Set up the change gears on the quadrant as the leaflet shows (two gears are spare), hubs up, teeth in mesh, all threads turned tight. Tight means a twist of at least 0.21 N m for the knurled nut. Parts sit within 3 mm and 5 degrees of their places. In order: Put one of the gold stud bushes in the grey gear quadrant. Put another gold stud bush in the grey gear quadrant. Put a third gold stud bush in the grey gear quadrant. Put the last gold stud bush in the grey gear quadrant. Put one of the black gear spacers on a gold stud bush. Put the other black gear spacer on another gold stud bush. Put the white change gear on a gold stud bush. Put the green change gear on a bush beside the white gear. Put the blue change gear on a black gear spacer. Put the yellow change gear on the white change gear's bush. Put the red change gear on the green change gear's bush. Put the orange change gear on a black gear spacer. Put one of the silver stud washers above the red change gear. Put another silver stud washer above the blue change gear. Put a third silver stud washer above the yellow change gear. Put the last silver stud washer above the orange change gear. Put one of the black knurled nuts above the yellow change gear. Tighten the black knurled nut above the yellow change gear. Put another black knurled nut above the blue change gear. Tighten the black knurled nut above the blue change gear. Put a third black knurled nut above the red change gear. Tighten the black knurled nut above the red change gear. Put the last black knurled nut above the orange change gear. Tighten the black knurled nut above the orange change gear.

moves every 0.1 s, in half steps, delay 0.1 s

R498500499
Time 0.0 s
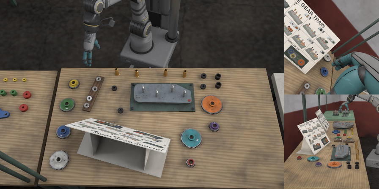C561 R438737429500600500464500407081t513490603i518589604m503590605e484725512

R498496499
R498484499e500486500
R498468499e500468500
R498452499e500452500
R498440499e499446497
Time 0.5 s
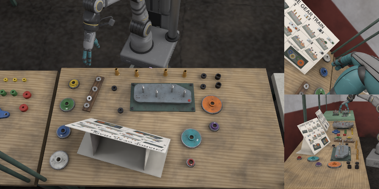C561 R438735429500600500464500407081t513490603i518589604m503590605e484724512

R500434500e498446495
R500438500e497448497
R498446499e499448497
R498450499e500448500
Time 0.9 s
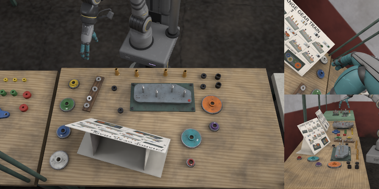C561 R439723429500600500464500407081t513490603i518589604m503590605e484712512

R498450499e500448500
R498448499e500448500
R498448499e500448500
R498448499e500448500
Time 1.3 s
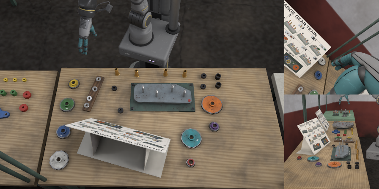C561 R439715429500600500464500407081t513490603i518589604m503590605e484706512

R498450499e500448500
R498458499e502448505
R498472499e504458506
hold
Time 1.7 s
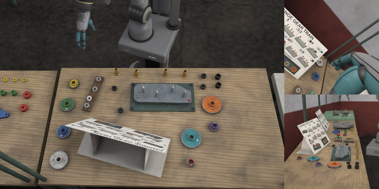C561 R438707429500600500464500407081t513490603i518589604m503590605e484697512

hold
hold
hold
B497499504
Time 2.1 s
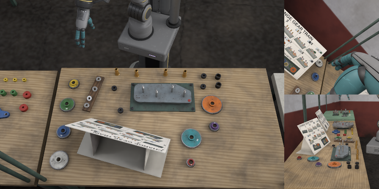C561 R438705429500600500464500407081t513490603i518589604m503590605e484694512

B490495517
B479488534
B469482551
B461478563
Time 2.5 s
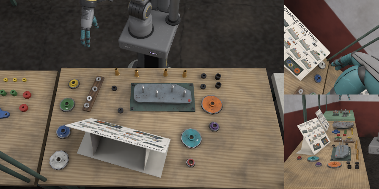C561 R444706431500600500469500405081t513490603i518589604m503590605e484694516

B458476569
B458476570
B461478564
B468482553
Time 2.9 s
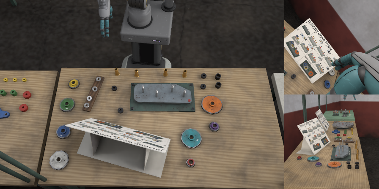C561 R460705443500600500488500401081t513490603i518589604m503590605e484694533

B478487536
B489494518
hold
hold
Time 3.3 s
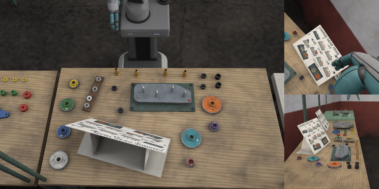C561 R467705449500600500497500400081t513490603i518589604m503590605e482694543

hold
hold
hold
hold
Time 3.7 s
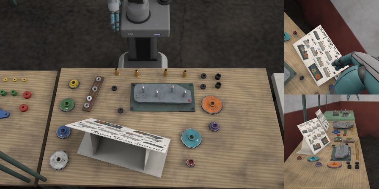C561 R467705449500600500497500400081t513490603i518589604m503590605e482694543

hold
hold
Ri501500500
Ri502500500m501500500
Rm502500500
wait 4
R488514487500492500500t500502501i500495501m500498500
R478532473500484500500t500507501i500490501m500492500
R465560457500472500500t500512501i500486501m500488500
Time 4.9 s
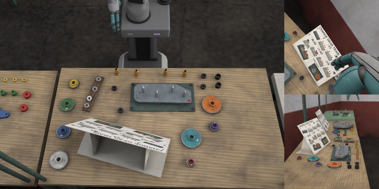C561 R467706449500600500498500400081t513490603i520587605m505589605e482694543

R458584452500466500500t500512501i500488500m500488500
R456602453500460500500i500489500m500488500
R455612460500458500500t500505499i500496500m500488500
R459620467500456500500t500503498i500496500m500495500
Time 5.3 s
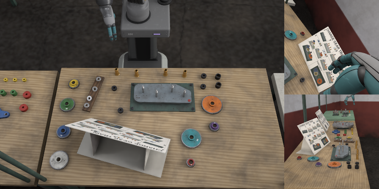C561 R461718442500600500516500401057t513503606i520571606m505575605e480695537

R463624479500456500500t500507499i500497500m500496500
R468626494500456500500t500501500m500497500
R475626510500458500500t500512499i500491499m500491498
R483624523498458499500t500504500i500499500m500499500
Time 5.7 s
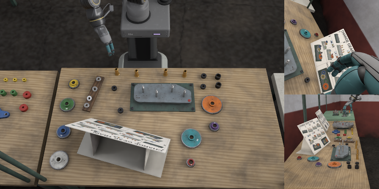C561 R454739437500600500541500409046t513508605i520567606m505568605e475697530

R488622536498458499500t500511499i500496499m500497499
R493620547500464500500t500498500i500504500m500504501
R496618554500474500500
R501616558
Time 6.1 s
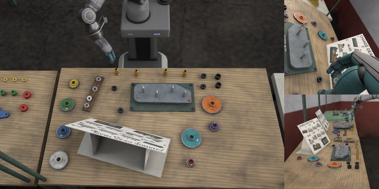C561 R452760443500600499562500421034t513516604i520563605m505564605e472698527

R504614562m500501500
R505612560
R505608553
R506596541
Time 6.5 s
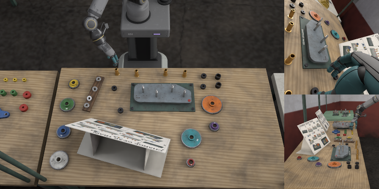C561 R452780453500600499566499425042t513512604i520567605m505567605e471698528

R505578526
R501550513
hold
hold
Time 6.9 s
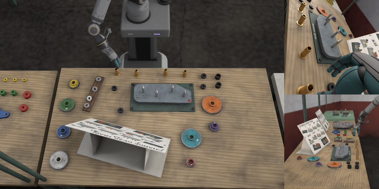C561 R453795458500600500566499425042t513512604i520567605m505567605e469699526

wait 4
R501498498
hold
hold
R499500497
hold
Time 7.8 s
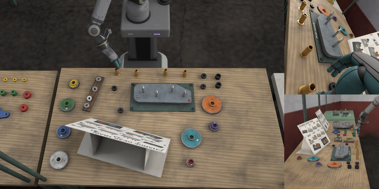C561 R453795458500600500566500425042t513512604i520567605m505567605e469700526

hold
R501544503t500503500i500498500m500497500
R503584503t500505500i500495500m500495500
R503596503502500501500t500505500m500495500
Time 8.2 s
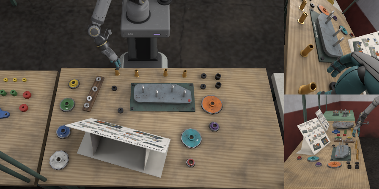C561 R453801459500600500566500425038t513514604i520565605m505564605e466701523

R499570502t500504500i500495500m500495500
R500534500t500504500i500496500m500495500
R500514500t500504500i500496500m500495500
Rt500504500i500496500m500495500
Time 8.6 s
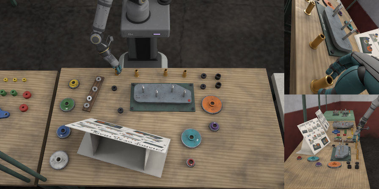C561 R453810459500600500566500425027t513519604i520559605m505558605e463705519

R500500500t500504500i500496500m500495500
Rt500504500i500496500m500495500
Rt500504500i500495500m500495500
Rt500504500i500495500m500495500
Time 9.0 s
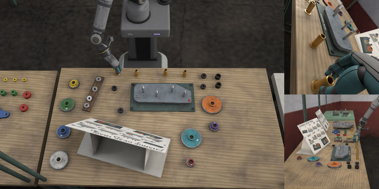C561 R453810459500600500566500425018t513523604i520555605m505553605e463705519

Rt500504500i500495500m500495500
Rt499500500i500495500m500500499
Rt500504499i500499500m500498499
R500498500t500510497i499497499m500495498
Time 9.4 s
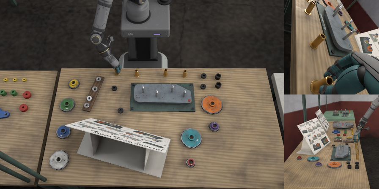C561 R453810459500600500566500425014t513523605i520550606m505551605e463705519

R501492498t501513496i499497498m500494498
R501472496t501511497i499496498
R506454489t501511497i499494498m500494497
R520438469
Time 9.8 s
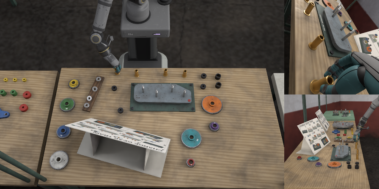C561 R453808459500600500566500425012t513526604i520551605m506550605e464704519

R540434445500498500500t501512497m499493497
R556432425500496500500t501514496i499493498
R565434418500492500500t501515495m499492497
R571434416500488500500t501515495i499492497
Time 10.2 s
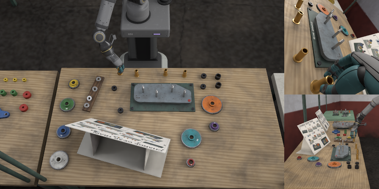C561 R460797450500600500567501426012t513526604i520551605m505549605e468702521

R576436418500486500500
R579436421500484500500
R582436426500484500500
R584438431498484499500
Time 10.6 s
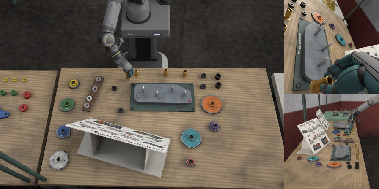C561 R473786436499600501573501432011t513526604i520550605m505549605e473703518

R584444436498486499500
R574458447498488499500
R561474459500490500500
R535488475
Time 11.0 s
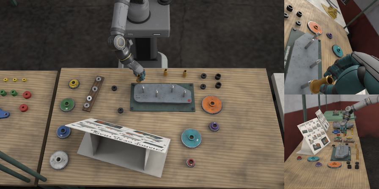C561 R487777425499600500578501438011t513526604i520550605m505549605e476705513

R517496489
hold
hold
hold
R498498499
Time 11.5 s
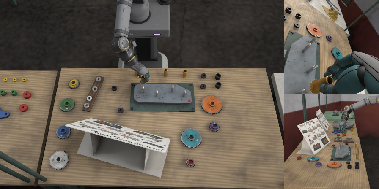C561 R491776423499600501580501439011t513526604i520550605m505549605e477706511

hold
R498508499
R496528499
R496544499
R496550499
R498544499
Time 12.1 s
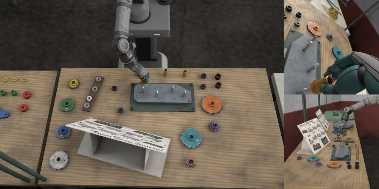C561 R490780423499600500580501439011t513526604i520550605m505549605e477707509

R500536500
R500534500
R500542500
R498552499
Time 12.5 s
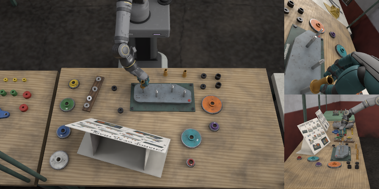C561 R490787423499600500580501439011t513526604i520550605m505549605e476709507

R497562501
R498560499
R500554500
R500540500
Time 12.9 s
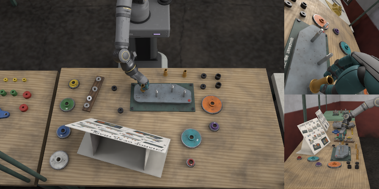C561 R490797423499600501580501439011t513526604i520550605m505549605e475712504

hold
R501508498
hold
R499500497
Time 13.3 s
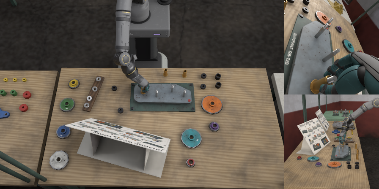C561 R490802423499600501580501439011t514525604i520550605m505548605e474714503

hold
R499498497t499508498i499496499m500497499
R499496497t499500500i500499500m500499500
R499484497t500499500i500501500m500501500
R498464499t500499500i500502500m500502500
R501436503498498499500t500499500i500503500m500503500
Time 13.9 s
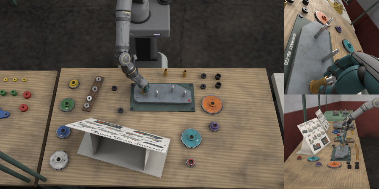C561 R490800423499600500580501439015t514523605i520552605m505549605e474713503

R505414508501494498500t500498500i500503500m500503500
R522416526501488498500t500493500i500508500m500511500
R545442549501482498500t500488500i500513500m500515500
R568476573500476500500t499491500m500513500
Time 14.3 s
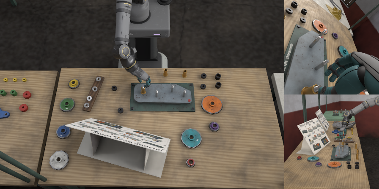C561 R492788425500600500582500443025t513519605i520557605m505556605e475709507

R579504584500472500500
R582522587500472500500
R581534584501472498500
R578542581501478498500
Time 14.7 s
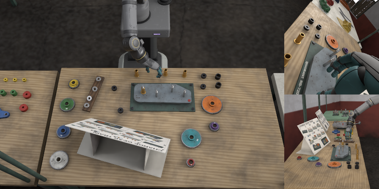C561 R505788439500600499590500456042t513512605i520566605m505566605e478703515

R575546578
R566546568e522490515
R552544554
R533534536
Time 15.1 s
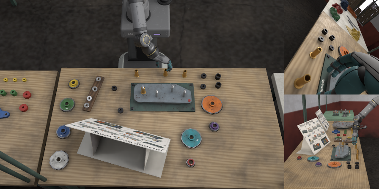C561 R519797453500600500593499463042t513512605i520566605m505566605e482701519

R516520519
hold
hold
hold
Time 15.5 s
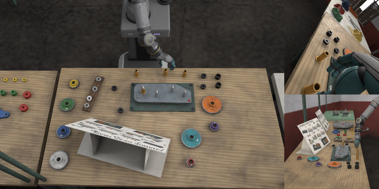C561 R521800455500600500593499463042t513512605i520566605m505566605e483701519

R496532499t500504500i500497500m501497500
R496560500t500506500i500495500m501495500
R496568500502500501500t500506500i500495500m500495500
R497548501t500505500i500495500m500495500
R498524499t500505500i500495500m500495500
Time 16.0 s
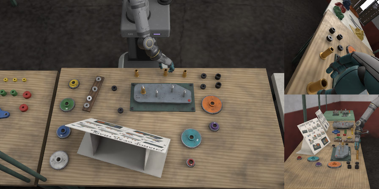C561 R521807456501600500593500463033t513516605i520562605m506562605e481703514

Rt500505500i500495500m500495500
R498502499t500505500i500495500m500495500
Rt500506500i500495500m500495500
Rt500505500i500495500m500495500
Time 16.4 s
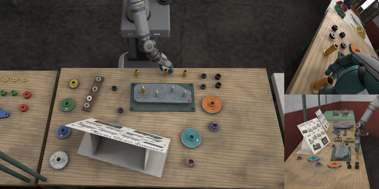C561 R521810455500600500593500463022t513522605i520556605m505556605e481705512

Rt500506500i499495500m500495500
Ri499494500m500499500
Rt500504499i499498500m500498499
Rt501510497i499496499m500495498
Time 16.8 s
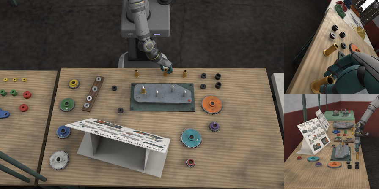C561 R521810456500600500593500463014t513526605i520552606m506553606e481705512

Rt501513495i499495497m500494497
R500496500t501512496
R500490500t501512497i499493498m499493498
R501474496500494500500t501512497
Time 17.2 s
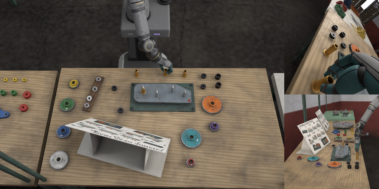C561 R521810456500600500593500463012t513527605i520552605m506552605e481705512

R504456491500488500500
R512434475500478500500t501513496
R518420458500474500500t501514495i499493497m500493497
R523412440500468500500t501516495i499492497
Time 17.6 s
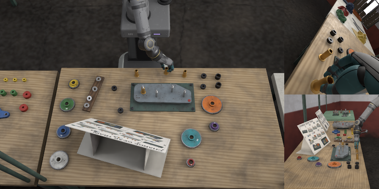C561 R522802453500600500596500471012t513527605i520551606m505551606e482703514

R525412428500468500500t501517494i498491497m500492496
R522414419500466500500
R519418415500468500500
R513424411500478500500
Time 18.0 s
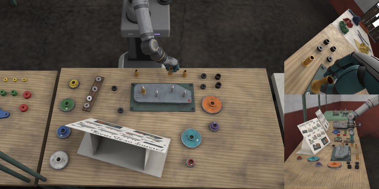C561 R527787441500600500599500490011t513527605i520551606m505551605e484706511

R508434411
R502452422
R499472435
R499486459
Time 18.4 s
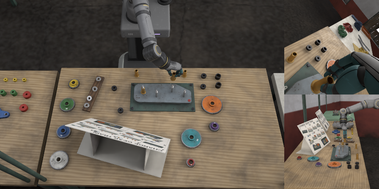C561 R528777427499600501600501497011t513527605i520551606m505551605e487715501

hold
hold
hold
hold
hold
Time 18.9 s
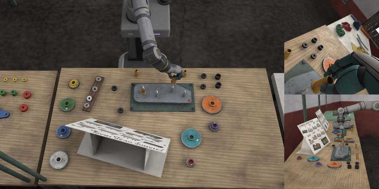C561 R528776423500600500600500497011t513527605i520551606m505551605e487719497

hold
R497498501
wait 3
R497518501
R497536503
R497550503
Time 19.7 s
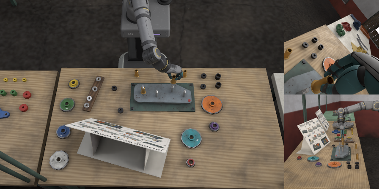C561 R528779423500600500600500497011t513527605i520551606m505551605e487719497

R497548501
R497540501
R497534501
R497536501
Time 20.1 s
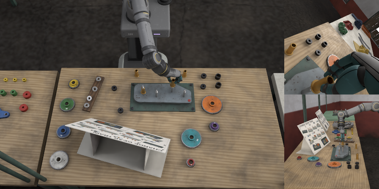C561 R528786423500600500600500497011t513527605i520551606m505551605e487721496

R497546501
R498558499
R498562499
R500558500
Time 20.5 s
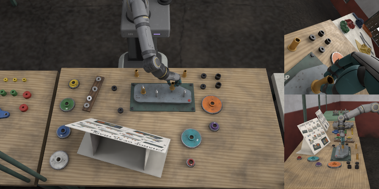C561 R528794423500600500600500497011t513527605i520551606m505551605e486723494

R500548500
R499530502
hold
hold
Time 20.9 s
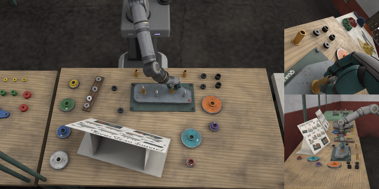C561 R528802423500600500600500497011t513527605i520551606m505551605e486726492

hold
R498498499t500513496i499493498m500494498
R498492499t500504499i500498499m500498499
R498472499500504500500t500499500i500501500m500501500
R499448502500510500500t500499500i500501500m500501500
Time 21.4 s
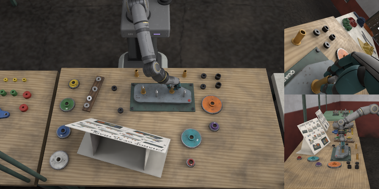C561 R528802423500600500600500497012t512527605i520551606m505551606e486726492

R503420508500516500500t500499500i500502500m500502500
R510410519500522500500t500498500i500502500m500502500
R530430546500524500500t500495500i499505500m500505500
R549468574500526500500t500490500i500510500m500510500e518426571
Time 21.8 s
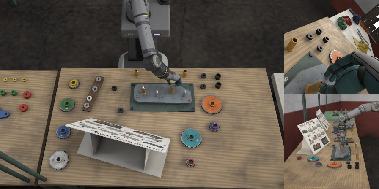C561 R528791424500600500599500489016t512525605i520554606m505554606e486719497

R562508594501520498500t500488500i500512500m500512500e520436570
R565532600500514500500t500492499
R560546596
R556552588
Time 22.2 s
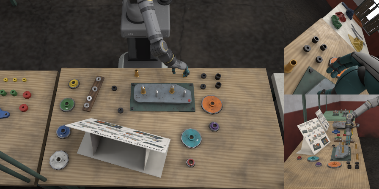C561 R538789438500600500597500476039t512514605i520565606m505566606e489708508

R546552571
R534548551
R518532531
hold
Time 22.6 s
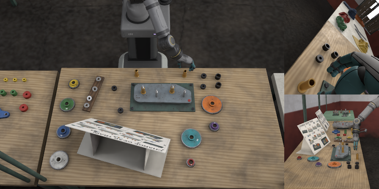C561 R547799452500600500597500475042t512512604i520567606m505567606e491706512

hold
hold
hold
R496532499t500505500i500495499m500494499
R496560499501502498500
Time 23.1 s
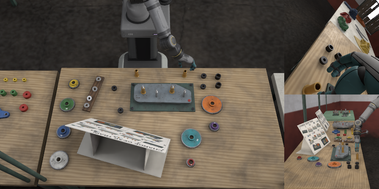C561 R547800453500600500597500475042t512512604i520567606m505567606e491706512

R496566499i500495500m500494500
R496548499t500504500i500496500m500495500
R498524499500500500500i500496500m500495500
Rt500503500i500495500m500495500
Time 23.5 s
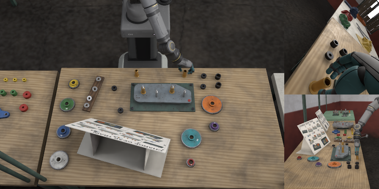C561 R547809453500600500597500475030t512517604i520561605m505560605e490710506

Rt500504500i500496500m500495500
Ri500496500m500495500
Rt500504500i500496500m500495500
Rt500504500i500496500m500495500
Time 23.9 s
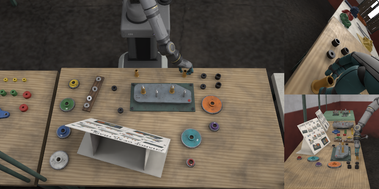C561 R547810453500600500597500475021t512521604i520556605m505554605e490711505

Rt500504500i500496500m500495500
Rt500499500i500495500m500499500
Ri500495500
Ri500495500
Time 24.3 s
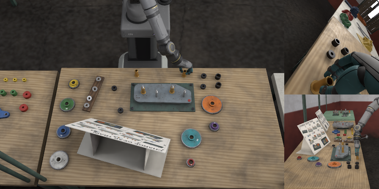C561 R547810453500600500597500475015t513523605i520550605m505550606e490711505

R498496499t501507498i499499499m500496498
R498490499t501513497i499498498m500494497
R499472497t501510498i499500499m500496499
R498450493500502500500i499497499m500496499
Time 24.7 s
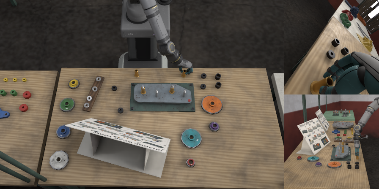C561 R547810453500600500597500475013t513524604i520549605m505549605e490710506

R497428473500504500500t500509498i499495499m499495498
R496416449500506500500t500510497i499494498m499493497
R496412426500506500500t501512497i499494498
R494414410500506500500t501514496i499493498m500493497
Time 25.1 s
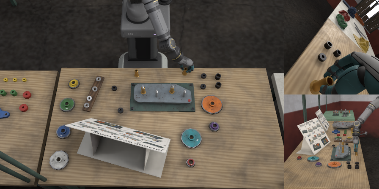C561 R547798448500600500596500472012t513525604i520550605m505549605e492707510

R491420400500508500500m500493497
R488426397500508500500
R483430397500508500500
R481434403498508499500
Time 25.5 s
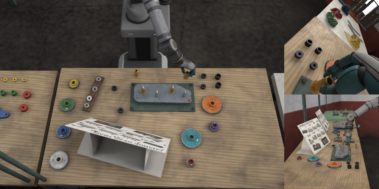C561 R546786433500600501595500469012t513525604i520550605m505549605e493711506

R483450416
R485468432498506499500
R490484458
hold
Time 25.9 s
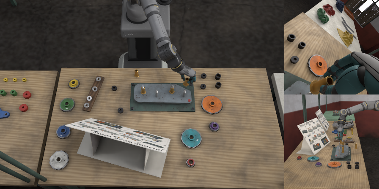C561 R543777417500600501594500465012t513525604i520550605m505549605e495721497

hold
hold
hold
R498518499
R499536497
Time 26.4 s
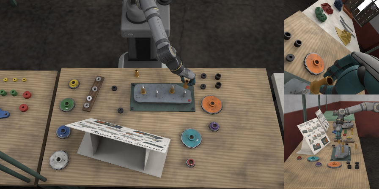C561 R543776416500600500594500465012t513525604i520550605m505549605e495721497

R499550497
R498546499
R498538499
R497532501
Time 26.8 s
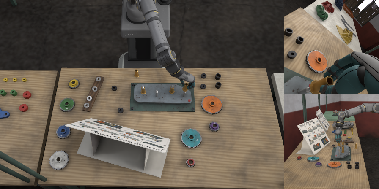C561 R543784415500600500594500465012t513525604i520550605m505549605e495723495

R499538502
R499548502
R500556500
R498562499
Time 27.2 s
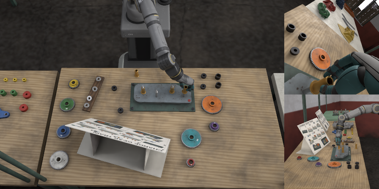C561 R543790415500600500594500465012t513525604i520550605m505549605e495724494

R498556499
R498546499
R498530499t499514496i499493497
hold
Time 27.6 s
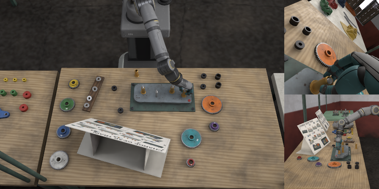C561 R543800415500600500594500465012t513525604i520550605m505549605e495728492

hold
hold
hold
R498498499t500507498i499497499m500497498
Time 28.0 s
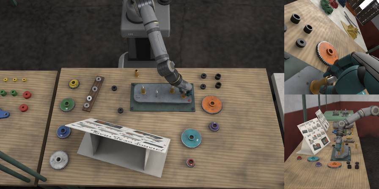C561 R543802415500600500594500465011t513525604i521549605m505548605e495729492

R498492499t501500500i500500501m500499500
R498472499t500499500i500501500m500501500
R496446500500504500500t500499500i500501500m500502500e507474515
R487420506500508500500t499498500i500502499m500502500
R473408515500510500500t500497500i500503500m500503500
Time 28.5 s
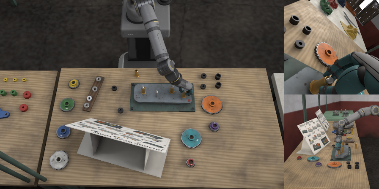C561 R543798415500600500593500464015t513523605i521551605m505550605e495727493

R442426534500512500500t500492500i500510500m500511500
R411456548500514500500t500488500i500514500m500515500
R389486561500516500500t500492500
R385502565500514500500t500496500i499507500m500507500
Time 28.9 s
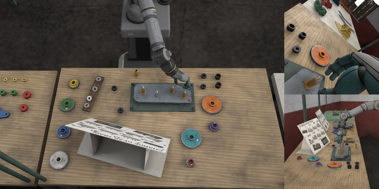C561 R535786420500600499591500458031t513516605i521560605m505560605e491715501

R386514570502514501500
R388520571502514501500
R388524571502514501500
R389526571502514501500
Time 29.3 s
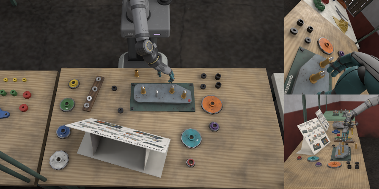C561 R516787431501600499586499450042t513512605i520566605m505567605e483705511

R393530573502514501500
R394532575502514501500
R399534575502514501500
R405536571500514500500
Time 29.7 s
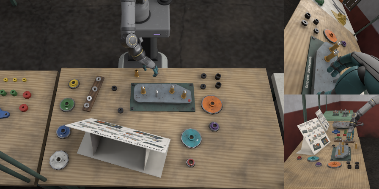C561 R497792443500600499582499443042t513512605i520567605m505567605e478700520

R422538558500512500500
R440536546502510501500
R464526527
hold
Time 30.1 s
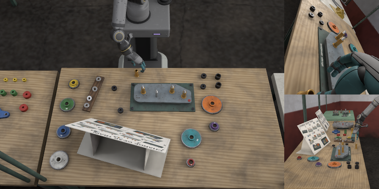C561 R482799455500600499577499436042t513512605i520567605m505567605e474699525

hold
hold
hold
hold
hold
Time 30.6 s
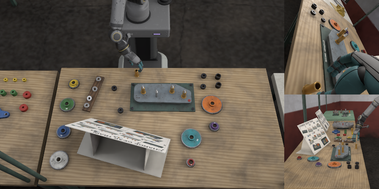C561 R481800456500600500577500436042t513512605i520567605m505567605e474699525

R499500497
hold
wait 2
R500532500t500504500i500497500m500497500
R499560502t500506500i500495500m500495500
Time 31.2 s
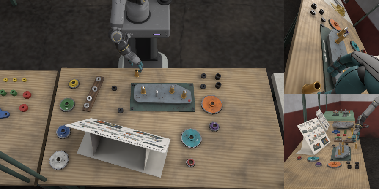C561 R481800455500600500577500436042t513512605i520567605m505567605e474699524

R499568502i500495500m500495500e483524459
R499548502t500505500i500495500m500495500e490518470
R500524500t500504500i500495500m500495500
Rt500504500i500495500m500495500
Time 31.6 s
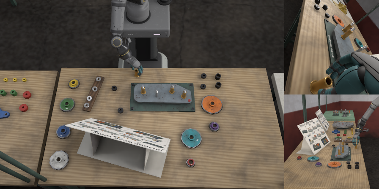C561 R481810456500600500577500436030t513518605i520560605m505560605e471702519

Rt500504500i500495500m500494500
Rt500505500i500495500m500494500
Rt500505500i500495500m500494500
Rt500505500i500495500m500494500
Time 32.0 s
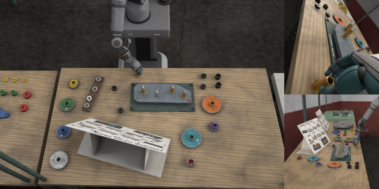C561 R481810456500600500577500436018t513523605i520554605m505553606e471703518

Rt500505500i500495500m500494500
Rt500500499i500494500m500500499
Rt500505498i500498499m500497498
Rt501512497i499497498m500494497
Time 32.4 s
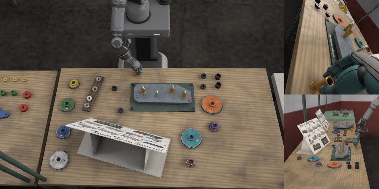C561 R481810456500600500577500436014t513524605i520550606m505551606e471703518

R498496499t501514497i499497498
R498490499
R500472500t500511497i499495499
R506452496500498500500m499493497
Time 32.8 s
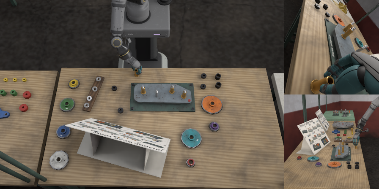C561 R481810456500600500577500436012t513526605i520551605m506551606e471703518

R519432484500496500500i499495498
R536418469500494500500t500511496
R551416451t501513496i499494498m500492497
R560420437500494500500t501515495
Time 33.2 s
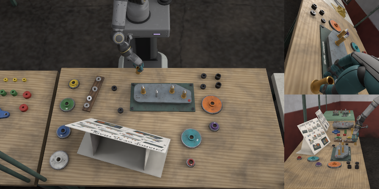C561 R485798453500600500578500438012t513526605i520550605m505551606e475700523

R563428424500494500500i499493498m500491496
R562432415498494499500
R559440407498494499500m499491496
R556444404
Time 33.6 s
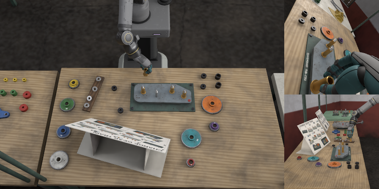C561 R495786440500600500580500440011t513526604i520550605m506550606e478700521

R552450402500494500500
R549456405
R541470419498496499500
R531484435498498499500
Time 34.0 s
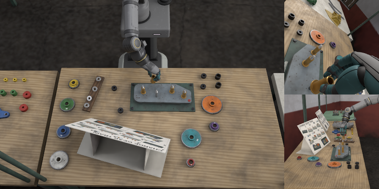C561 R505777423499600501582501443011t513526604i520550605m506550606e481705511

R518494460
hold
hold
hold
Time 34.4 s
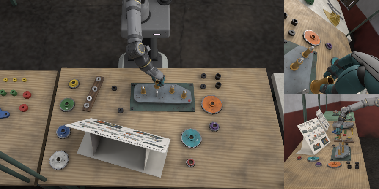C561 R508776417500600500582500443011t513526604i520550605m506550606e482711505

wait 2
R498518499
R497536497
R497550497
R497546497
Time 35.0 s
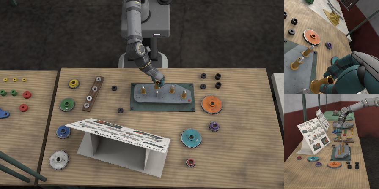C561 R508779416500600500582500443011t513526604i520550605m506550606e482711504

R498538499
R499532502
R499538502
R499548502
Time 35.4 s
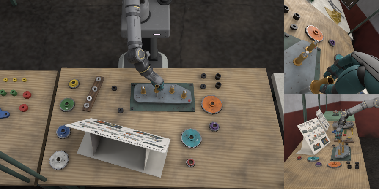C561 R508786416500600500582500443011t513526604i520550605m506550606e481713502

R498558499
R498562499
R498558499
R498548499t500513496i498494498m499493497
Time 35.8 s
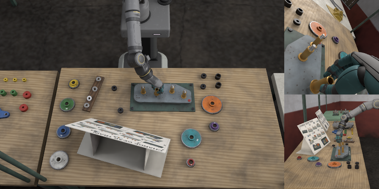C561 R508795416500600500582500443011t514526604i520550605m506550606e480716500

R498530499t499511497i499496499m499495498
R498514499i499495498
Rt499513496i499494498m500494497
R499500497t499515495i498493497m500493497
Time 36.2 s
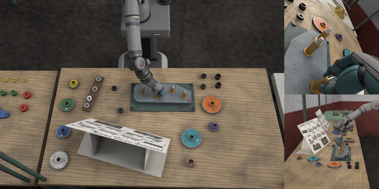C561 R508802416500600500582500443012t514526605i520550605m505550606e480718498

Rt499516495
Rt499512497i499495499m500495498
R499498497t500504499i500498500m500498499
R499490497t500499500i501500500m500501500
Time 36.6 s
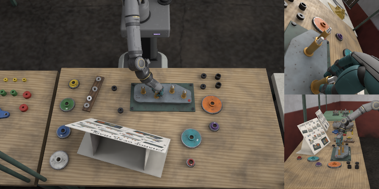C561 R508802416500600500582500443012t514525605i520550605m505549605e480719498

R499470497t500499500i500501500m500502500
R500444500t500499500i500502500m500502500
R513418505501498498500t500498500i500503500m500503500
R532410512501494498500t499495500i500506500m500507500
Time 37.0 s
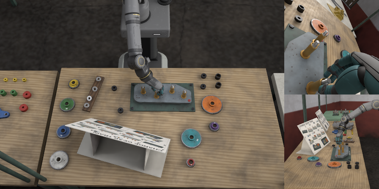C561 R508796416500600499582500443016t515523605i520552606m505552605e480717499

R566428523501488498500t499490500i500511500m500512500
R599458533500482500500t499486500i500515500m500516500e540480518
R624484539500476500500t499487500i500515500m500515500
R633496540500474500500
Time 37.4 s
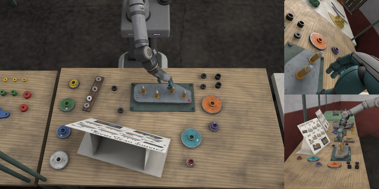C561 R522785421500600500587500451046t513510605i520568606m505568606e486712504

R633502538500474500500
R631506537500476500500
R632512535501476498500
R633516533501476498500
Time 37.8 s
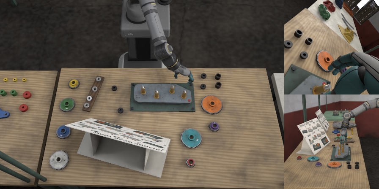C561 R543786427500600500593500463054t513506605i520572606m505573605e492712504

R632520529501478498500
R631524526500482500500
R631532522500488500500
R630540519
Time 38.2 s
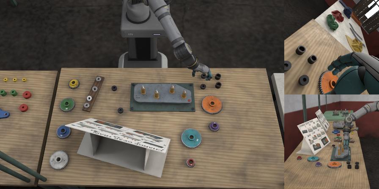C561 R565790432500600500597500475054t513505605i520572606m505573605e501718501

R623552515
R612560510
R585564507
R557562502
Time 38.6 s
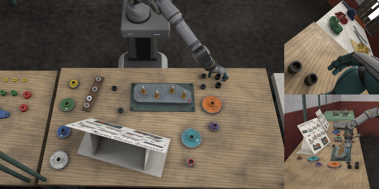C561 R588800435500600501597500477054t513506605i520572606m505573605e516734498

R528542500
R509522499
hold
hold
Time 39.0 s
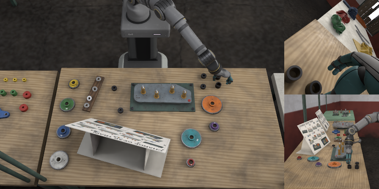C561 R592806435500600500597500477054t513506605i520572606m505573605e519739497

hold
hold
hold
R497498501
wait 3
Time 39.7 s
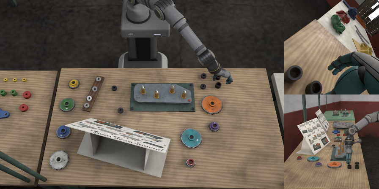C561 R592806435500600500597500476054t513506605i520572606m505573605e518738497

R496530500t500502500i500496500m500495500
R496558500
R495566502i500496500m500495500
R497548501t499502500i500495500m500495500
Ri500495500m500495500
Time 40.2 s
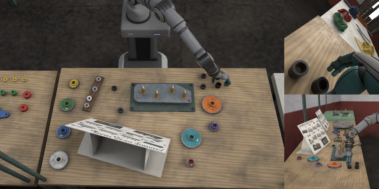C561 R592813435500600500597500477049t513507605i520569606m505568605e519742496

Rt500502500i500495500m500495500
R498500499t500503500i500494500m500495500
Ri500494500m500495500
Rt500503500i500494500m500495500
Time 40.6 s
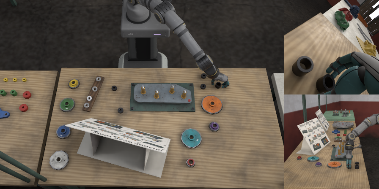C561 R592816435500600500597500476040t513509605i520562606m505562605e519743496

Rt500504500i500494500m500495500
Rt500505500i500494500m500495500
Rt500506500i500493500m500494500
Rt500507500i500493500m500494500
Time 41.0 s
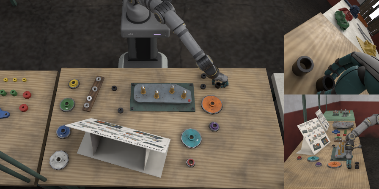C561 R592816435500600500597500476029t513513605i520555606m505556606e519743496

Rt500503499i499498499m500499499
R498496499t500507498i499497498m500498498
R498490499t501511498i499496498m500496498
R498470499t501514497i499494498m500495498
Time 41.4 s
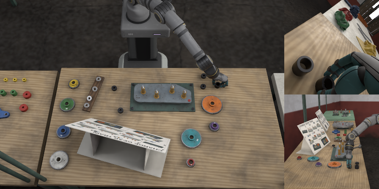C561 R592816435500600500597500476025t513515605i520552606m505554605e519743496

R494448498500498500500t501513498
R476428489500496500500i499493498m500494498
R452418475500496500500
R425420461500496500500
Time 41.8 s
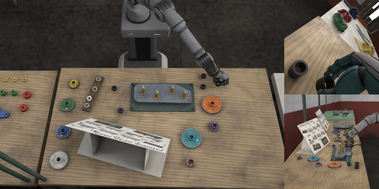C561 R591809434500600500597500477023t513517605i521552605m505554605e518740496

R407428452500494500500
R395438449500494500500
R390444452e452476490
R386448457
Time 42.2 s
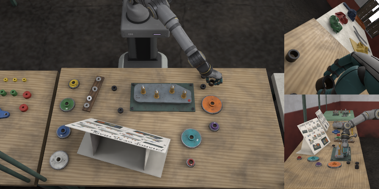C561 R577797427500600500598500480023t513516605i521552605m505553605e510734494

R385448460
R385452465
R387458470
R404472476
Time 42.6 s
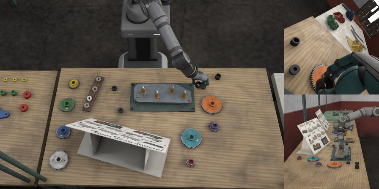C561 R558788420500600500598499481023t513516605i521552605m505553605e501729493

R425488484
R454498491
R478500496
hold
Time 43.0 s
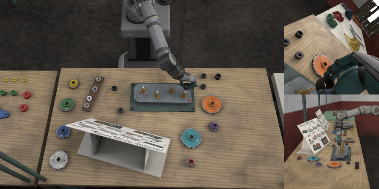C561 R544785416500600500598500481023t513516605i521552605m505553605e495728493

hold
hold
hold
R500514500
R502532501
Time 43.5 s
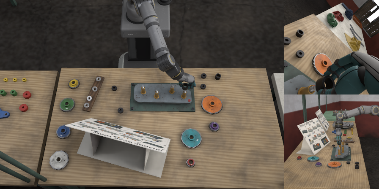C561 R543785416500600500598500481023t513516605i521552605m505553605e495728492

R502546501
R501548503
R499540502
R499530502
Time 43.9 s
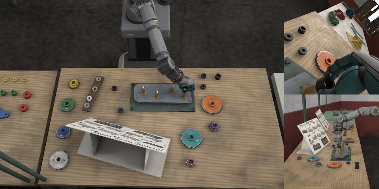C561 R544793416500600500598500481023t513516605i521552605m505553605e495730492

R500528500
R500532500
R497542501
R497548501t502513498
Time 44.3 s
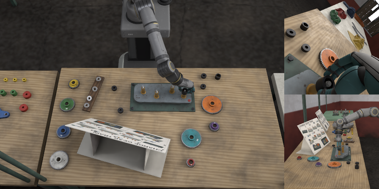C561 R544799416500600500598500481023t513516605i521552605m505553605e495732490

R497546501
R497540501
R497524501
hold
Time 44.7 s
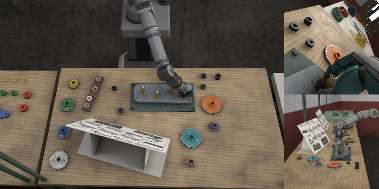C561 R544806416500600500598500481023t513517605i521552605m505553605e494735489

hold
hold
R498496499t501509498i499495498m500495498
R498490499t500503500i499498500m500498500
R498468499t500499500i500501500m500501500
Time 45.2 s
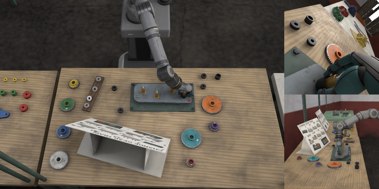C561 R544807416500600500598500481024t513516605i521552605m506553605e494735489

R499440502t500499500i500501500
R499408502500498500500t500499500i500502500m500502500
R504392506t500498500i500502500m500503500
R535408522500494500500t500495500i500508500m500508500
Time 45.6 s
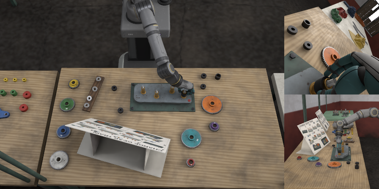C561 R544799416500600500598500481027t513515605i521554606m506555606e494732490

R572440542500490500500t500491500i500514500m500513500
R601482560500486500500t500489500i499516500m500515500
R612508566500484500500t500494499
R612526571502484501500t500499499
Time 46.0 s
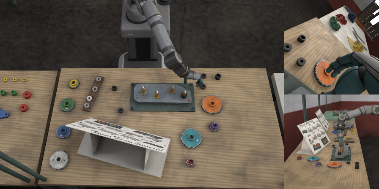C561 R553787422500600499599500486048t513507605i521567606m506568606e498726494

R612534572500484500500
R608540575500486500500t500501500
R606544575500486500500
R603550573500486500500e554520514
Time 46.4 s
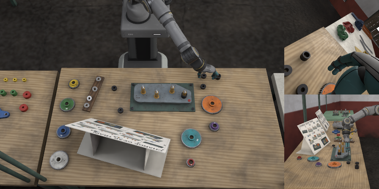C561 R573792434500600500600500495054t513505604i520572606m506573606e506726497

R596552569501486498500e555526512
R576554554e545526511
R553550540e533526504
R528536523500498500500
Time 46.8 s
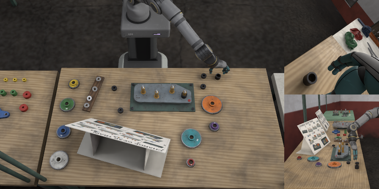C561 R589801446500600500600500503054t513506604i520572606m506573606e515730499

hold
hold
hold
R500530500t500504500i500498499m500497499
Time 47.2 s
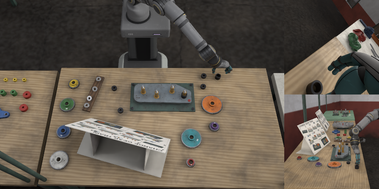C561 R593806449499600500600501504054t513506604i520572606m506573606e517733499

R500558500t500506500i500496499m500495499
R499566502501500498500i500495500m500495500
R498546499t500505500i500495500m500495500
R496522500499500497500t500504500i500495500m500495500
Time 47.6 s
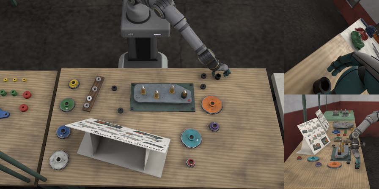C561 R594814449500600500600500504045t513511604i520568605m506568605e518736498

Rt500504500i500495500m500495500
Rt500504500i500495500m500495500
Rt500504500i500496500m500495500
Rt500504500i500496500m500495500
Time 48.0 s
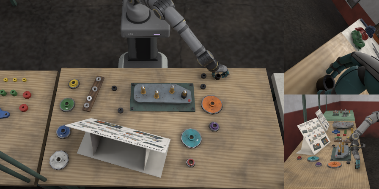C561 R593816449501600500600499504034t513515604i520561605m506562605e517738497

Rt500504500i500496500m500495500
Rt500504500i500496500m500495500
Rt500499500i500496500m500495500
Ri500496500m500501500
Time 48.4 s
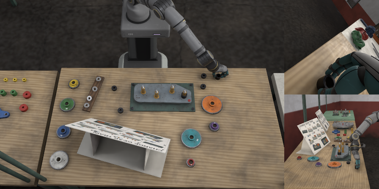C561 R593816449501600500600499504026t513518605i520557605m506557606e517738497

Ri500496500
R498496499t500501500i500495500
R498490499t500505499i500499499m500496499
R496470499t500509499m500495499
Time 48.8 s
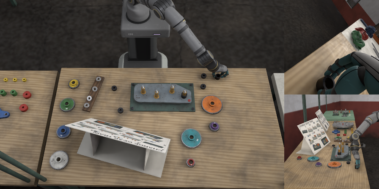C561 R593816449501600500600499504027t513516605i520553606m506558605e517738497

R489448494500502500500t500507499
R461430479500504500500t500506499i499498499
R431426463t500507499i499496500m500496499
R403428452500504500500t501508499m499495499
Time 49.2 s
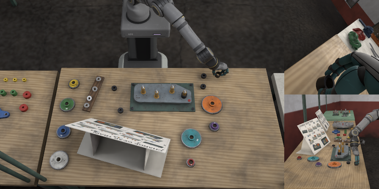C561 R590808447500600500600500503025t513518604i520555605m506556605e516733498

R391432448500506500500t501509498i499495499m499495498
R386436450t501510498m500494498
R382442451502506501500t501511498m500494498
R378446456
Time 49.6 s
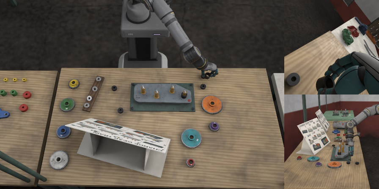C561 R572796438501600499600499500024t513518604i520554605m505556605e506725497

R375450457500506500500
R371456462500506500500
R370460465500506500500
R366466468502506501500
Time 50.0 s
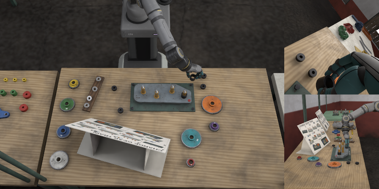C561 R551788431501600499600499496024t513519605i520554605m505556605e496720498

R365470472
R363478478500504500500
R363480482500504500500e457490507
R362486486500506500500
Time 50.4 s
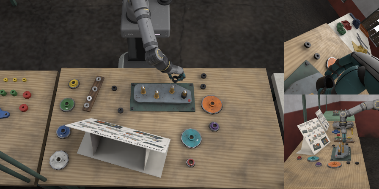C561 R525783426501600499600499493024t513519605i520554605m505556605e484716499

R364490487502506501500
R363498489499506502500t499511498
R368502493499506502500
R388512496
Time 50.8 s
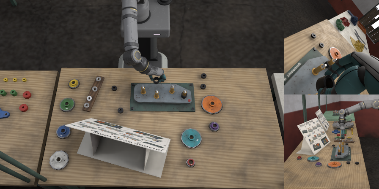C561 R505782424501600499600499490024t513519605i520554605m505556605e478716500

R413518499502504501500
R449518500
R475508499
R494502500
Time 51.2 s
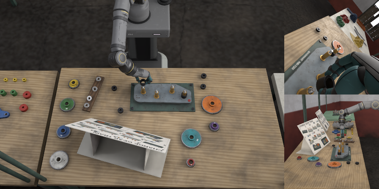C561 R491785424500600500599500488024t512519605i520554605m505556605e472718499

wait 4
R502498501
R502500501
hold
hold
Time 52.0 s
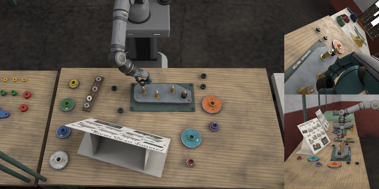C561 R491785424500600500599500488024t512519605i520554605m505556605e472718499

hold
R499514502t501511498
R499532502
R499546502
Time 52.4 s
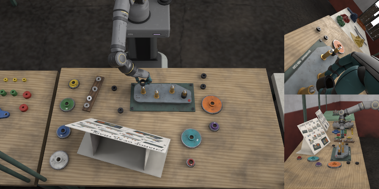C561 R491786424500600500599500488024t512519605i520554605m505556605e472719499

R499546502
R499540502
R499532502
R500528500
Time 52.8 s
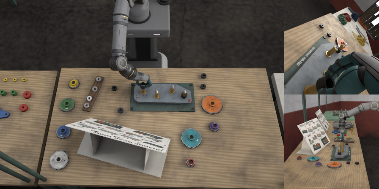C561 R491794424500600500599500488024t512519605i520554605m505556605e471721497

R500532500
R500542500
R500548500
R500546500
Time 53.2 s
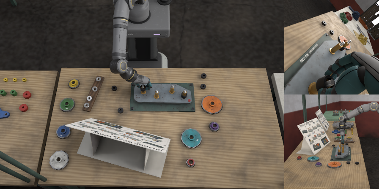C561 R491800424500600500599500488024t513518605i520554605m505556605e471723496

R500540500
R500524500
Rt501509498m500495498
Rt501508498i500497499m500496498
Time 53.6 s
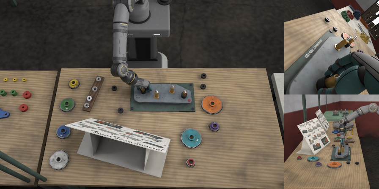C561 R491807424500600500599500488024t513518605i520554605m505555605e470726494

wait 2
R498498499t500506499i500498499m500497499
R498492499t500502500i500499500m500499500
R498470499t500499500i500501500m500501500
R497442501t500499500i500501500m500501500
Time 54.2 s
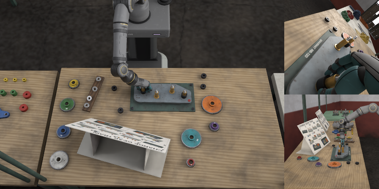C561 R491807424500600500599500488025t513518604i520554605m505556605e470726494

R497410503500508500500t500498500i500502500m500502500
R490394509500518500500t500498500i500503500m500502500
R463406529500530500500t500494500i500510500m500509500
R431430553500536500500i500511500m500510500
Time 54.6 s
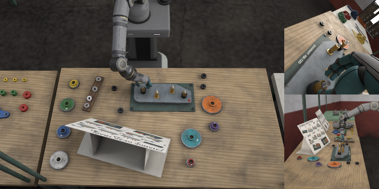C561 R490794424500600500599500484029t513516605i520556605m505558605e471720498

R402458572500540500500
R390472576501540498500t500499500
R384484574500540500500
R382490568502540501500
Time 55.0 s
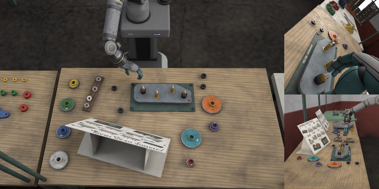C561 R477784434500600499593500462044t513511605i520567605m505567605e469707512

R378494563502540501500
R375496553503540499500
R370502538500540500500
R368506520500540500500
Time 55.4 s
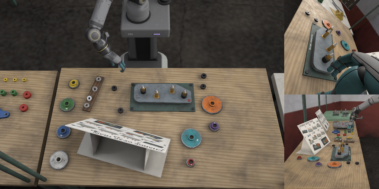C561 R456783446500600499581500441044t513511605i520567605m505568605e466703521

R372514488500540500500
R383518458502540501500
R407522430498538499500e464548450
R431522422496534500500
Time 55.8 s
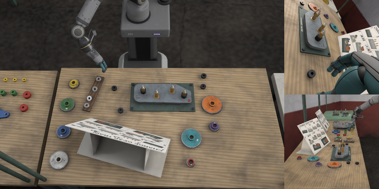C561 R434785446501600500565499424044t513511605i520567605m505568605e459706519

R461516440494522500500
hold
R498500489497504501500
hold
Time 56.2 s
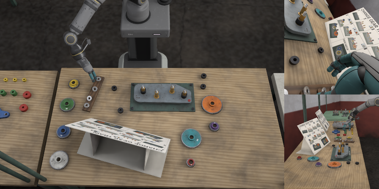C561 R425788435501600498553497415044t513511605i520567605m505568605e455713512

hold
hold
R500500500 B506497500
B516493501
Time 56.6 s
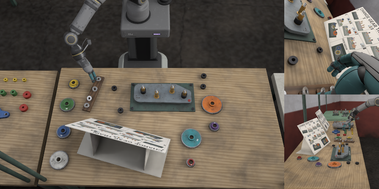C561 R425788435500600497552497415044t513511605i520567605m505568605e456712513

B529487501
B540482501
B549478501
B556475501
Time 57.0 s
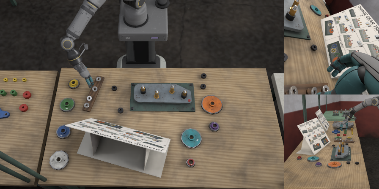C561 R421787425500600497552497415044t513511605i520567605m505568605e451713503

B561473501
B564472501
B563472501
B560474501
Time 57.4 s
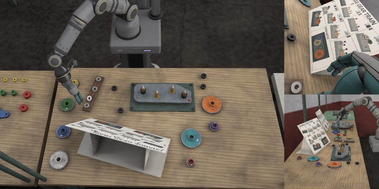C561 R410788401500600497552497415044t513511605i520567605m505568605e440712479

B554476501
B546480501
B536484501
B524489501
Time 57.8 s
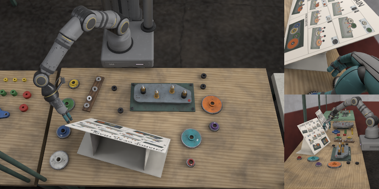C561 R400788379501600497553497415044t513511605i520567605m505568605e430712457

B512494500
hold
hold
hold
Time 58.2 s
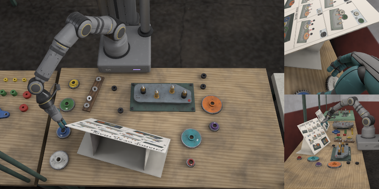C561 R397788373500600497553497415044t513511605i520567605m505568605e426712451

hold
R489508472496510499500
R479514443491520496500
R472524410485530494500
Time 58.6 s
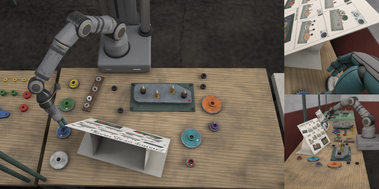C561 R397788372501600497552497415044t513511605i520567605m505568605e426713451

R472530395482536491500
R476536388480538490500
R481540388478536490500
R486546390478526491500
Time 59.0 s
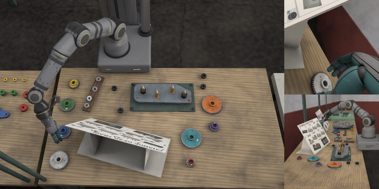C561 R392792356504599488534487407044t513511605i520567605m505568605e423722444

R489552400477514493500
R490558430480506497500
R493558461484502498500
R494540487
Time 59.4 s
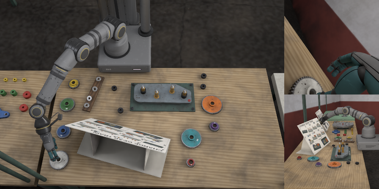C561 R390801338507597476523475406044t513511605i520567605m505568605e419739436

R497520497
hold
hold
hold
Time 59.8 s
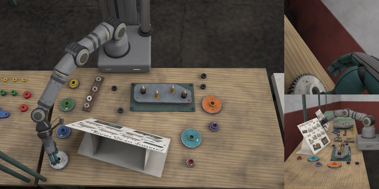C561 R390806337507596472523471407044t513511605i520567605m505568605e418743436

Rt507506500i497500500m498500500
Rt514516500
Rt513523497
Rt510530489
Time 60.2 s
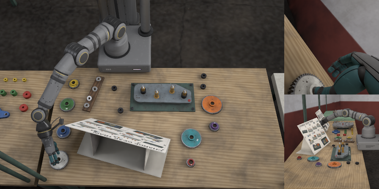C561 R390806337507596471523471407035t522520605i518567605m504568605e418743436

Rt507530484
Rt504527481
Rt501522480
Rt499518482
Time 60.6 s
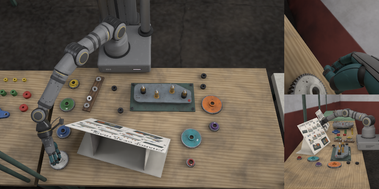C561 R390806337507596471523471407000t531555588i517567605m503568605e418743436

R500500500
hold
Rt502502497
Rt508501495
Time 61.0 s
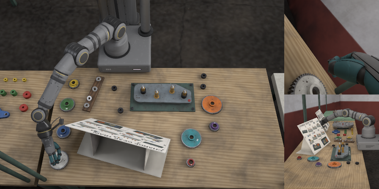C561 R390806337507596471523471407000t531570573i517567605m503568605e418743436

Rt509502494
R500502500t509502493
R498514499t506503493
R498528499
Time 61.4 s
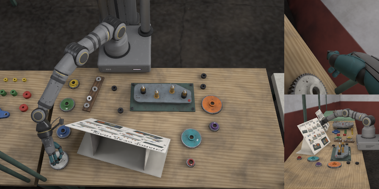C561 R390806337507596472523471407000t541572566i517567605m503568605e418743436

R498540499
R500542500498500499500
R500542500t500500499
R499536502
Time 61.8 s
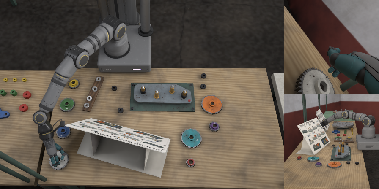C561 R389813337507595471523470407000t544574562i517567605m503568605e417747435

R498524512t500500499
R495510524
R491502535t501500500
R491498541
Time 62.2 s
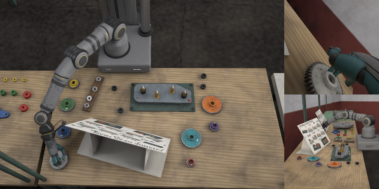C561 R389817339507595471523470407000t543574561i517568605m503568605e416749436

R489498545i501499500
R489498547i501498501m500497500
R489498545i501497501m501495500
R490498539i500496501m501494500
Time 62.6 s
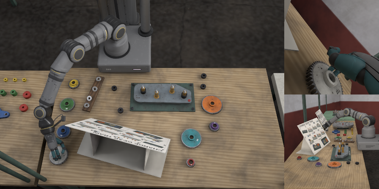C561 R387817346507595471522470407000t544574561i518569606m503569605e413742440

R495496524i499495500m501494500
R500492506i498496499m500494499
R501484496i498499498m500496498
R501474492502500501500i498503498m499499498
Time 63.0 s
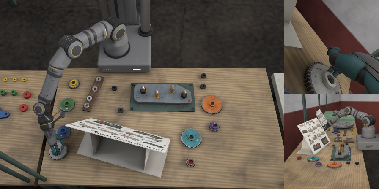C561 R386816349507595471523470407000t544574561i517564605m504564605e411739443

R501466492512500502500i500505498m499504498
R500464494522500504500i501503500m499505500
R500464494529500507500i501501501m500503501
R500462496531500508500t499500499
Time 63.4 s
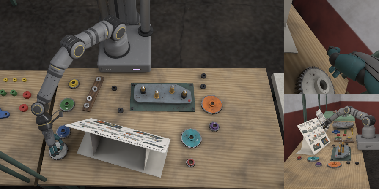C561 R386811349506597478523477405000t544574561i517569604m503567604e414737441

R500464494533500508500i501499501
R500466496531500508500m500500501
R500476496523500507500t501500500
hold
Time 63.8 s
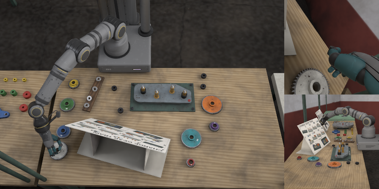C561 R386805348501600496524496403000t543574560i518568605m503568605e420737436

hold
hold
hold
Rt509488513i502501500m502501500
Rt506469529i502503500m502504500
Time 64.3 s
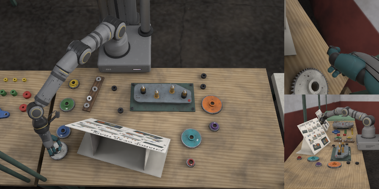C561 R386804348500600500524500403000t545573561i518568605m503568605e421739435

Rt487450539
Rt465447531
Ri500501500
Rt478479504
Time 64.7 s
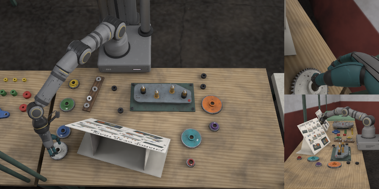C561 R386804348500600500524500403037t530521603i520570605m505571605e421739435

Rt489491500
hold
hold
Rt498499500
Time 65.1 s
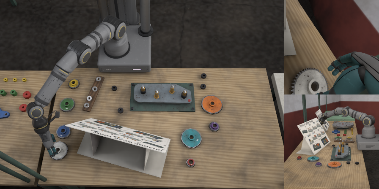C561 R386804348500600500524500403050t514508604i520571605m505571605e421739435

hold
hold
R503532499t500505500i500495500m500495500
R503562497
R503570497t500505500i500495500m500495500
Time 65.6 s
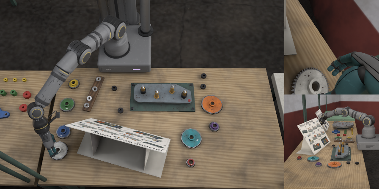C561 R386807348500600500524500403046t513510605i520568605m505569605e421739435

R501550498t500504500i500495500m500495500
R500524500501500498500t500504500i500495500m500495500
R500510500t500504500i500495500m500495500
Rt500504500i500495500m500495500
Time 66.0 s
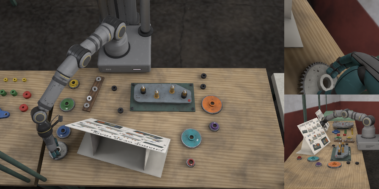C561 R386815348500600500524500403035t513515605i520562605m505563605e420744434

Rt500504500i500495500m500495500
Rt500504500i500495500m500495500
Rt500500499i500495500m500495500
Rt500501500i500499500m500499500
Rt501513497i499494498m500495498
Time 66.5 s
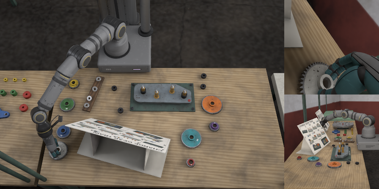C561 R386815348501600500524500403027t513517604i520557606m505557605e420745434

Rt502524494i499490497m500491496
Rt503531489i498485495m500487494
Rt503529490
Rt503529490i498484495m499486495
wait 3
R500498500
R500494500
R500486500
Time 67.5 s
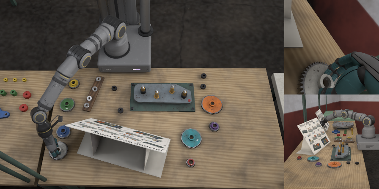C561 R386815348501600500524500403024t512519604i521556605m504556605e420745434

R500476500
R500456500499492502500
R500436504499484502500
R497410520500472500500
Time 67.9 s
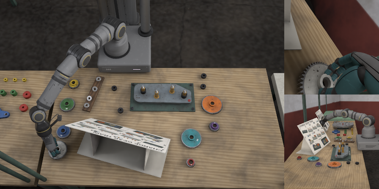C561 R386811348500600500526500403024t512519604i521556605m504556605e420744434

R494398545500464500500
R494404577500458500500e494428534
R497420604500456500500e500410545
R509440621501454498500
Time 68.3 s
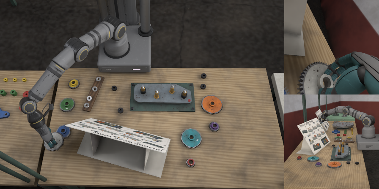C561 R385796356500600500545500411024t512519604i522556605m504556605e419737437

R522452628501454498500
R541462627501454498500t504529489i496484494
R558470623500454500500
R574476614502454501500
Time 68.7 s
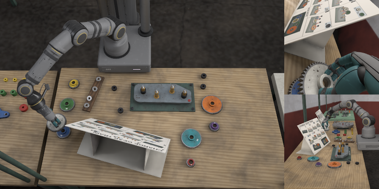C561 R389789377500600500567500426024t513519604i520556605m504556605e421720447

R589478604503452499500
R599482593503452499500
R609484584503454499500
R617486575503454499500
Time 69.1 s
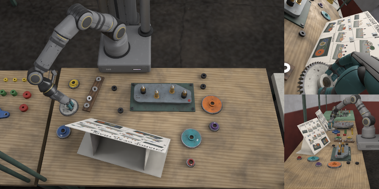C561 R404786394499600500585500447024t514519604i520556605m504556605e428708457

R623486566503454499500
R626486557503452499500
R629488549501452498500
R631488544501454498500
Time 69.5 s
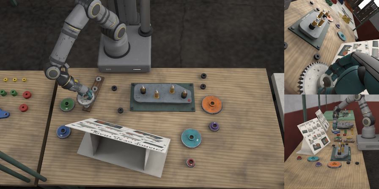C561 R424784405499600500596501471024t514519604i520556605m504556605e437700465

R633490540501454498500
R634490536503454499500
R635492532503454499500t501529489m501487494
R634492530503454499500
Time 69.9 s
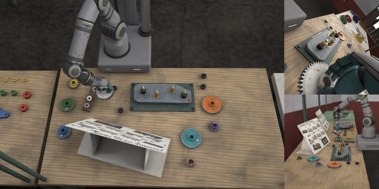C561 R447783412500600500600500498024t514519604i520556605m504556605e446696471

R633492527500454500500
R634492525500454500500
R634492523501454498500
R635494522501454498500
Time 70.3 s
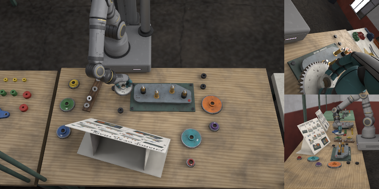C561 R470782417499600500597501525024t512519604i520556605m506556605e451695474

R634494519501454498500
R632496518500456500500
R633496516501456498500
R634498514501456498500
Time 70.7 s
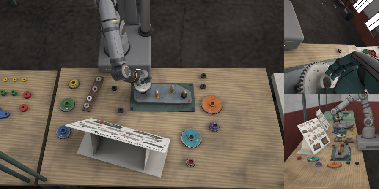C561 R493782420499600500586501550024t512519604i520556605m506556605e454696471

R634498514501456498500
R632502512499458497500
R624506511499464497500
R600518508499476497500
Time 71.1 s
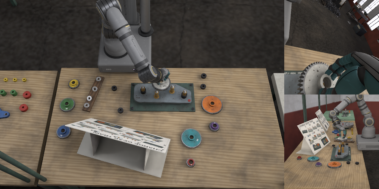C561 R516782423499600501571500571024t512519604i520556605m506556605e459700460

R571526506
R536520501
R513510501
Rt504529489
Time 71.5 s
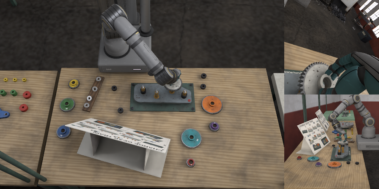C561 R528786424499600500565500576024t512519604i520556605m506556605e464705452

R498496499500500500500
hold
hold
hold
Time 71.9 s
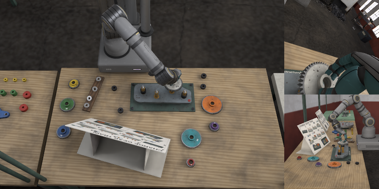C561 R529787424499600500565500576024t512519604i520556605m506556605e464705451

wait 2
R496494500
R494494500
hold
R496496499
hold
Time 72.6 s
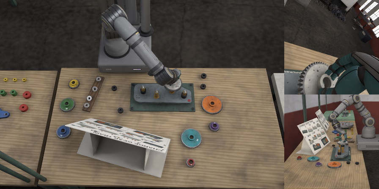C561 R528786423499600500565500576024t512519604i520556605m506556605e464705452

hold
R498514499
R498530499
R498540499
R498536499
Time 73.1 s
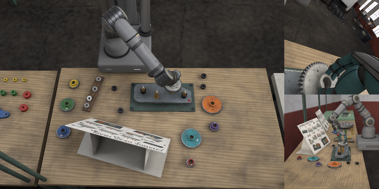C561 R528790423499600500565500576024t512519604i520556605m506556605e464706450

R496530500t505529489
R496530500
R497538501
R498546499
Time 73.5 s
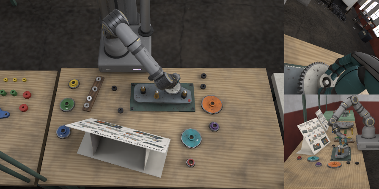C561 R528796423499600500565500576024t514519604i520556605m506556605e465708448

R498548499
R498540499
R497524501
hold
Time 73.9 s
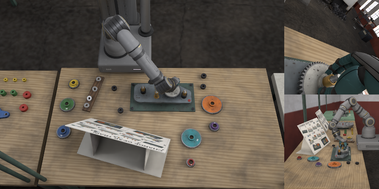C561 R528805423499600500565500576024t514519604i520556605m506556605e466712444

hold
Rt501529489i498484495
hold
R497500501t501523493i498488496m499490496
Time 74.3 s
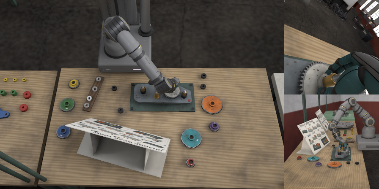C561 R528806423499600500565500576024t514519604i520556605m506556605e466712443

R498498499t501508499i499496499m500496499
R498490499t501499500i500501500m500501500
R498468499t501499500i500501500
R496442499500504500500t501499500i500502500m500502500
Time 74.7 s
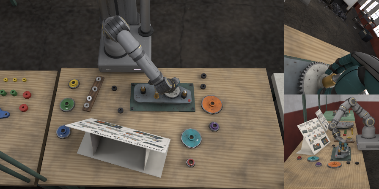C561 R528805423499600500565500576028t514517605i520558606m505557606e466712443

R496410499500516500500t500498500i500502500m500502500
R489392496500530500500t499494500i500507500m500507500
R459402478500540500500t499490500i500512500m500512500
R424428458500546500500m500511500
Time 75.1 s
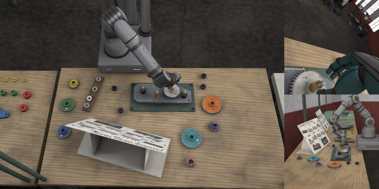C561 R527790423499600500573501569036t514514605i520563606m505562605e464706450

R394462442501548498500
R379482437501548498500
R373494439500546500500
R372500443500546500500t499500500
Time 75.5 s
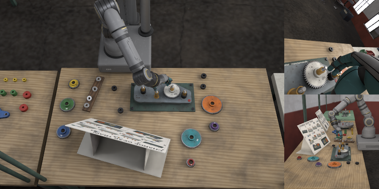C561 R510783414500600500589500546051t513507605i520571606m505571605e457700459

R370506448500548500500
R368510452500548500500
R367512456499548502500
R367512462499546502500
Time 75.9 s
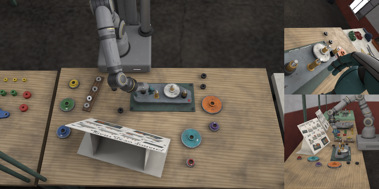C561 R488784405501600500598499519051t512507605i520571606m505571605e452698463

R365514468499546502500
R364516474500548500500
R364518480502548501500
R364520487502548501500
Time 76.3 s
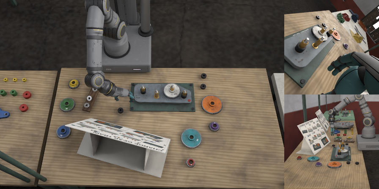C561 R465787399500600499600499491051t512507605i520571606m505571605e447698464

R363522495500546500500
R363522501499548502500
R362522509499548502500
R364522515499548502500
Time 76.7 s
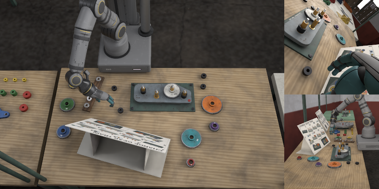C561 R442790398500600500593500464051t512507605i520571606m505571605e441699464

R364524519500546500500
R367526524500546500500
R367528529502548501500
R368530531501548503500
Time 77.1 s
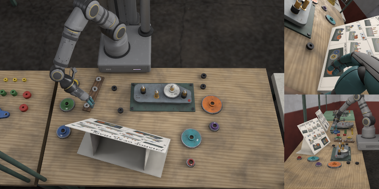C561 R419795402501600500580499439051t512507605i520571606m505571605e435701464

R373532535499548502500e462518494
R379534535499544502500
R397534534500538500500
R421534528502532501500
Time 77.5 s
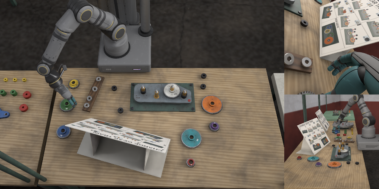C561 R397800408500600500560500420051t512507605i520571606m505571605e428704464

R453524516
R480512507499510502500
hold
hold
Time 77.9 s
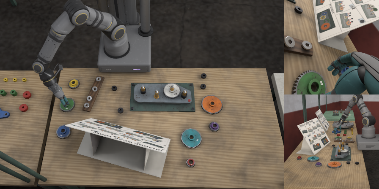C561 R389804411500600500550500414051t512507605i520571606m505571605e424707463

hold
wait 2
R503500497
hold
hold
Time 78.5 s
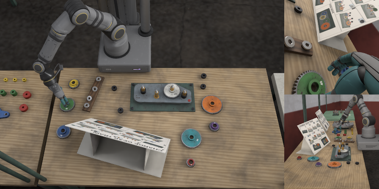C561 R389804410500600500550500414051t512507605i520571606m505571605e424707463

hold
R500500500
hold
R500506500t500502500i500498500m500497500
R500532500t500504500i500496500m500495500
R500560500i500496500m500495500
R500566500503500499500t500504500i500495500m500495500
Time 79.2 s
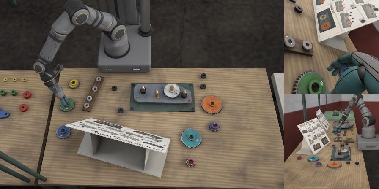C561 R389806410500600500550500414048t512509605i520569606m505569605e423707463

R500550500t500504500i500495500m500495500
R500526500t500504500i500495500m500495500
Rt500504500i500494500m500495500
Rt500504500i500494500m500495500
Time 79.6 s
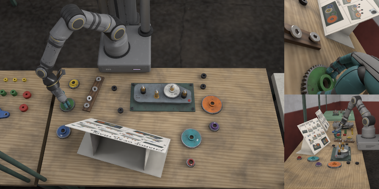C561 R389815410500600501550500414036t513514605i520563606m505562605e419711460

Rt500505500i500494500m500495500
Rt500505500i500493500m500495500
Rt500501500i500493500m500499500
Ri500492499
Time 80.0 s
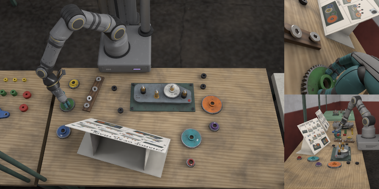C561 R389815410500600500550500414028t513517605i520557606m505558606e419711460

Rt500508498i499495498m500496498
Rt501520495i498491497m500491497
Rt503530490i497486495m499486495
Rt503531489i498484495m499485494
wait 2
Ri497485495
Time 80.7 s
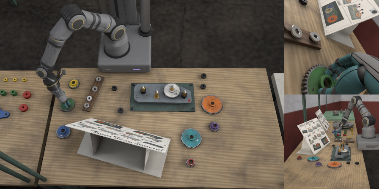C561 R389815411500600500550500414024t513519605i521555605m505556605e419711460

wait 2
R500498500
R498496499
R498488499
R500478500
R503456499
R510438497500498500500
R540424492500492500500
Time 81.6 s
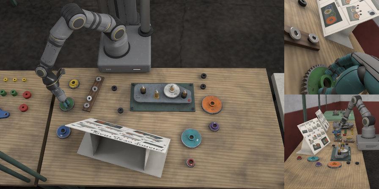C561 R390811411500600501550500414024t513519605i521555606m505556605e422709462

R577426484500484500500
R608436479500474500500
R626448479500464500500
R632460480500456500500
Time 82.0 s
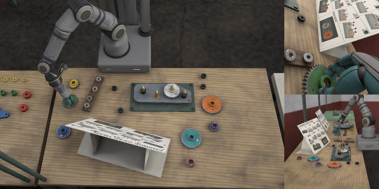C561 R400800409500600500557501418024t513519605i521555606m505556605e429703465

R635466483501454498500
R637470484501454498500
R637470488501454498500
R638472491500454500500
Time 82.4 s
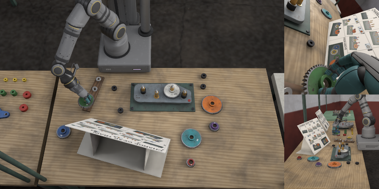C561 R422794406500600501576501435024t513519605i521555606m505556605e438699468

R637472494500454500500
R637474499501454498500
R636474503501454498500
R636474509501454498500
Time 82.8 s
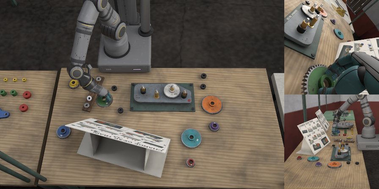C561 R446790404499600500591501458024t513519605i521555606m505556605e445696470

R636472513498454499500
R636472520501454498500
R634474523501454498500
R635476528501454498500
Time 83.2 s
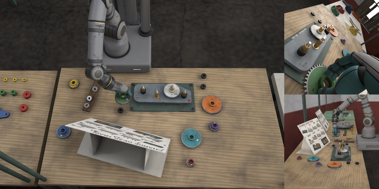C561 R470786406499600500599501484024t513519605i521555606m505556605e450695472

R634480532498456499500
R631486537498456499500
R622494538501458498500
R600512534501462498500
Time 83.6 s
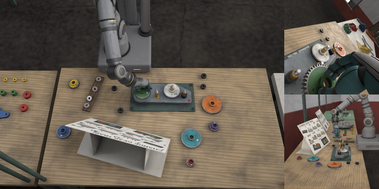C561 R493783412499600500599501511024t513519605i521555606m505556605e454695471

R572524525501470498500
R539522515501480498500
hold
R504500501
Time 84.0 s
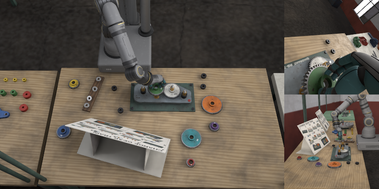C561 R508786417499600501595500530024t513519605i521555606m505556605e456697466

hold
R498498499
hold
hold
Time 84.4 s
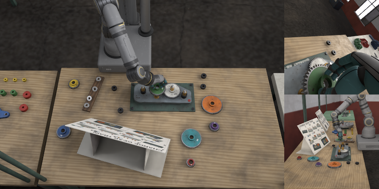C561 R508787417500600501595500532024t513519605i521555606m505556605e456698465

R496498500
R494498500
hold
hold
hold
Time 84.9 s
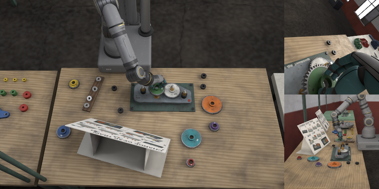C561 R508787417500600501595500531024t513519605i521555606m505556605e456697465

R498512499500492500500
R498528499500486500500
R498538499500486500500
R498534499t502530489i497484494
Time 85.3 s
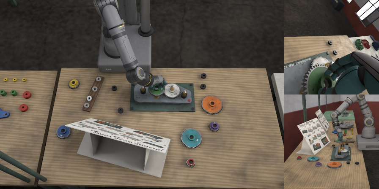C561 R508789417500600501594500535024t513519605i521555606m505556605e456698463

R497530501
R497528501
R497534501
R498538499
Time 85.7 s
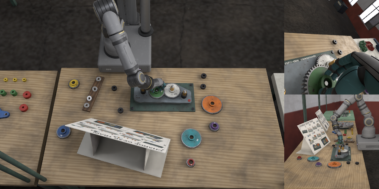C561 R508795417500600501593500538024t512519605i520555605m505557605e456700458

R498536499
R498530499
R498526499
R498524499
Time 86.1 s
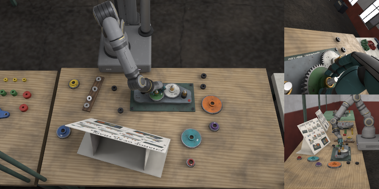C561 R508802417500600501593500538024t512519605i520555605m505557605e455703454

R498516499
hold
hold
hold
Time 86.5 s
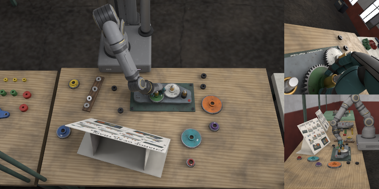C561 R508806417500600501593500538024t512519605i520555605m505557605e455704452

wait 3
R500496500
hold
hold
R498496499t501516496i499492498m500492497
R498490499t500501500i500500501m500499500
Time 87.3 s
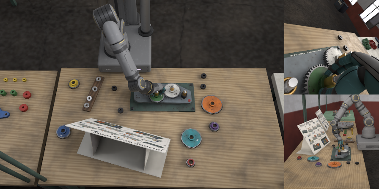C561 R508805417500600501593500538024t512519605i520555605m505557605e455704452

R498468499500508500500t500499500i500501500m500501500
R498442499498516499500t500499500i500501500m500501500
R497412501498528499500t500498499i500502499m500502499
R491398501500536500500t500494500i500508500m500507500
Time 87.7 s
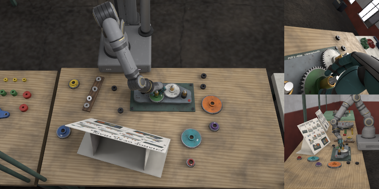C561 R508799417500600500595500533027t512518605i520556606m505558606e455700459

R460410498500540500500t501490500i500513500m500512500
R426438493500542500500t501491500i499512500m501511500
R391470488500544500500
R375488486500544500500t500498500
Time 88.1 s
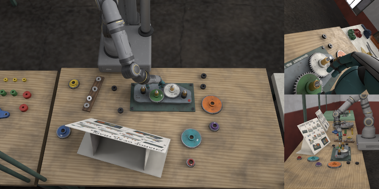C561 R502786417500600499599500513046t512510605i520568606m505568605e456695472

R366498486500544500500i500501500
R365500485502542501500
R365502483502544501500
R366502481501544503500
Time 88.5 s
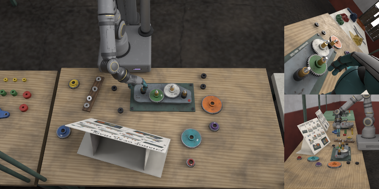C561 R481785414500600499599500487051t512507604i520571606m506571605e455694480

R367504479499544502500
R367504479499542502500
R367506477500544500500
R368506475502544501500
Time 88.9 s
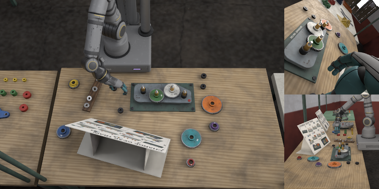C561 R455785411500600499591500459051t512507605i520571606m506571605e451694479

R370506472502544501500
R368506469501544503500
R370506465499544502500
R371506464499544502500
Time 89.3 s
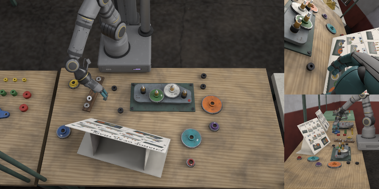C561 R436786407500600500579500439051t512507605i520571606m506571605e446695475

R373508456499544502500
R376510449499544502500
R382512440499544502500
R387512431499544502500
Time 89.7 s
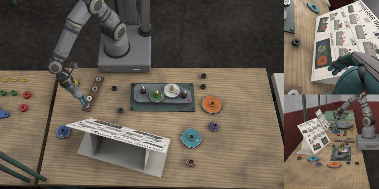C561 R414788400500600500561500421051t512507605i520571606m506571605e439699468

R398518418499544502500
R412526406499544502500
R433542400499542502500
R453556403497542501500
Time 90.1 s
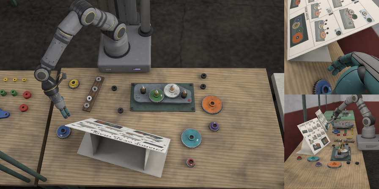C561 R396791387500600501538501408051t512507605i520571606m506571605e430706458

R475566426497536501500
R491566451497530501500
R500546477
hold
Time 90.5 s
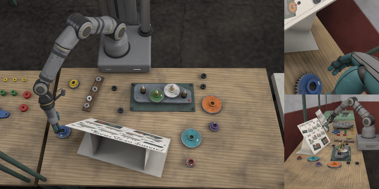C561 R389801374500600501517501402051t512507605i520571606m506571605e426714449

R501506496499502502500
hold
hold
R502532501t500503500i500498500m500497500
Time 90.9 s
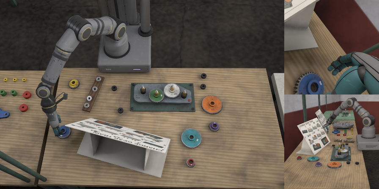C561 R389804372499600501514501401051t512507605i520571606m506571605e426715448

R503562499499500497500t500505500i500496500m500495500
R502570501i500496500m500495500
R498552499t500505500i500495500m500495500
R500524500t500504500i500495500m500495500
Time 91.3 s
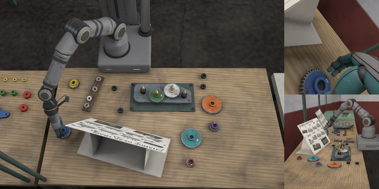C561 R390813372500600500514500401042t512512605i520567606m506566605e422720446

Rt500504500i500495500m500495500
Rt500504500i500494500m500495500
Rt500504500i500494500m500495500
Rt500504500i500494500m500495500
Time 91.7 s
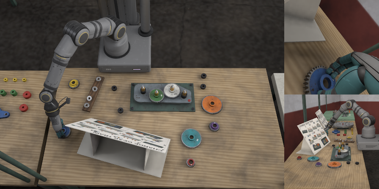C561 R389815372500600500514500401031t513516605i520560606m506560605e422720446

Rt500499500i500494500m500495500
Rt500501500i500498500m500499500
Rt501511498i499495498m500496498
Rt502521495i499492497m499493497
R500500500t502526492i499488496m499489496
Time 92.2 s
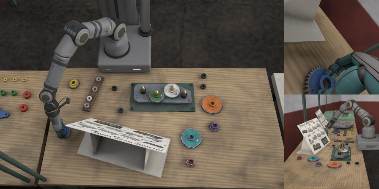C561 R389815372500600500514500401026t513518605i520556605m505557605e422720446

hold
Rt502525492i498487496m500488495
R501496498
R501490498
R500470500500492500500
R501444503500482500500
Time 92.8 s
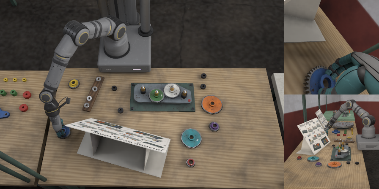C561 R390814372500600500514500401024t513519604i520556605m505557605e422720446

R508416514500470500500
R517396528500462500500
R533392547500456500500
R549400562500454500500
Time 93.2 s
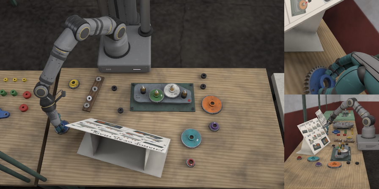C561 R391801375500600500531500405024t512519604i520556605m505557605e424716449

R565416572500454500500
R575430578501454498500
R588444578501452498500
R597454578503452499500
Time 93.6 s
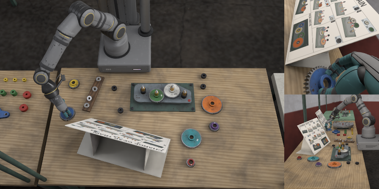C561 R402787387500600499555500416024t512519604i520556605m505557605e430706459

R603464571503452499500
R607470567503452499500
R615476559501452498500
R619480554501452498500
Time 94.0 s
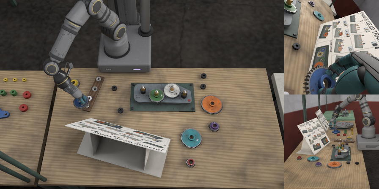C561 R419781399500600500576500435024t512519604i520556605m505557605e438699468

R621484546501454498500
R624486541503454499500
R626488535502452501500
R628490529500452500500
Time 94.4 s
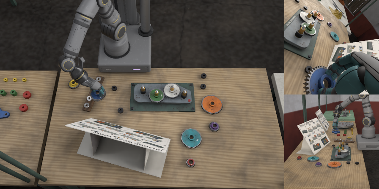C561 R440778407500600500591500458024t512519604i520556605m505557605e447695475

R627494525500452500500
R627496521501454498500
R628498519501454498500
R627498516501454498500
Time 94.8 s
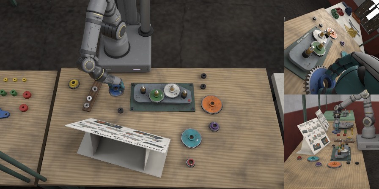C561 R462778411499600500599501485024t512519604i520556605m505557605e452694479

R627500514501454498500
R628502512501454498500
R627506510501454498500
R628508508500454500500
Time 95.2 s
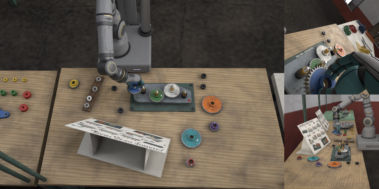C561 R484778414500600500599500512024t512519604i520556605m505557605e454694477

R626514505500454500500
R623520504500454500500
R609532501499458497500
R588540499499462497500
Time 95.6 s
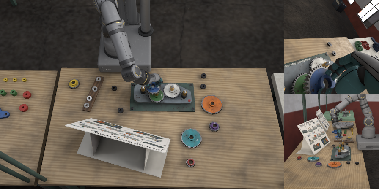C561 R506781415499600501592501539024t512519604i520556605m505557605e455697467

R554532499499476497500
hold
R504502500
hold
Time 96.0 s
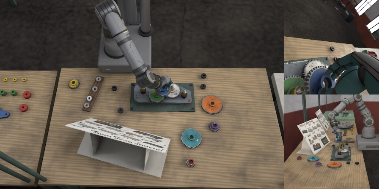C561 R515787415500600500586500551024t512519604i520556605m505557605e458701456

hold
B500501500
B500509500
B499524499
B497541499
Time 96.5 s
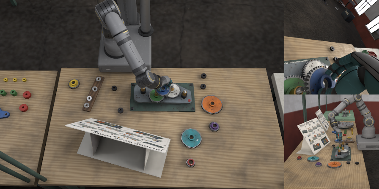C561 R516786415500600500586500551024t512519604i520556605m505557605e459701456

B496551499
B496553499
B497546499
B498533499
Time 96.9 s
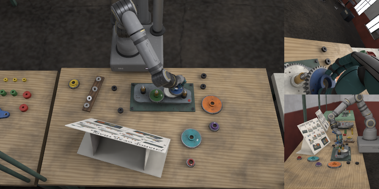C561 R535787416500600500586500551024t512519604i520556605m505557605e477701457

R494496500 B499516500
hold
hold
hold
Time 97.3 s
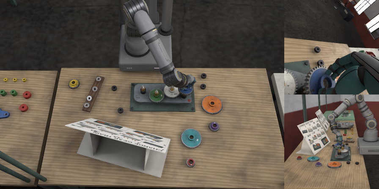C561 R543787416500600500586500551024t512519604i520556605m505557605e485701458

hold
hold
hold
R497514501
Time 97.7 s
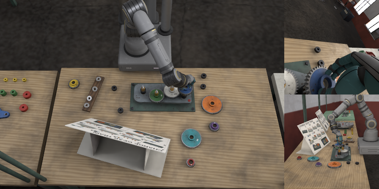C561 R543787416500600500586500551024t512519604i520556605m505557605e485701458

R499532504
R499540504
R499536502
R497530501
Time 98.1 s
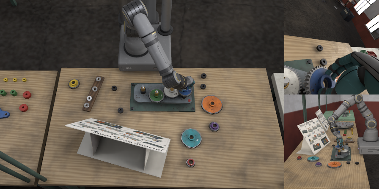C561 R543792416500600500586500551024t512519604i520556605m505557605e485703456

R497530501
R498532499
R498532499
R498522499
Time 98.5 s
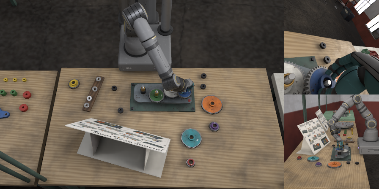C561 R543798416500600500586500551024t512519604i520556605m505557605e485704453

hold
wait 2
Rt502519495i498491498m500491497
R498490499t501507499i499497499m500497499
R498470499t500499500i500501500m500501500
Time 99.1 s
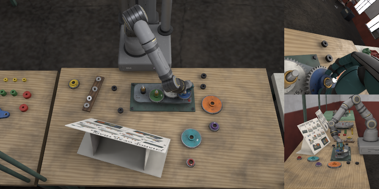C561 R543800416500600500586500551025t512519604i520556605m505557605e485706451

R494446498500502500500t500499500m500501500
R478424491500512500500t500499500i500501500m500501500
R454420480500524500500t500495500i500506500m500506500
R420438468500536500500t500491500i500511500m500511500
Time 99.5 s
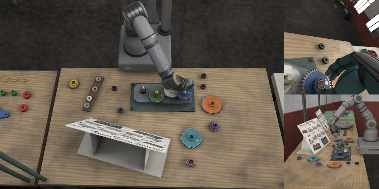C561 R542793416500600500587500549027t513518605i520557605m505558605e485703455

R393462459500542500500t500490500i500512500m500512500
R375482457502544501500t500493500m500508500
R368492458500544500500t500497500
R367498462500546500500
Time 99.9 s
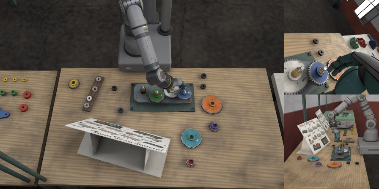C561 R526784410500600500596500528049t512508605i520569605m505570605e481698464

R366502468500546500500i500501500
R364504474502546501500
R365506478502544501500
R364506487500544500500
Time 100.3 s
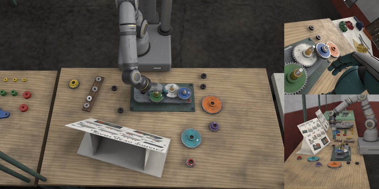C561 R504784404500600500600500501051t512507605i520571605m506571605e477697467

R364508493500544500500
R363510499499546502500
R363512506499546502500
R364514515499546502500
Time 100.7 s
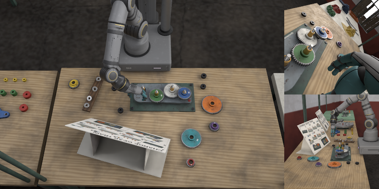C561 R477786402501600500596499472051t512507605i520571605m506571605e472697469

R366514526500544500500
R369514534502544501500
R371516541502544501500
R373516546502546501500
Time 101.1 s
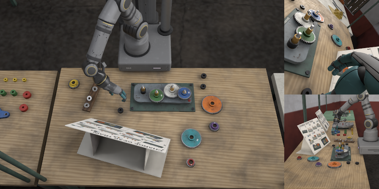C561 R457788406501600499587499450051t512507605i520571605m506571605e468698470

R375518553500546500500
R377518558499546502500
R380520563499546502500
R381520566501546503500
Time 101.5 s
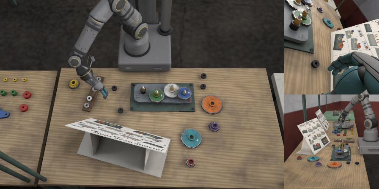C561 R436791414501600500570499429051t512507605i520571605m506571605e463699472

R384522569502544501500
R387524572502544501500
R391526574500544500500
R394530575499546502500
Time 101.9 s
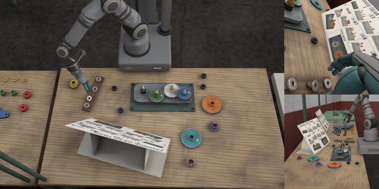C561 R416795426500600500549500413051t512507605i520571605m506571605e457701473

R401534574499544502500
R420538564502538501500
R440538550502530501500
R467528530
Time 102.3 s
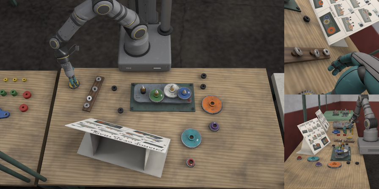C561 R398801439500600499525499403051t512507605i520571605m506571605e449705474

hold
R497502503500502500500
R501500498
hold
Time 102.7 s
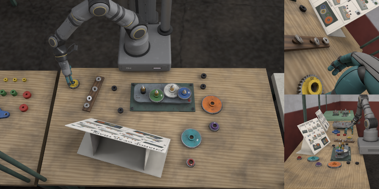C561 R394804443500600500517500401051t512507605i520571605m506571605e446707475

hold
hold
hold
R503500497
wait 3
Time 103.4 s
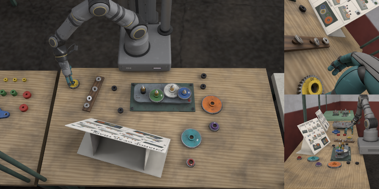C561 R394804443500600500517500401051t512507605i520571605m506571605e446707475

hold
R500530500t500504500i500495500m500495500
R498560499499500502500
R498568499t500504500i500495500m500495500
R498550499t500504500i500495500m500495500
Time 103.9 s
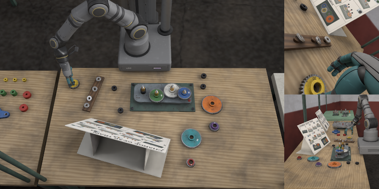C561 R394808443500600500517500401045t512510605i520568605m505568605e444708474

R500524500t500504500i500495500m500495500
Rt500504500i500495500m500495500
Rt500504500i500494500m500495500
Rt500505500i500494500m500495500
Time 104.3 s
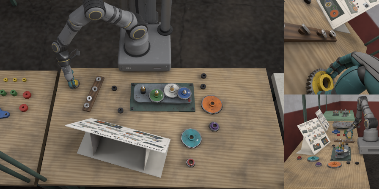C561 R394815443500600500517500401035t513514605i520562605m505562605e440711473

Rt500505500i500494500m500495500
Rt500501500m500495500
Rt500505499i500497499m500498499
Rt501515497i499493498m500494498
Rt502524493i498489497m499491496
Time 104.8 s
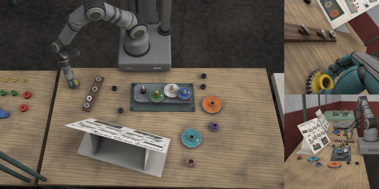C561 R394815443500600500517500401027t512517605i520556606m505557605e440711473

Rt503526492i498488496m499489495
Rt503526492i498486496m499488495
hold
R501496498
R501490498
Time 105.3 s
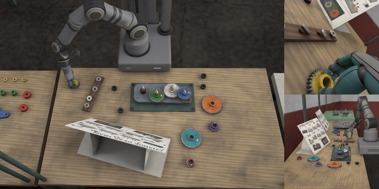C561 R394815443500600500517500401024t512519605i520556606m504556605e440711473

R501468498500494500500
R504444495500484500500
R520422482500472500500
R539410466500462500500
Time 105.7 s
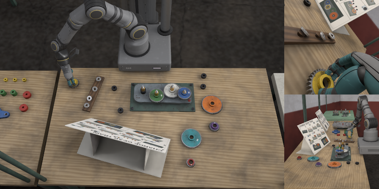C561 R394811442500600500520500402024t512519605i520556606m504556605e442710474

R563414447500456500500
R578424436500452500500
R589438429500452500500
R594448427501452498500
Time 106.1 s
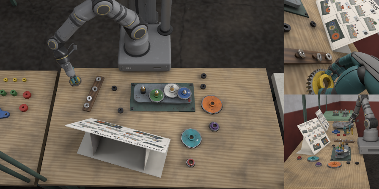C561 R403797435499600499543500410024t512519605i520556606m504556605e451704474

R600456429501452498500
R602460430501452498500
R605464431500452500500
R607466434500452500500
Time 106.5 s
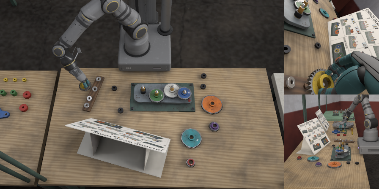C561 R420789423500600500567500425024t512519605i520556606m504556605e458700473

R610470437500452500500
R612472442501452498500
R613474445501452498500
R615476450501452498500
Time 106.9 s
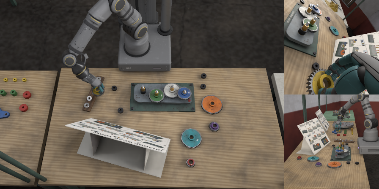C561 R438783412499600500585501447024t512519605i520556606m504556605e464699471

R620478456498454499500
R623482463498454499500
R626484473498452499500
R627488482500452500500
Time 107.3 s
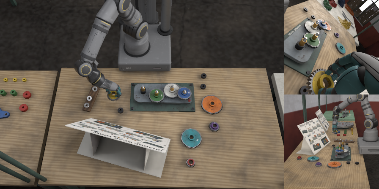C561 R461780404500600499597500476024t512519605i520556606m504556605e469698468

R626490495500452500500
R626494505501452498500
R627496516501452498500
R625500526501452498500
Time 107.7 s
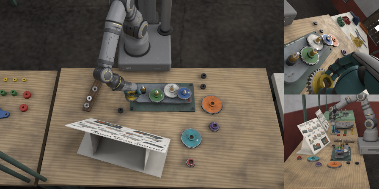C561 R481778403499600499600501501024t512519605i520556606m504556605e473698468

R623502536500454500500t502526491i498486495m501490496
R620506544500454500500
R616508550500452500500
R612510555501452498500
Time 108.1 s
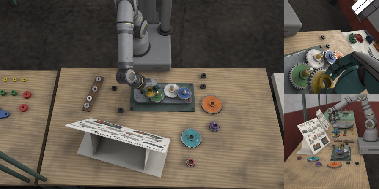C561 R502779408500600500596501529024t512519605i520556606m506556605e477697468

R607514562501452498500
R602518564501454498500
R579528556501460498500
R555532540501468498500
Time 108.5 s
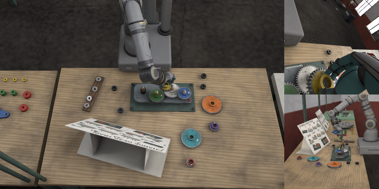C561 R521782418500600500584500555024t511519604i521556605m506556605e481697467

R528526521500480500500
hold
Rt504525492m499489496
hold
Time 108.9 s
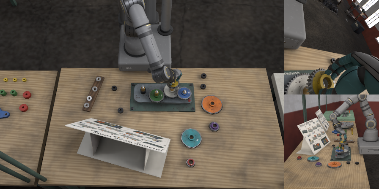C561 R529786424500600500575500567024t511519604i521556605m506556605e483698464

hold
hold
hold
R496498500
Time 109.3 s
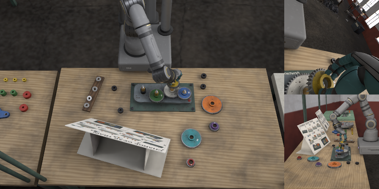C561 R529786424500600500575500567024t512519604i521556605m505556605e483698464

hold
hold
hold
hold
R498514499500510500500
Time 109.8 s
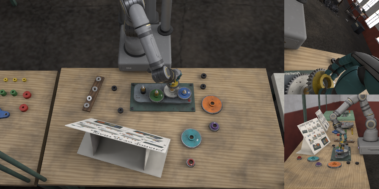C561 R528786424500600500575500567024t512519604i521556605m505556605e483698464

R497528497500518500500
R496538499
R496536499
R498530499
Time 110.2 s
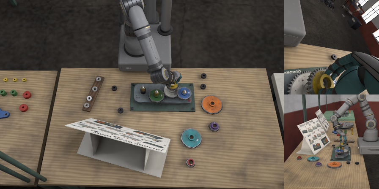C561 R528791424500600500579500561024t512519604i521556605m505556605e482699463

R500526500t505525492i497485495
R500522500
R500522500
R498522499
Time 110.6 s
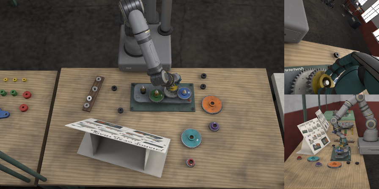C561 R528796424500600500580500560025t514519605i520556606m505556605e482700460

R498522499
R497516501t501526491
hold
hold
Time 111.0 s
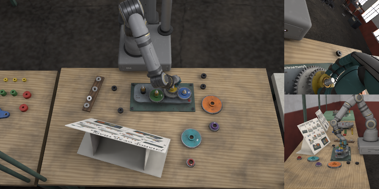C561 R528800424500600500580500561024t514519605i519556606m505556605e482701457

hold
R498496499t501520495i499489497m500492498
R498490499501502498500t501507499i500496499m500497499
R498470499501510498500t500499500i500501500m500500499
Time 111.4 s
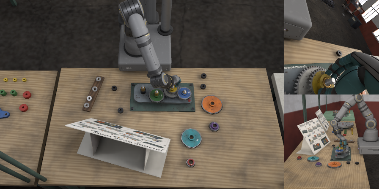C561 R528800424500600500580500561025t513519605i520556606m505556606e482701457

R499446497500518500500m500501500
R503416493500530500500t500499500i499502500m500502500
R510396485500538500500t500497500i500504500m500504500
R525388467500544500500t500493500i500509500m500509500
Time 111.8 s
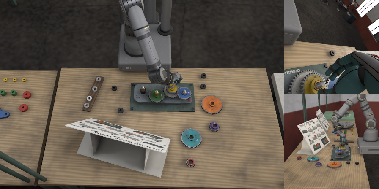C561 R528790423500600500586500551028t513517605i519558606m505558605e482698464

R536388451500546500500t500490500i500512500m500513500
R546396436500546500500t500493500m500510500
R549402427501546498500
R554410420501546498500
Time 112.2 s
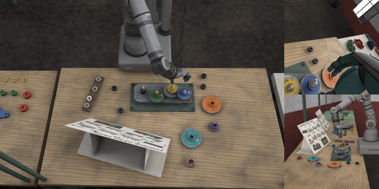C561 R535772415500600500597501526049t513508605i519570606m505570605e484695473

R554416414501546498500
R555424407500546500500
R555430401498546499500i501500500
R553440394498546499500
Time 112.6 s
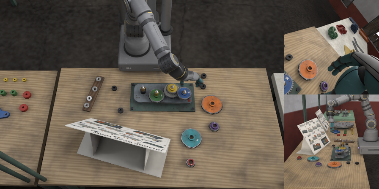C561 R544757400499600500600501499051t513508605i519571606m505571605e485697468

R551450389498548499500
R545466382498548499500
R541484376498548499500
R531512375498546499500
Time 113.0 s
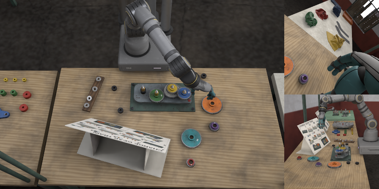C561 R553749381499600500596501472051t513507605i520571606m505571605e489702456

R519536377498546499500
R506560384498546499500
R494576393498548499500
R484590402498548499500
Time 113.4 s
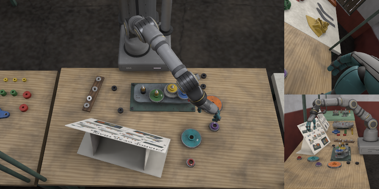C561 R556757359500600501583501444051t513507605i520571606m505571605e498717441

R478600410498546499500
R474606417497546501500
R471610425497546501500
R469612430497546501500
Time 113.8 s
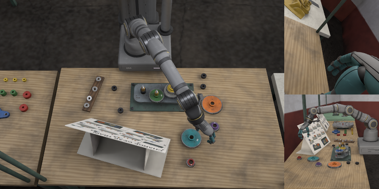C561 R553774344500600501564501423051t513507605i520571606m505571605e502729434

R467614436497546501500
R464616442497546501500
R466614449497544501500
R470602461497538501500
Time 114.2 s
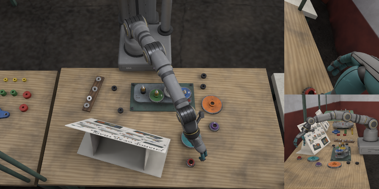C561 R548791335500600500544500410051t513507605i520571606m505571605e505738431

R477584472500530500500
R487552484500520500500
hold
hold
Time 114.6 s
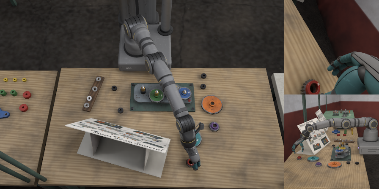C561 R545804331500600500528500404051t513507605i520571606m505571605e506753428

hold
hold
R499532502t500502500i500498500m500497500
R499558502t500504500i500496500m500495500
R499568504i500496500m500495500
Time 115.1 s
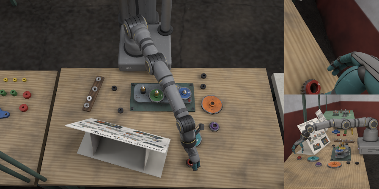C561 R545807331500600500528500404049t513508605i520570606m505570605e507756428

R497546501t500504500i500495500m500495500
R497524501498500499500t500504500i500494500m500495500
Rt500504500i500494500m500495500
Rt500504500i500493500m500495500
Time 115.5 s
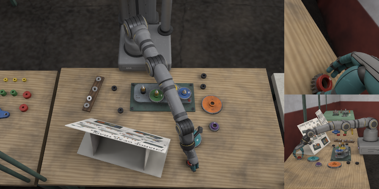C561 R545814331500600500528500404039t513512605i520564606m505564605e507758428

Rt499504500i500493500m500495500
Rt499505500i500493500m500495500
Rt500505500i500493500m500495500
Rt500501500i499499500m500495500
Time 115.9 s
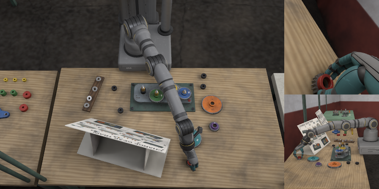C561 R545815331500600499528500404029t513516605i521557606m505558605e507757428

Rt501506499i499495498m500498499
Rt501516496i498491497m500494497
Rt502526493i498487496m500491496
Rt502527492i498486496m499489496
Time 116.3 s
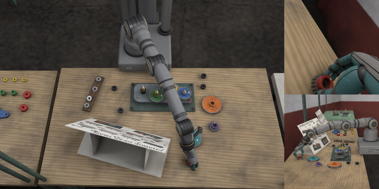C561 R545815331500600499528500404026t513517605i520555606m505556605e507757428

Ri498485495m499489495
R500496500
R500488500500498500500
R499468504500490500500t504526491
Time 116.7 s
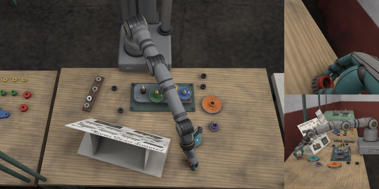C561 R545815331500600499528500404024t512518605i521554606m505556605e507757428

R495442507500482500500
R487416523500470500500
R482396542500462500500
R473388565501456498500
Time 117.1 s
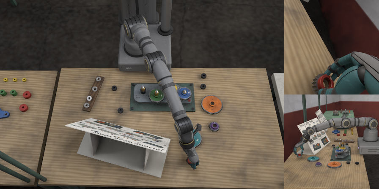C561 R544805332500600499539499408024t512518604i521554606m505556605e503742429

R469390580501454498500
R465400592502452501500
R460408598502450501500
R453422606502450501500
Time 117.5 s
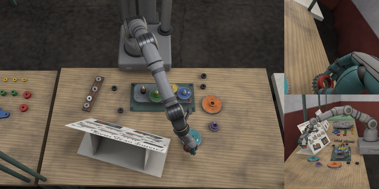C561 R540789344500600499559499419024t512518604i521554606m505555605e495724435

R445436610502452501500
R439460616502452501500
R434482616503452499500
R428508616503452499500
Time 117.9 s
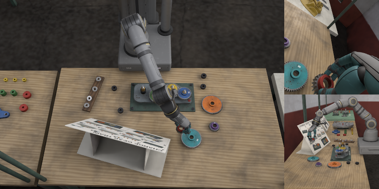C561 R530778364500600498581499442024t512518604i521554606m505555605e479707449

R428528610503454499500
R436544595503462499500e467478543
R447552576503474499500
R465540547
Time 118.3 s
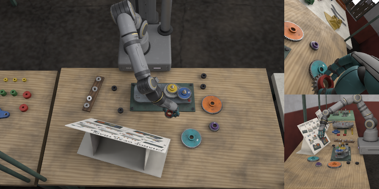C561 R520781381500600498593499462024t512518604i521554606m505555605e473703457

R481522523
hold
R497500501502500501500
hold
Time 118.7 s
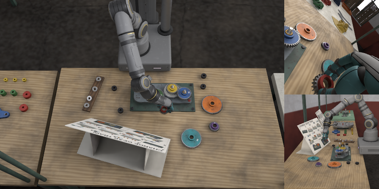C561 R516786387501600499595499467024t512518604i521554606m505555605e471702459

B499500500
B491497500
B477493501
B461488501
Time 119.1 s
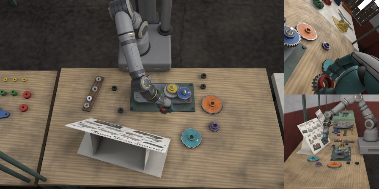C561 R515787388500600500595500467024t512518604i521554606m505555605e470702462

B451486502
B447484502
B451485502
B461488501
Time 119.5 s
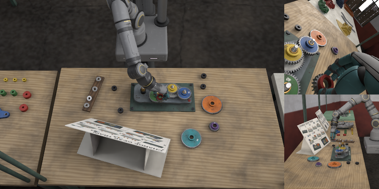C561 R510786409500600500595500468024t512518604i521554606m505555605e465702482

B477494501
hold
hold
hold
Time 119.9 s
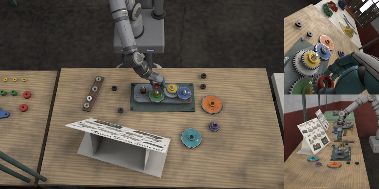C561 R508786417500600499595499468024t512518604i521554606m505555605e463702488

hold
hold
hold
hold
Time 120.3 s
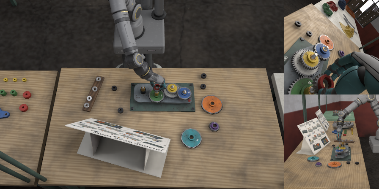C561 R509787417500600500595500468024t512518604i521554606m505555605e463702488

R497516501
R496532500
R496542500
R496540500
R497534501
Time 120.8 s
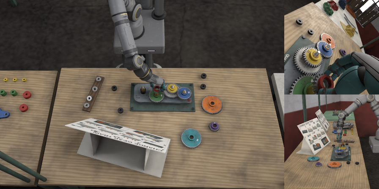C561 R508791417500600500595500468024t512518604i521554606m505555605e462703486

R497532501
R498532499
R500534500
R500524500
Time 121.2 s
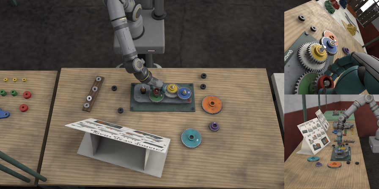C561 R508798417500600500595500468024t512518604i521554606m505555605e460706482

hold
hold
hold
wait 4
R499498502
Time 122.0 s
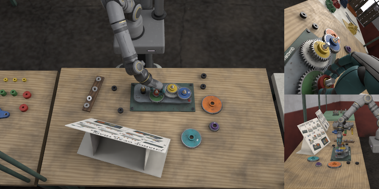C561 R508800417500600500595500468024t512518604i521554606m505555605e460707481

hold
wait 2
Rt502520495i497488496m500492497
R500492500t501507499i499496499m500497499
R500472500t500499500i500501500m500501500
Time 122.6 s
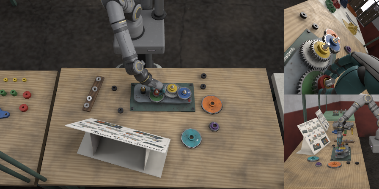C561 R508800417500600500595500468024t512518604i521554606m505556605e460707482

R503446499i501501500m500501500
R517424496t501499500i500502500m500502500
R537416488t500499500i500502500m500502500
R571430478t500496500i500508500m500506500
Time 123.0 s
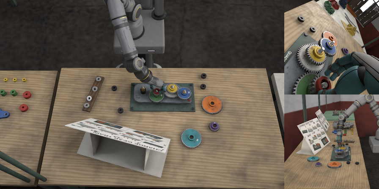C561 R509793417500600500595499468028t512516605i521556606m505557605e462704485

R601454470t500492500i500512500m500511500
R622478467502502501500t501492500i499512500m500511500
R628492467500504500500i499508499m501508500
R628504472500504500500
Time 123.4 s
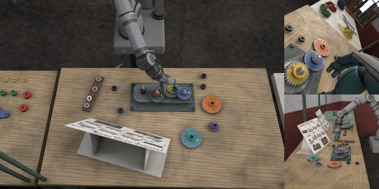C561 R524783413500600500595500468045t512510605i521568606m505567605e469704483

R630514474498504499500t500499500
R628526478498504499500
R627536482498504499500
R622546489498504499500
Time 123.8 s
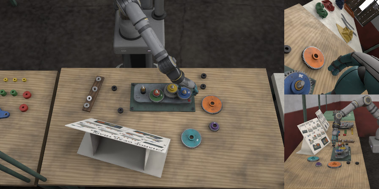C561 R546785408500600501594501466052t513507605i520571605m506571605e479710475

R621554492498504499500
R615562497
R606566498498504499500
R584564500
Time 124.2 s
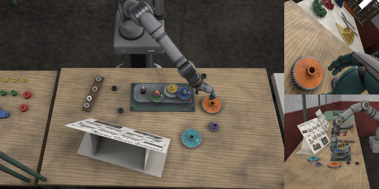C561 R567794407499600500593501464052t513507605i520571605m506571605e493720469

R561556502
R533538502499502497500
hold
hold
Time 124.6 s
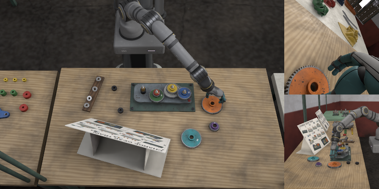C561 R579804407499600500593501462052t513507605i520571605m506571605e503730467

R498500499
hold
R498504499t500503500i500496500m500497500
R498530499t500505500i500494500m500495500
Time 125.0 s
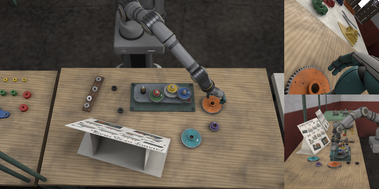C561 R580804407500600500592500462051t513507605i520571605m506571605e503730467

R496558499m500495500
R497564497t500504500i500495500m500495500
R496550499t500504500i500495500m500495500
Rt500504500i500495500m500495500
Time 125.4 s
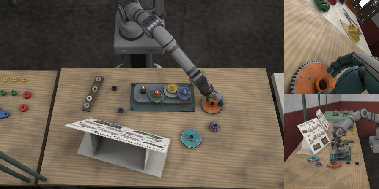C561 R580813406500600500592500462040t513512605i520564605m506565605e504734465

R497508501t500504500i500496500m500495500
Rt500504500i500496500m500495500
Rt500505500i500496500m500495500
Rt500505500i500496500m500495500
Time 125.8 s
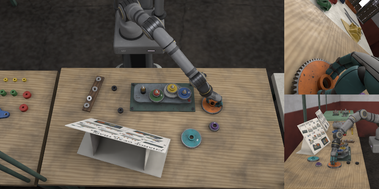C561 R580815406500600500592500462031t513515605i520559605m506559605e504736464

Rt500501500i500496500m500495500
Ri500498501m500500499
Rt501513497i499496499m500495498
Rt502525493i499492497m499490496
Rt503532489i498487495m499486494
R498500499
Ri498487496m500485494
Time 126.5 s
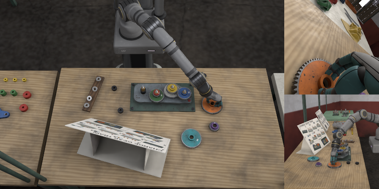C561 R580815407500600500592500462024t513519604i520556605m505556605e504736464

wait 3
R500498500
R500494500
R500486500
R498476499
R498456499
R494434500
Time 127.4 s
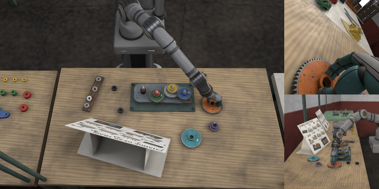C561 R580814407500600500592500462025t513519605i520556605m506556605e504735465

R485404501500494500500
R471388502500486500500
R448382502500478500500
R428392505500472500500
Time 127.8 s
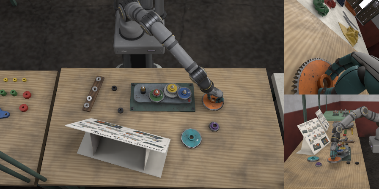C561 R578802406500600500594500465024t513519605i520556605m506556605e501729467

R404408504500470500500
R390424507500468500500
R378442511500468500500
R374454516500468500500
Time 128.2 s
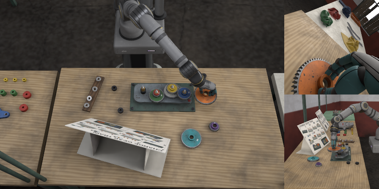C561 R564786407500600499598500480024t513519605i520556605m506556605e489720468

R371466519502468501500
R370476521502468501500
R367484522502468501500
R368488527502468501500
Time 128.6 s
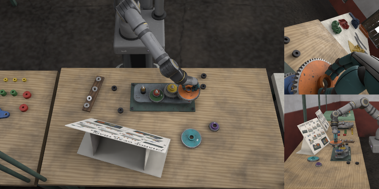C561 R543780410500600499600500499024t513519605i520556605m506556605e476713471

R368492531502468501500
R369496534502468501500
R371502536502468501500
R372504537500468500500e460488526
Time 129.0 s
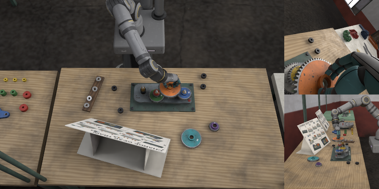C561 R521779414500600499598500517024t513519605i520556605m506556605e465710476

R376510538502468501500e465492523
R383518539502470501500e467496519
R404526534502474501500e470502510
R428530526502480501500e476506502
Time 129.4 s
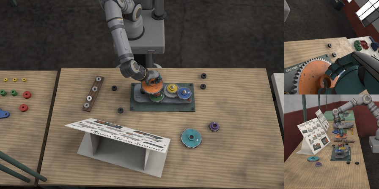C561 R500782420500600499594500535024t513519605i520556605m506556605e458708480

R459522517502486501500e486506497
R480510507e494504498
R495498502500498500500e501500498
hold
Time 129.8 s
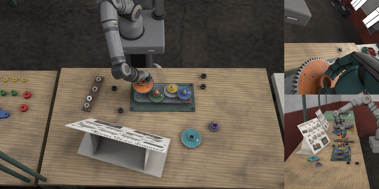C561 R491786424500600500590500544024t513519605i520556605m506556605e455709480

hold
R499512502500496500500
R499528502500494500500
R499538502
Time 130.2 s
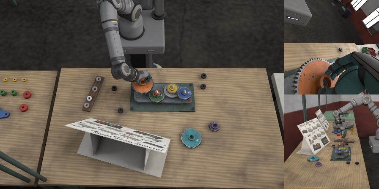C561 R491787424500600500590500544024t513519605i520556605m506556605e455709480

R498534499
R499526502
R497520501
R499518502
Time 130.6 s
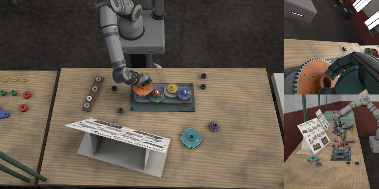C561 R491794423500600500589500546024t513519605i520556605m506556605e454712477

R497518501
R500520500
R497518501
R499512502
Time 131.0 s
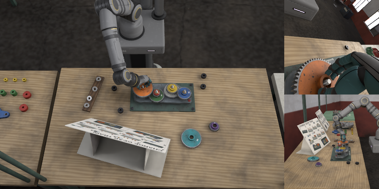C561 R490798424500600500589500546024t513519605i520556605m506556605e454714476

hold
R500496500
hold
hold
R500498500t501515496i499493498m499492497
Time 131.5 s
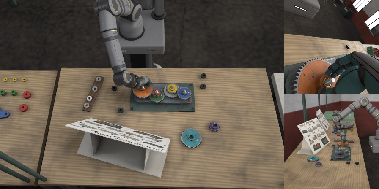C561 R490800424500600500589500546024t513519605i520556605m506556605e453714475

R500492500t499500500i500499500m500499500
R500470500t500499500i500501500m500501500
R498444499t500499500i500502500m500502500
R498428499t500499500i500502500m500502500
R497428501t500495500i500507500m500507500
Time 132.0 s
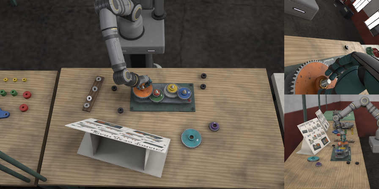C561 R491796424500600500589500546027t513517605i520557605m506557606e454713477

R499450502t500492500i500511500m500511500
R500472500t500494500
Rm499505500
hold
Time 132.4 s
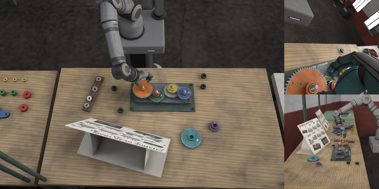C561 R491786424500600500589500546045t513510605i520568605m506568606e455709480

hold
hold
Rt500498500i499503501m500496498
Rt500492501i497510501m499482489
Rt499485500i495514500m499471474
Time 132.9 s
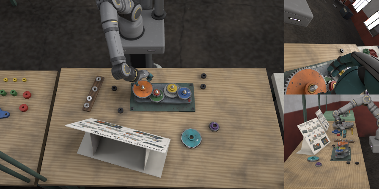C561 R491786424500600500589500546047t513509605i520571606m505566604e455710480

Rt500483498i495515498m500475467
Rt500488498i495511498m501487470
hold
Rt500497499
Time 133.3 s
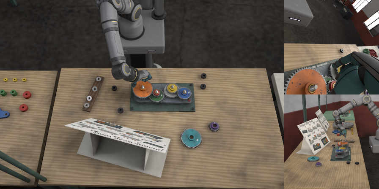C561 R491786424500600500589500546059t513491604i514588604m505537567e455710480

Rm500500497
hold
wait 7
R478490490500510500500t500504501i500499500
R457484479500522500500t500510499i500493500
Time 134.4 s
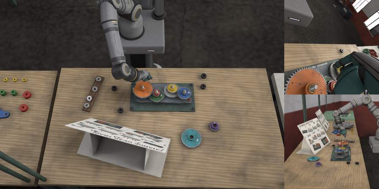C561 R490786423500600500589500545059t513490603i513587605m505537563e455710480

R427486466500536500500t500514495i500488494
R411496460501544498500t500514488i500489490
R397508456501548498500t500510490i500492489
R392514457500548500500t500506499i500494499m500500499
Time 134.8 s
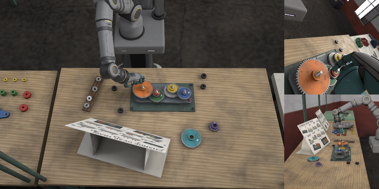C561 R479784418500600500596500527036t513506596i513573598m505537563e452710481

R392518463500548500500t500500498i500500498m500499500
R392522469503548499500t500503498i500498499
R396524475508546495500t500510496i501490496m500500498
R400524481516542491500t500499499i500501498m500501500
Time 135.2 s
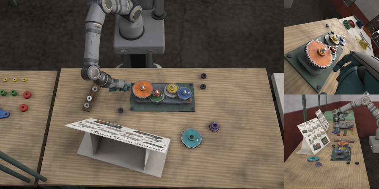C561 R460788412501600501600499498030t513510593i513569595m505536563e446713481

R402526486521540489500t500499499i500501499
R405528492524540488500t501498498i500501498m500500501
R405528496525542490500t500498499i500502498
R406530500525540490500
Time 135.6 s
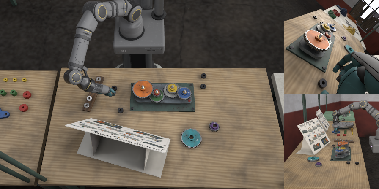C561 R442793410511598514595494471028t513511591i513567592m505537562e438724477

R407532503526540493500
R407534507527540495500
R410538511529540496500
R414542512529538498500
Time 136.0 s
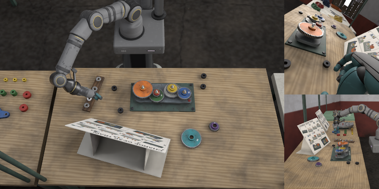C561 R428798411518595525587496451031t513510591i513570591m505537562e433732475

R429548512527534497500
R445550509524530498500
R470538506517520500500
R486520503
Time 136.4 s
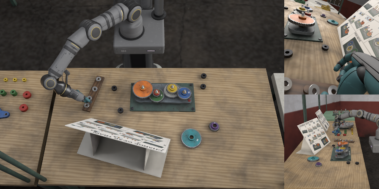C561 R417805413526590535575504434031t513510591i513570591m505537562e430746473

hold
hold
hold
R510526512t500504499i500495500
R519552524
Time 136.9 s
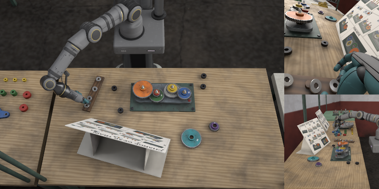C561 R416807414526589537574506433031t513510591i513570591m505537562e429749472

R522558527t501503499i501495500
R516542521501500498500t501504500i501495500
Ri501495500
R503508503t500503500i500495500
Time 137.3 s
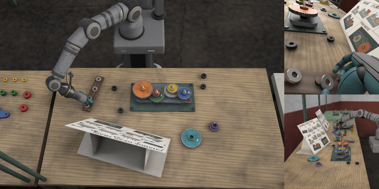C561 R419816418527589537574505433023t513515590i514563591m505537562e428745474

Rt500502500i500495500
Rt500502500i500495500
Rt501502500i501495500
Rt501504500i501495500
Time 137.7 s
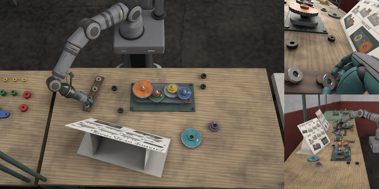C561 R419816418527589537574505433016t513518591i514557592m505537562e428745474

Rt501504500i501495500
Rt500501500i500499500
Rt500502499i500497498m500500499
Rt500503498i500496497m500500497
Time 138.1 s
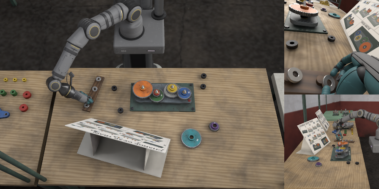C561 R419816418527589537574505433014t514519591i515555592m505537562e428745474

hold
Rt500504498i501494498m500500497
R500496500m500500497
R500490500499500502500
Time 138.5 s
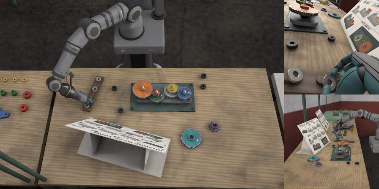C561 R419816418527589537574505433013t514520591i514556592m505537559e428745474

R500470500494496504500
R504446500487492506500m500500497
R524424498477486509500
R551416496470482510500
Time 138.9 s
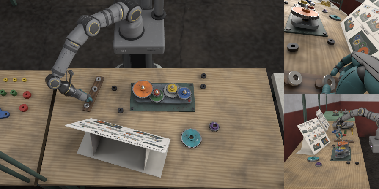C561 R420809418523592532576503435013t515520591i514556592m505537555e429737477

R586424492467478513500
R611438491466476515500
R627450493468476518500
R633456493468476518500
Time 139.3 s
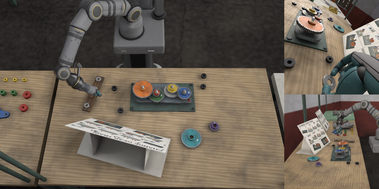C561 R436798416511598515584499446013t515521591i514556592m505537554e436718484

R634460496472476517500
R634464497475476516500
R633466499483474511500
R633468499492476505500
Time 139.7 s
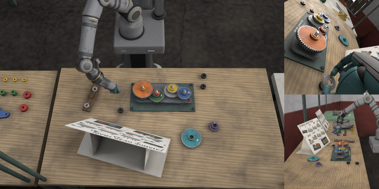C561 R456792415501600502590500457013t515521591i514556592m505537554e445709488

R633470499497474501500
R632472501501476498500
R633476504501474498500t498503498m500501500
R633480506501476498500
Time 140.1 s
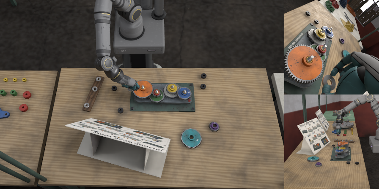C561 R478787415500600499596500471013t515521591i514556592m505537554e453704489

R633490506500476500500
R626500507500478500500
R602518507501484498500
R573530504
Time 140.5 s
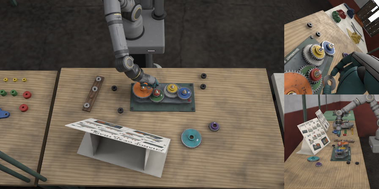C561 R501786416500600500599500484013t513521591i514556592m505538554e459704486

R538528502
hold
hold
hold
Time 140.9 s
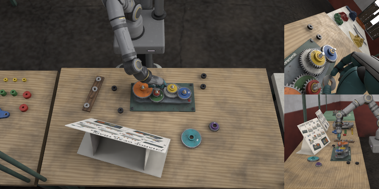C561 R508790416500600500599500487013t513521591i514556592m505538554e460706482

R500498500
hold
R499506502
R497522503
R496532505
R497534503
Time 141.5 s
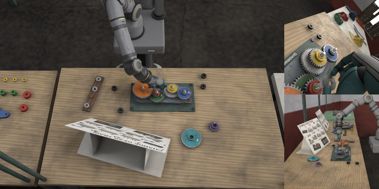C561 R508792417501600500599499487013t513521591i514556592m505538554e460706482

R499528502
R500526500
R500524500
R500526500
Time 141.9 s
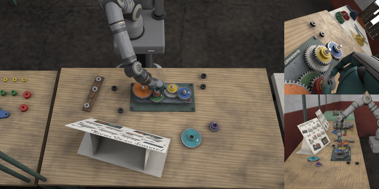C561 R508797417500600500599500487013t513521591i514556592m505538554e459708480

R500522500
hold
Rt500502499
hold
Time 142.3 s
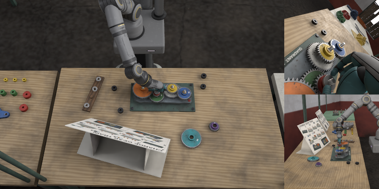C561 R508800417501600500599499487013t513521591i514556592m505538554e458710478

hold
R497498501t500501499i501496498
R497492501t500501500i500500501
R498470499t500499500i500501500
R496444499t500498500i500502500
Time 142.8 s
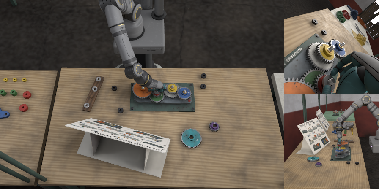C561 R508800417500600500599500487014t514520591i515556592m505538554e458709479

R480418497t499496500i499504500m500500501
R455410494t499492500i498509499m500499504
R419430488499504502500t499490501i498512499m500499506
R388462485499508502500t500493500m500499505
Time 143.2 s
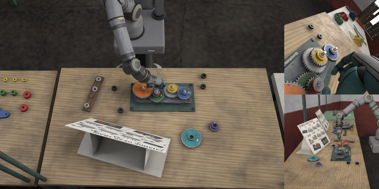C561 R505788417500600500599499486020t513516591i514560592m505537556e460705484

R368494482502514501500m500500504
R360510481502516501500
R360522481502518501500
R361528483500518500500
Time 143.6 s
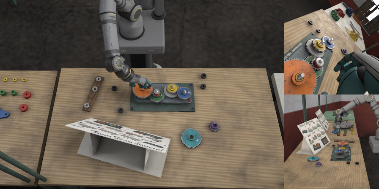C561 R485784414500600500598500480031t513509591i513570592m505537562e455705487

R363530484500518500500
R363532484500518500500
R365534485499518502500
R365536485499518502500
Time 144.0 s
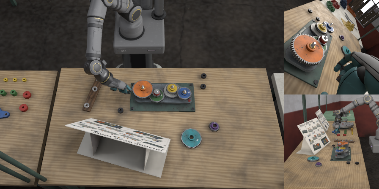C561 R461789411500600500595500470031t513509591i513570592m505537562e447709486

R364538487499518502500
R366540487500518500500
R367542490500518500500
R373542490500518500500
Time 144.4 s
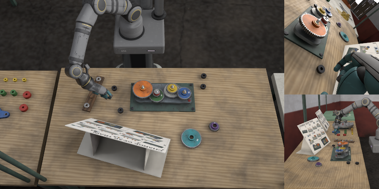C561 R438796409500600500592500460031t513509591i513570592m505537562e438717483

R394544492499516502500
R419540493499512502500
R452528497499508502500
hold
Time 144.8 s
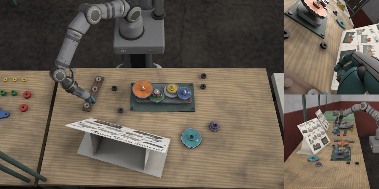C561 R419803407500600500587500451031t513509591i513570592m505537562e431728480

hold
hold
hold
hold
R501500498
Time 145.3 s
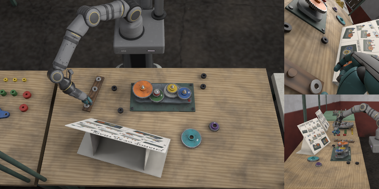C561 R416805407500600500587500450031t513509591i513570592m505537562e430730480

R503500499
hold
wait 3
R500532500t501504499i501495500
R500560500
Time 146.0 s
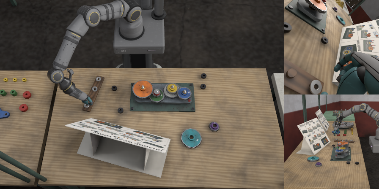C561 R416805407500600500587500450031t513509591i513570592m505537562e430730480

R500568500i501495500
R501550498t500505500i500495500
Ri500495500
R500510500500500500500i500495500
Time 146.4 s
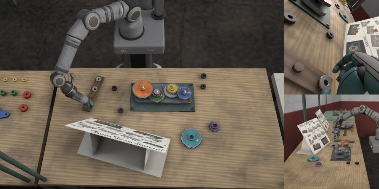C561 R416814407500600500587500450024t514514590i514564592m505537562e429735478

Rt500502500i500495500
Ri500495500
Rt501502500i501495500
Rt501504500i501495500
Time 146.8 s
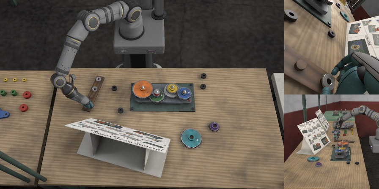C561 R416816407500600500587500450017t513517591i514557592m505537562e428736478

Rt501504500i501495500
Rt500501500i500499500
Rt500502498i500497498m500500499
Rt500504498i501496497m500500497
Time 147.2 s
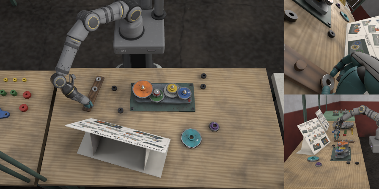C561 R416815407500600500587500450014t514519591i515555592m505537562e428736478

R500496500
R501490498m500500497
R501468498i500495498m500500497
R507446498
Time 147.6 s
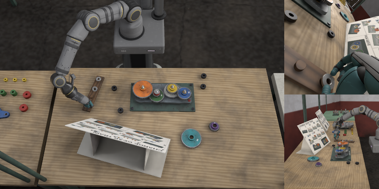C561 R416814407500600500587500450013t515520591i515556592m505537558e429735478

R532428495500498500500
R564422490500494500500m500500498
R598428484500484500500
R618440483500476500500
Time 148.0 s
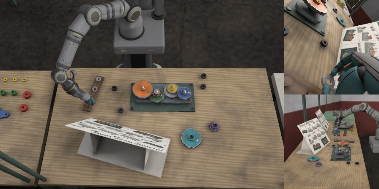C561 R422803406500600500587500452013t515520591i514556592m505537556e431729480

R628454485503472499500
R632462484501470498500
R633468487501470498500
R637472490500470500500
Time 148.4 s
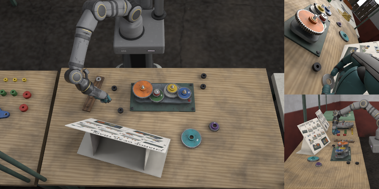C561 R444795403500600500594500466013t515520591i514556592m505537555e439721479

R636474492500470500500
R637476494500468500500
R636478498500468500500
R637480501501470498500
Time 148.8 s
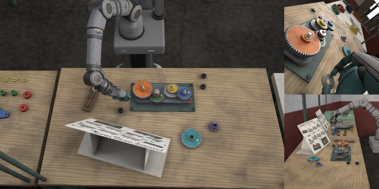C561 R468791402499600500599501484013t515520591i514556592m505537555e447717476

R637480505501470498500
R636480509501470498500
R634482514500470500500
R634482519500470500500
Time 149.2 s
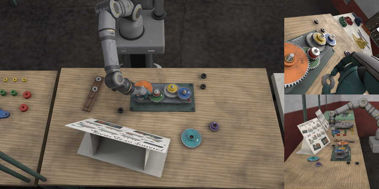C561 R491787403500600500600500502013t515520591i514556592m505537555e454716473

R634484523500470500500
R635486528500468500500
R634490532500470500500
R632494535499470497500
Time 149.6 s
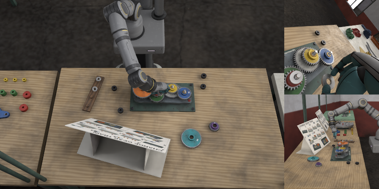C561 R517785407499600500597501523013t515520591i514556592m505537555e466717469

R629500538499476497500t498502498m500501499
R621508537499482497500
R599522533
R571532527
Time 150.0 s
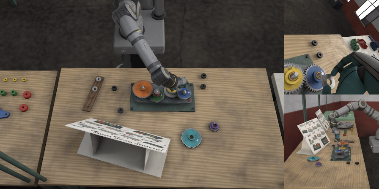C561 R536786413500600500594500534014t514520591i514556592m505538554e473719467

R539526515500500500500
R516514508
hold
hold
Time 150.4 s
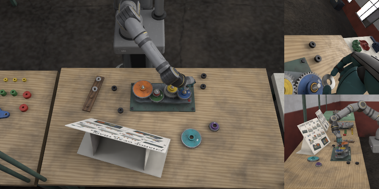C561 R543790416500600500594500534014t513520591i514556592m505538554e477721465

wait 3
R496498499
hold
hold
R496514500506500502500
R496528500509500504500
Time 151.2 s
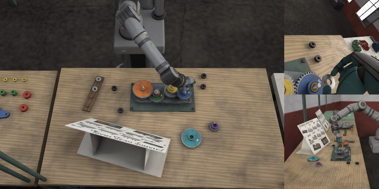C561 R543790416500600500594500534014t513520591i514556592m505538554e477720465

R496536500513500505500
R498534499
R498528499506500502500
R498524499
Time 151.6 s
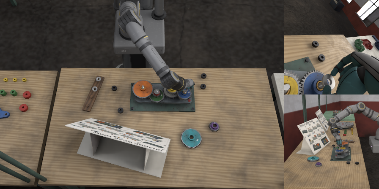C561 R543795416497600506594500534014t513520591i514556592m505538554e478725462

R497524501
R497526501
R498518499
hold
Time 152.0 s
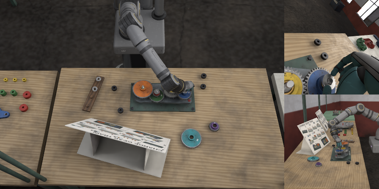C561 R543800416497600507594500534014t513520591i514556592m505538554e478727461

hold
hold
R498498499t500501499i500497499
R498492499t499500500i500499500
R498472499t500499500i500501500
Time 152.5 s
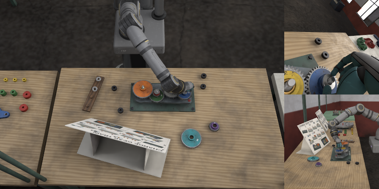C561 R543800416497600507594500534014t513520591i514556592m505538554e479727461

R496448500498500499500t500498500i500502500
R480424503496504499500t500496500i499505500m500500501
R458414503496508499500t500491500i499510499m500499504
R423426505494514498500t500491501i499511499m500499506
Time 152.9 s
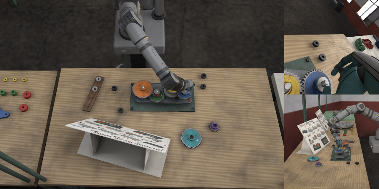C561 R542793416497600506594501534017t513518590i514558592m505538554e478724463

R394446509496518499500t499493500m500499506
R374470512494520498500t500497500
R366482515496520499500m500500502
R365494517496520499500
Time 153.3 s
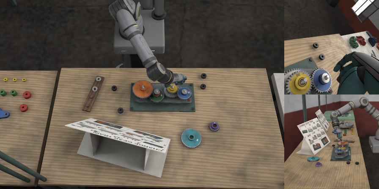C561 R527783417499600503597500525030t512509591i513569591m505536561e468713472

R366500520496520499500m500500501
R367506522498520499500
R369508525500520500500
R370512527500520500500
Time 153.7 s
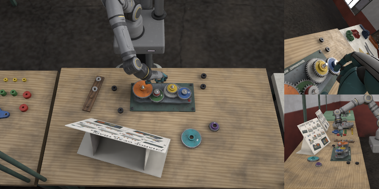C561 R504782420500600500599500513031t513509591i513569591m505536562e459706483

R371518530502520501500
R374522533502520501500
R375526536502518501500
R376528538499518502500
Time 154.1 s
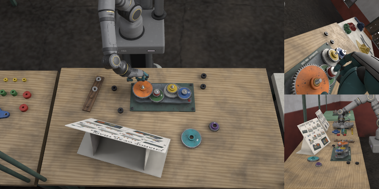C561 R482785425501600500600499501031t513509591i513569591m505536562e455703491

R377532541499520502500
R379536544502520501500
R380538546502520501500
R382540547502520501500
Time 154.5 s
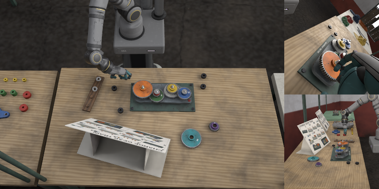C561 R461790432500600499599500489031t513509591i513569591m505536562e450702496

R385542548500520500500
R389546550500520500500
R396548548500518500500
R412546541501516503500
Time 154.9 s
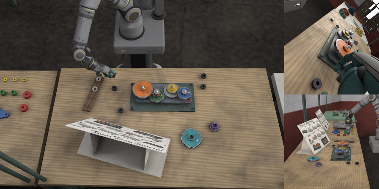C561 R441798440501600500597499477031t513509591i513569591m505536562e443705499

R432540532501512503500
R461526519
R482512508
hold
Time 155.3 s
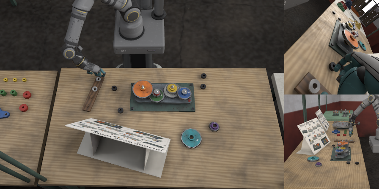C561 R428805447500600500595500470031t513509591i513569591m505536562e437708500

hold
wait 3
R503500499
hold
hold
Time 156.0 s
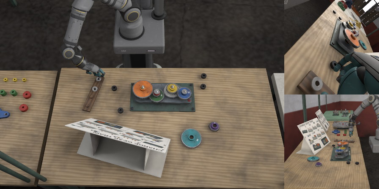C561 R428805447500600500595500470031t513509591i513569591m505536562e437708500

R501500498
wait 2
R504530500t500505499i500495500
R508558501
R510564502t501505500i501495500
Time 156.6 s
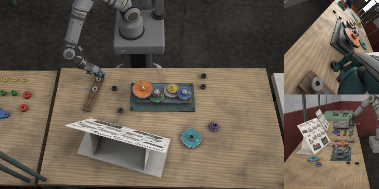C561 R428808447500600500595500470027t513512590i513567591m505536562e437709500

R506546500t501504500i501495500
R503522499i501495500
R500510500t500502500i500495500
R500502500t500502500i500495500
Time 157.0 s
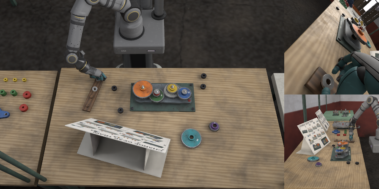C561 R429815447500600500595500470020t514516590i514561591m505536562e433713498

Rt500502500i500495500
Rt501504500i501495500
Rt501504500i501495500
Rt501504500i501495500
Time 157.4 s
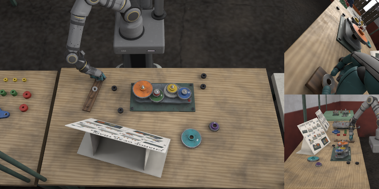C561 R429815447500600500595500470014t514519591i515555592m505536562e433713498

Rt500501499i500498499
Rt500503498i500497498m500500498
Rm500500497
R501498498t500504499i501495498
R501490498m500500497
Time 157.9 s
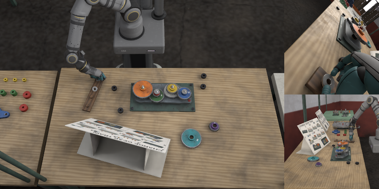C561 R429815447500600500595500470013t514520591i514556592m505536561e433713498

R501470498500496500500
R503446497500490500500
R525424486500482500500m500500497
R550414470500478500500
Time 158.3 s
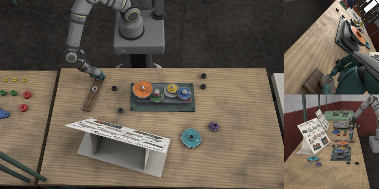C561 R429811447500600500596500472013t514520591i515555592m505536558e435711498

R582422454501474498500
R602436445501472498500
R616450443501472498500m500501499
R619458445500472500500
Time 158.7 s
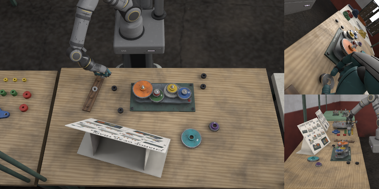C561 R441798440500600500599500486013t514520591i515555592m505536555e443706497

R624464449500474500500
R627466452500472500500
R630468457501472498500
R630470462499472497500
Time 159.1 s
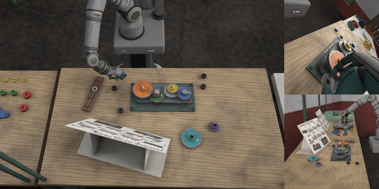C561 R462791431500600500600500502014t514520591i515555592m505537555e449704493

R632472469499474497500
R634474474498474499500
R636476479500472500500
R635478483500472500500
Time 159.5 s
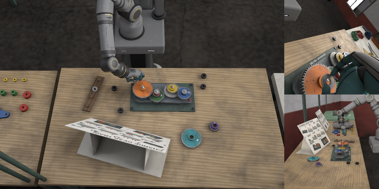C561 R484786426500600500598500518014t514520591i515555592m505537555e454705487

R635482487500472500500
R636486492499474497500
R636498496499474497500
R627512497499474497500
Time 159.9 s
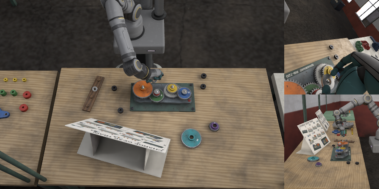C561 R511783423500600500593500536014t514520591i515555592m505537555e463709478

R601530500500480500500
R568542500500486500500
R533536502
R513520501
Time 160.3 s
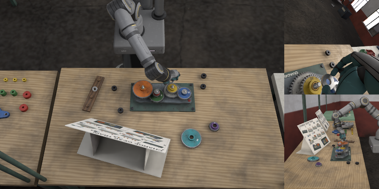C561 R528788423500600501588500547014t514520591i515555592m505537555e468715470

hold
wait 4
R497498501
hold
hold
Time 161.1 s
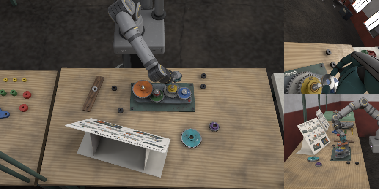C561 R528790423500600500588500547014t514520591i515555592m505537555e468715470

hold
R497514501497500503500
R497528501496500505500t499504497
R499534502495500507500
R499532502496500505500
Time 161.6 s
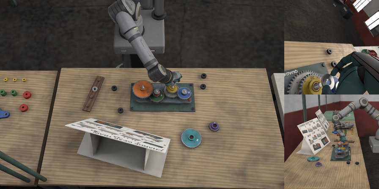C561 R528792423499600499588501547013t514520591i515556592m505537555e469715470

R500526500
R498524499
R498524499
R499526502
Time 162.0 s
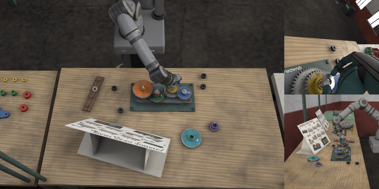C561 R528797423497600497588504547013t514521591i515556592m505537555e469717469

R499518502
hold
hold
R500500500t500502499i501495499
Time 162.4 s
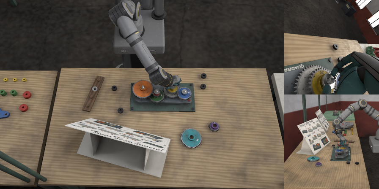C561 R528800423497600497588504547013t514521591i515556592m505537555e469717468

R500494500t500501500i500498500
R500472500500504500500t500499500i500501500
R496446499501510498500t500498500i500502500
R481420493501516498500t500497500i500503500
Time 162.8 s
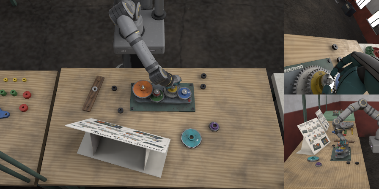C561 R528798423497600497589504546014t514520591i515556592m505537555e469717468

R457410484501520496500t499493500i499508499m500499503
R424426475501522496500t499490501i498512499m500500505
R395454466501524496500t498492500m500500505
R374482465503526497500m500500505
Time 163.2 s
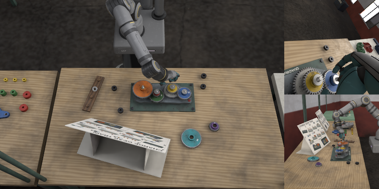C561 R521784421498600498593502535027t513512591i513566592m505537558e466711475

R365498466503526497500
R363508471503526499500t501499500
R363514478501526498500t501500500
R364520487500526500500
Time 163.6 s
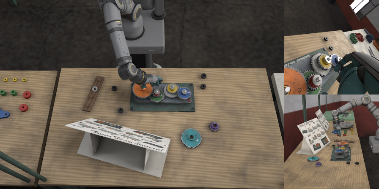C561 R498784415500600500598500521032t512509591i513570591m505537562e458710478

R365522494500524500500
R364526502504524501500
R367528507510524502500
R372530511521524502500
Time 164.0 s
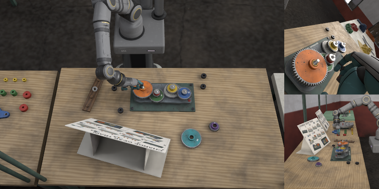C561 R475788414500600501600500506031t513509591i513570591m505537562e451711481

R379532514531524503500
R385532516539522504500
R390534518543522506500
R392536521542520507500
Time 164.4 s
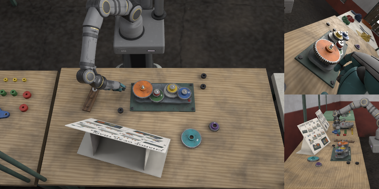C561 R454793417500598518600501492031t513509591i513570591m505537562e444717479

R393538523541520509500
R391542527541516509500
R395546528542510507500
R413552525539504504500
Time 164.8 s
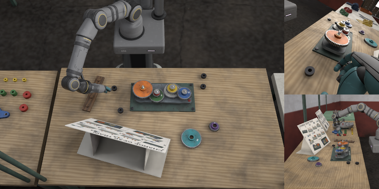C561 R436800422499591542598509482031t513509591i513570591m505537562e439728473

R437550519533502502500
R466536511521500502500
R485518505
hold
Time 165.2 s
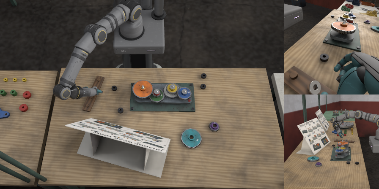C561 R425807426499582558598513483031t513509591i513570591m505537562e436748466

hold
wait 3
R503500499
hold
hold
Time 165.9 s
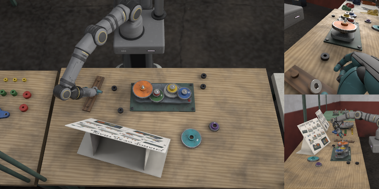C561 R425807426499582558598514483031t513509591i513570591m505537562e436748466

hold
hold
R500526522501496498500t501504499i501495500
R500550539500492494500
R501554543499488491500t500504500i500495500
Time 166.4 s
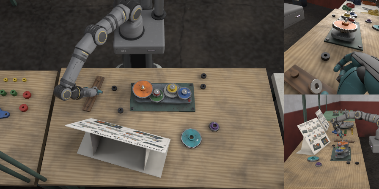C561 R425809427498582558598513484028t513511591i513567591m505537562e436747467

R501538530499490491500t500505500i500495500
R501520515498492493500i500495500
R500508506i501495500
Ri501495500
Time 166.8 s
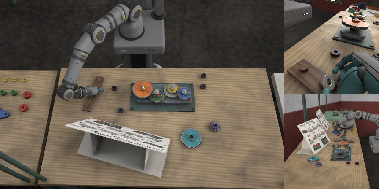C561 R425816432499582557599508490020t513516591i514561591m505537562e434747468

Rt501501500i501495500
Rt501502500i501495500
Rt500504500i500495500
Rt500505500i500495500
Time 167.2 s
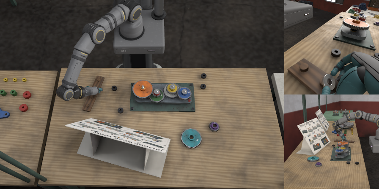C561 R425816432499582557599508490015t514518591i515555591m505537562e434747468

Rt500500499i500499500
Rt500503499i500497499m500500499
Ri501496498m500500497
Rt500504499
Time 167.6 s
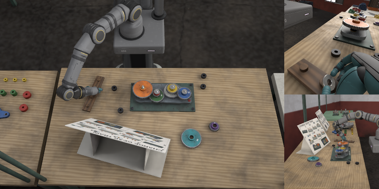C561 R425816432499582557599508490014t514519591i514555592m505537561e434747468

Rm500500497
R500498500m500500497
R500492500
R500472500494498500500
R504450501484496498500m500500497
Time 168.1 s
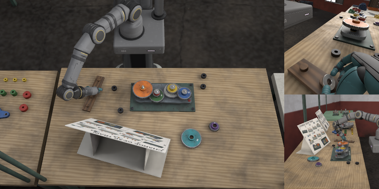C561 R425816432499582557599508490013t514520591i515555592m505537557e434747468

R519428496474492496500
R538418491465490495500
R565420482462488494500
R585432479460488493500
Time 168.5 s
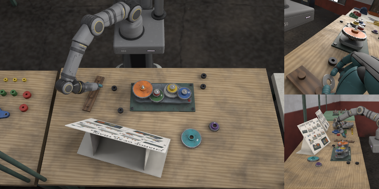C561 R428806431499589546600505493013t514520591i515555592m505537554e434734473

R600446478460488493500
R606454480459488495500
R609458484459488495500
R611462489460486498500
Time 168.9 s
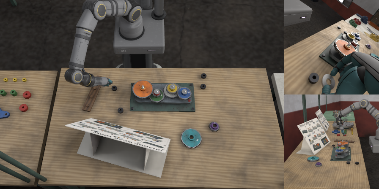C561 R443796427499597524600501500013t514520591i515555592m505537554e440718480

R614466492467486498500
R616468493475486497500
R621470492486486497500
R622472493494486498500
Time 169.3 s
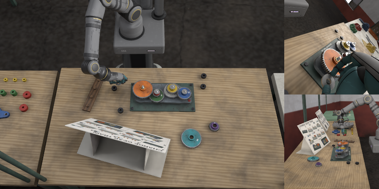C561 R463790425499600503600501508013t514520591i515555592m505537554e447708487

R622480495498486499500t499500499i500496498
R614488498498486499500m500500501
R585508500501488498500m500500502
R554526499501492498500i501497499
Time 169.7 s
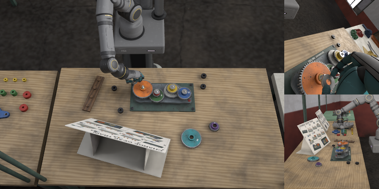C561 R484786424499600500599501516014t514520591i514555592m505537554e454705487

R524526498m500500502
R509516499
hold
hold
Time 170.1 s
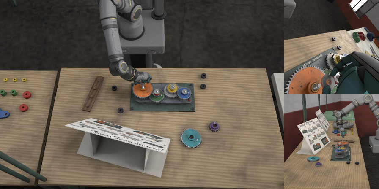C561 R491790424500600500598500520014t514519591i515555592m505537557e455707484

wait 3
R498500499
R496500499
hold
hold
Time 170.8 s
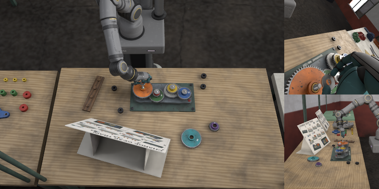C561 R491790424500600500598500520014t514519591i515555592m505537557e455707484

hold
hold
R500514500507500505500
R503526499512500509500
R503534499515500512500
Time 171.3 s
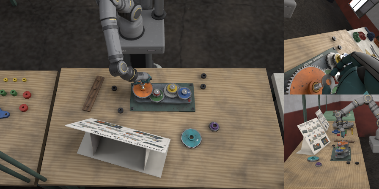C561 R490791424499600502598501520014t514519591i515555592m505537557e455707483

R501532498513500511500
R500528500
R500524500
R500524500
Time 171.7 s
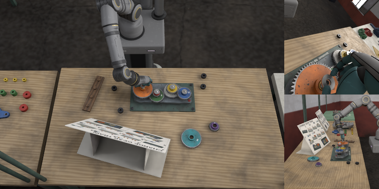C561 R491797424493599509598505520014t514519591i515555592m505537557e455711478

R500524500
R500518500
hold
hold
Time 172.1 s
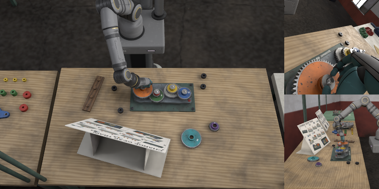C561 R491800424493599509598505520014t514519591i515555592m505537557e455712477

hold
R498498499i500499499
R498492499t500501500i500499500
R498470499t500499500i500501500
R500446500t500498500i500502500
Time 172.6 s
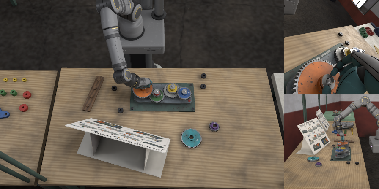C561 R491800424493599509598505520014t514520591i515555592m505537557e455712477

R500428500t500497500i500503500
R500426500t499493500i499509500m500500502
R498446499t499491501i498512500m500500504
Rt498494500m500500504
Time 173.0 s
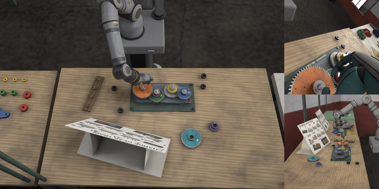C561 R491790424493599508598505520019t513516591i515559592m505537557e457708481

Rt500497499m500500503
Rt500500499
Rm500500501
hold
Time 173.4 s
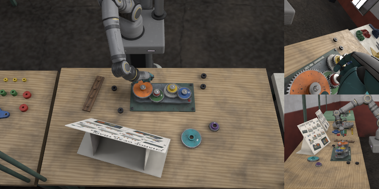C561 R491786424493599509598505520030t513510591i513569592m505537562e457707482

Rt501499503i500503504m500500504
Rt503493510i502509511m499504519
Rt500487513i502516512m499523537
Rt498483509i504516507m500544537
Rt499487503i505507502m501544522
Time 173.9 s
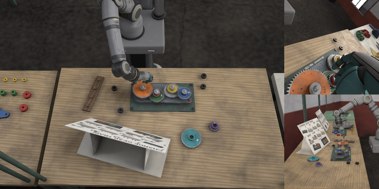C561 R491786424493599509598505520052t514500603i514583604m504547592e457707482

Rt500492499i505503500m501532506
Rm501516500
hold
hold
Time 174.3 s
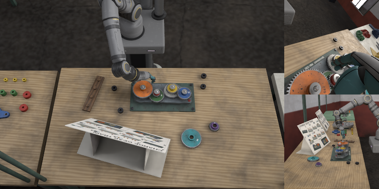C561 R491786424493599509598505520081t513490603i520589604m505588605e457707482

hold
R523490502499500497500t500508502i500497501m500497500
R548482503497500497500t500514502i500492501m500492500
R585480507495498496500t500516501i500489501m500488500
R610486510495498496500i500488500m500488500
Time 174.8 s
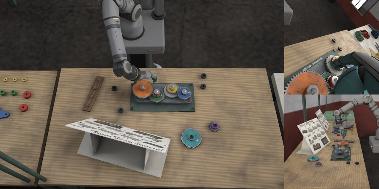C561 R494785424494599508598504520077t513496604i520585605m505586605e458707482

R627494514493498495500t499503500i500491500m500494500
R635500517494500493500t499501500i500496500m500495500
R635508522492500493500t500503500i500501500m500499500
R634512525494500493500t501510500i500499500m500497500
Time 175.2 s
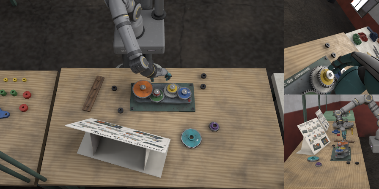C561 R514784426496600505598503521056t513505605i520573606m505575605e464706482

R632518529494498493500t500502500i500499500m500499500
R630524535493498495500t500509499i500494500m500494499
R628532540t500495500i500499500m500499500
R623540547t500495500
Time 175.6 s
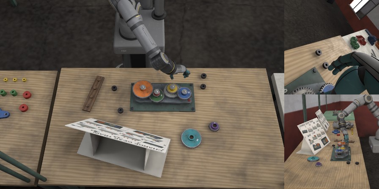C561 R537786430499600501598501522048t513512605i520572606m505572605e470707479

R619548554499500497500
R612554560
R604560565
R593564565
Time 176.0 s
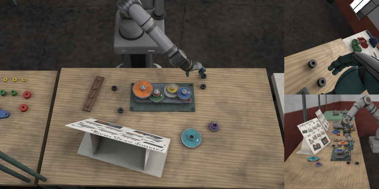C561 R558794439500600500598500522052t513507605i520572606m505572605e480711474

R573564556
R552556543
R529536526
hold
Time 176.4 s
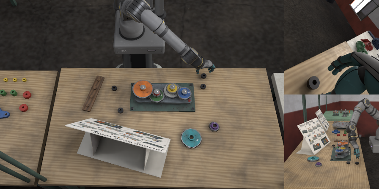C561 R572805449500600500598500522052t513507605i520572606m505572605e489715472

hold
R498500499
hold
R498504499t500503500i500498500m500497500
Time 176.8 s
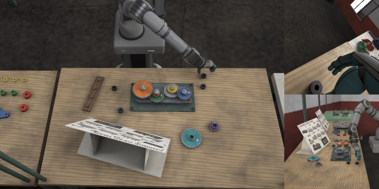C561 R574807451500600500598500522052t513507605i520572606m505572605e490717471

R498530499t500505500i500496500m500495500
R498558499i500496500m500495500
R498562499t500504500i500496500m500495500
R498546499t500504500i500495500m500495500
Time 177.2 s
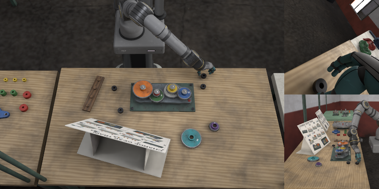C561 R574813451500600500598500522044t513511605i520568606m505567605e491719469

R498522499500500500500t500504500i500495500m500495500
Rt500504500i500495500m500495500
R498502499t500504500i500494500m500495500
Rt500504500i500494500m500495500
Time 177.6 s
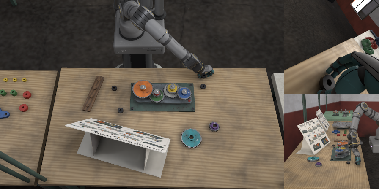C561 R574818451500600500598500522034t513515605i520562606m505561605e492723467

Rt500504500i500494500m500495500
Rt500505500i500494500m500495500
Rt499500500i500494500m500499500
Rt500504499i500497499m500498499
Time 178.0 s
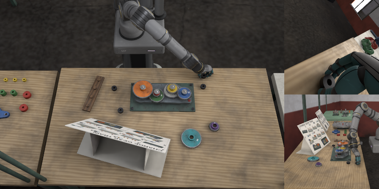C561 R574818451500600500598500522025t513518605i520556606m505557606e492723467

Rt501512497i499495498m500494498
Rt502521494i499492497m500491496
R498494499t502522494i499491497m499490496
R498488499500496500500i498490497m499490496
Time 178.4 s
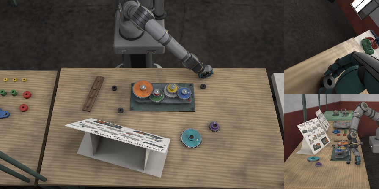C561 R574818451500600500598500522023t513520604i520555605m506556605e492723467

R498468499500486500500
R496448499500474500500
R494430500500464500500i499489497
R490420498500458500500e493482512
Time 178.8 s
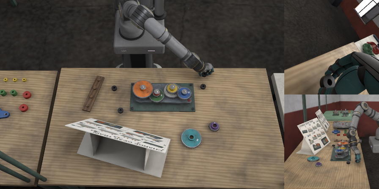C561 R574812451500600500595500531022t513520604i519555605m505556605e491721467

R479418498500454500500
R467420496502452501500
R453428495502452501500
R442436491502454501500
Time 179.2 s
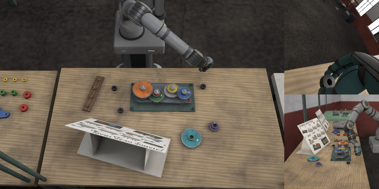C561 R570799450500600500584500555022t513520604i520554606m505556605e489718469

R434444492500454500500
R429450490500454500500
R425456489500452500500
R422460485502452501500
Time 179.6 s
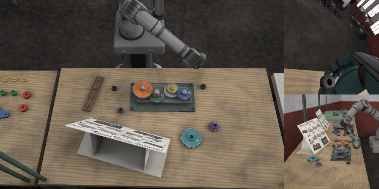C561 R559789449500600500566500575022t513520604i520554606m505556605e485716470

R421466483502452501500
R419470482502454501500
R418476479502454501500
R417478477502454501500
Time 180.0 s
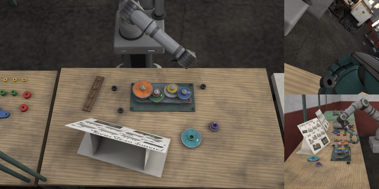C561 R546784446500600500542500591022t513520604i520554606m505556605e481716470

R419482471499452502500
R422486464499452502500
R430494454499452502500
R438500442502452501500
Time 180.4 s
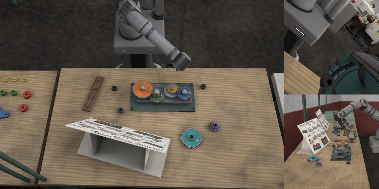C561 R533780441500600500516500599022t513520604i520554606m505556605e478716469

R457510432502454501500
R477520425500454500500
R497532430499456502500
R508538441497460501500
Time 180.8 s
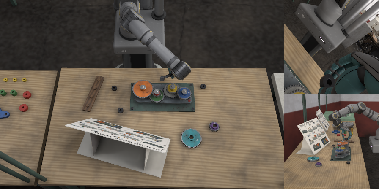C561 R526782430500600501488499599022t513520604i520554606m505556605e481724464

R510530463499472502500
hold
hold
hold
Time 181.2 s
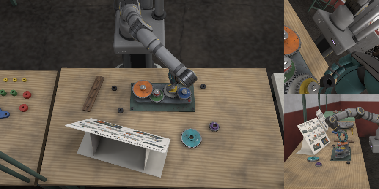C561 R528787424499600501473499596022t513520604i520554606m505556605e490734460

hold
R498514499
R498528499
R496538499
R497534501
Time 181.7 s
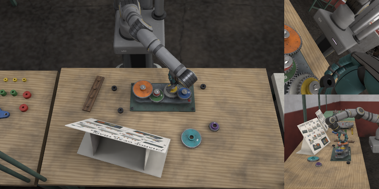C561 R528789423499600500473500596022t513520604i520554606m505556605e490734460

R497526501
R497520501
R498512499
R498506499498504499500
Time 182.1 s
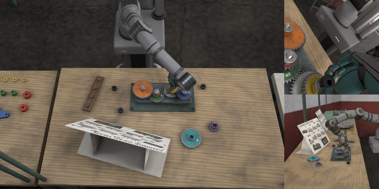C561 R528794423499600500473499596022t513520604i520554606m505556605e489736459

R498500499498530499500
R498500499500558500500
R498500499500580500500
R498500499501586498500
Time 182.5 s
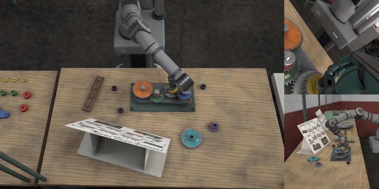C561 R528795424499600500487500599022t513520604i520555606m505556605e487735459

R497500501501588498500
R497500501501590498500
R499500502500590500500
R499500502500590500500
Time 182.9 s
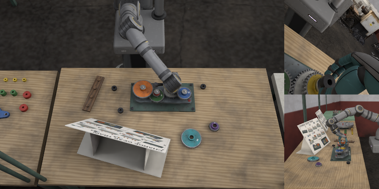C561 R528795424500600500537500593022t512520604i520554606m505556605e477729460

R499500502500590500500
R497500501501584498500
R497500501501560498500
R497500501500532500500t503521494i498489496
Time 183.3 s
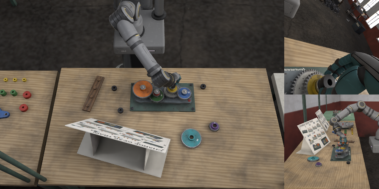C561 R528795424500600500578500562022t512520604i520554606m505556605e468720466

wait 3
Rt502511498i499494499m500495499
Rt501500500i500500501m500499500
Rt500499500i500501500m500501500
R498502499t500499500i500501500m500501500
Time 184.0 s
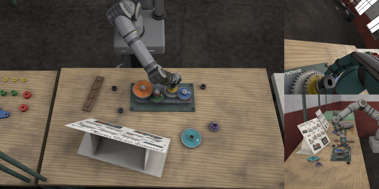C561 R528795424500600500586500551025t511519605i520555606m505557606e467718468

Rt500498499i500502499m500502499
Rt500498500i500503500m500503500
Rt501493500i500511500m500509500
Rt501490500i500514500m500512500
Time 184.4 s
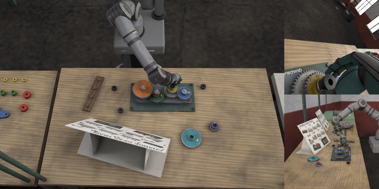C561 R528795424500600500586500551030t511517604i520558606m505560605e467718468

Rt501492500
hold
Ri500501500m501501500
hold
R502500501
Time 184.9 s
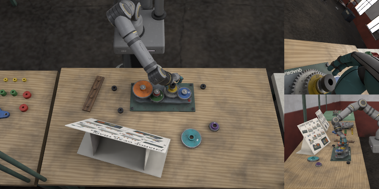C561 R528795424500600500586500551050t512508604i521571606m505571605e467718468

R507500503
R513502505
R518500509
R514500514
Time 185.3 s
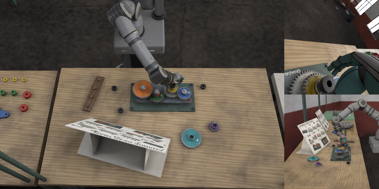C561 R529795424500600500586500551050t512507604i520570606m506571605e467718468

R507498520
R503500525
R507500526t501503500
R515498523t502505500
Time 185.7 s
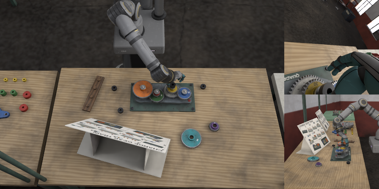C561 R531795428500600500586500551054t512504604i520570606m506571605e468717469

R523498519500500500500t502507501
R527498513t501509501
R529500502t498511500
R527500491t495511500
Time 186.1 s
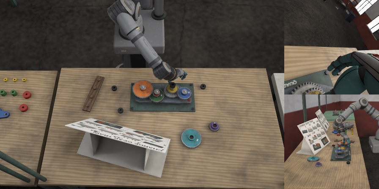C561 R534795431499600500586501551054t518504605i520570606m506571605e468715470

R524500481t493509500
R514500473t491505500
R504502467t489500499
R491502467t489495499
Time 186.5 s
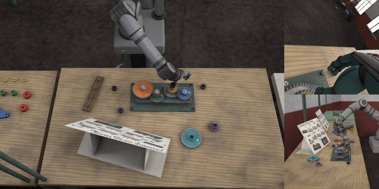C561 R538795429499600500586501551039t517518604i520570606m506571605e471717468

R482502469t491491500
R474502477t495487500
R469502486t499485501
R467502498t502486500
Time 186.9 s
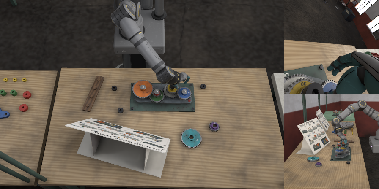C561 R536795424499600500586501551043t505514603i520570606m506571605e471719466

R469500508t505490500
R477500515t506495500
R486498520t506499501
R494500526t504503501
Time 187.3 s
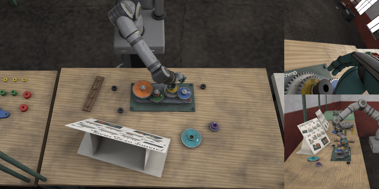C561 R531796426500600500586500551055t510502604i520570606m506571605e468718467

R503498527t502505501
R510498523t501507500
R521498519t501508500
R526500510t500509500
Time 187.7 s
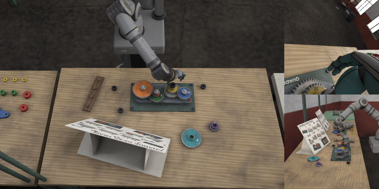C561 R532796430499600500586501551055t514502604i520570606m506571605e467716470

R532500501t498510500
R527500491
R524500481t493508500
R516500474
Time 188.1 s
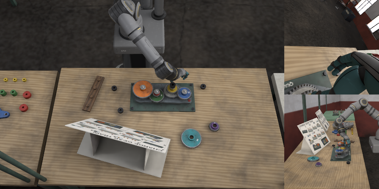C561 R536796431499600500586501550049t521509604i520570606m506571605e469716469

R506500468t489502500
R493502467t489497500
R482502469t490493500
R474502477t494489500
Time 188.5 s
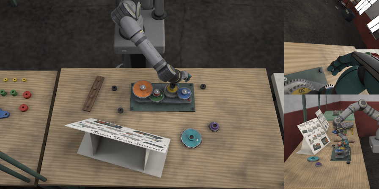C561 R538795426499600500586501551038t510520604i520570606m506571605e471719467

R467502485t498486500
R467502496t502487500
R469500508t504490500
R479498516t506494500
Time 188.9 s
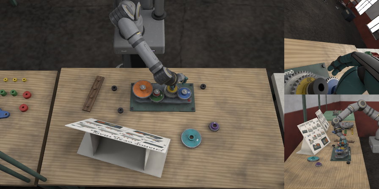C561 R533796424500600500586500551051t506507604i520570606m506571605e470719466

R485498522t506497500
R494500526t505502501
R503500525t504504501
R513498522t502506501
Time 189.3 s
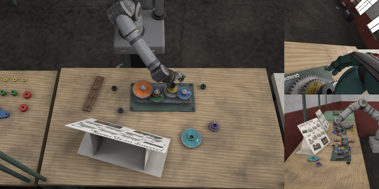C561 R531796428500600500586501551056t512502604i520570606m506571605e467717469

R521498519t501506500
R525500512t500508500
R529500502t498509500
R529500492t496510500
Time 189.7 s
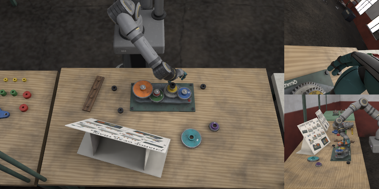C561 R534796431499600500586501551055t518503604i520570606m506571605e468716470

R524500481t493509500
R517500472
R504502467t489501500
R491502467t488496500
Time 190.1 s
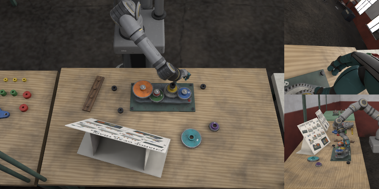C561 R538796429499600500586501551040t519518604i520570606m506571605e471717468

R482504469t489491500
R473504475t493487500
R468502483t498484500
R467500496t502485500
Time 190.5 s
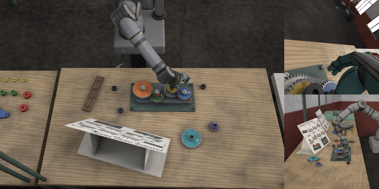C561 R536796424499600500586501551043t505515604i520570606m506571605e471720466

R471500508t504490500
R475500510t506495500
R476500502t506501501
R481498495t504504501
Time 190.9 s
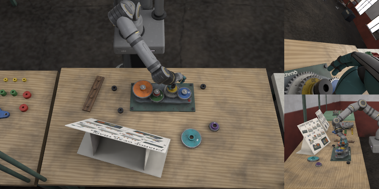C561 R531796425500600500586500551055t511503604i520570606m506571605e468718467

R488498493t502505501
hold
hold
hold
R505500504
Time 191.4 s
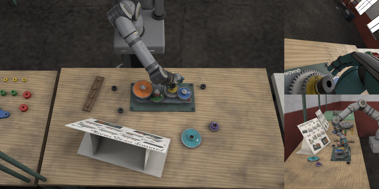C561 R529796424500600500586500551050t512507605i520570606m506571605e467718467

R512500509
R511500517
R504498523
R505498527
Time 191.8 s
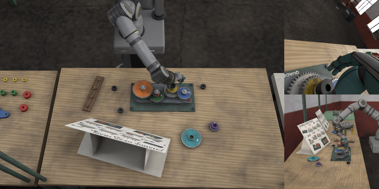C561 R531796426499600500586501551052t512505605i520570606m506571605e468718468

R509498527t501504500
R519500524t501505500
R525500518t501508500
R529500507t500509500
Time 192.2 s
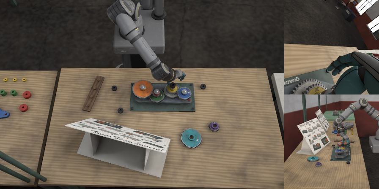C561 R532796430499600500586501551056t514502604i520570606m506571605e467716470

R531498497t497511500
R527498485
R522500476t492507499
R510502469t490502499
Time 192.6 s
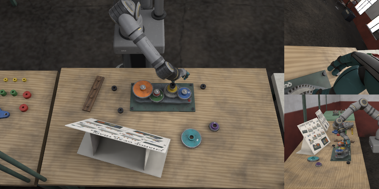C561 R537796430499600500586501550043t520515604i520570606m506571605e470717468

R498502467t489498500
R484502468t490493500
R477502472t492489501
R468502482t496486501
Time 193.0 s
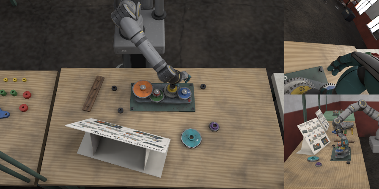C561 R538796426499600500586501551038t508520603i520570606m506571605e471719467

R467502492t501485501
R469502503t504489500
R474500512t506493500
R482500519t505497500
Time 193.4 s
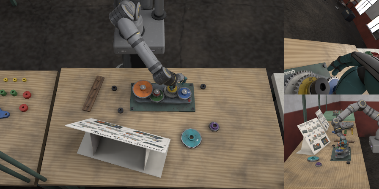C561 R532796425500600500586500551055t508503604i520570606m506571605e469719467

R489498524t504502500
R499498525t503505501
R507498526
R517500522t501506501
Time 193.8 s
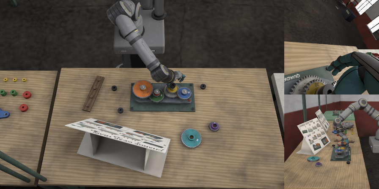C561 R531796428500600500586501551055t512503604i520570606m506571605e467717469

R524500516t500507500
R529500507t499509500
R531498497t497510500
R528498487t494510500
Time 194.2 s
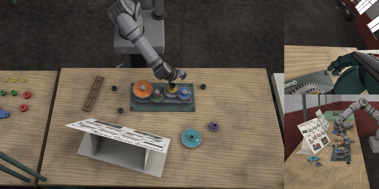C561 R534796431499600500586501551053t518505605i520570606m506571605e468716469

R522500476t492507499
R510500469t490503499
R498502467t491498499
R486502469t493494500
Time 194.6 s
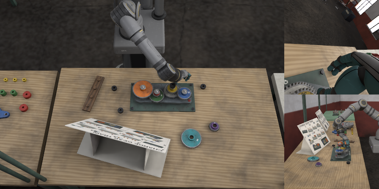C561 R538796428499600500586500551039t514518604i520570606m506571605e471718467

R478502474t495490500
R470502482t498487501
R467502492t502486501
R467502502t505488501
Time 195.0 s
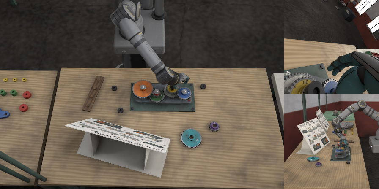C561 R535796424499600500586501551045t505513604i520570606m506571605e471720466

R472500511t507492500
R481498521t507496500
R489498524t505499500
R499498525t502504501
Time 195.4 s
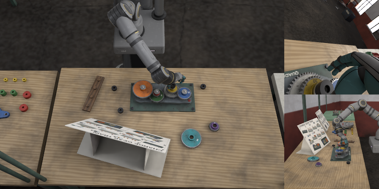C561 R531797426500600500586500551056t512502604i520570606m506571605e468718467

R506500524t500505501
R516500521t499506500
R524500516t499507500
R529498507t499508500
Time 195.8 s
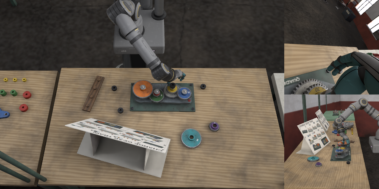C561 R532797430499600500586501551055t514502604i520570606m506571605e467716469

R533498498t497510500
R529498485t494511500
R522500476
R510502469t489504500
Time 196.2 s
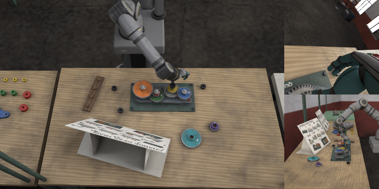C561 R537796431499600500586500550045t520513605i520570606m506571605e470717469

R498502467t489498499
R487502467t490494500
R477502472t493490500
R471502480t497486500
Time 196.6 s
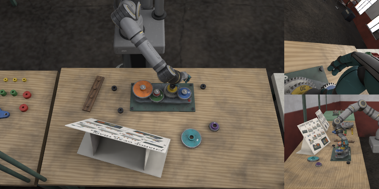C561 R537796425499600500586501551039t506518604i520570606m506571605e471720466

R467502492t501486500
R469500503t504489500
R472500511t506493500
R476500506t506496501
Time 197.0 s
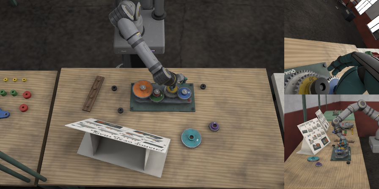C561 R532797424499600500586501551053t507505604i520570606m506571605e469720466

R479498498t505500501
R485498494t503504501
R491498495t501505500
Rt500504500
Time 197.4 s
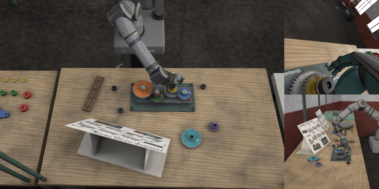C561 R529797425500600500586500551053t513505605i520570606m506571605e467719467

hold
hold
R494494498500456500500t500503500i500498500m500497500
R491492495500412500500t500505500i500495500m500495500
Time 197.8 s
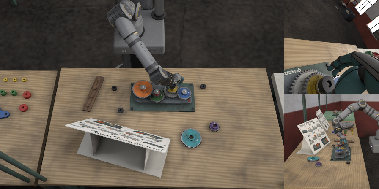C561 R529797424499600500586501551050t513507604i520570606m506570605e467719467

R492492493500374500500t500505500m500495500
R495496496500362500500t500505500i500495500m500495500
R498498499500360500500t500504500i500494500m500495500
R499500502499366502500t500504500i500494500m500495500
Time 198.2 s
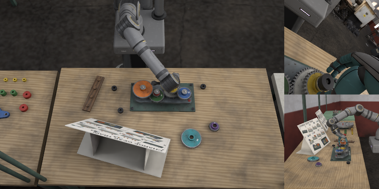C561 R528796423501600499533501595039t513513604i520565606m506564605e476729460

R499500502499398502500t500504500i499494500m500495500
R499500502499434502500t500504500i499494500m500495500
R498498499500468500500t500504500i500494500m500495500
R498498499500490500500t500504500i500499500m500495500
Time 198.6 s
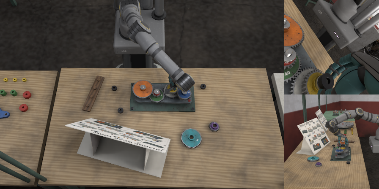C561 R528796424501600499477501597028t513517605i520558606m506558605e488736459

R498498499500522500500t500505500m500495500
R498500499499550502500t500505499i499494499m500497499
R496500499500572500500t501516496i499487497m499492497
R496500499500578500500t503524492i498484495m499488494
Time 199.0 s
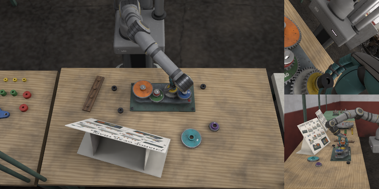C561 R528796424500600499490501600024t512519605i520557606m506556606e487735459

R496498499500580500500t504527490i498484494m499487494
R498498499500580500500t505529489i497483494m499486494
R498498499500582500500t506530488i497483494m499486494
R498498499501582498500
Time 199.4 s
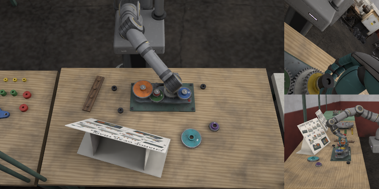C561 R528796423499600499536501593022t511521604i521555606m505555605e479731459

R498498499501580498500
R497498501501580498500
R497498501500580500500
R497498501500576500500
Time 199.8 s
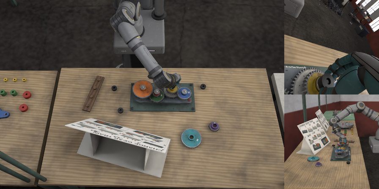C561 R528796423499600499575501567022t512521604i520556606m505555605e470723464

R497498501500554500500
hold
hold
R497498501
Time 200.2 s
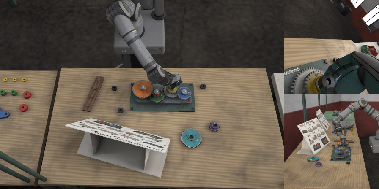C561 R528796423499600500591501542021t511521604i520556606m504555605e466717469

hold
R497498501500506500500
R497498501500530500500
R497498501500558500500
R497498501500578500500
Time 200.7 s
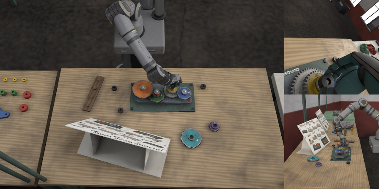C561 R528796423499600500593501538021t511521604i520556606m504555605e466716470

R497498503500586500500
R497498503500588500500
R497498503498584499500
R497498503498560499500
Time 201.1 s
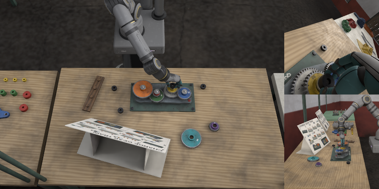C561 R528796423499600500600501491021t511521604i520555606m504555605e465708478

R497498501500534500500t509530487i497482493m500485493
R497498501
hold
R497498501500500500500
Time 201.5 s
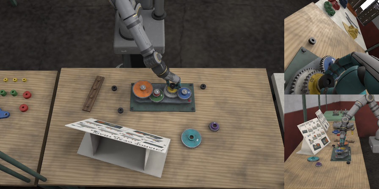C561 R528796423499600500594501465021t510522604i521555606m505556605e467704483

R497498501500502500500
R499498502500518500500
R499498504500538500500
R499498504500554500500
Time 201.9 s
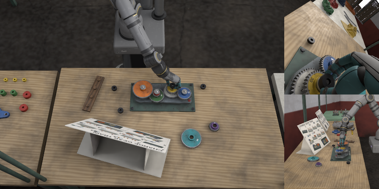C561 R528796423499600500590501457021t510521604i521555606m505556605e468703485

R499498504500558500500t510529488
R497498503500560500500
R497498503500558500500
R497498503500542500500t512529487
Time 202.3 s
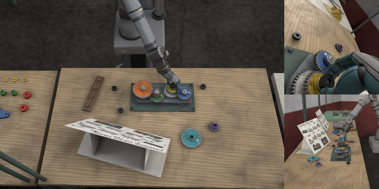C561 R528796423500600501571501430021t509522604i521555605m505556605e475699491

hold
R497498501
hold
Rt514529488i496482493m499484492
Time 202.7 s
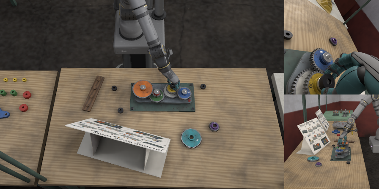C561 R528796423500600501564501423021t509522603i521555605m505556605e478699493

R497498501500504500500
R497498501500512500500
R497498503499520502500t515530487
R497498503499528502500
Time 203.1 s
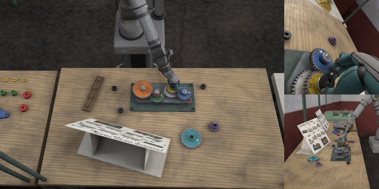C561 R528796423500600501561501420021t509522604i521555605m504555605e480698494

R497498503500530500500
R497498501500532500500
R497498501500530500500
R496496500500522500500t509529488i496482493
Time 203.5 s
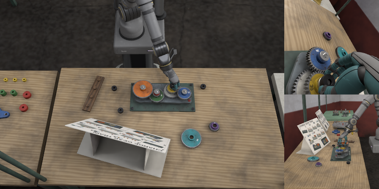C561 R528796424500600501548501412020t518523604i521554605m504557605e485698497

Rt500522491m501482492
Rt490513495i498487495m501485494
Rt491501500
Rt491500501
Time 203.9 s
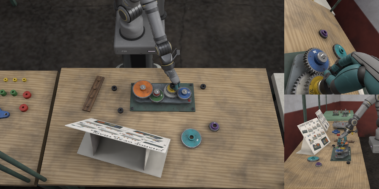C561 R529796423500600501542500409000t525546595i519550604m506554604e489698500

Rt494499501i499489495m499487494
Rt493491505i499496498m499494497
R487490506t491477508i500511501m500508500
R487472506499494502500t491466509i501520501m500515501
R492452505499488502500t491463509i501521501m500517501
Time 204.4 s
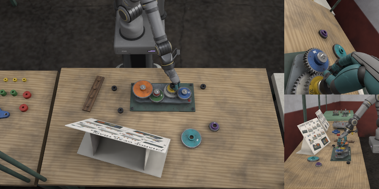C561 R529795423500600500542500409001t525543596i519555605m505558604e489698500

R515444512502478501500t489461505i500513500
R552444515502472501500t492479501
R583464525500468500500t495494500
R600490530500466500500t498502500
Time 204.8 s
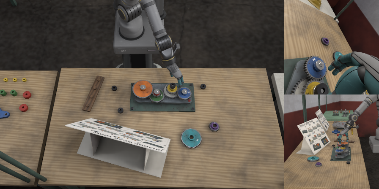C561 R533786426499600501553501415057t513503604i520572605m505572605e485696503

R609518529500466500500
R612536527500464500500
R609550522501464498500
R604558520501464498500
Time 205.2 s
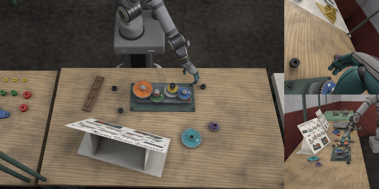C561 R552789431499600500569501428054t512506604i520572605m505573605e490698500

R594568517501466498500
R583572512501470498500
R559570508499476497500
R536562505
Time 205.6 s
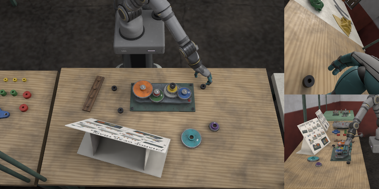C561 R568800433498600501582502443054t512506604i520572605m505573605e498705489

R516540502499492497500
R504520501
hold
hold
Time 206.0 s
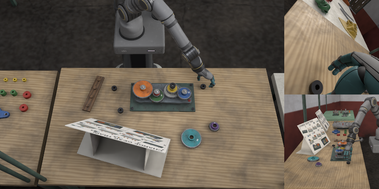C561 R571807434499600500585501447053t512506604i520572605m505573605e501710484

hold
R499530497t500504500i500497500m500497500
R497558497t500506500i500495500m500495500
R497564497i500495500m500495500
R499546497t500505500i500495500m500495500
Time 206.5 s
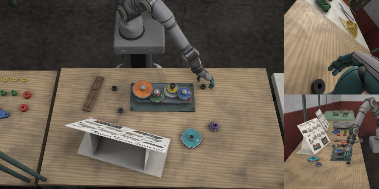C561 R571813434499600500585501447046t512510604i520569605m505569605e502714480

R498522499t500504500i500495500m500495500
Rt500504500i500495500m500495500
Rt500504500i500495500m500495500
Rt500504500i500495500m500495500
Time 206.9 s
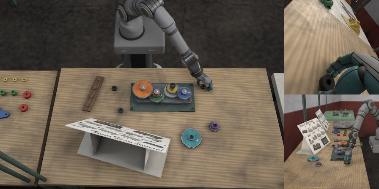C561 R571818434500600500585500447037t512514604i520564605m505564605e503715478

Ri500495500m500495500
Rt500503500i500495500m500495500
Rt500503500i500495500m500495500
Rt500504500i500495500m500494500
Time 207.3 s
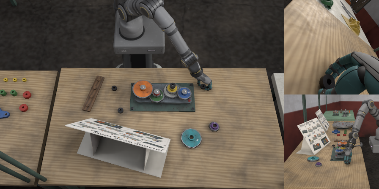C561 R571818434500600500585500447027t513518604i520558605m505558606e502715478

Rt500502500i500499500m500498499
Rt501511498i499496499m500496498
R498496499t502519495i499493497m500493496
R498490499t502521494i499491497m500491496
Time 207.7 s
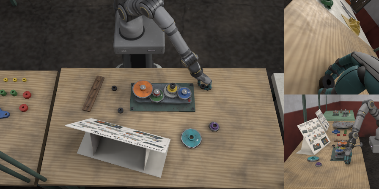C561 R571818434500600500585500447023t513520604i520556605m505556605e502715478

R498468499t502521494i499489497m500489496
R497442501
R497410501
R498388499
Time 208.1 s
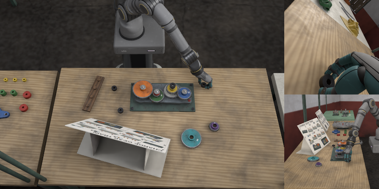C561 R571812434500600500585500447022t513520604i520555605m505555605e502713480

R498386499
R498400499
R498434499
R498466499
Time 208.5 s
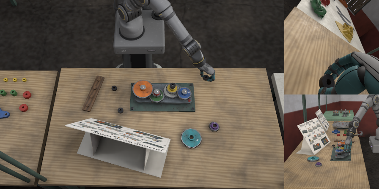C561 R571793434500600500585500447022t513520604i520555605m505555605e497705490

hold
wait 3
R495500496500498500500
R493500491500494500500e500502494
R489500483500488500500e497506486
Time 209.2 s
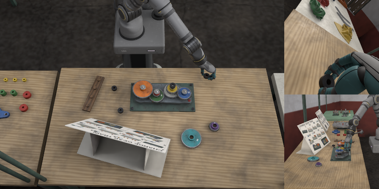C561 R571791434500600500585500447022t513520604i520555605m505555605e497704490

R486500475501480498500e491508477
R482498468501472498500e486514469
R476496463501464498500e485518462
R470492456500450500500e486524458
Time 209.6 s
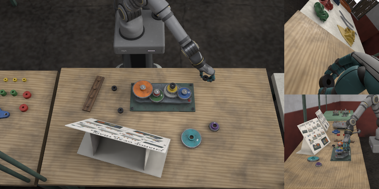C561 R569792430500600500590500456022t513520604i520555605m505555605e496706487

R461486451500436500500e491530451
R453478450500420500500e498538448
R445472453501412498500e505546446
R442466461501408498500e511554449
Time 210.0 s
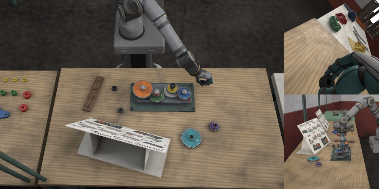C561 R564790422499600500599501489022t513520604i520555605m505555605e494710479

R441464469501408498500e517560451
R442462478500410500500e520564454
R443464487500414500500e520566458
R447468493499422502500e520564465
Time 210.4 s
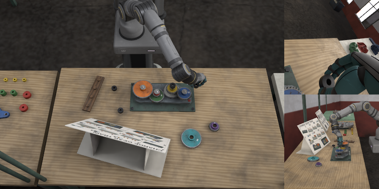C561 R554784416501600500591500541022t513520604i520555605m505555605e497720471

R453472499499432502500e518558470
R461474502499444502500e515548478
R466480504502454501500e510544485
R474484505502466501500
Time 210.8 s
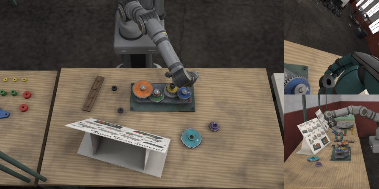C561 R546779415500600499566500575022t513520604i520555605m505555605e499729465

R483490504502478501500
R490494503
hold
hold
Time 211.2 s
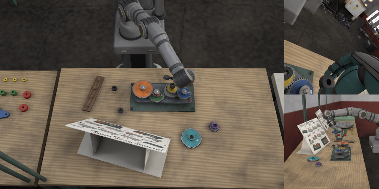C561 R543777416500600500553500585022t513520604i520555605m505555605e500734464

hold
R497518501
R497536501500498500500
R497552501
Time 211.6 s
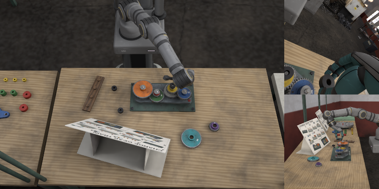C561 R543778416500600500553500585022t513520604i520555605m505555605e500734464

R498552499
R498538499
hold
Rm499491497
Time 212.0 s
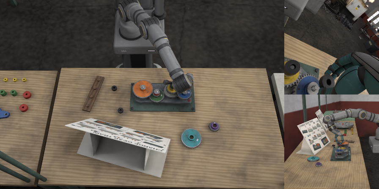C561 R543787416500600500552500586022t513520604i520555605m505555605e501735463

hold
hold
R499514502
R499528502
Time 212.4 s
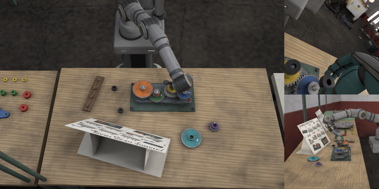C561 R543787416500600500552500585022t513520604i520555605m505555606e501734463

R499536502
R498530499
R498524499
R498520499
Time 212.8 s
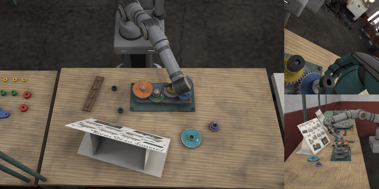C561 R543793416500600500552500585022t513520604i520555605m504555606e501736463

R497512501498500499500
R497506501498506499500
R499500502498530499500
R500500500500558500500
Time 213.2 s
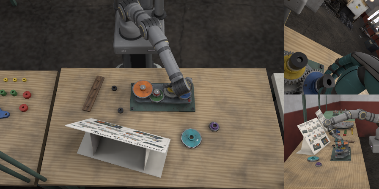C561 R543794416500600500553500585022t513520604i520555605m504555605e501735463

R499500502500578500500
R497500501500586500500e484422543
R497500501500588500500
R497500501500588500500
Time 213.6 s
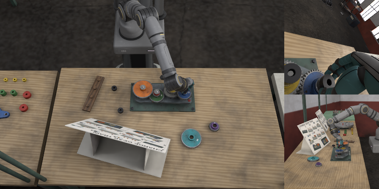C561 R543795416500600499584500554022t512520604i520554605m504555606e498724468

R497500501500588500500
R497500501500588500500
R497500501500588500500
R497500501500584500500
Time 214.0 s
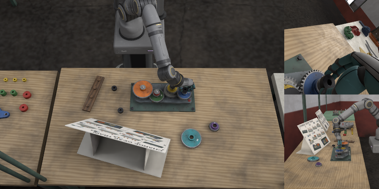C561 R543794416500600500600500505022t511520604i520554605m504556606e495713477

R497500501500560500500
hold
Rt506521494m501489496
hold
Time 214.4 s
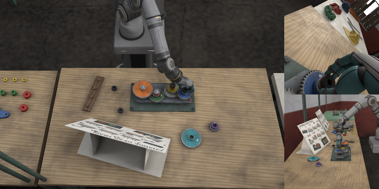C561 R543794416500600500596500472022t510521604i520555605m505556606e494707484

hold
Rt504516496i498492498m499492497
Rt501505499i499497499m499497499
Rt500499500i500501500m499500500
Rt500499500m500501500
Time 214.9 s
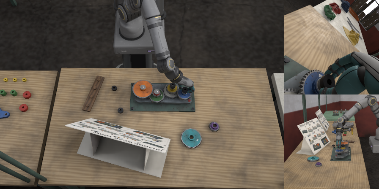C561 R543794416500600500596500472024t511520604i520556606m505557606e494707484

Rt500498500i500501500m501501500
Rt500498500i500502500m501502500
Rt501495500i500507500m500506500
Rt501490500i500512500m500512499
Rt501490500i500511500m500511499
Rt501494500m500506499
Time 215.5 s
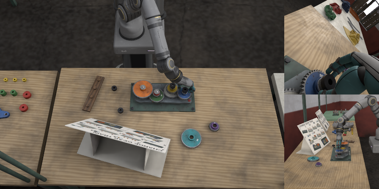C561 R543795417500600500596500472037t511514604i520564606m505565606e494707484

hold
hold
hold
R503500497
R510502495
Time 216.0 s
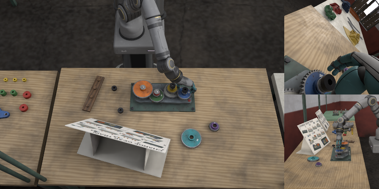C561 R543795417500600500596500472050t512508604i520570606m506571605e495707484

R515502493
R519502494
R519500501
R519500512
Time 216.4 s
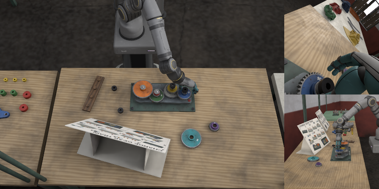C561 R546795416499600500596500472051t512507604i520570606m506571605e496708483

R520500514
R525500512t502504500
R527498502
R528498494t501507500
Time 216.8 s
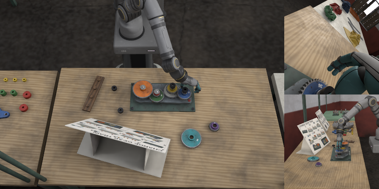C561 R549795417499600500596500472055t513503604i520570606m506571605e497708484

R523498483t500508500
R517500477500500500500t498509500
R507500471t495509500
R495500468t492507500
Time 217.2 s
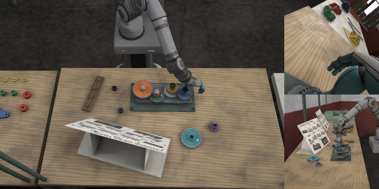C561 R554795416499600500596501472050t520508604i520570606m506571605e499710483

R484500470t490504500
R473502475t489499500e502506490
R466502483t489494500
R462504492t490488500
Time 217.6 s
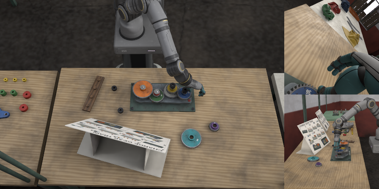C561 R553795412499600500596501472035t514522603i520570606m506571605e500712481

R464504505t494483501
R468502516t499481501
R480500524t502485500
R490498526t505491500
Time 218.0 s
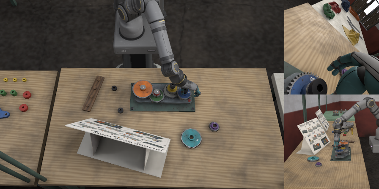C561 R547795412499600500596501472051t505507604i520570606m506571605e498711481

R499500525t506499500
R509500523t505504501
R517500517t504506501
R524498511t502505500
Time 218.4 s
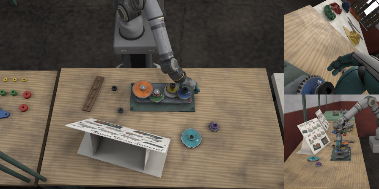C561 R548796417499600500596501472054t512504604i520570606m506571605e497708484

R525498501t502505500
R526498493t501506500
R523500483t499508500
R517500477t497509500
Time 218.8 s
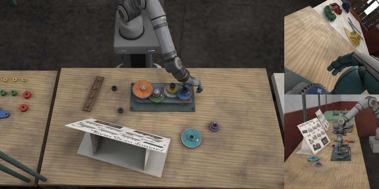C561 R552795417499600500596501472055t516503604i520570606m506571605e498709484

R507500471t495509500
R496500466t493507500
R482500468t491504500
R473500475t490499499
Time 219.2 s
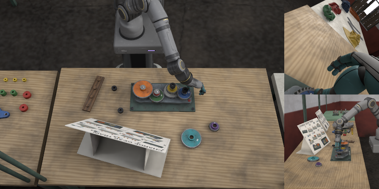C561 R554795414499600500596501472043t518515604i520570606m506571605e500711481

R465502485t490494499
R464502495t492489500
R464502505t496484501
R470502516t500482501
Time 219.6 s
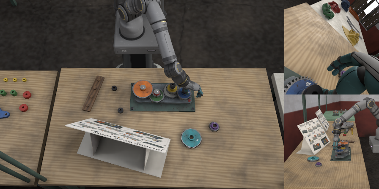C561 R549795411499600500596501472039t506519603i520570606m506571605e499712480

R481500523t504485500
R490500526t506491500
R499500525t506496500
R509500523t504503501
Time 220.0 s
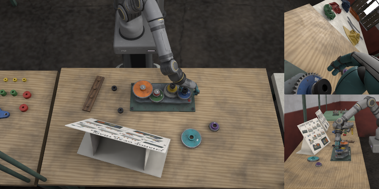C561 R547796415499600500596501472056t510502604i520570606m506571605e497709482

R518500515t503506501
R522500510
R525498501t501505500
R526498493t500506500
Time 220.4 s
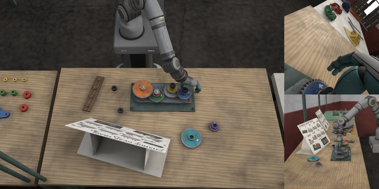C561 R549796418499600500596501472055t513503604i520570606m506571605e497708483

R522498483t499507500
R516500476t497509500
R505500470t495508500
R497500469t492508500
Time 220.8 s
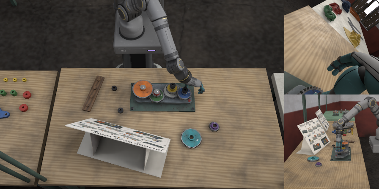C561 R553796416499600500596501472052t520506604i520570606m506571605e499710482

R484500468
R474500473t488501500
R466502483t488496499
R462502492t489490500
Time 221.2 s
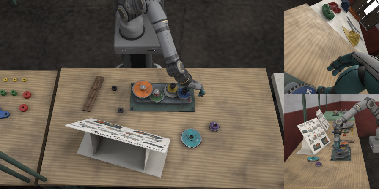C561 R552795412499600500596501472036t514521604i520570606m506571605e500712480

R464504505t493485500
R470504516t499483501
R481500523t502486500e495486518
R488500525t505491500
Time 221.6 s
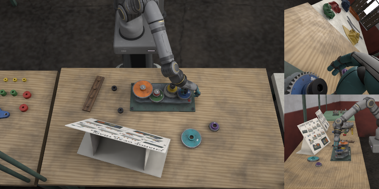C561 R547796412499600500596501472050t504508604i520570606m506571605e497711480

R486498520t506497500
R482498514t506503501
Rt504505501
R490500503
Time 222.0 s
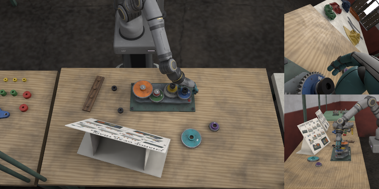C561 R545796416499600500596500472053t511504604i520570606m506571605e496708483

hold
hold
hold
R506498496
R512498496
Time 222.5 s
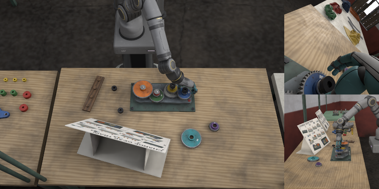C561 R544796416499600500596501472050t512507605i520570606m506571605e496708483

R518498503
R519500512
R522500515
R525500512t501503500
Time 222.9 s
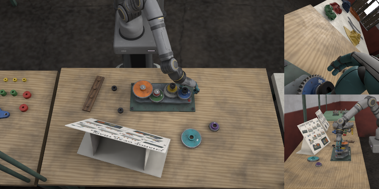C561 R547796417499600500596501472053t512505605i520570606m506571605e497708483

R527498502t501504500
R527498491t500506500
R522498481
R516500474t497507500
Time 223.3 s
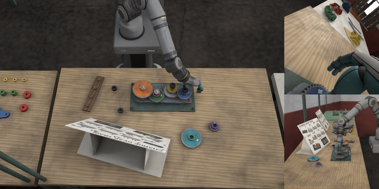C561 R553796417499600500596501472052t516506605i520570606m506571605e499710483

R505500470
R495500468t493506499
R482500469t490504499
R471500474t489500499
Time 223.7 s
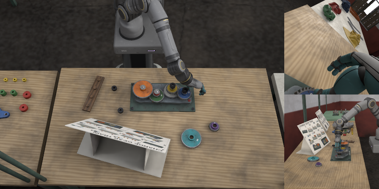C561 R554796414499600500596501472043t519514604i520570606m506571605e500712481

R465502485t490494500
R462504494t492489500
R464504505t496485501
R470504516t500483501
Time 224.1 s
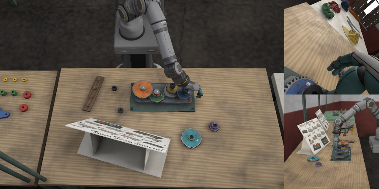C561 R549796411499600500596501472040t506518603i520570606m506571605e499712480

R480500524t503486501
R489498528t506492500
R499498525t506498501
R509500523t505504501
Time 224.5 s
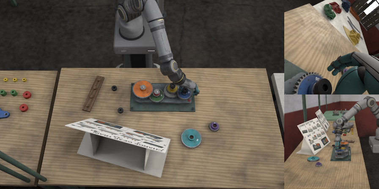C561 R546796415499600500596500472056t509502604i520570606m506571605e497709482

R517500517t503506501
R524500511t501505500
R527498502t500505500
R529498492
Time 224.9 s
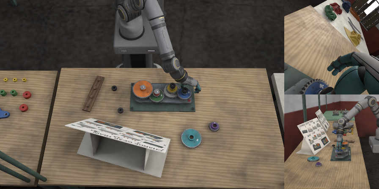C561 R549796418499600500596501472054t513504605i520570606m506571605e497708483

R522498483t499507500
R516500474t498508500
R505500470t495508499
R496500466t493506499
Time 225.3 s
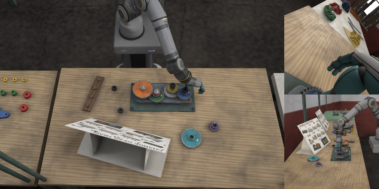C561 R554796415499600500596501472048t519509604i520570606m506571605e500711482

R482500469t490503499
R471500474t490499500
R465502485t490494500
R462502494t492489501
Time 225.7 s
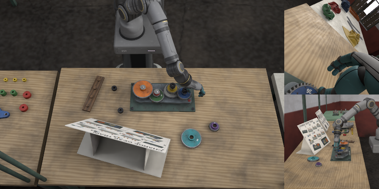C561 R552796412499600500596501472037t513521603i520570606m506571605e500712480

R464504505t496485501
R468504516t500483501
R480500524t503487500
R491500529t505492500e499484519
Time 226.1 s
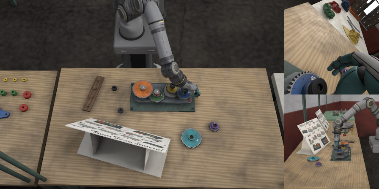C561 R547796412499600500596501472051t506507604i520570606m506571605e497711480

R501500526t506499501
R509500523t505504501
R516498515t503505500
R524498511t501505500
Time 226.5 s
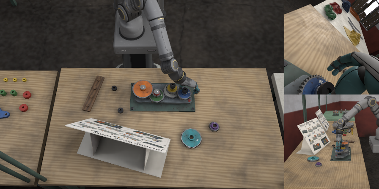C561 R547796417499600500596501472054t512504605i520570606m506571605e497708483

R527498502t501505500
R526500493
R522500483t499507500
R516500474t498508500
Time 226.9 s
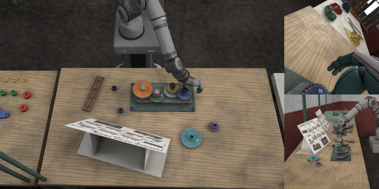C561 R552796417499600500596501472054t516504604i520570606m506571605e499709483

R508500469t496508500
R496500466t493507500
R482500468t490504500
R473500475t489500500
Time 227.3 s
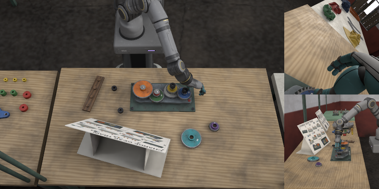C561 R554796414499600500596501472043t519515604i520570606m506571605e500712481

R465502485t490495500
R462502494t492489500
R464502505t496486500
R470502516t501484500
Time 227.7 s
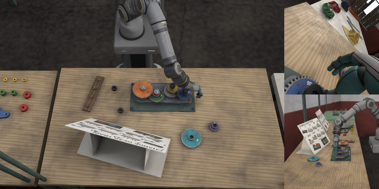C561 R549796411499600500596501472040t506518604i520570606m506571605e499712480

R480500524t504487500
R488500525t506491500
R488500521t506496500
R484500513t504503501
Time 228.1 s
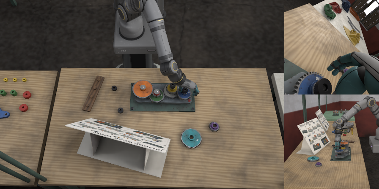C561 R546796415499600500596500472055t509502604i520570606m506571605e497709482

R485500507t502505501
Rt501505501
R496498500
hold
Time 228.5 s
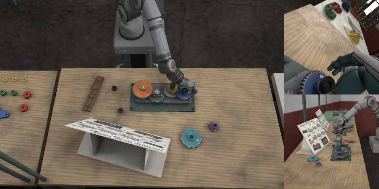C561 R544797416499600500596501472051t512507605i520570606m506571605e495708483

hold
R494494500500458500500t500503500i500496500m500495500
R489492500500412500500
R487492499500374500500t500503500i500496500m500495500e508568428
R490496498500360500500t500504500i500494500m500495500e517590421
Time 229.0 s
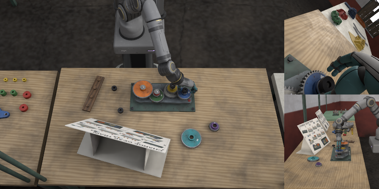C561 R544796416499600499600501492046t513509605i520567606m506567605e495710480

R496498500502360501500m500495500e527608423
R497500501502368501500t500504500i499494500m500495500
R496500500502400501500t500505500i499493500m500495500
R496500500501434498500i500493500m500495500
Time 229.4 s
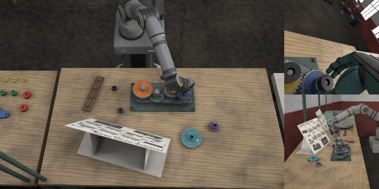C561 R543795416499600499575501566036t513513605i520561606m506561605e499726467

R497498501501468498500t500505500i500493500m500495500
R497498501500492500500t500506499i500498499m500495500
R498500499500522500500t500506500m500497500
R496500499500552500500t500507499i499493499m500497499
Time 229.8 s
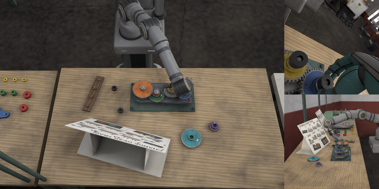C561 R543795416500600499553501585026t513518605i520556606m505556606e501735463

R496498499500572500500t502518495i498487497m499492496
R497498501500580500500t503528490i498482494m499487494
R498498499500580500500t504530488i497482493m499486493
R498498499500580500500t505530488i497481493m500485494e489436545
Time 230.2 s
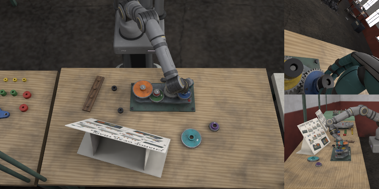C561 R543796416499600499582501557022t511520604i521554606m505555605e497722469

R498498499500580500500t506530488
R496498500500580500500
R496498500500580500500m499486493
R496498500500576500500
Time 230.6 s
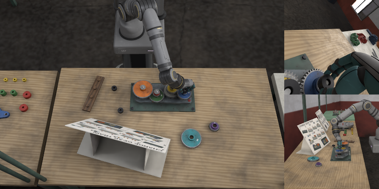C561 R543796416499600500598501519021t511520604i521554606m506555605e496715475

R496498500500554500500
hold
Rt509530488m498484493
hold
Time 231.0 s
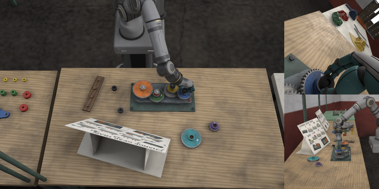C561 R543796416499600500599501484021t509521604i521554606m507556605e495709481

hold
R497498501500518500500
R497498501500538500500
R497498503500554500500
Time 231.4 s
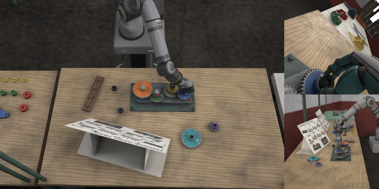C561 R543796416499600500598501481021t511521604i521554606m505555605e495709481

R497498503500558500500t509530488
R497498503499558502500
R497496503499554502500
R497498503500538500500
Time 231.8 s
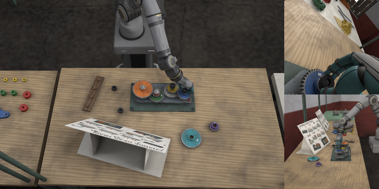C561 R543796416499600500585501447021t510521604i521554606m505556605e495704488

R497498503500520500500t511530487i496481492
hold
hold
hold
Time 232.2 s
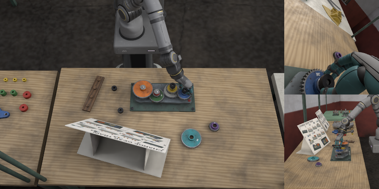C561 R543796416500600500577500437021t510522604i522554606m506556605e496704490

R497498501500520500500
R497498503500538500500t512529488i495480492m499483492
R497498503500554500500
R497498503501558503500
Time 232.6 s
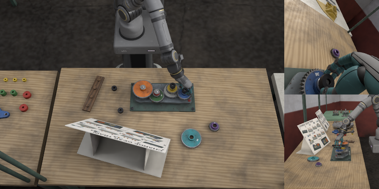C561 R543796416500600500569500427021t510522604i522554606m506556605e497703491

R497500503501560503500t513529488e570514557
R497498503499556502500
R497498503500540500500
R496498500499522502500
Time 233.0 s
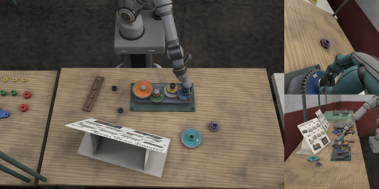C561 R543796416500600501541501409020t515522604i522553606m506558606e506705499

Rt504525489m498480490
Rt492518492i496486494m499484493
Rt491507497m499486494
Rt494503499i497489495
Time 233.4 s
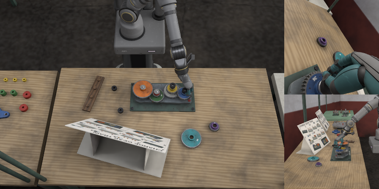C561 R544796416500600500536500407000t525544596i520549605m506555604e510706502

Rt493494503i499496498m499493497
Rt490480507i500510501m500506500
Rt491468508i501520501m500515501
R486498503500500500500t490464508i501519501m500516501
Rt487461506i500513500m500511500
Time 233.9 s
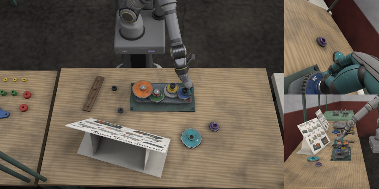C561 R544795416500600500535500406007t526540597i520558606m506561605e510706502

Rt484466501m500504500
Rt493489500i500501500
Rt499502501
Rt502508501
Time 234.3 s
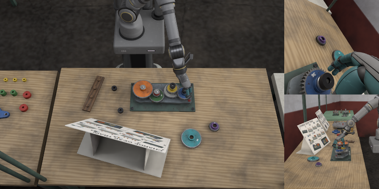C561 R543796416500600500535500406059t511500603i520571606m506571606e510706502

hold
hold
hold
Rt500501500
R497498501500494500500t500502500i500498500m500497500
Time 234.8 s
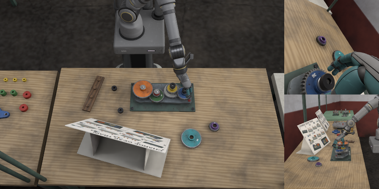C561 R543796416500600500535500406051t513508604i520570606m506571606e510706502

R497500501502468501500t500505500i500496500m500495500e463486469
R496500499502436501500i500496500m500495500
R497498497500412500500t500505500i500495500m500494500
R498494495499402497500t500504500i500495500m500494500e428498430
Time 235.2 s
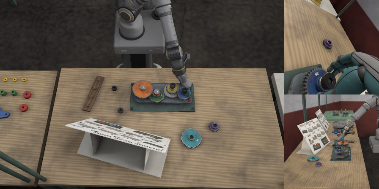C561 R543796417498600501555502416042t513512605i520567606m506566606e505704498

R499494497499402497500t500504500i500494500m500494500
R501496498501408498500t500504500i500494500m500494500
R498498499501434498500t500504500i500493500m500494500
R498498499501464498500t500504500i500493500m500494500
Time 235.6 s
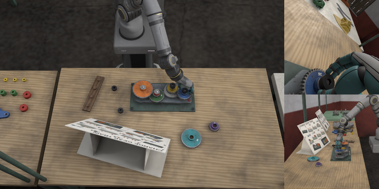C561 R543795416498600500591501458030t513516605i520559606m506559606e495705487

Rt500504500i500493500m500499500
R497500501501500498500t500505500i500499499m500500499
R497500501501520498500t500504499i499495498m500495498
R497500501500544500500t501516496i498489497m499489496
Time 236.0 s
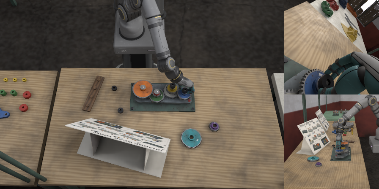C561 R543795416499600500594501466025t513519605i521557606m506558606e495707484

R497498501500562500500t503526490i497483494m499484493
R496498500500568500500t504531488i497482494m499483493
R496498499500550500500t507530488
R494498498500528500500m499482492
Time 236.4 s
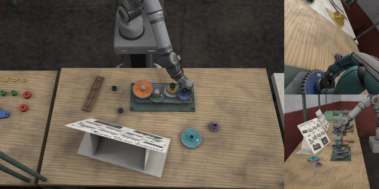C561 R543796416500600500578501437021t507521604i520554605m505557606e496704489

Rt512529488
Rt513530488
hold
Rt512524492i498487496m499485494
R494496498t505510498i499495499m500494498
R494492498t500499500i500501500m500501500
R494474498i499501500
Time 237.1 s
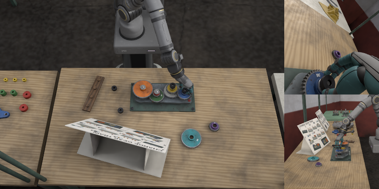C561 R543795416500600500574501432022t506521604i521554606m506558606e496703491

R491452495500498500500t500498500i499501500m499501500
R471436480500494500500t500498500i499501500m500501500
R445438464500490500500t501495500i500506500m500504500
R416458446500488500500t504491500i500511499m500509499
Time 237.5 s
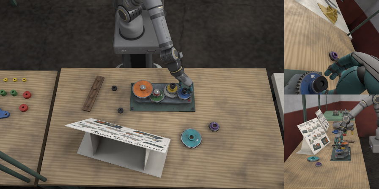C561 R542789416500600500574500433026t506519604i521556606m505559606e495702493

R394480440500488500500t505488500i500515499m500513499e477508470
R382498444500488500500t505491501m500509500
R377510451500488500500
R374514460500488500500m500501500
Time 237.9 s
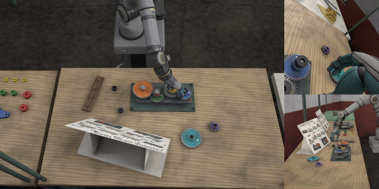C561 R526784406499600500579501438050t510508604i521570605m506571605e491703489

R373520469500488500500
R371520479500488500500t501500500
R371524485
R370526493
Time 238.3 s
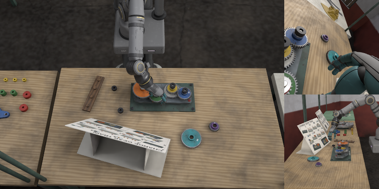C561 R505787400499600500583501444053t512506605i521572605m506572605e485705482

R371528496500498500500e465518469
R371534500e465522468
R375540504
R382550506
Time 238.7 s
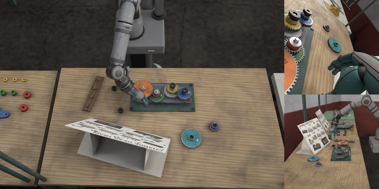C561 R483792399499600500584500446053t513507605i521572605m506572605e479708477

R390558507
R416562507
R445562505
R473544503
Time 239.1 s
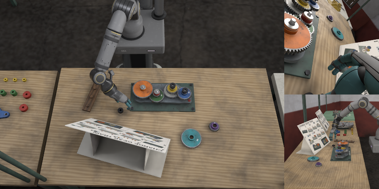C561 R463803401500600500584500446053t513507605i521572605m506572605e470715470

R489524500
hold
hold
hold
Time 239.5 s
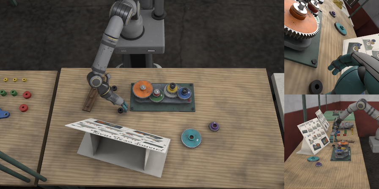C561 R460807401499600500584501446053t513507605i521572605m506572605e469717469

R500530500t500501500i499497500m500498500
R500558500t500504500i499494500m500495500
R500566500
R501548498t500504500i500495500m500495500
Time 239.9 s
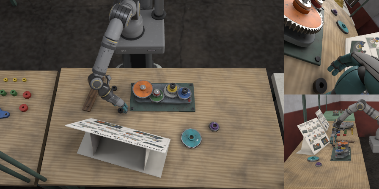C561 R460814401499600500584501446046t513509605i520567605m506568605e468720466

R500524500t500504500i500495500m500495500
Rt500504500i500495500m500495500
Rt500504500i500496500m500495500
R500500500t500504500i500496500m500495500
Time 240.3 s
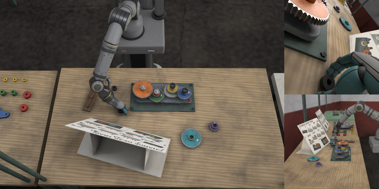C561 R461817401499600500584501446036t513514605i520562605m506563605e467722465

Rt500505500i500496500m500495500
Rt500505500i500496500m500494500
R500500500501500498500t500505500i500496500m500494500
Rt500505500i500496501m500497500
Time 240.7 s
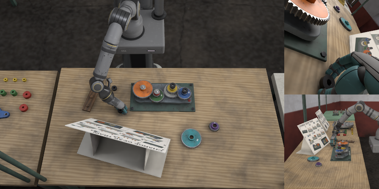C561 R461818401499600500584501446027t513518605i520558605m506557606e467722465

Rt500500499i500496500m500500499
Rt500502499i500499500m500498499
R498496499t500510498i500497499m499494498
R498490499500498500500t501518496i499494498m499491497
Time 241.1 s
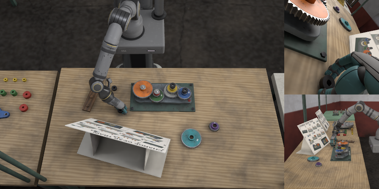C561 R461818401500600500584500446026t513518604i520555606m506557605e467722465

R498468499500490500500
R500446500500480500500i499494498m500491497e509486510
R505418504500466500500e511480515
R512404509500458500500
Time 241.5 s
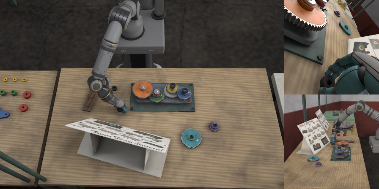C561 R461812401500600500588500452023t513520604i520555605m505556605e467721466

R519394512500454500500t501518495i499493498m500490496
R528394517500454500500t501520494i499492497m500489496
R536398522500454500500t502521494i499491498
R544402525500454500500m499488496
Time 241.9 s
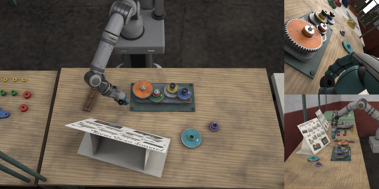C561 R464794403500600500597500477022t513520604i520554605m506556605e469716469

R552406526501452498500
R560412529503452499500i498491497
R570422531503452499500
R580434532502452501500
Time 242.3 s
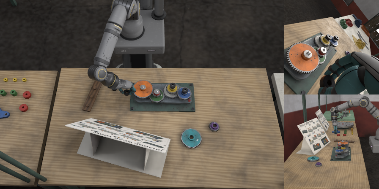C561 R473779407500600500600500504022t513520605i520554605m505556606e472711474

R590456532500452500500
R599476531500452500500e539492510
R603502528501454498500
R601522526501454498500
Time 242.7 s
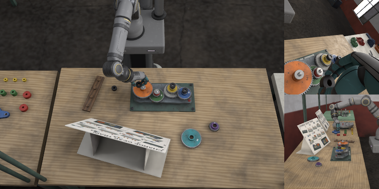C561 R489772413499600500595501532022t513520605i519554605m505556606e477708477

R593544520500454500500
R582558516500454500500
R560568512500460500500t500521493
R536566507501466498500
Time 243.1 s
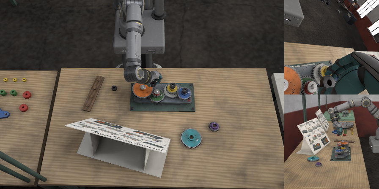C561 R506781417500600500581500559022t513520605i519554605m505556606e484712474

R514546503
R504522501500490500500
hold
hold
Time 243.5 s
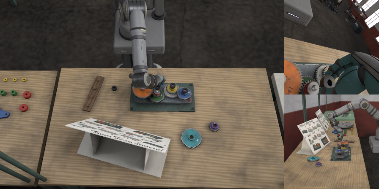C561 R508787417500600500575500566022t512520604i519554605m505556606e485715471

hold
R496514500
R493528502
R493536502
R496532500
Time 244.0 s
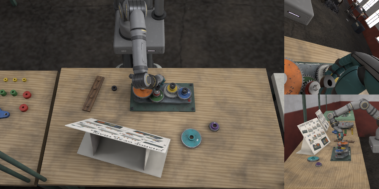C561 R507789417500600500575500566022t512520604i519554605m505556606e485716470

R498526499
R500520500
R500514500
R497506501500504500500
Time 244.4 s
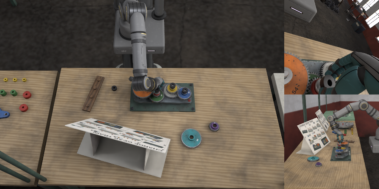C561 R507794417500600500575500566022t512520604i519554605m505556606e486717470

R498502499500528500500
R500502500500558500500e496470526
R500500500500580500500
R500500500500588500500
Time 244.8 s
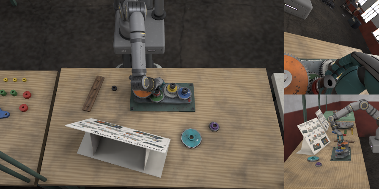C561 R507795417500600500586500551022t512520604i519554605m505556606e485713473

R500500500500588500500
R500500500500588500500
R500500500500588500500
R500502500500588500500
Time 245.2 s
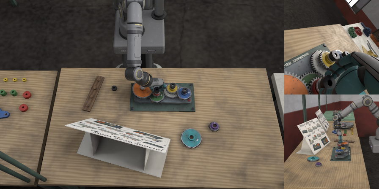C561 R508794417500600500600500507022t512520604i519554605m505556606e484707479

R500502500500588500500
R498502499500584500500
R498500499500560500500t503521494m500488495
hold
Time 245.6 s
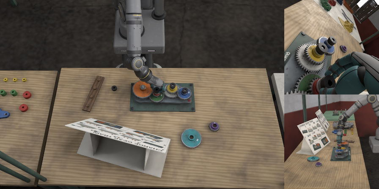C561 R508795417500600500590500456022t511520604i519554605m505556606e483701489

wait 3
Rt502510498i499496499m500493498
Rt500499500i500499500m500499500
Ri500501500m500501500
R497502501t500499500i500501500m500501500
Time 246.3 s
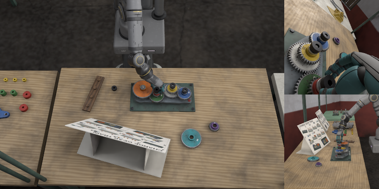C561 R508794417500600500583500444025t511519604i520555605m506558606e482700491

Rt500498500i500502500m500502500
Rt500497500i500502500m500502500
Rt501493500i500510500m500508499
Rt501490500i500514500m500513499
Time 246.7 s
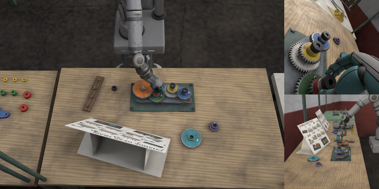C561 R508795418500600500583500445030t511517604i520558605m506561606e482700491

Rt501492500i500511500m500510499
Rt501495500m500504500
hold
hold
R500500496
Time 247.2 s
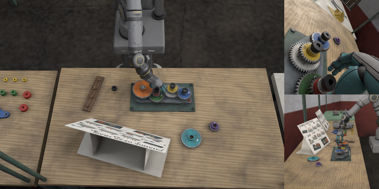C561 R508795417500600500583500445050t512508604i520570606m506571606e482700491

R504502491
R508502486
R514502486
R518500492
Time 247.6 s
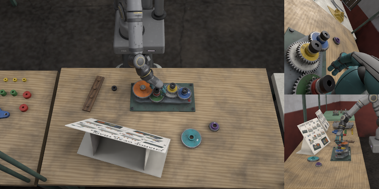C561 R509795416500600500583500445050t512508604i520571606m506571606e483700490

R521500502
R521500506
R526500506t501502500
R527498497t501504501
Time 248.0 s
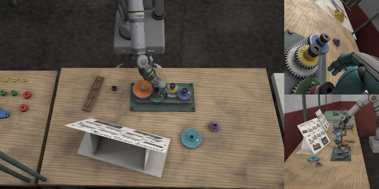C561 R512795416500600500583500445054t512504604i520571606m506571606e484701490

R526498488e517506494
R521498478t500508501
R514500473t499510500
R503500469t496511500
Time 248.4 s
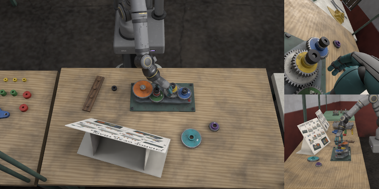C561 R517795415500600500583500445056t518502605i520571606m506571606e486701489

R491502469t493510499
R481500471
R471502476
R464502486t488498500
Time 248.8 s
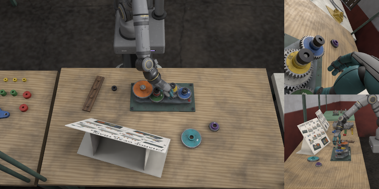C561 R517795411500600500583500444040t519518604i520571606m506571606e487703486

R464502499t489492500
R466502511t492487500
R473502520t497485500
R484502526t501486500
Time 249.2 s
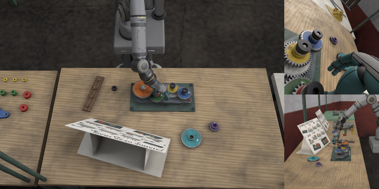C561 R512795410500600500583500445043t505515603i520571606m506571606e486703486

R494500528t504491501
R503500525t505495501
R511500521t505501501
R518498513t504504501
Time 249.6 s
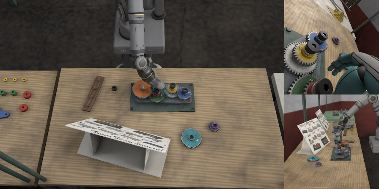C561 R511796415500600500583500445054t509504604i520571606m506571606e484701488

R523498507
R527498497t503505500
R526500488t502506500
R522500481t501509500
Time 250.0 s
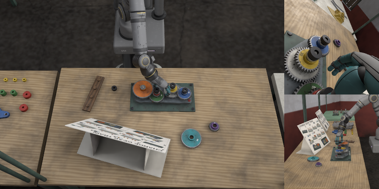C561 R514795416500600500583500445056t513502604i520571606m506571606e485701490

R514500473t499510500
R503500469t496511500
R493500467t493510500
R479500471
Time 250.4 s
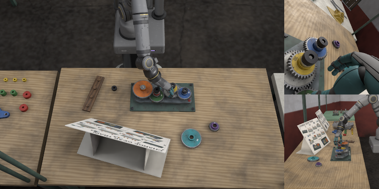C561 R518795413500600500583500445048t521510604i520571606m506571606e487702488

R470502478t490502500
R464502488t488497500
R462502498t489491500
R466502511t492486500
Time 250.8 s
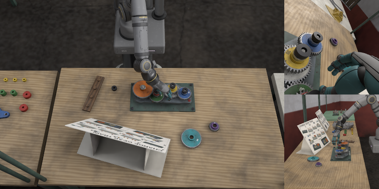C561 R514795409500600500583500445035t512523603i520571606m506571606e486703486

R473502520t497483500
R484502526t501484500
R494500526t504489500
R503500525t505494500
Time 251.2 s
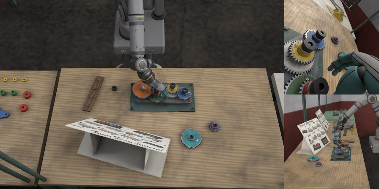C561 R510796413500600500583500445054t507504604i520571606m506571606e484702488

R511500521t505502501
R518498513t504505501
R523500507
R527500497t502505501
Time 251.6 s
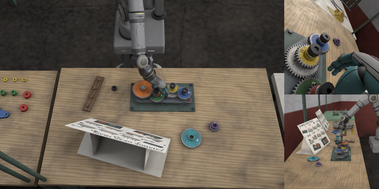C561 R512796416500600500583500445054t511504604i520571606m506571606e484701489

R526500488t502506500
R522500481t501508500
R514500473t499510500
R503500469t496511500
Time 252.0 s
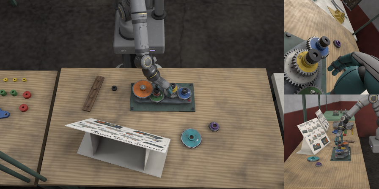C561 R517796415500600500583500445055t517503604i520571606m506571606e486701489

R491500467t494509500
R482500469
R471500476t490503500
R464502486t488497500
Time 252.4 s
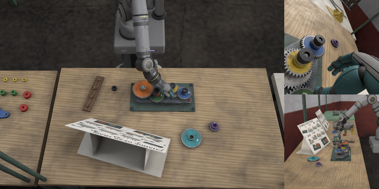C561 R517796411500600500583500444040t520518604i520571606m506571606e487703486

R462502498t488492500
R466504511t491486500
R473502522t496483500
R484500526t501486500
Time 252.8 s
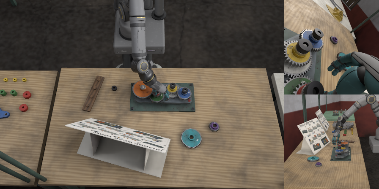C561 R511796411500600500583500445046t505512604i520571606m506571606e485703486

R494498528t503490500
R495500524t505495501
R490500520t505502501
R487500512t505504501
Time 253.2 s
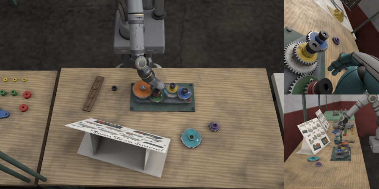C561 R510796415500600500583500445055t509503604i520571606m506571606e484701488

R489500506t503504500
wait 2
Rt500501500
hold
R503498497
R509498493
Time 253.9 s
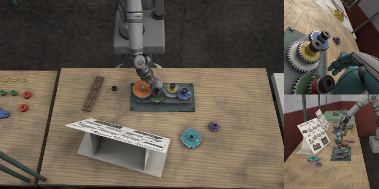C561 R509796416500600500583500445050t513508604i520571606m506571606e483701489

R515498493
R519500501
R521500506
R526500506t501502500e513500505
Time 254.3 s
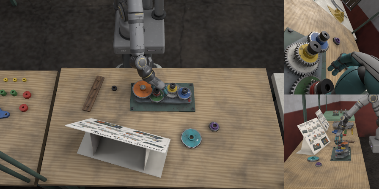C561 R511796415500600500583500445052t512506604i520571606m506571606e484701489

R529500498
R528500489t501505501
R522500481t501508501
R514500473t499510501
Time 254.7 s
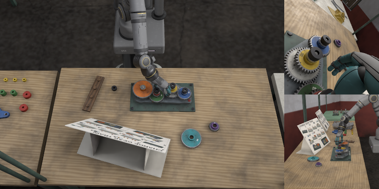C561 R515796416500600500583500445056t514502604i520571606m506571606e486701489

R504500467t496511500
R493500467t494510499
R481500471t491508499
R470500478
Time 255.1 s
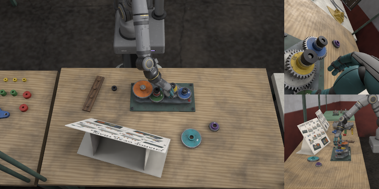C561 R518796412500600500583500445047t522511605i520571606m506571606e487703487

R464502488t488497500
R462502498t488491500
R466502511t491485501
R473502522t496482501
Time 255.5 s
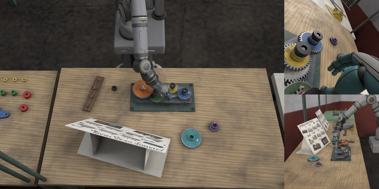C561 R514796409500600500583500445035t509523603i520571606m506571606e486704485

R484500526t501485500
R494500528t504490500
R503500525t506498500
R511500521t505503501
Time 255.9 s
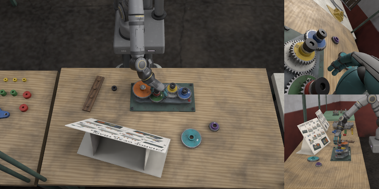C561 R510796413500600500583500445054t507504604i520571606m506571606e484702487

R518500513t504505501
R525498507
R527500497t502504500
R528500489t502506500
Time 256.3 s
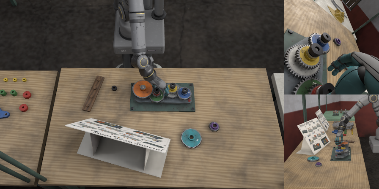C561 R513796416500600500583500445055t512503605i520571606m506571606e485701489

R523500479t501508500
R515500472t499510500
R503500469t496510500
R491500469t494509500
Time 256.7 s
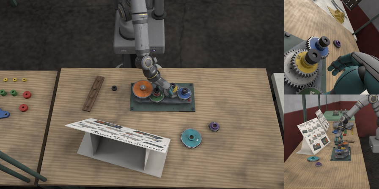C561 R517796414500600500583500445053t518505604i520571606m506571606e486702488

R481500471
R471500474
R464502486t488498500
R462502498t487493500
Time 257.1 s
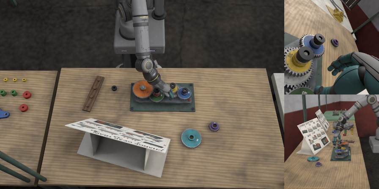C561 R516796410500600500583500444039t519519604i520571606m506571606e487704485

R466502511t489487500
R473502522t495484500
R484500526t500485500
R494500528t503490500
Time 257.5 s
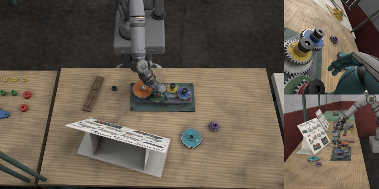C561 R511796411500600500583500445046t505512604i520571606m506571606e485703486

R503500525t505496500
R511500521t506502501
R518500513t505504501
R525498507
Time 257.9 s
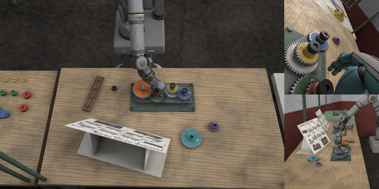C561 R511796415500600500583500445054t509504604i520571606m506571606e484701489

R527500497t502504501
R528500489t502506500
R521500478t501507500
R515500472t499509500
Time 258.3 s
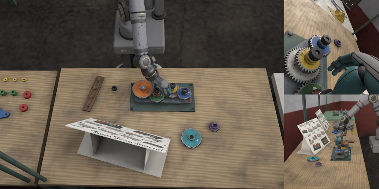C561 R515796416500600500583500445056t514502605i520571606m506571606e485701489

R503500469t496510500
R493500467t493509500
R479500471
R471500476t489502500e502508488
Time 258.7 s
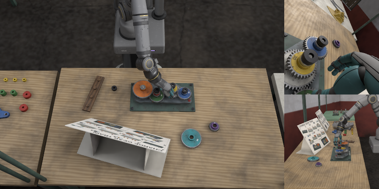C561 R518796412500600500583500445046t521512605i520571606m506571606e486703486

R464502488t488497499
R462502498t489491500
R466502511t492486500
R473502520t498483500
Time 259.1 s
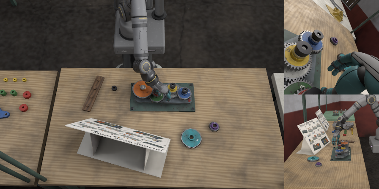C561 R513796409500600500583500445036t509522603i520571606m506571606e486704485

R484500526t501486500
R494500528t504491500
R497500525t505498501
R490500520t505503501
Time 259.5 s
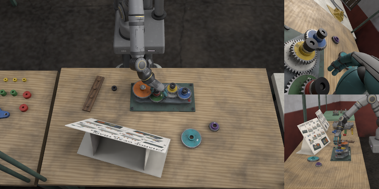C561 R510797414500600500583500445054t508504604i520571606m506571606e484702488

R487498512t504504501
R489498506
Rt501502500
hold
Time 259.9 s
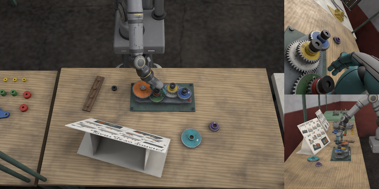C561 R509796416500600500583500445051t512507605i520571606m506571606e483701489

hold
hold
R493496502500456500500t500505500i500495500m500495500
R490492505500412500500
R489492502500374500500t500505500m500494500
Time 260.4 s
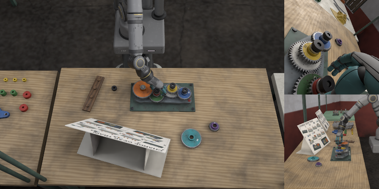C561 R509796416500600500589500455045t512510605i520568606m506568606e483701489

R493496502500362500500t500504500i500495500m500494500
R496498500500360500500t500504500i500495500m500494500e513570415
R497500501502368501500t500504500i500495500m500494500
R498500499502398501500t500504500i500494500m500494500
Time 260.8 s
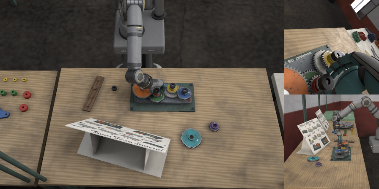C561 R508795417500600499595500532034t513515605i520562606m506561606e483710476

R498500499502434501500t500504500i500494500m500494500
R498500499501468498500t500504500i500494500m500496500
R497500501500492500500t500505500i500499500m500499499
R496500500500524500500t500501500i500498499m500497499
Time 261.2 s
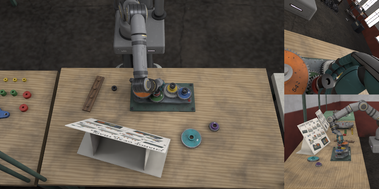C561 R508795417500600500575500566025t513519605i520558606m506557606e486718469

R496500500500554500500t501512497i499492498m500492497
R496498500500572500500t502523492i498486496m499486495
R496498499500580500500t504531487i498483494m499482492
R496498499500582500500
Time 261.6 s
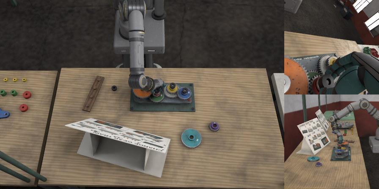C561 R508796417500600500590500543022t511521604i520556605m505556606e484714472

R498498499500584500500t506530488i497483494m499482492
R497498501500582500500m498481492e500458551
R496498500500582500500
R496498499500580500500
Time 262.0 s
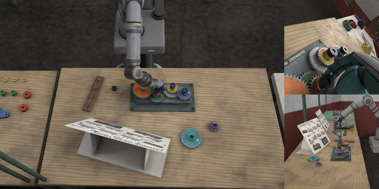C561 R508796417500600500600500490021t509521604i521555605m504556606e483706481

R496498499500578500500t509531487m500482492
R496498499500556500500
hold
Rt513530487
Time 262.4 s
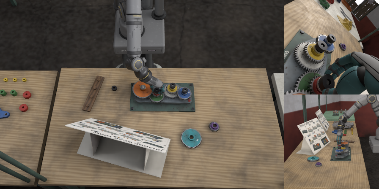C561 R508796417500600500590500457020t506522604i521555605m505556606e483702487

hold
Rt515531487i497484494
Rt512523492i498488496m499486494
R496496500t504508498i499496499m500495498
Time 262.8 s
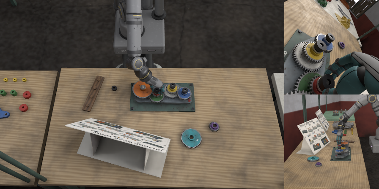C561 R508796417500600500590500456020t506522604i521555605m505556606e483701488

R496490500t499500500i500501500m500501500
R496470500t500499500i499501500m500501500
R492450499t500498500i499501500m500501500
R467438502t500498500i499501500m500501500
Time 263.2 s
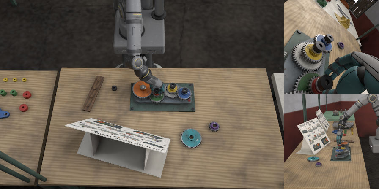C561 R507793417500600500590500455024t505521604i521557605m505558606e483701489

R438442504t502495500i500505500m500505499
R407460509t504491501i500511500m500509499
R385482514t505487501i500514500m500513499
R376502521500504500500t505490501
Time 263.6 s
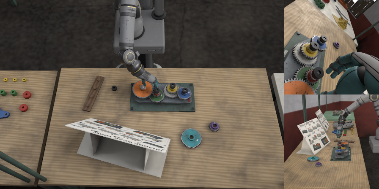C561 R497784418500600500589500455038t508514604i521564606m505565605e479698494

R375516525500508500500m500505500
R377528530500510500500t502498500
R382538534500512500500
R388548541502514501500
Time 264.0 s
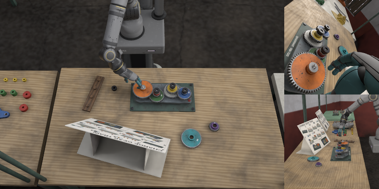C561 R476787422501600499588499452053t512507605i521572605m505572605e475698494

R395558546502514501500e481512476
R405566547502514501500
R416570545500512500500
R437570536499512502500
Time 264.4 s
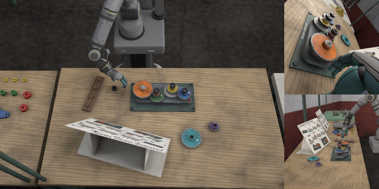C561 R458797430501600500583499445053t512507605i521572605m505572605e471700490

R456562526499510502500
R477542515
hold
hold
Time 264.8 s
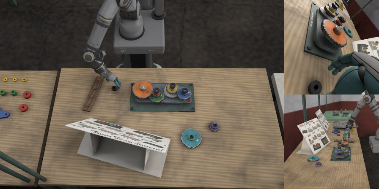C561 R451807434500600499580499440053t512507605i521572605m505572605e467703485

hold
R501530498t500502500i499497500m500497500
R501558498502500501500t500504500i499495500m500495500
R501568498t500504500m500495500
R499550497t500504500i500495500m500495500
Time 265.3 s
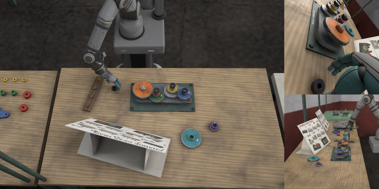C561 R451811434500600500580500440049t512508605i520570605m505570605e466705482

R500524500t500504500i500495500m500495500
Rt500504500i500495500m500495500
Rt500504500i500495500m500495500
R500500500t500504500i500495500m500495500
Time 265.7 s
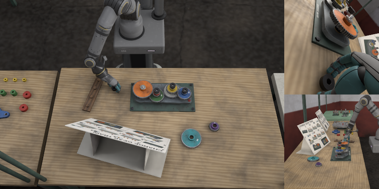C561 R451818434500600500580500440037t513513605i520563605m505563605e465709478

Rt500505500i500495500m500495500
Rt500505500i500495500m500495500
Rt500505500i500494500m500495500
Rt500502500i500494500m500499500
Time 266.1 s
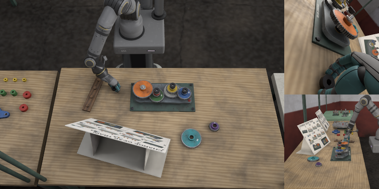C561 R451818434500600500580500440027t513518605i520557606m505557606e465709478

Rt500504499i500498499m500498499
Rt501512497i499496498m500494498
R498498499t501517496i499494498m500493497
R500490500t501515496
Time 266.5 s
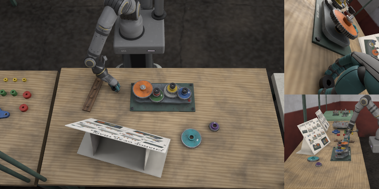C561 R451818434500600500580500440025t513519605i520556605m505556605e465709478

R500470500500506500500t501515496i499493498m499492497
R500444500500514500500
R499414497500524500500
R501390492501530498500
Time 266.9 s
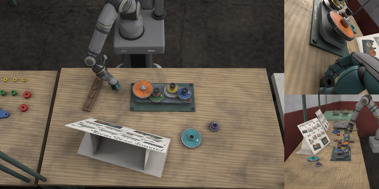C561 R451812434500600500577500437023t513520604i520555605m505556605e466704484

R505378482501534498500t501516496i499492498m500491497
R507374471501536498500t501518495i499491497m500490496
R511374459500536500500t501520494i499490497m500489496
R515376450500536500500
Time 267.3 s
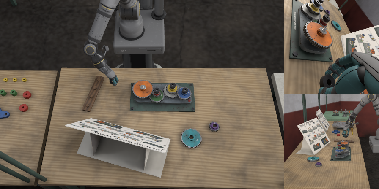C561 R451794432500600500565500424023t513520604i520555605m505556605e469697496

R516378446500536500500
R518378443500536500500
R519380439500538500500
R522382436501538498500
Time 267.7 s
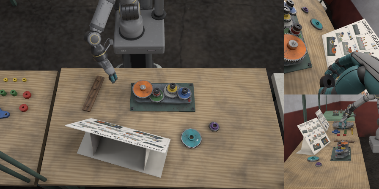C561 R454771422500600500546501411022t513520604i520555605m505556605e471694510

R525384435501538498500
R529386434500536500500
R534388434500536500500
R542392435498536499500
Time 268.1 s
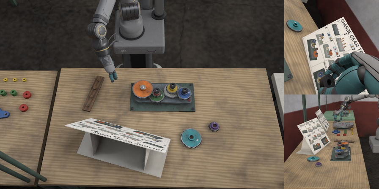C561 R459751411500600501525501403022t513520604i520555605m505556605e472694509

R557404440498538499500
R572424452498538499500
R581478484500538500500
R582534516500538500500
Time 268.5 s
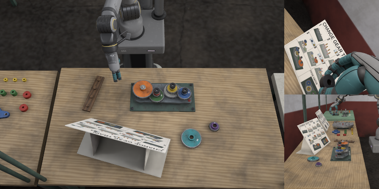C561 R467736402500600501507501400022t513520604i520555605m505556605e475695505

R573580545498536499500
R560598555498536499500
R548608559500536500500
R542612559500536500500
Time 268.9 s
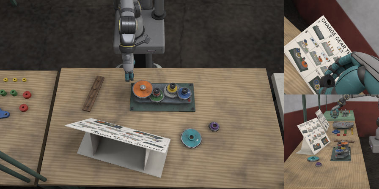C561 R480745407500600500485500401022t513520604i520555605m505556605e475694511

R536616557500538500500
R531618553500538500500
R527618547501536498500
R521616540501534498500
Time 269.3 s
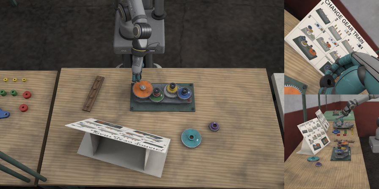C561 R487765417500600500464500407022t513520604i520555605m505556605e475693515

R516602532501530498500
R509586521500526500500
R503554510
R499526502500508500500
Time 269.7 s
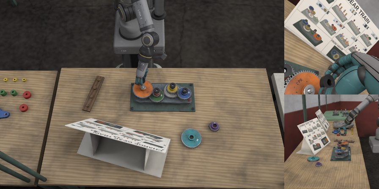C561 R490783423501600500447500415022t513520604i520555605m505556605e478694509

hold
hold
R498498499
R498500499
R500512500
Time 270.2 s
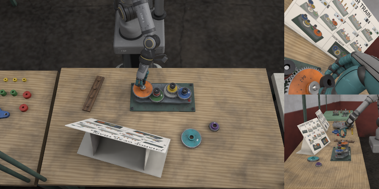C561 R491787423500600500444500417022t513520604i520555605m505556605e480695507

R500526500
R500534500
R498532499
R499526497
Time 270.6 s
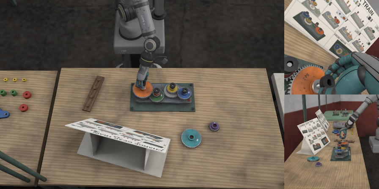C561 R491791424500600500444500417022t513520604i520555605m505556605e481695505

R498520499
R499512497
R498506499500506500500
R500502500500530500500
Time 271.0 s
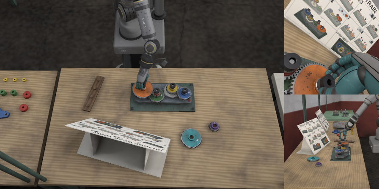C561 R490794423501600500444500417022t513520604i520555605m505556605e482696502

R500500500500556500500e531512475
R498500499500578500500
R498500499500586500500
R498500499500590500500
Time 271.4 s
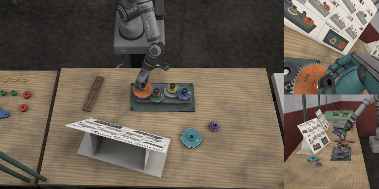C561 R490794423500600500421500439022t512521604i520555605m505556605e486697499

R497500501500588500500
R497500501500588500500
R497500501500588500500
R497500501500588500500
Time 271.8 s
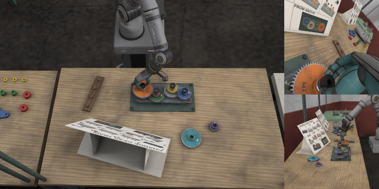C561 R490794423500600499401500487022t512520604i521555605m505556605e492702491

R497500501500584500500
R497500501500558500500
hold
R498498499501508498500
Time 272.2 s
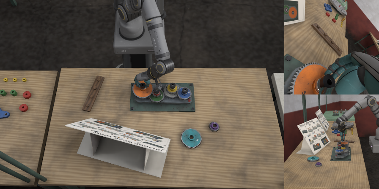C561 R490795423500600499405500531022t512520604i521555605m505556605e495708483

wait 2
R500500500500500500500t502515496i498492498m500492497
Rt501505499i499497499m500497499
Rt500499500i500501500m500501500
Rt500499500i500501500m500501500
Rt500498500i500502500m500502500
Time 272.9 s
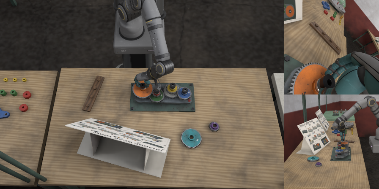C561 R490794423500600500405500532026t512519604i520556605m505558606e496708482

Rt500498500i500502500m500502500
Rt500495500i500506500m500506500
Rt500490500i500512500m500510500
Rt501491500i500511500m500510500
hold
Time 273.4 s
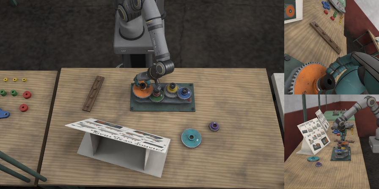C561 R490795423500600500405500532037t512514604i521563605m505564606e496708482

hold
hold
R496500500
R494500504
R489502506
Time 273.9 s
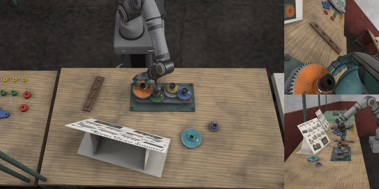C561 R490795423500600500405500532050t513508604i521570605m505570606e495708483

R484502509
R478502507
R477500498
R478500490502500501500
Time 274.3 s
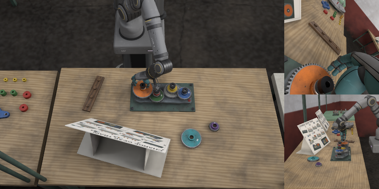C561 R488795425500600499405500532050t513508604i521570605m505570606e495707483

R475500486t500502500
R471500491
R468500501t501505501
R469500509t501507501
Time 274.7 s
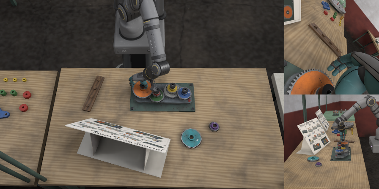C561 R485795423500600500405500532055t512503604i521570605m505570606e494708482

R472500517t500510501
R478500524t497514500
R489500530t494515500
R500500534t492514500
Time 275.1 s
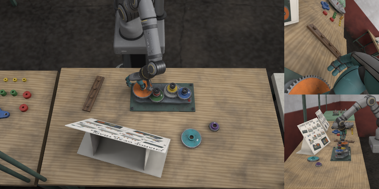C561 R481795424500600500405500533055t521502605i521570605m505570606e492706484

R512500530t488510499
R523500524t486503499
R528500511t488497499
R532502501t492492500
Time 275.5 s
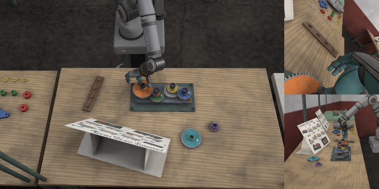C561 R481795429500600500406500533037t514520604i521570605m505571606e492705486

R527502491t496490501
R523502483t500489501
R513500477t502491501
R506500474t505494500
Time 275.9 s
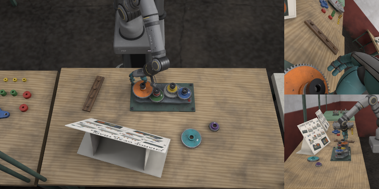C561 R486795428500600500405500532046t505512604i521570605m505571606e494706486

R495500474t506497500
R488500476t506499500
R479500483t505501500
R472500489t504503501
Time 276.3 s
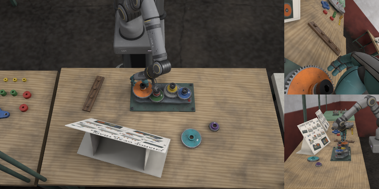C561 R486795424500600500405500532054t510504604i521570605m505571606e495708483

R468500499t503505501
R469500508
R474500518t501509500
R479500526t498511500
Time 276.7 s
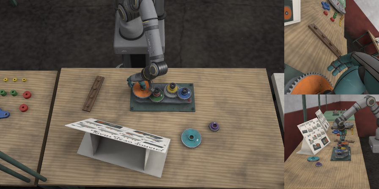C561 R482795423500600500405500532057t516501604i521570605m505571606e493707482

R489500530t495512500
R501500532t493510500
R514500531t491506500
R523502524t489500500
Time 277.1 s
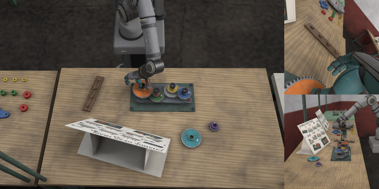C561 R479795426500600500406500533044t523513604i521570605m505571606e492705485

R530502511t487495500
R533502502t487490500
R533502491t491487500
R526502482t497485501
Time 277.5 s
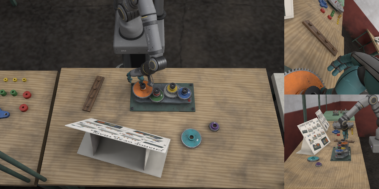C561 R484795430500600500405500532040t507518603i521570605m505571606e493705486

R516500476t501489500
R506500474t504495501
R495500474t506500501
R487500478t506502501
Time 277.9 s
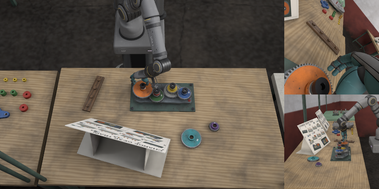C561 R487795426500600500405500532052t507505604i521570605m505571606e495707484

R479500483t504503500
R471500491t504504500
R468500499t503506500
R469500509t503508500
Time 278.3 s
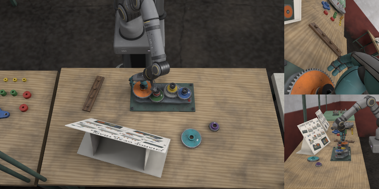C561 R485796423500600500405500532055t512502604i521570605m505571606e494708482

R472500517t501511500
R479500526t498512500
R489500530t494512500
R501500530
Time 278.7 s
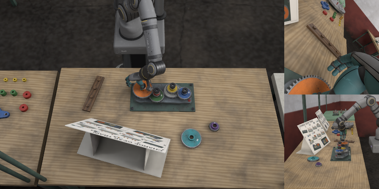C561 R480796424500600500405500533052t521506604i521570605m505571606e493707483

R513500528
R523500524t489500500
R529500513t488495500
R533502502t489490500
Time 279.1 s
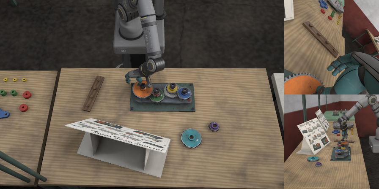C561 R481795429500600500406500533037t517520604i521570605m505571606e492705486

R530502490t493487500
R526502482t498486500
R513500477t502490500
R507500475t505495501
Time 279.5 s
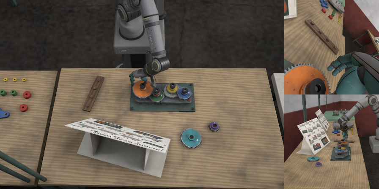C561 R486796428500600500405500532048t505510604i521570605m505571606e494706485

R508500479t506500501
R514500486t505503501
R514500492
hold
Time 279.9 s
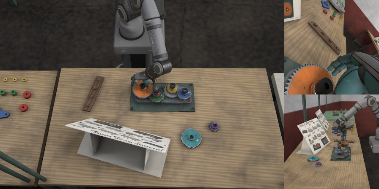C561 R488796425500600500405500532051t511506604i521570605m505571606e495708483

hold
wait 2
R490498503
R483498504
R477498498
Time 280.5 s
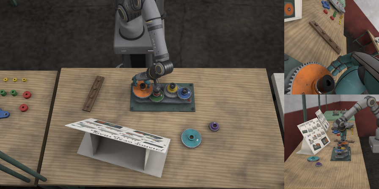C561 R489796424500600500405500532050t512508605i521570605m505571606e496708483

R476500489
R473500486
R469500490
R468500501t502505500
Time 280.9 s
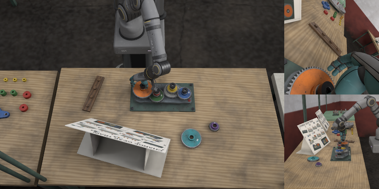C561 R486796423500600500405500532053t512504605i521570605m505571606e495708482

R469500509t502507500
R472500517t500510500
R477500526t497512500
R489500530t494513500
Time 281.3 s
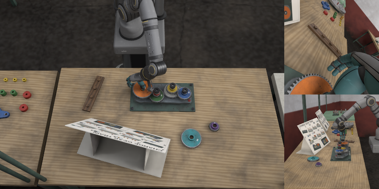C561 R481796423500600500405500532057t519501604i521570605m505571606e493707483

R501500532t492510500
R512500530t488507500
R523500524t488500500
R530502511t489495500
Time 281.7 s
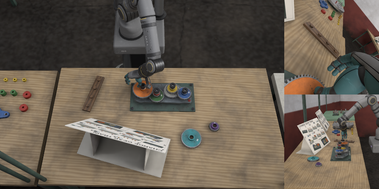C561 R480796428500600500406500533040t518518604i521570605m505571606e492705486

R532502501t492492500
R530502490t495489500
R524500481t499488500
R516500476t502491500
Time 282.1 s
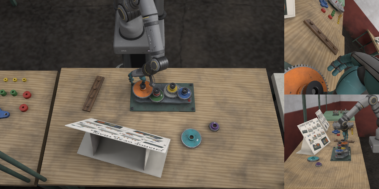C561 R485796429500600500405500532044t506514604i521570605m505571606e494705486

R506500474t505495500
R495500474t506500501
R486500475
R477500483t504503501
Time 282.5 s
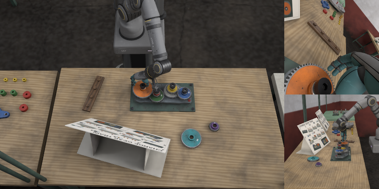C561 R487796425500600500405500532053t510505604i521570605m505571606e495708483

R472500489t504504500
R468500501t503506500
R469500509t502508500
R471500519t500510500
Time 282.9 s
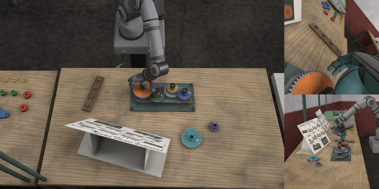C561 R483796423500600500405500532056t515502604i521570605m505571606e494708482

R479498526t497511500
R490498531t494510500
R501498532t492508500
R515500529
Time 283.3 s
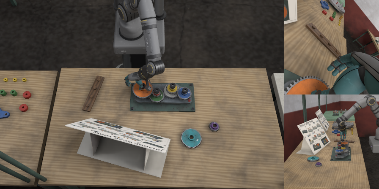C561 R480796425500600500406500533048t522510604i521570605m505571606e493706484

R524500522t489499500
R530502511t489494500
R533502502t491490500
R531502491t495487500
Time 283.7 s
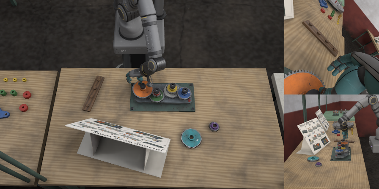C561 R482796429500600500406500533037t511521604i521570605m505571606e493705486

R526502482t499486500
R516502476t502490500
R506500474t504495501
R495500474t505501501
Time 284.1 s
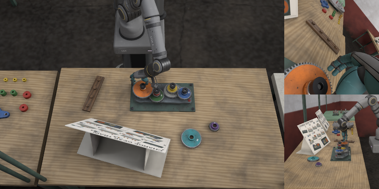C561 R487796427500600500405500532051t507506604i521570605m505571606e495707485

R485498477t504503501
R477500483t503503500
R472500489t503504500
R468500499t503506500
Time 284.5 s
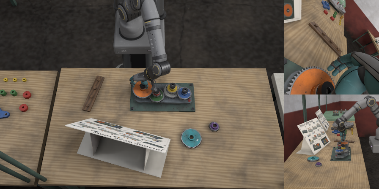C561 R486796423500600500405500532054t511504604i521570605m505571606e495708482

R469500509t503508500
R471500519t501510500
R479500526t498511500
R490498531t494511500
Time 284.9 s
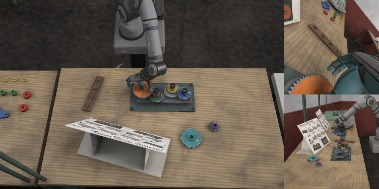C561 R481796423500600500405500532054t519503604i521570605m505571606e493707483

R501498532t492510500
R511500532t491508500
R520500525t489501500
R529502513t487496500
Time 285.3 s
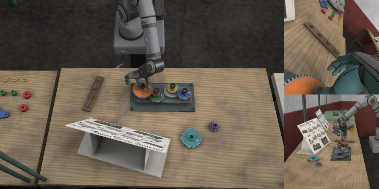C561 R480796428500600500406500533039t519519604i521570605m505571606e493705486

R533502502t488491500
R531502491t492488500
R526502482t497486500
R516500476t501489500
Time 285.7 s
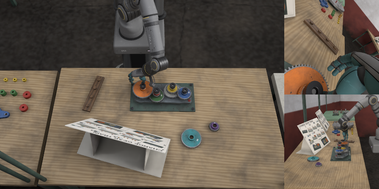C561 R485796429500600500405500532043t506515604i521570605m505571606e494705486

R507500475t504495501
R508500479t506500501
R512500485t506502501
R512500492
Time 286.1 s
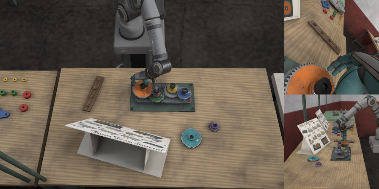C561 R487796425500600500405500532052t509506604i521570605m505571606e495708483

hold
hold
Rt500501500
hold
R500498500500494500500t500502500i499497500m500497500
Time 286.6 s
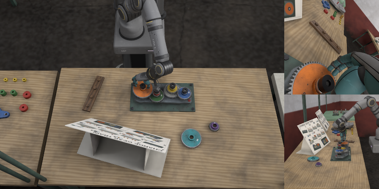C561 R489797424500600500405500532050t513508605i521570605m505571606e496709482

R503494499500456500500t500504500i499495500m501495500
R507490498500414500500t500504500i500495500m501495500
R507492498500378500500t500504500i500495500m500494500
R504494500500362500500t500504500i500495500m500494500
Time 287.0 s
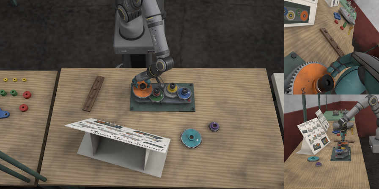C561 R490796424500600500400500503042t513511605i520565605m506566606e495706486

R502498501501360498500t500504500i500495500m500494500
R499498502501368498500t500504500i500495500m500494500
R499500502501400498500t500505500i500495500m500494500
R499500502498434499500t500505500i500495500m500494500
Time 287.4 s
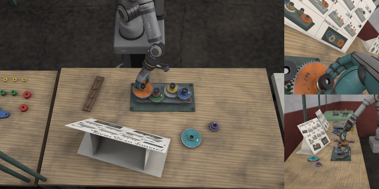C561 R490795424500600501428500430031t513516605i520559605m506558606e487698498

R500500500498468499500t500505500i500499500m500499500
R500500500500492500500t500505500m500500499
R503500499500526500500t500506500
R501500498500556500500t500502499i500497499m500497499
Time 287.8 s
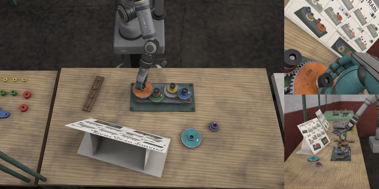C561 R490795424500600500444500417025t513521605i520560606m505558606e483696503

R501500498500578500500t501512496i499491498m500491497
R501500498500586500500t504524491i498486496m499485494
R501500498500588500500t505532487i498483495m499483493
R501498498500586500500
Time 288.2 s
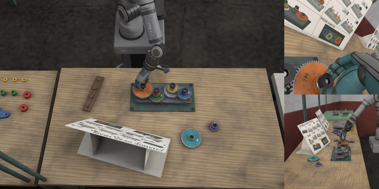C561 R490795424500600500415500448022t511522604i520557605m505556605e488698497

R501498498500586500500
R501498498500588500500t506531487i497484495
R501498498500588500500
R501498498500584500500
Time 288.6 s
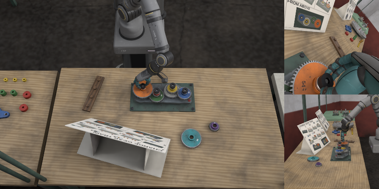C561 R490795424500600500400500495021t510523604i521557605m505555605e494703490

R498498499500560500500
R498498499
Rt508531487
hold
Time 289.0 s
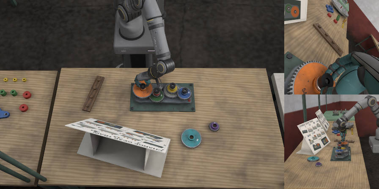C561 R491795424500600500404500526021t510523604i520557605m505556605e496708484

hold
R498498499500520500500
R498498499500540500500
R499498497500556500500e497522469
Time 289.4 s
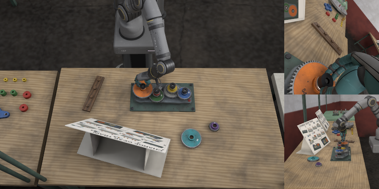C561 R491795424500600500405500532021t511522604i520557605m505555605e496708483

R498498499500560500500
R498498499500560500500t508531486
R498498499500556500500
R498498499500540500500
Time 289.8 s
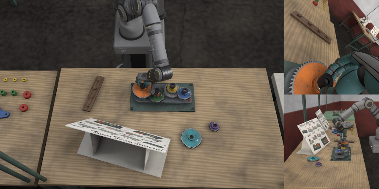C561 R491795424499600500421499562021t510522604i521557605m505555605e496712478

hold
Rt511531486i497484494
hold
hold
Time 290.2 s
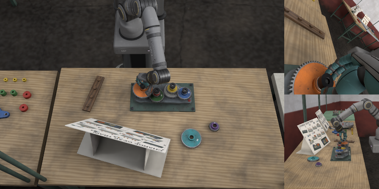C561 R491795424499600500430499571021t509523604i521557605m505556606e496714476

hold
Rt512531486
hold
hold
R496496500501522498500
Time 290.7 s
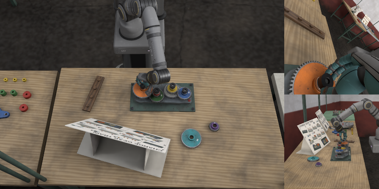C561 R491795424499600500429499571021t510523604i521557605m505556606e496714476

R496496500501542498500t513532486
R496498500500556500500
R496498500500560500500
R496498500500562500500
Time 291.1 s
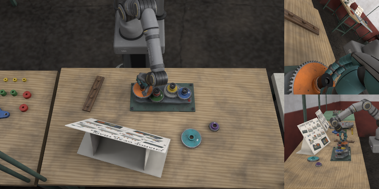C561 R491795424500600500443500582021t510522604i521557605m505556606e495716474

R497498501500558500500
R497498501500542500500
hold
hold
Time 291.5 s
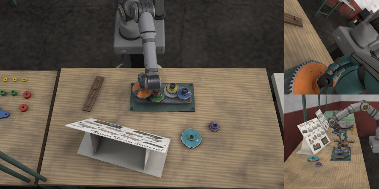C561 R491795424500600500471500596021t511522604i521556605m505555605e493718471

Rt514532485i497484494
hold
R496498500500506500500
R496498500500522500500e509506499
R496498500500542500500e530516499
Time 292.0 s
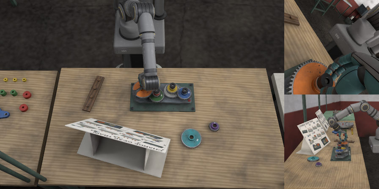C561 R491795424500600500477500597021t510522604i521556605m505555605e493718471

R495498502500554500500e551528500
R493498502500560500500t516532484i496484494e565542499
R491498501500562500500e571556499
R489498500499558502500t517532484i496483494m500489495e570568497
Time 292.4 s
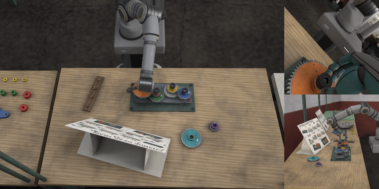C561 R492795424500600501504499600018t509523604i520556605m505552604e500722471

R487496499499542502500t507530487i498485495m500489494e550554498
Re526532499
hold
hold
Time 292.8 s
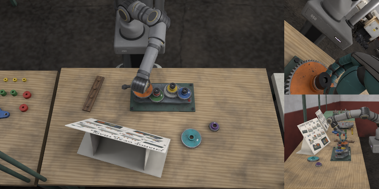C561 R492796424501600501526499597014t505526603i520556605m505551604e509731470

hold
Rt508520493i498489497m499492496
Rt503507498i499496499m500497499
Rt500499500i500501500m500501500
Rt501499500i500501500m501501500
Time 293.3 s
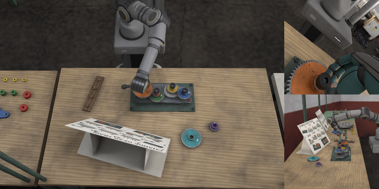C561 R492795424500600501527499596016t504526603i520557605m505551604e509732470

Rt502499500i500501500m501501500
Rt503499500i500502500m501501499
Rt504494501i500506500m500505500
Rt508487501i500512500m500513500
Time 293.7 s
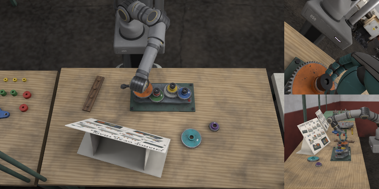C561 R491795424500600500527500596023t503522603i520559605m505556605e509731470

Rt509483501i500513500m500517500
Rt507488501i500508500m500513500
R500500500t503495501i500502500m500505500
Rt501500500m500499500
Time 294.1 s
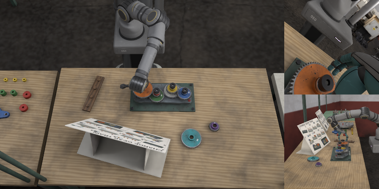C561 R490795424500600500527500596053t512507604i521572605m505572605e509731470

Rt500502500
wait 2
R497500501498460499500t500503500i499497500m500498500
R497500501498418499500t500506500i499495500m500495500
R500498500500382500500i500495500
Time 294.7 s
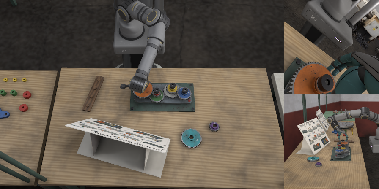C561 R490795424500600500517500599048t513509604i520570605m505570605e511731471

R500498500500370500500t500505500i500495500m500495500
R500498500500368500500t500504500i500495500m500496500e551482562
R499498502500376500500t500504500i500495500m500496500
R499498502501404503500i500495500m500496500
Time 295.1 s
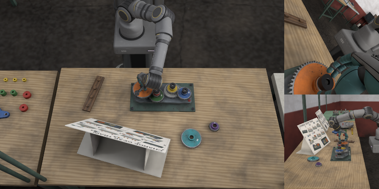C561 R490795424501600500454501589037t513515604i520564605m505564605e516730477

R497498501501438503500t500504500i500495500m500496500
R498498499499470502500i500495500m500496500
R498498499500492500500t500504500i500495500m500496500
R498498499500522500500t500499500i500499500m500496500
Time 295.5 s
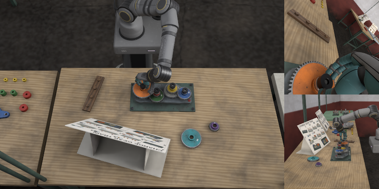C561 R490795424500600500420500560028t513518604i520558605m505559605e521726485

R498500499500550500500m500496500
R499500497500568500500m500496500
R499500497500570500500t500507499i499496499m500498499
R498500499500550500500t502520495i499490497m500493497
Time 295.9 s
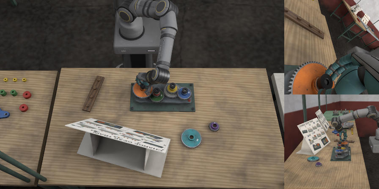C561 R490795424500600500434500575027t513517604i520558605m505556605e519728481

Rt503530490i498485495m499487494
Rt503523492i498488496m499489495
R497498501501502498500t504524492i498487496m499488495
Rt505526490i498486495m500487494
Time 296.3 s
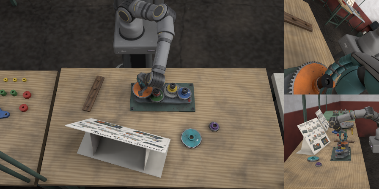C561 R490795424500600500452500588022t511521604i520556605m505556605e517730477

Rt506529488i498484495m500486494
R499498502500504500500
R498498499500516500500
R498498499500530500500
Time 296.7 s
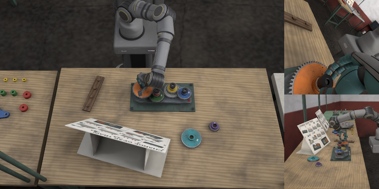C561 R490795424500600500453500588022t511521604i521555605m506556605e517730477

R498498499500542500500
R497498501500546500500
R499498502500548500500t509529488m498485493
R500498500500546500500
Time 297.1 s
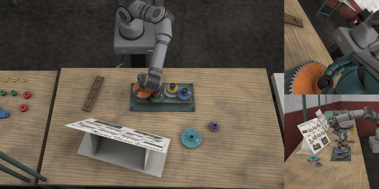C561 R490795424500600500472500596021t508522604i522555605m506556605e514731474

R500498500500532500500t513529488
hold
hold
Rt515528488i495484494m500487494
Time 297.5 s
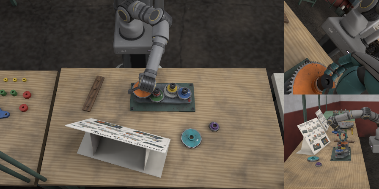C561 R491795424499600500491500600019t507523603i522555605m505555604e512732472

R496498500
Rt512522493i497487496m500490496
Rt504508499i500495499m500497499
Rt499500500i501500500m500501500
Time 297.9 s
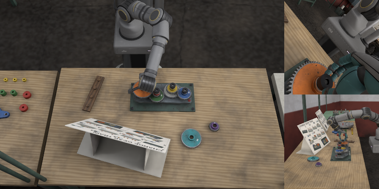C561 R491795424500600500491500600020t507522603i521555605m505554604e512732472

Rt500499500i500501500m500502500
Rt501499500i500502500m500502500
Rt501498500i500502500m500502500
R498500499500502500500t502495500i500506500m500505500
Rt505489500i499511500m500511500
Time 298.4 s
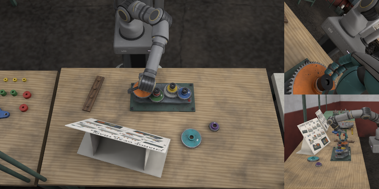C561 R490795424500600500492500600025t506519604i522558605m505558605e512731472

Rt506485501i499515500m500516501
Rt504485501i499515500m500516501
Rt502490500
Rt501495500i499505500
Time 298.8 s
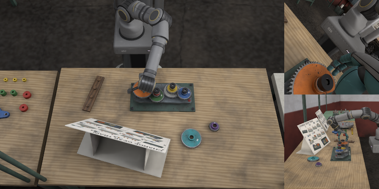C561 R490795424500600500493500600055t511505605i521573606m505573606e512732472

hold
hold
R497498501500498500500
R497494501500484500500
R498488499501470498500
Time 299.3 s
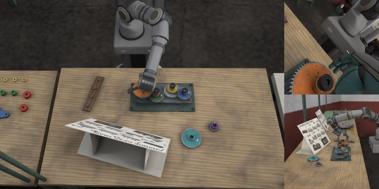C561 R490795424500600500493500600065t512500605i520578606m505578606e512732472

R500486500501458498500
R500484500500454500500e520494520
R499486502500452500500
R498484499500458500500
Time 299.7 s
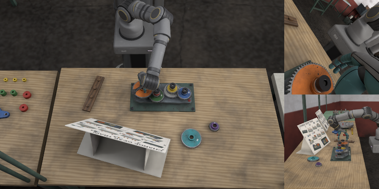C561 R490793424500600500472500596065t512500605i520578606m505578606e514730474

R498482499500484500500
R498480499500514500500
R498480499500536500500
R497480501500546500500
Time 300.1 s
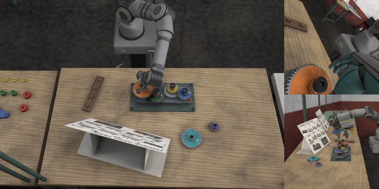C561 R491790424500600500462500593065t512500605i520578606m505578606e515729476

R497478501500548500500
R497474501500546500500
R496450505500532500500
R495422513e477456515
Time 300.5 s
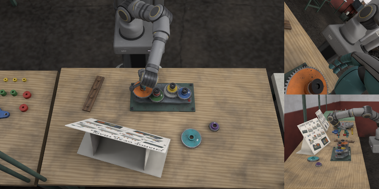C561 R491787424500600500486500599065t512500605i520578606m505578606e512728474

R493406529e472430534
R492408544e467418547
R490430548e473432549
R492456544
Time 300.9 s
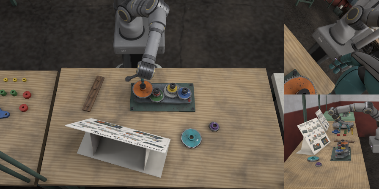C561 R490773428500600500493500600065t512500605i520578606m505578606e508719479

R494478528
hold
hold
R498500499
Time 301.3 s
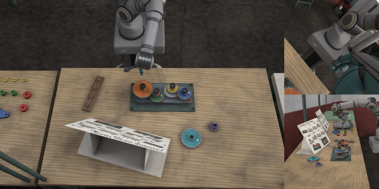C561 R489767434500600500493500600065t512500605i520578606m505578606e506712485

hold
hold
hold
R498500499
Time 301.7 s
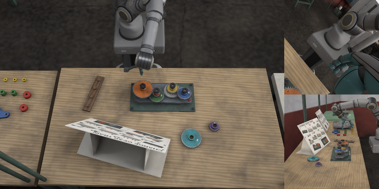C561 R489767434500600500493500600065t512500605i520578606m505578606e506712484

hold
hold
R498500499
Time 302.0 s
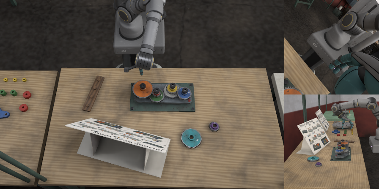C561 R489767434500600500493500600065t512500605i520578606m505578606e506712484

done
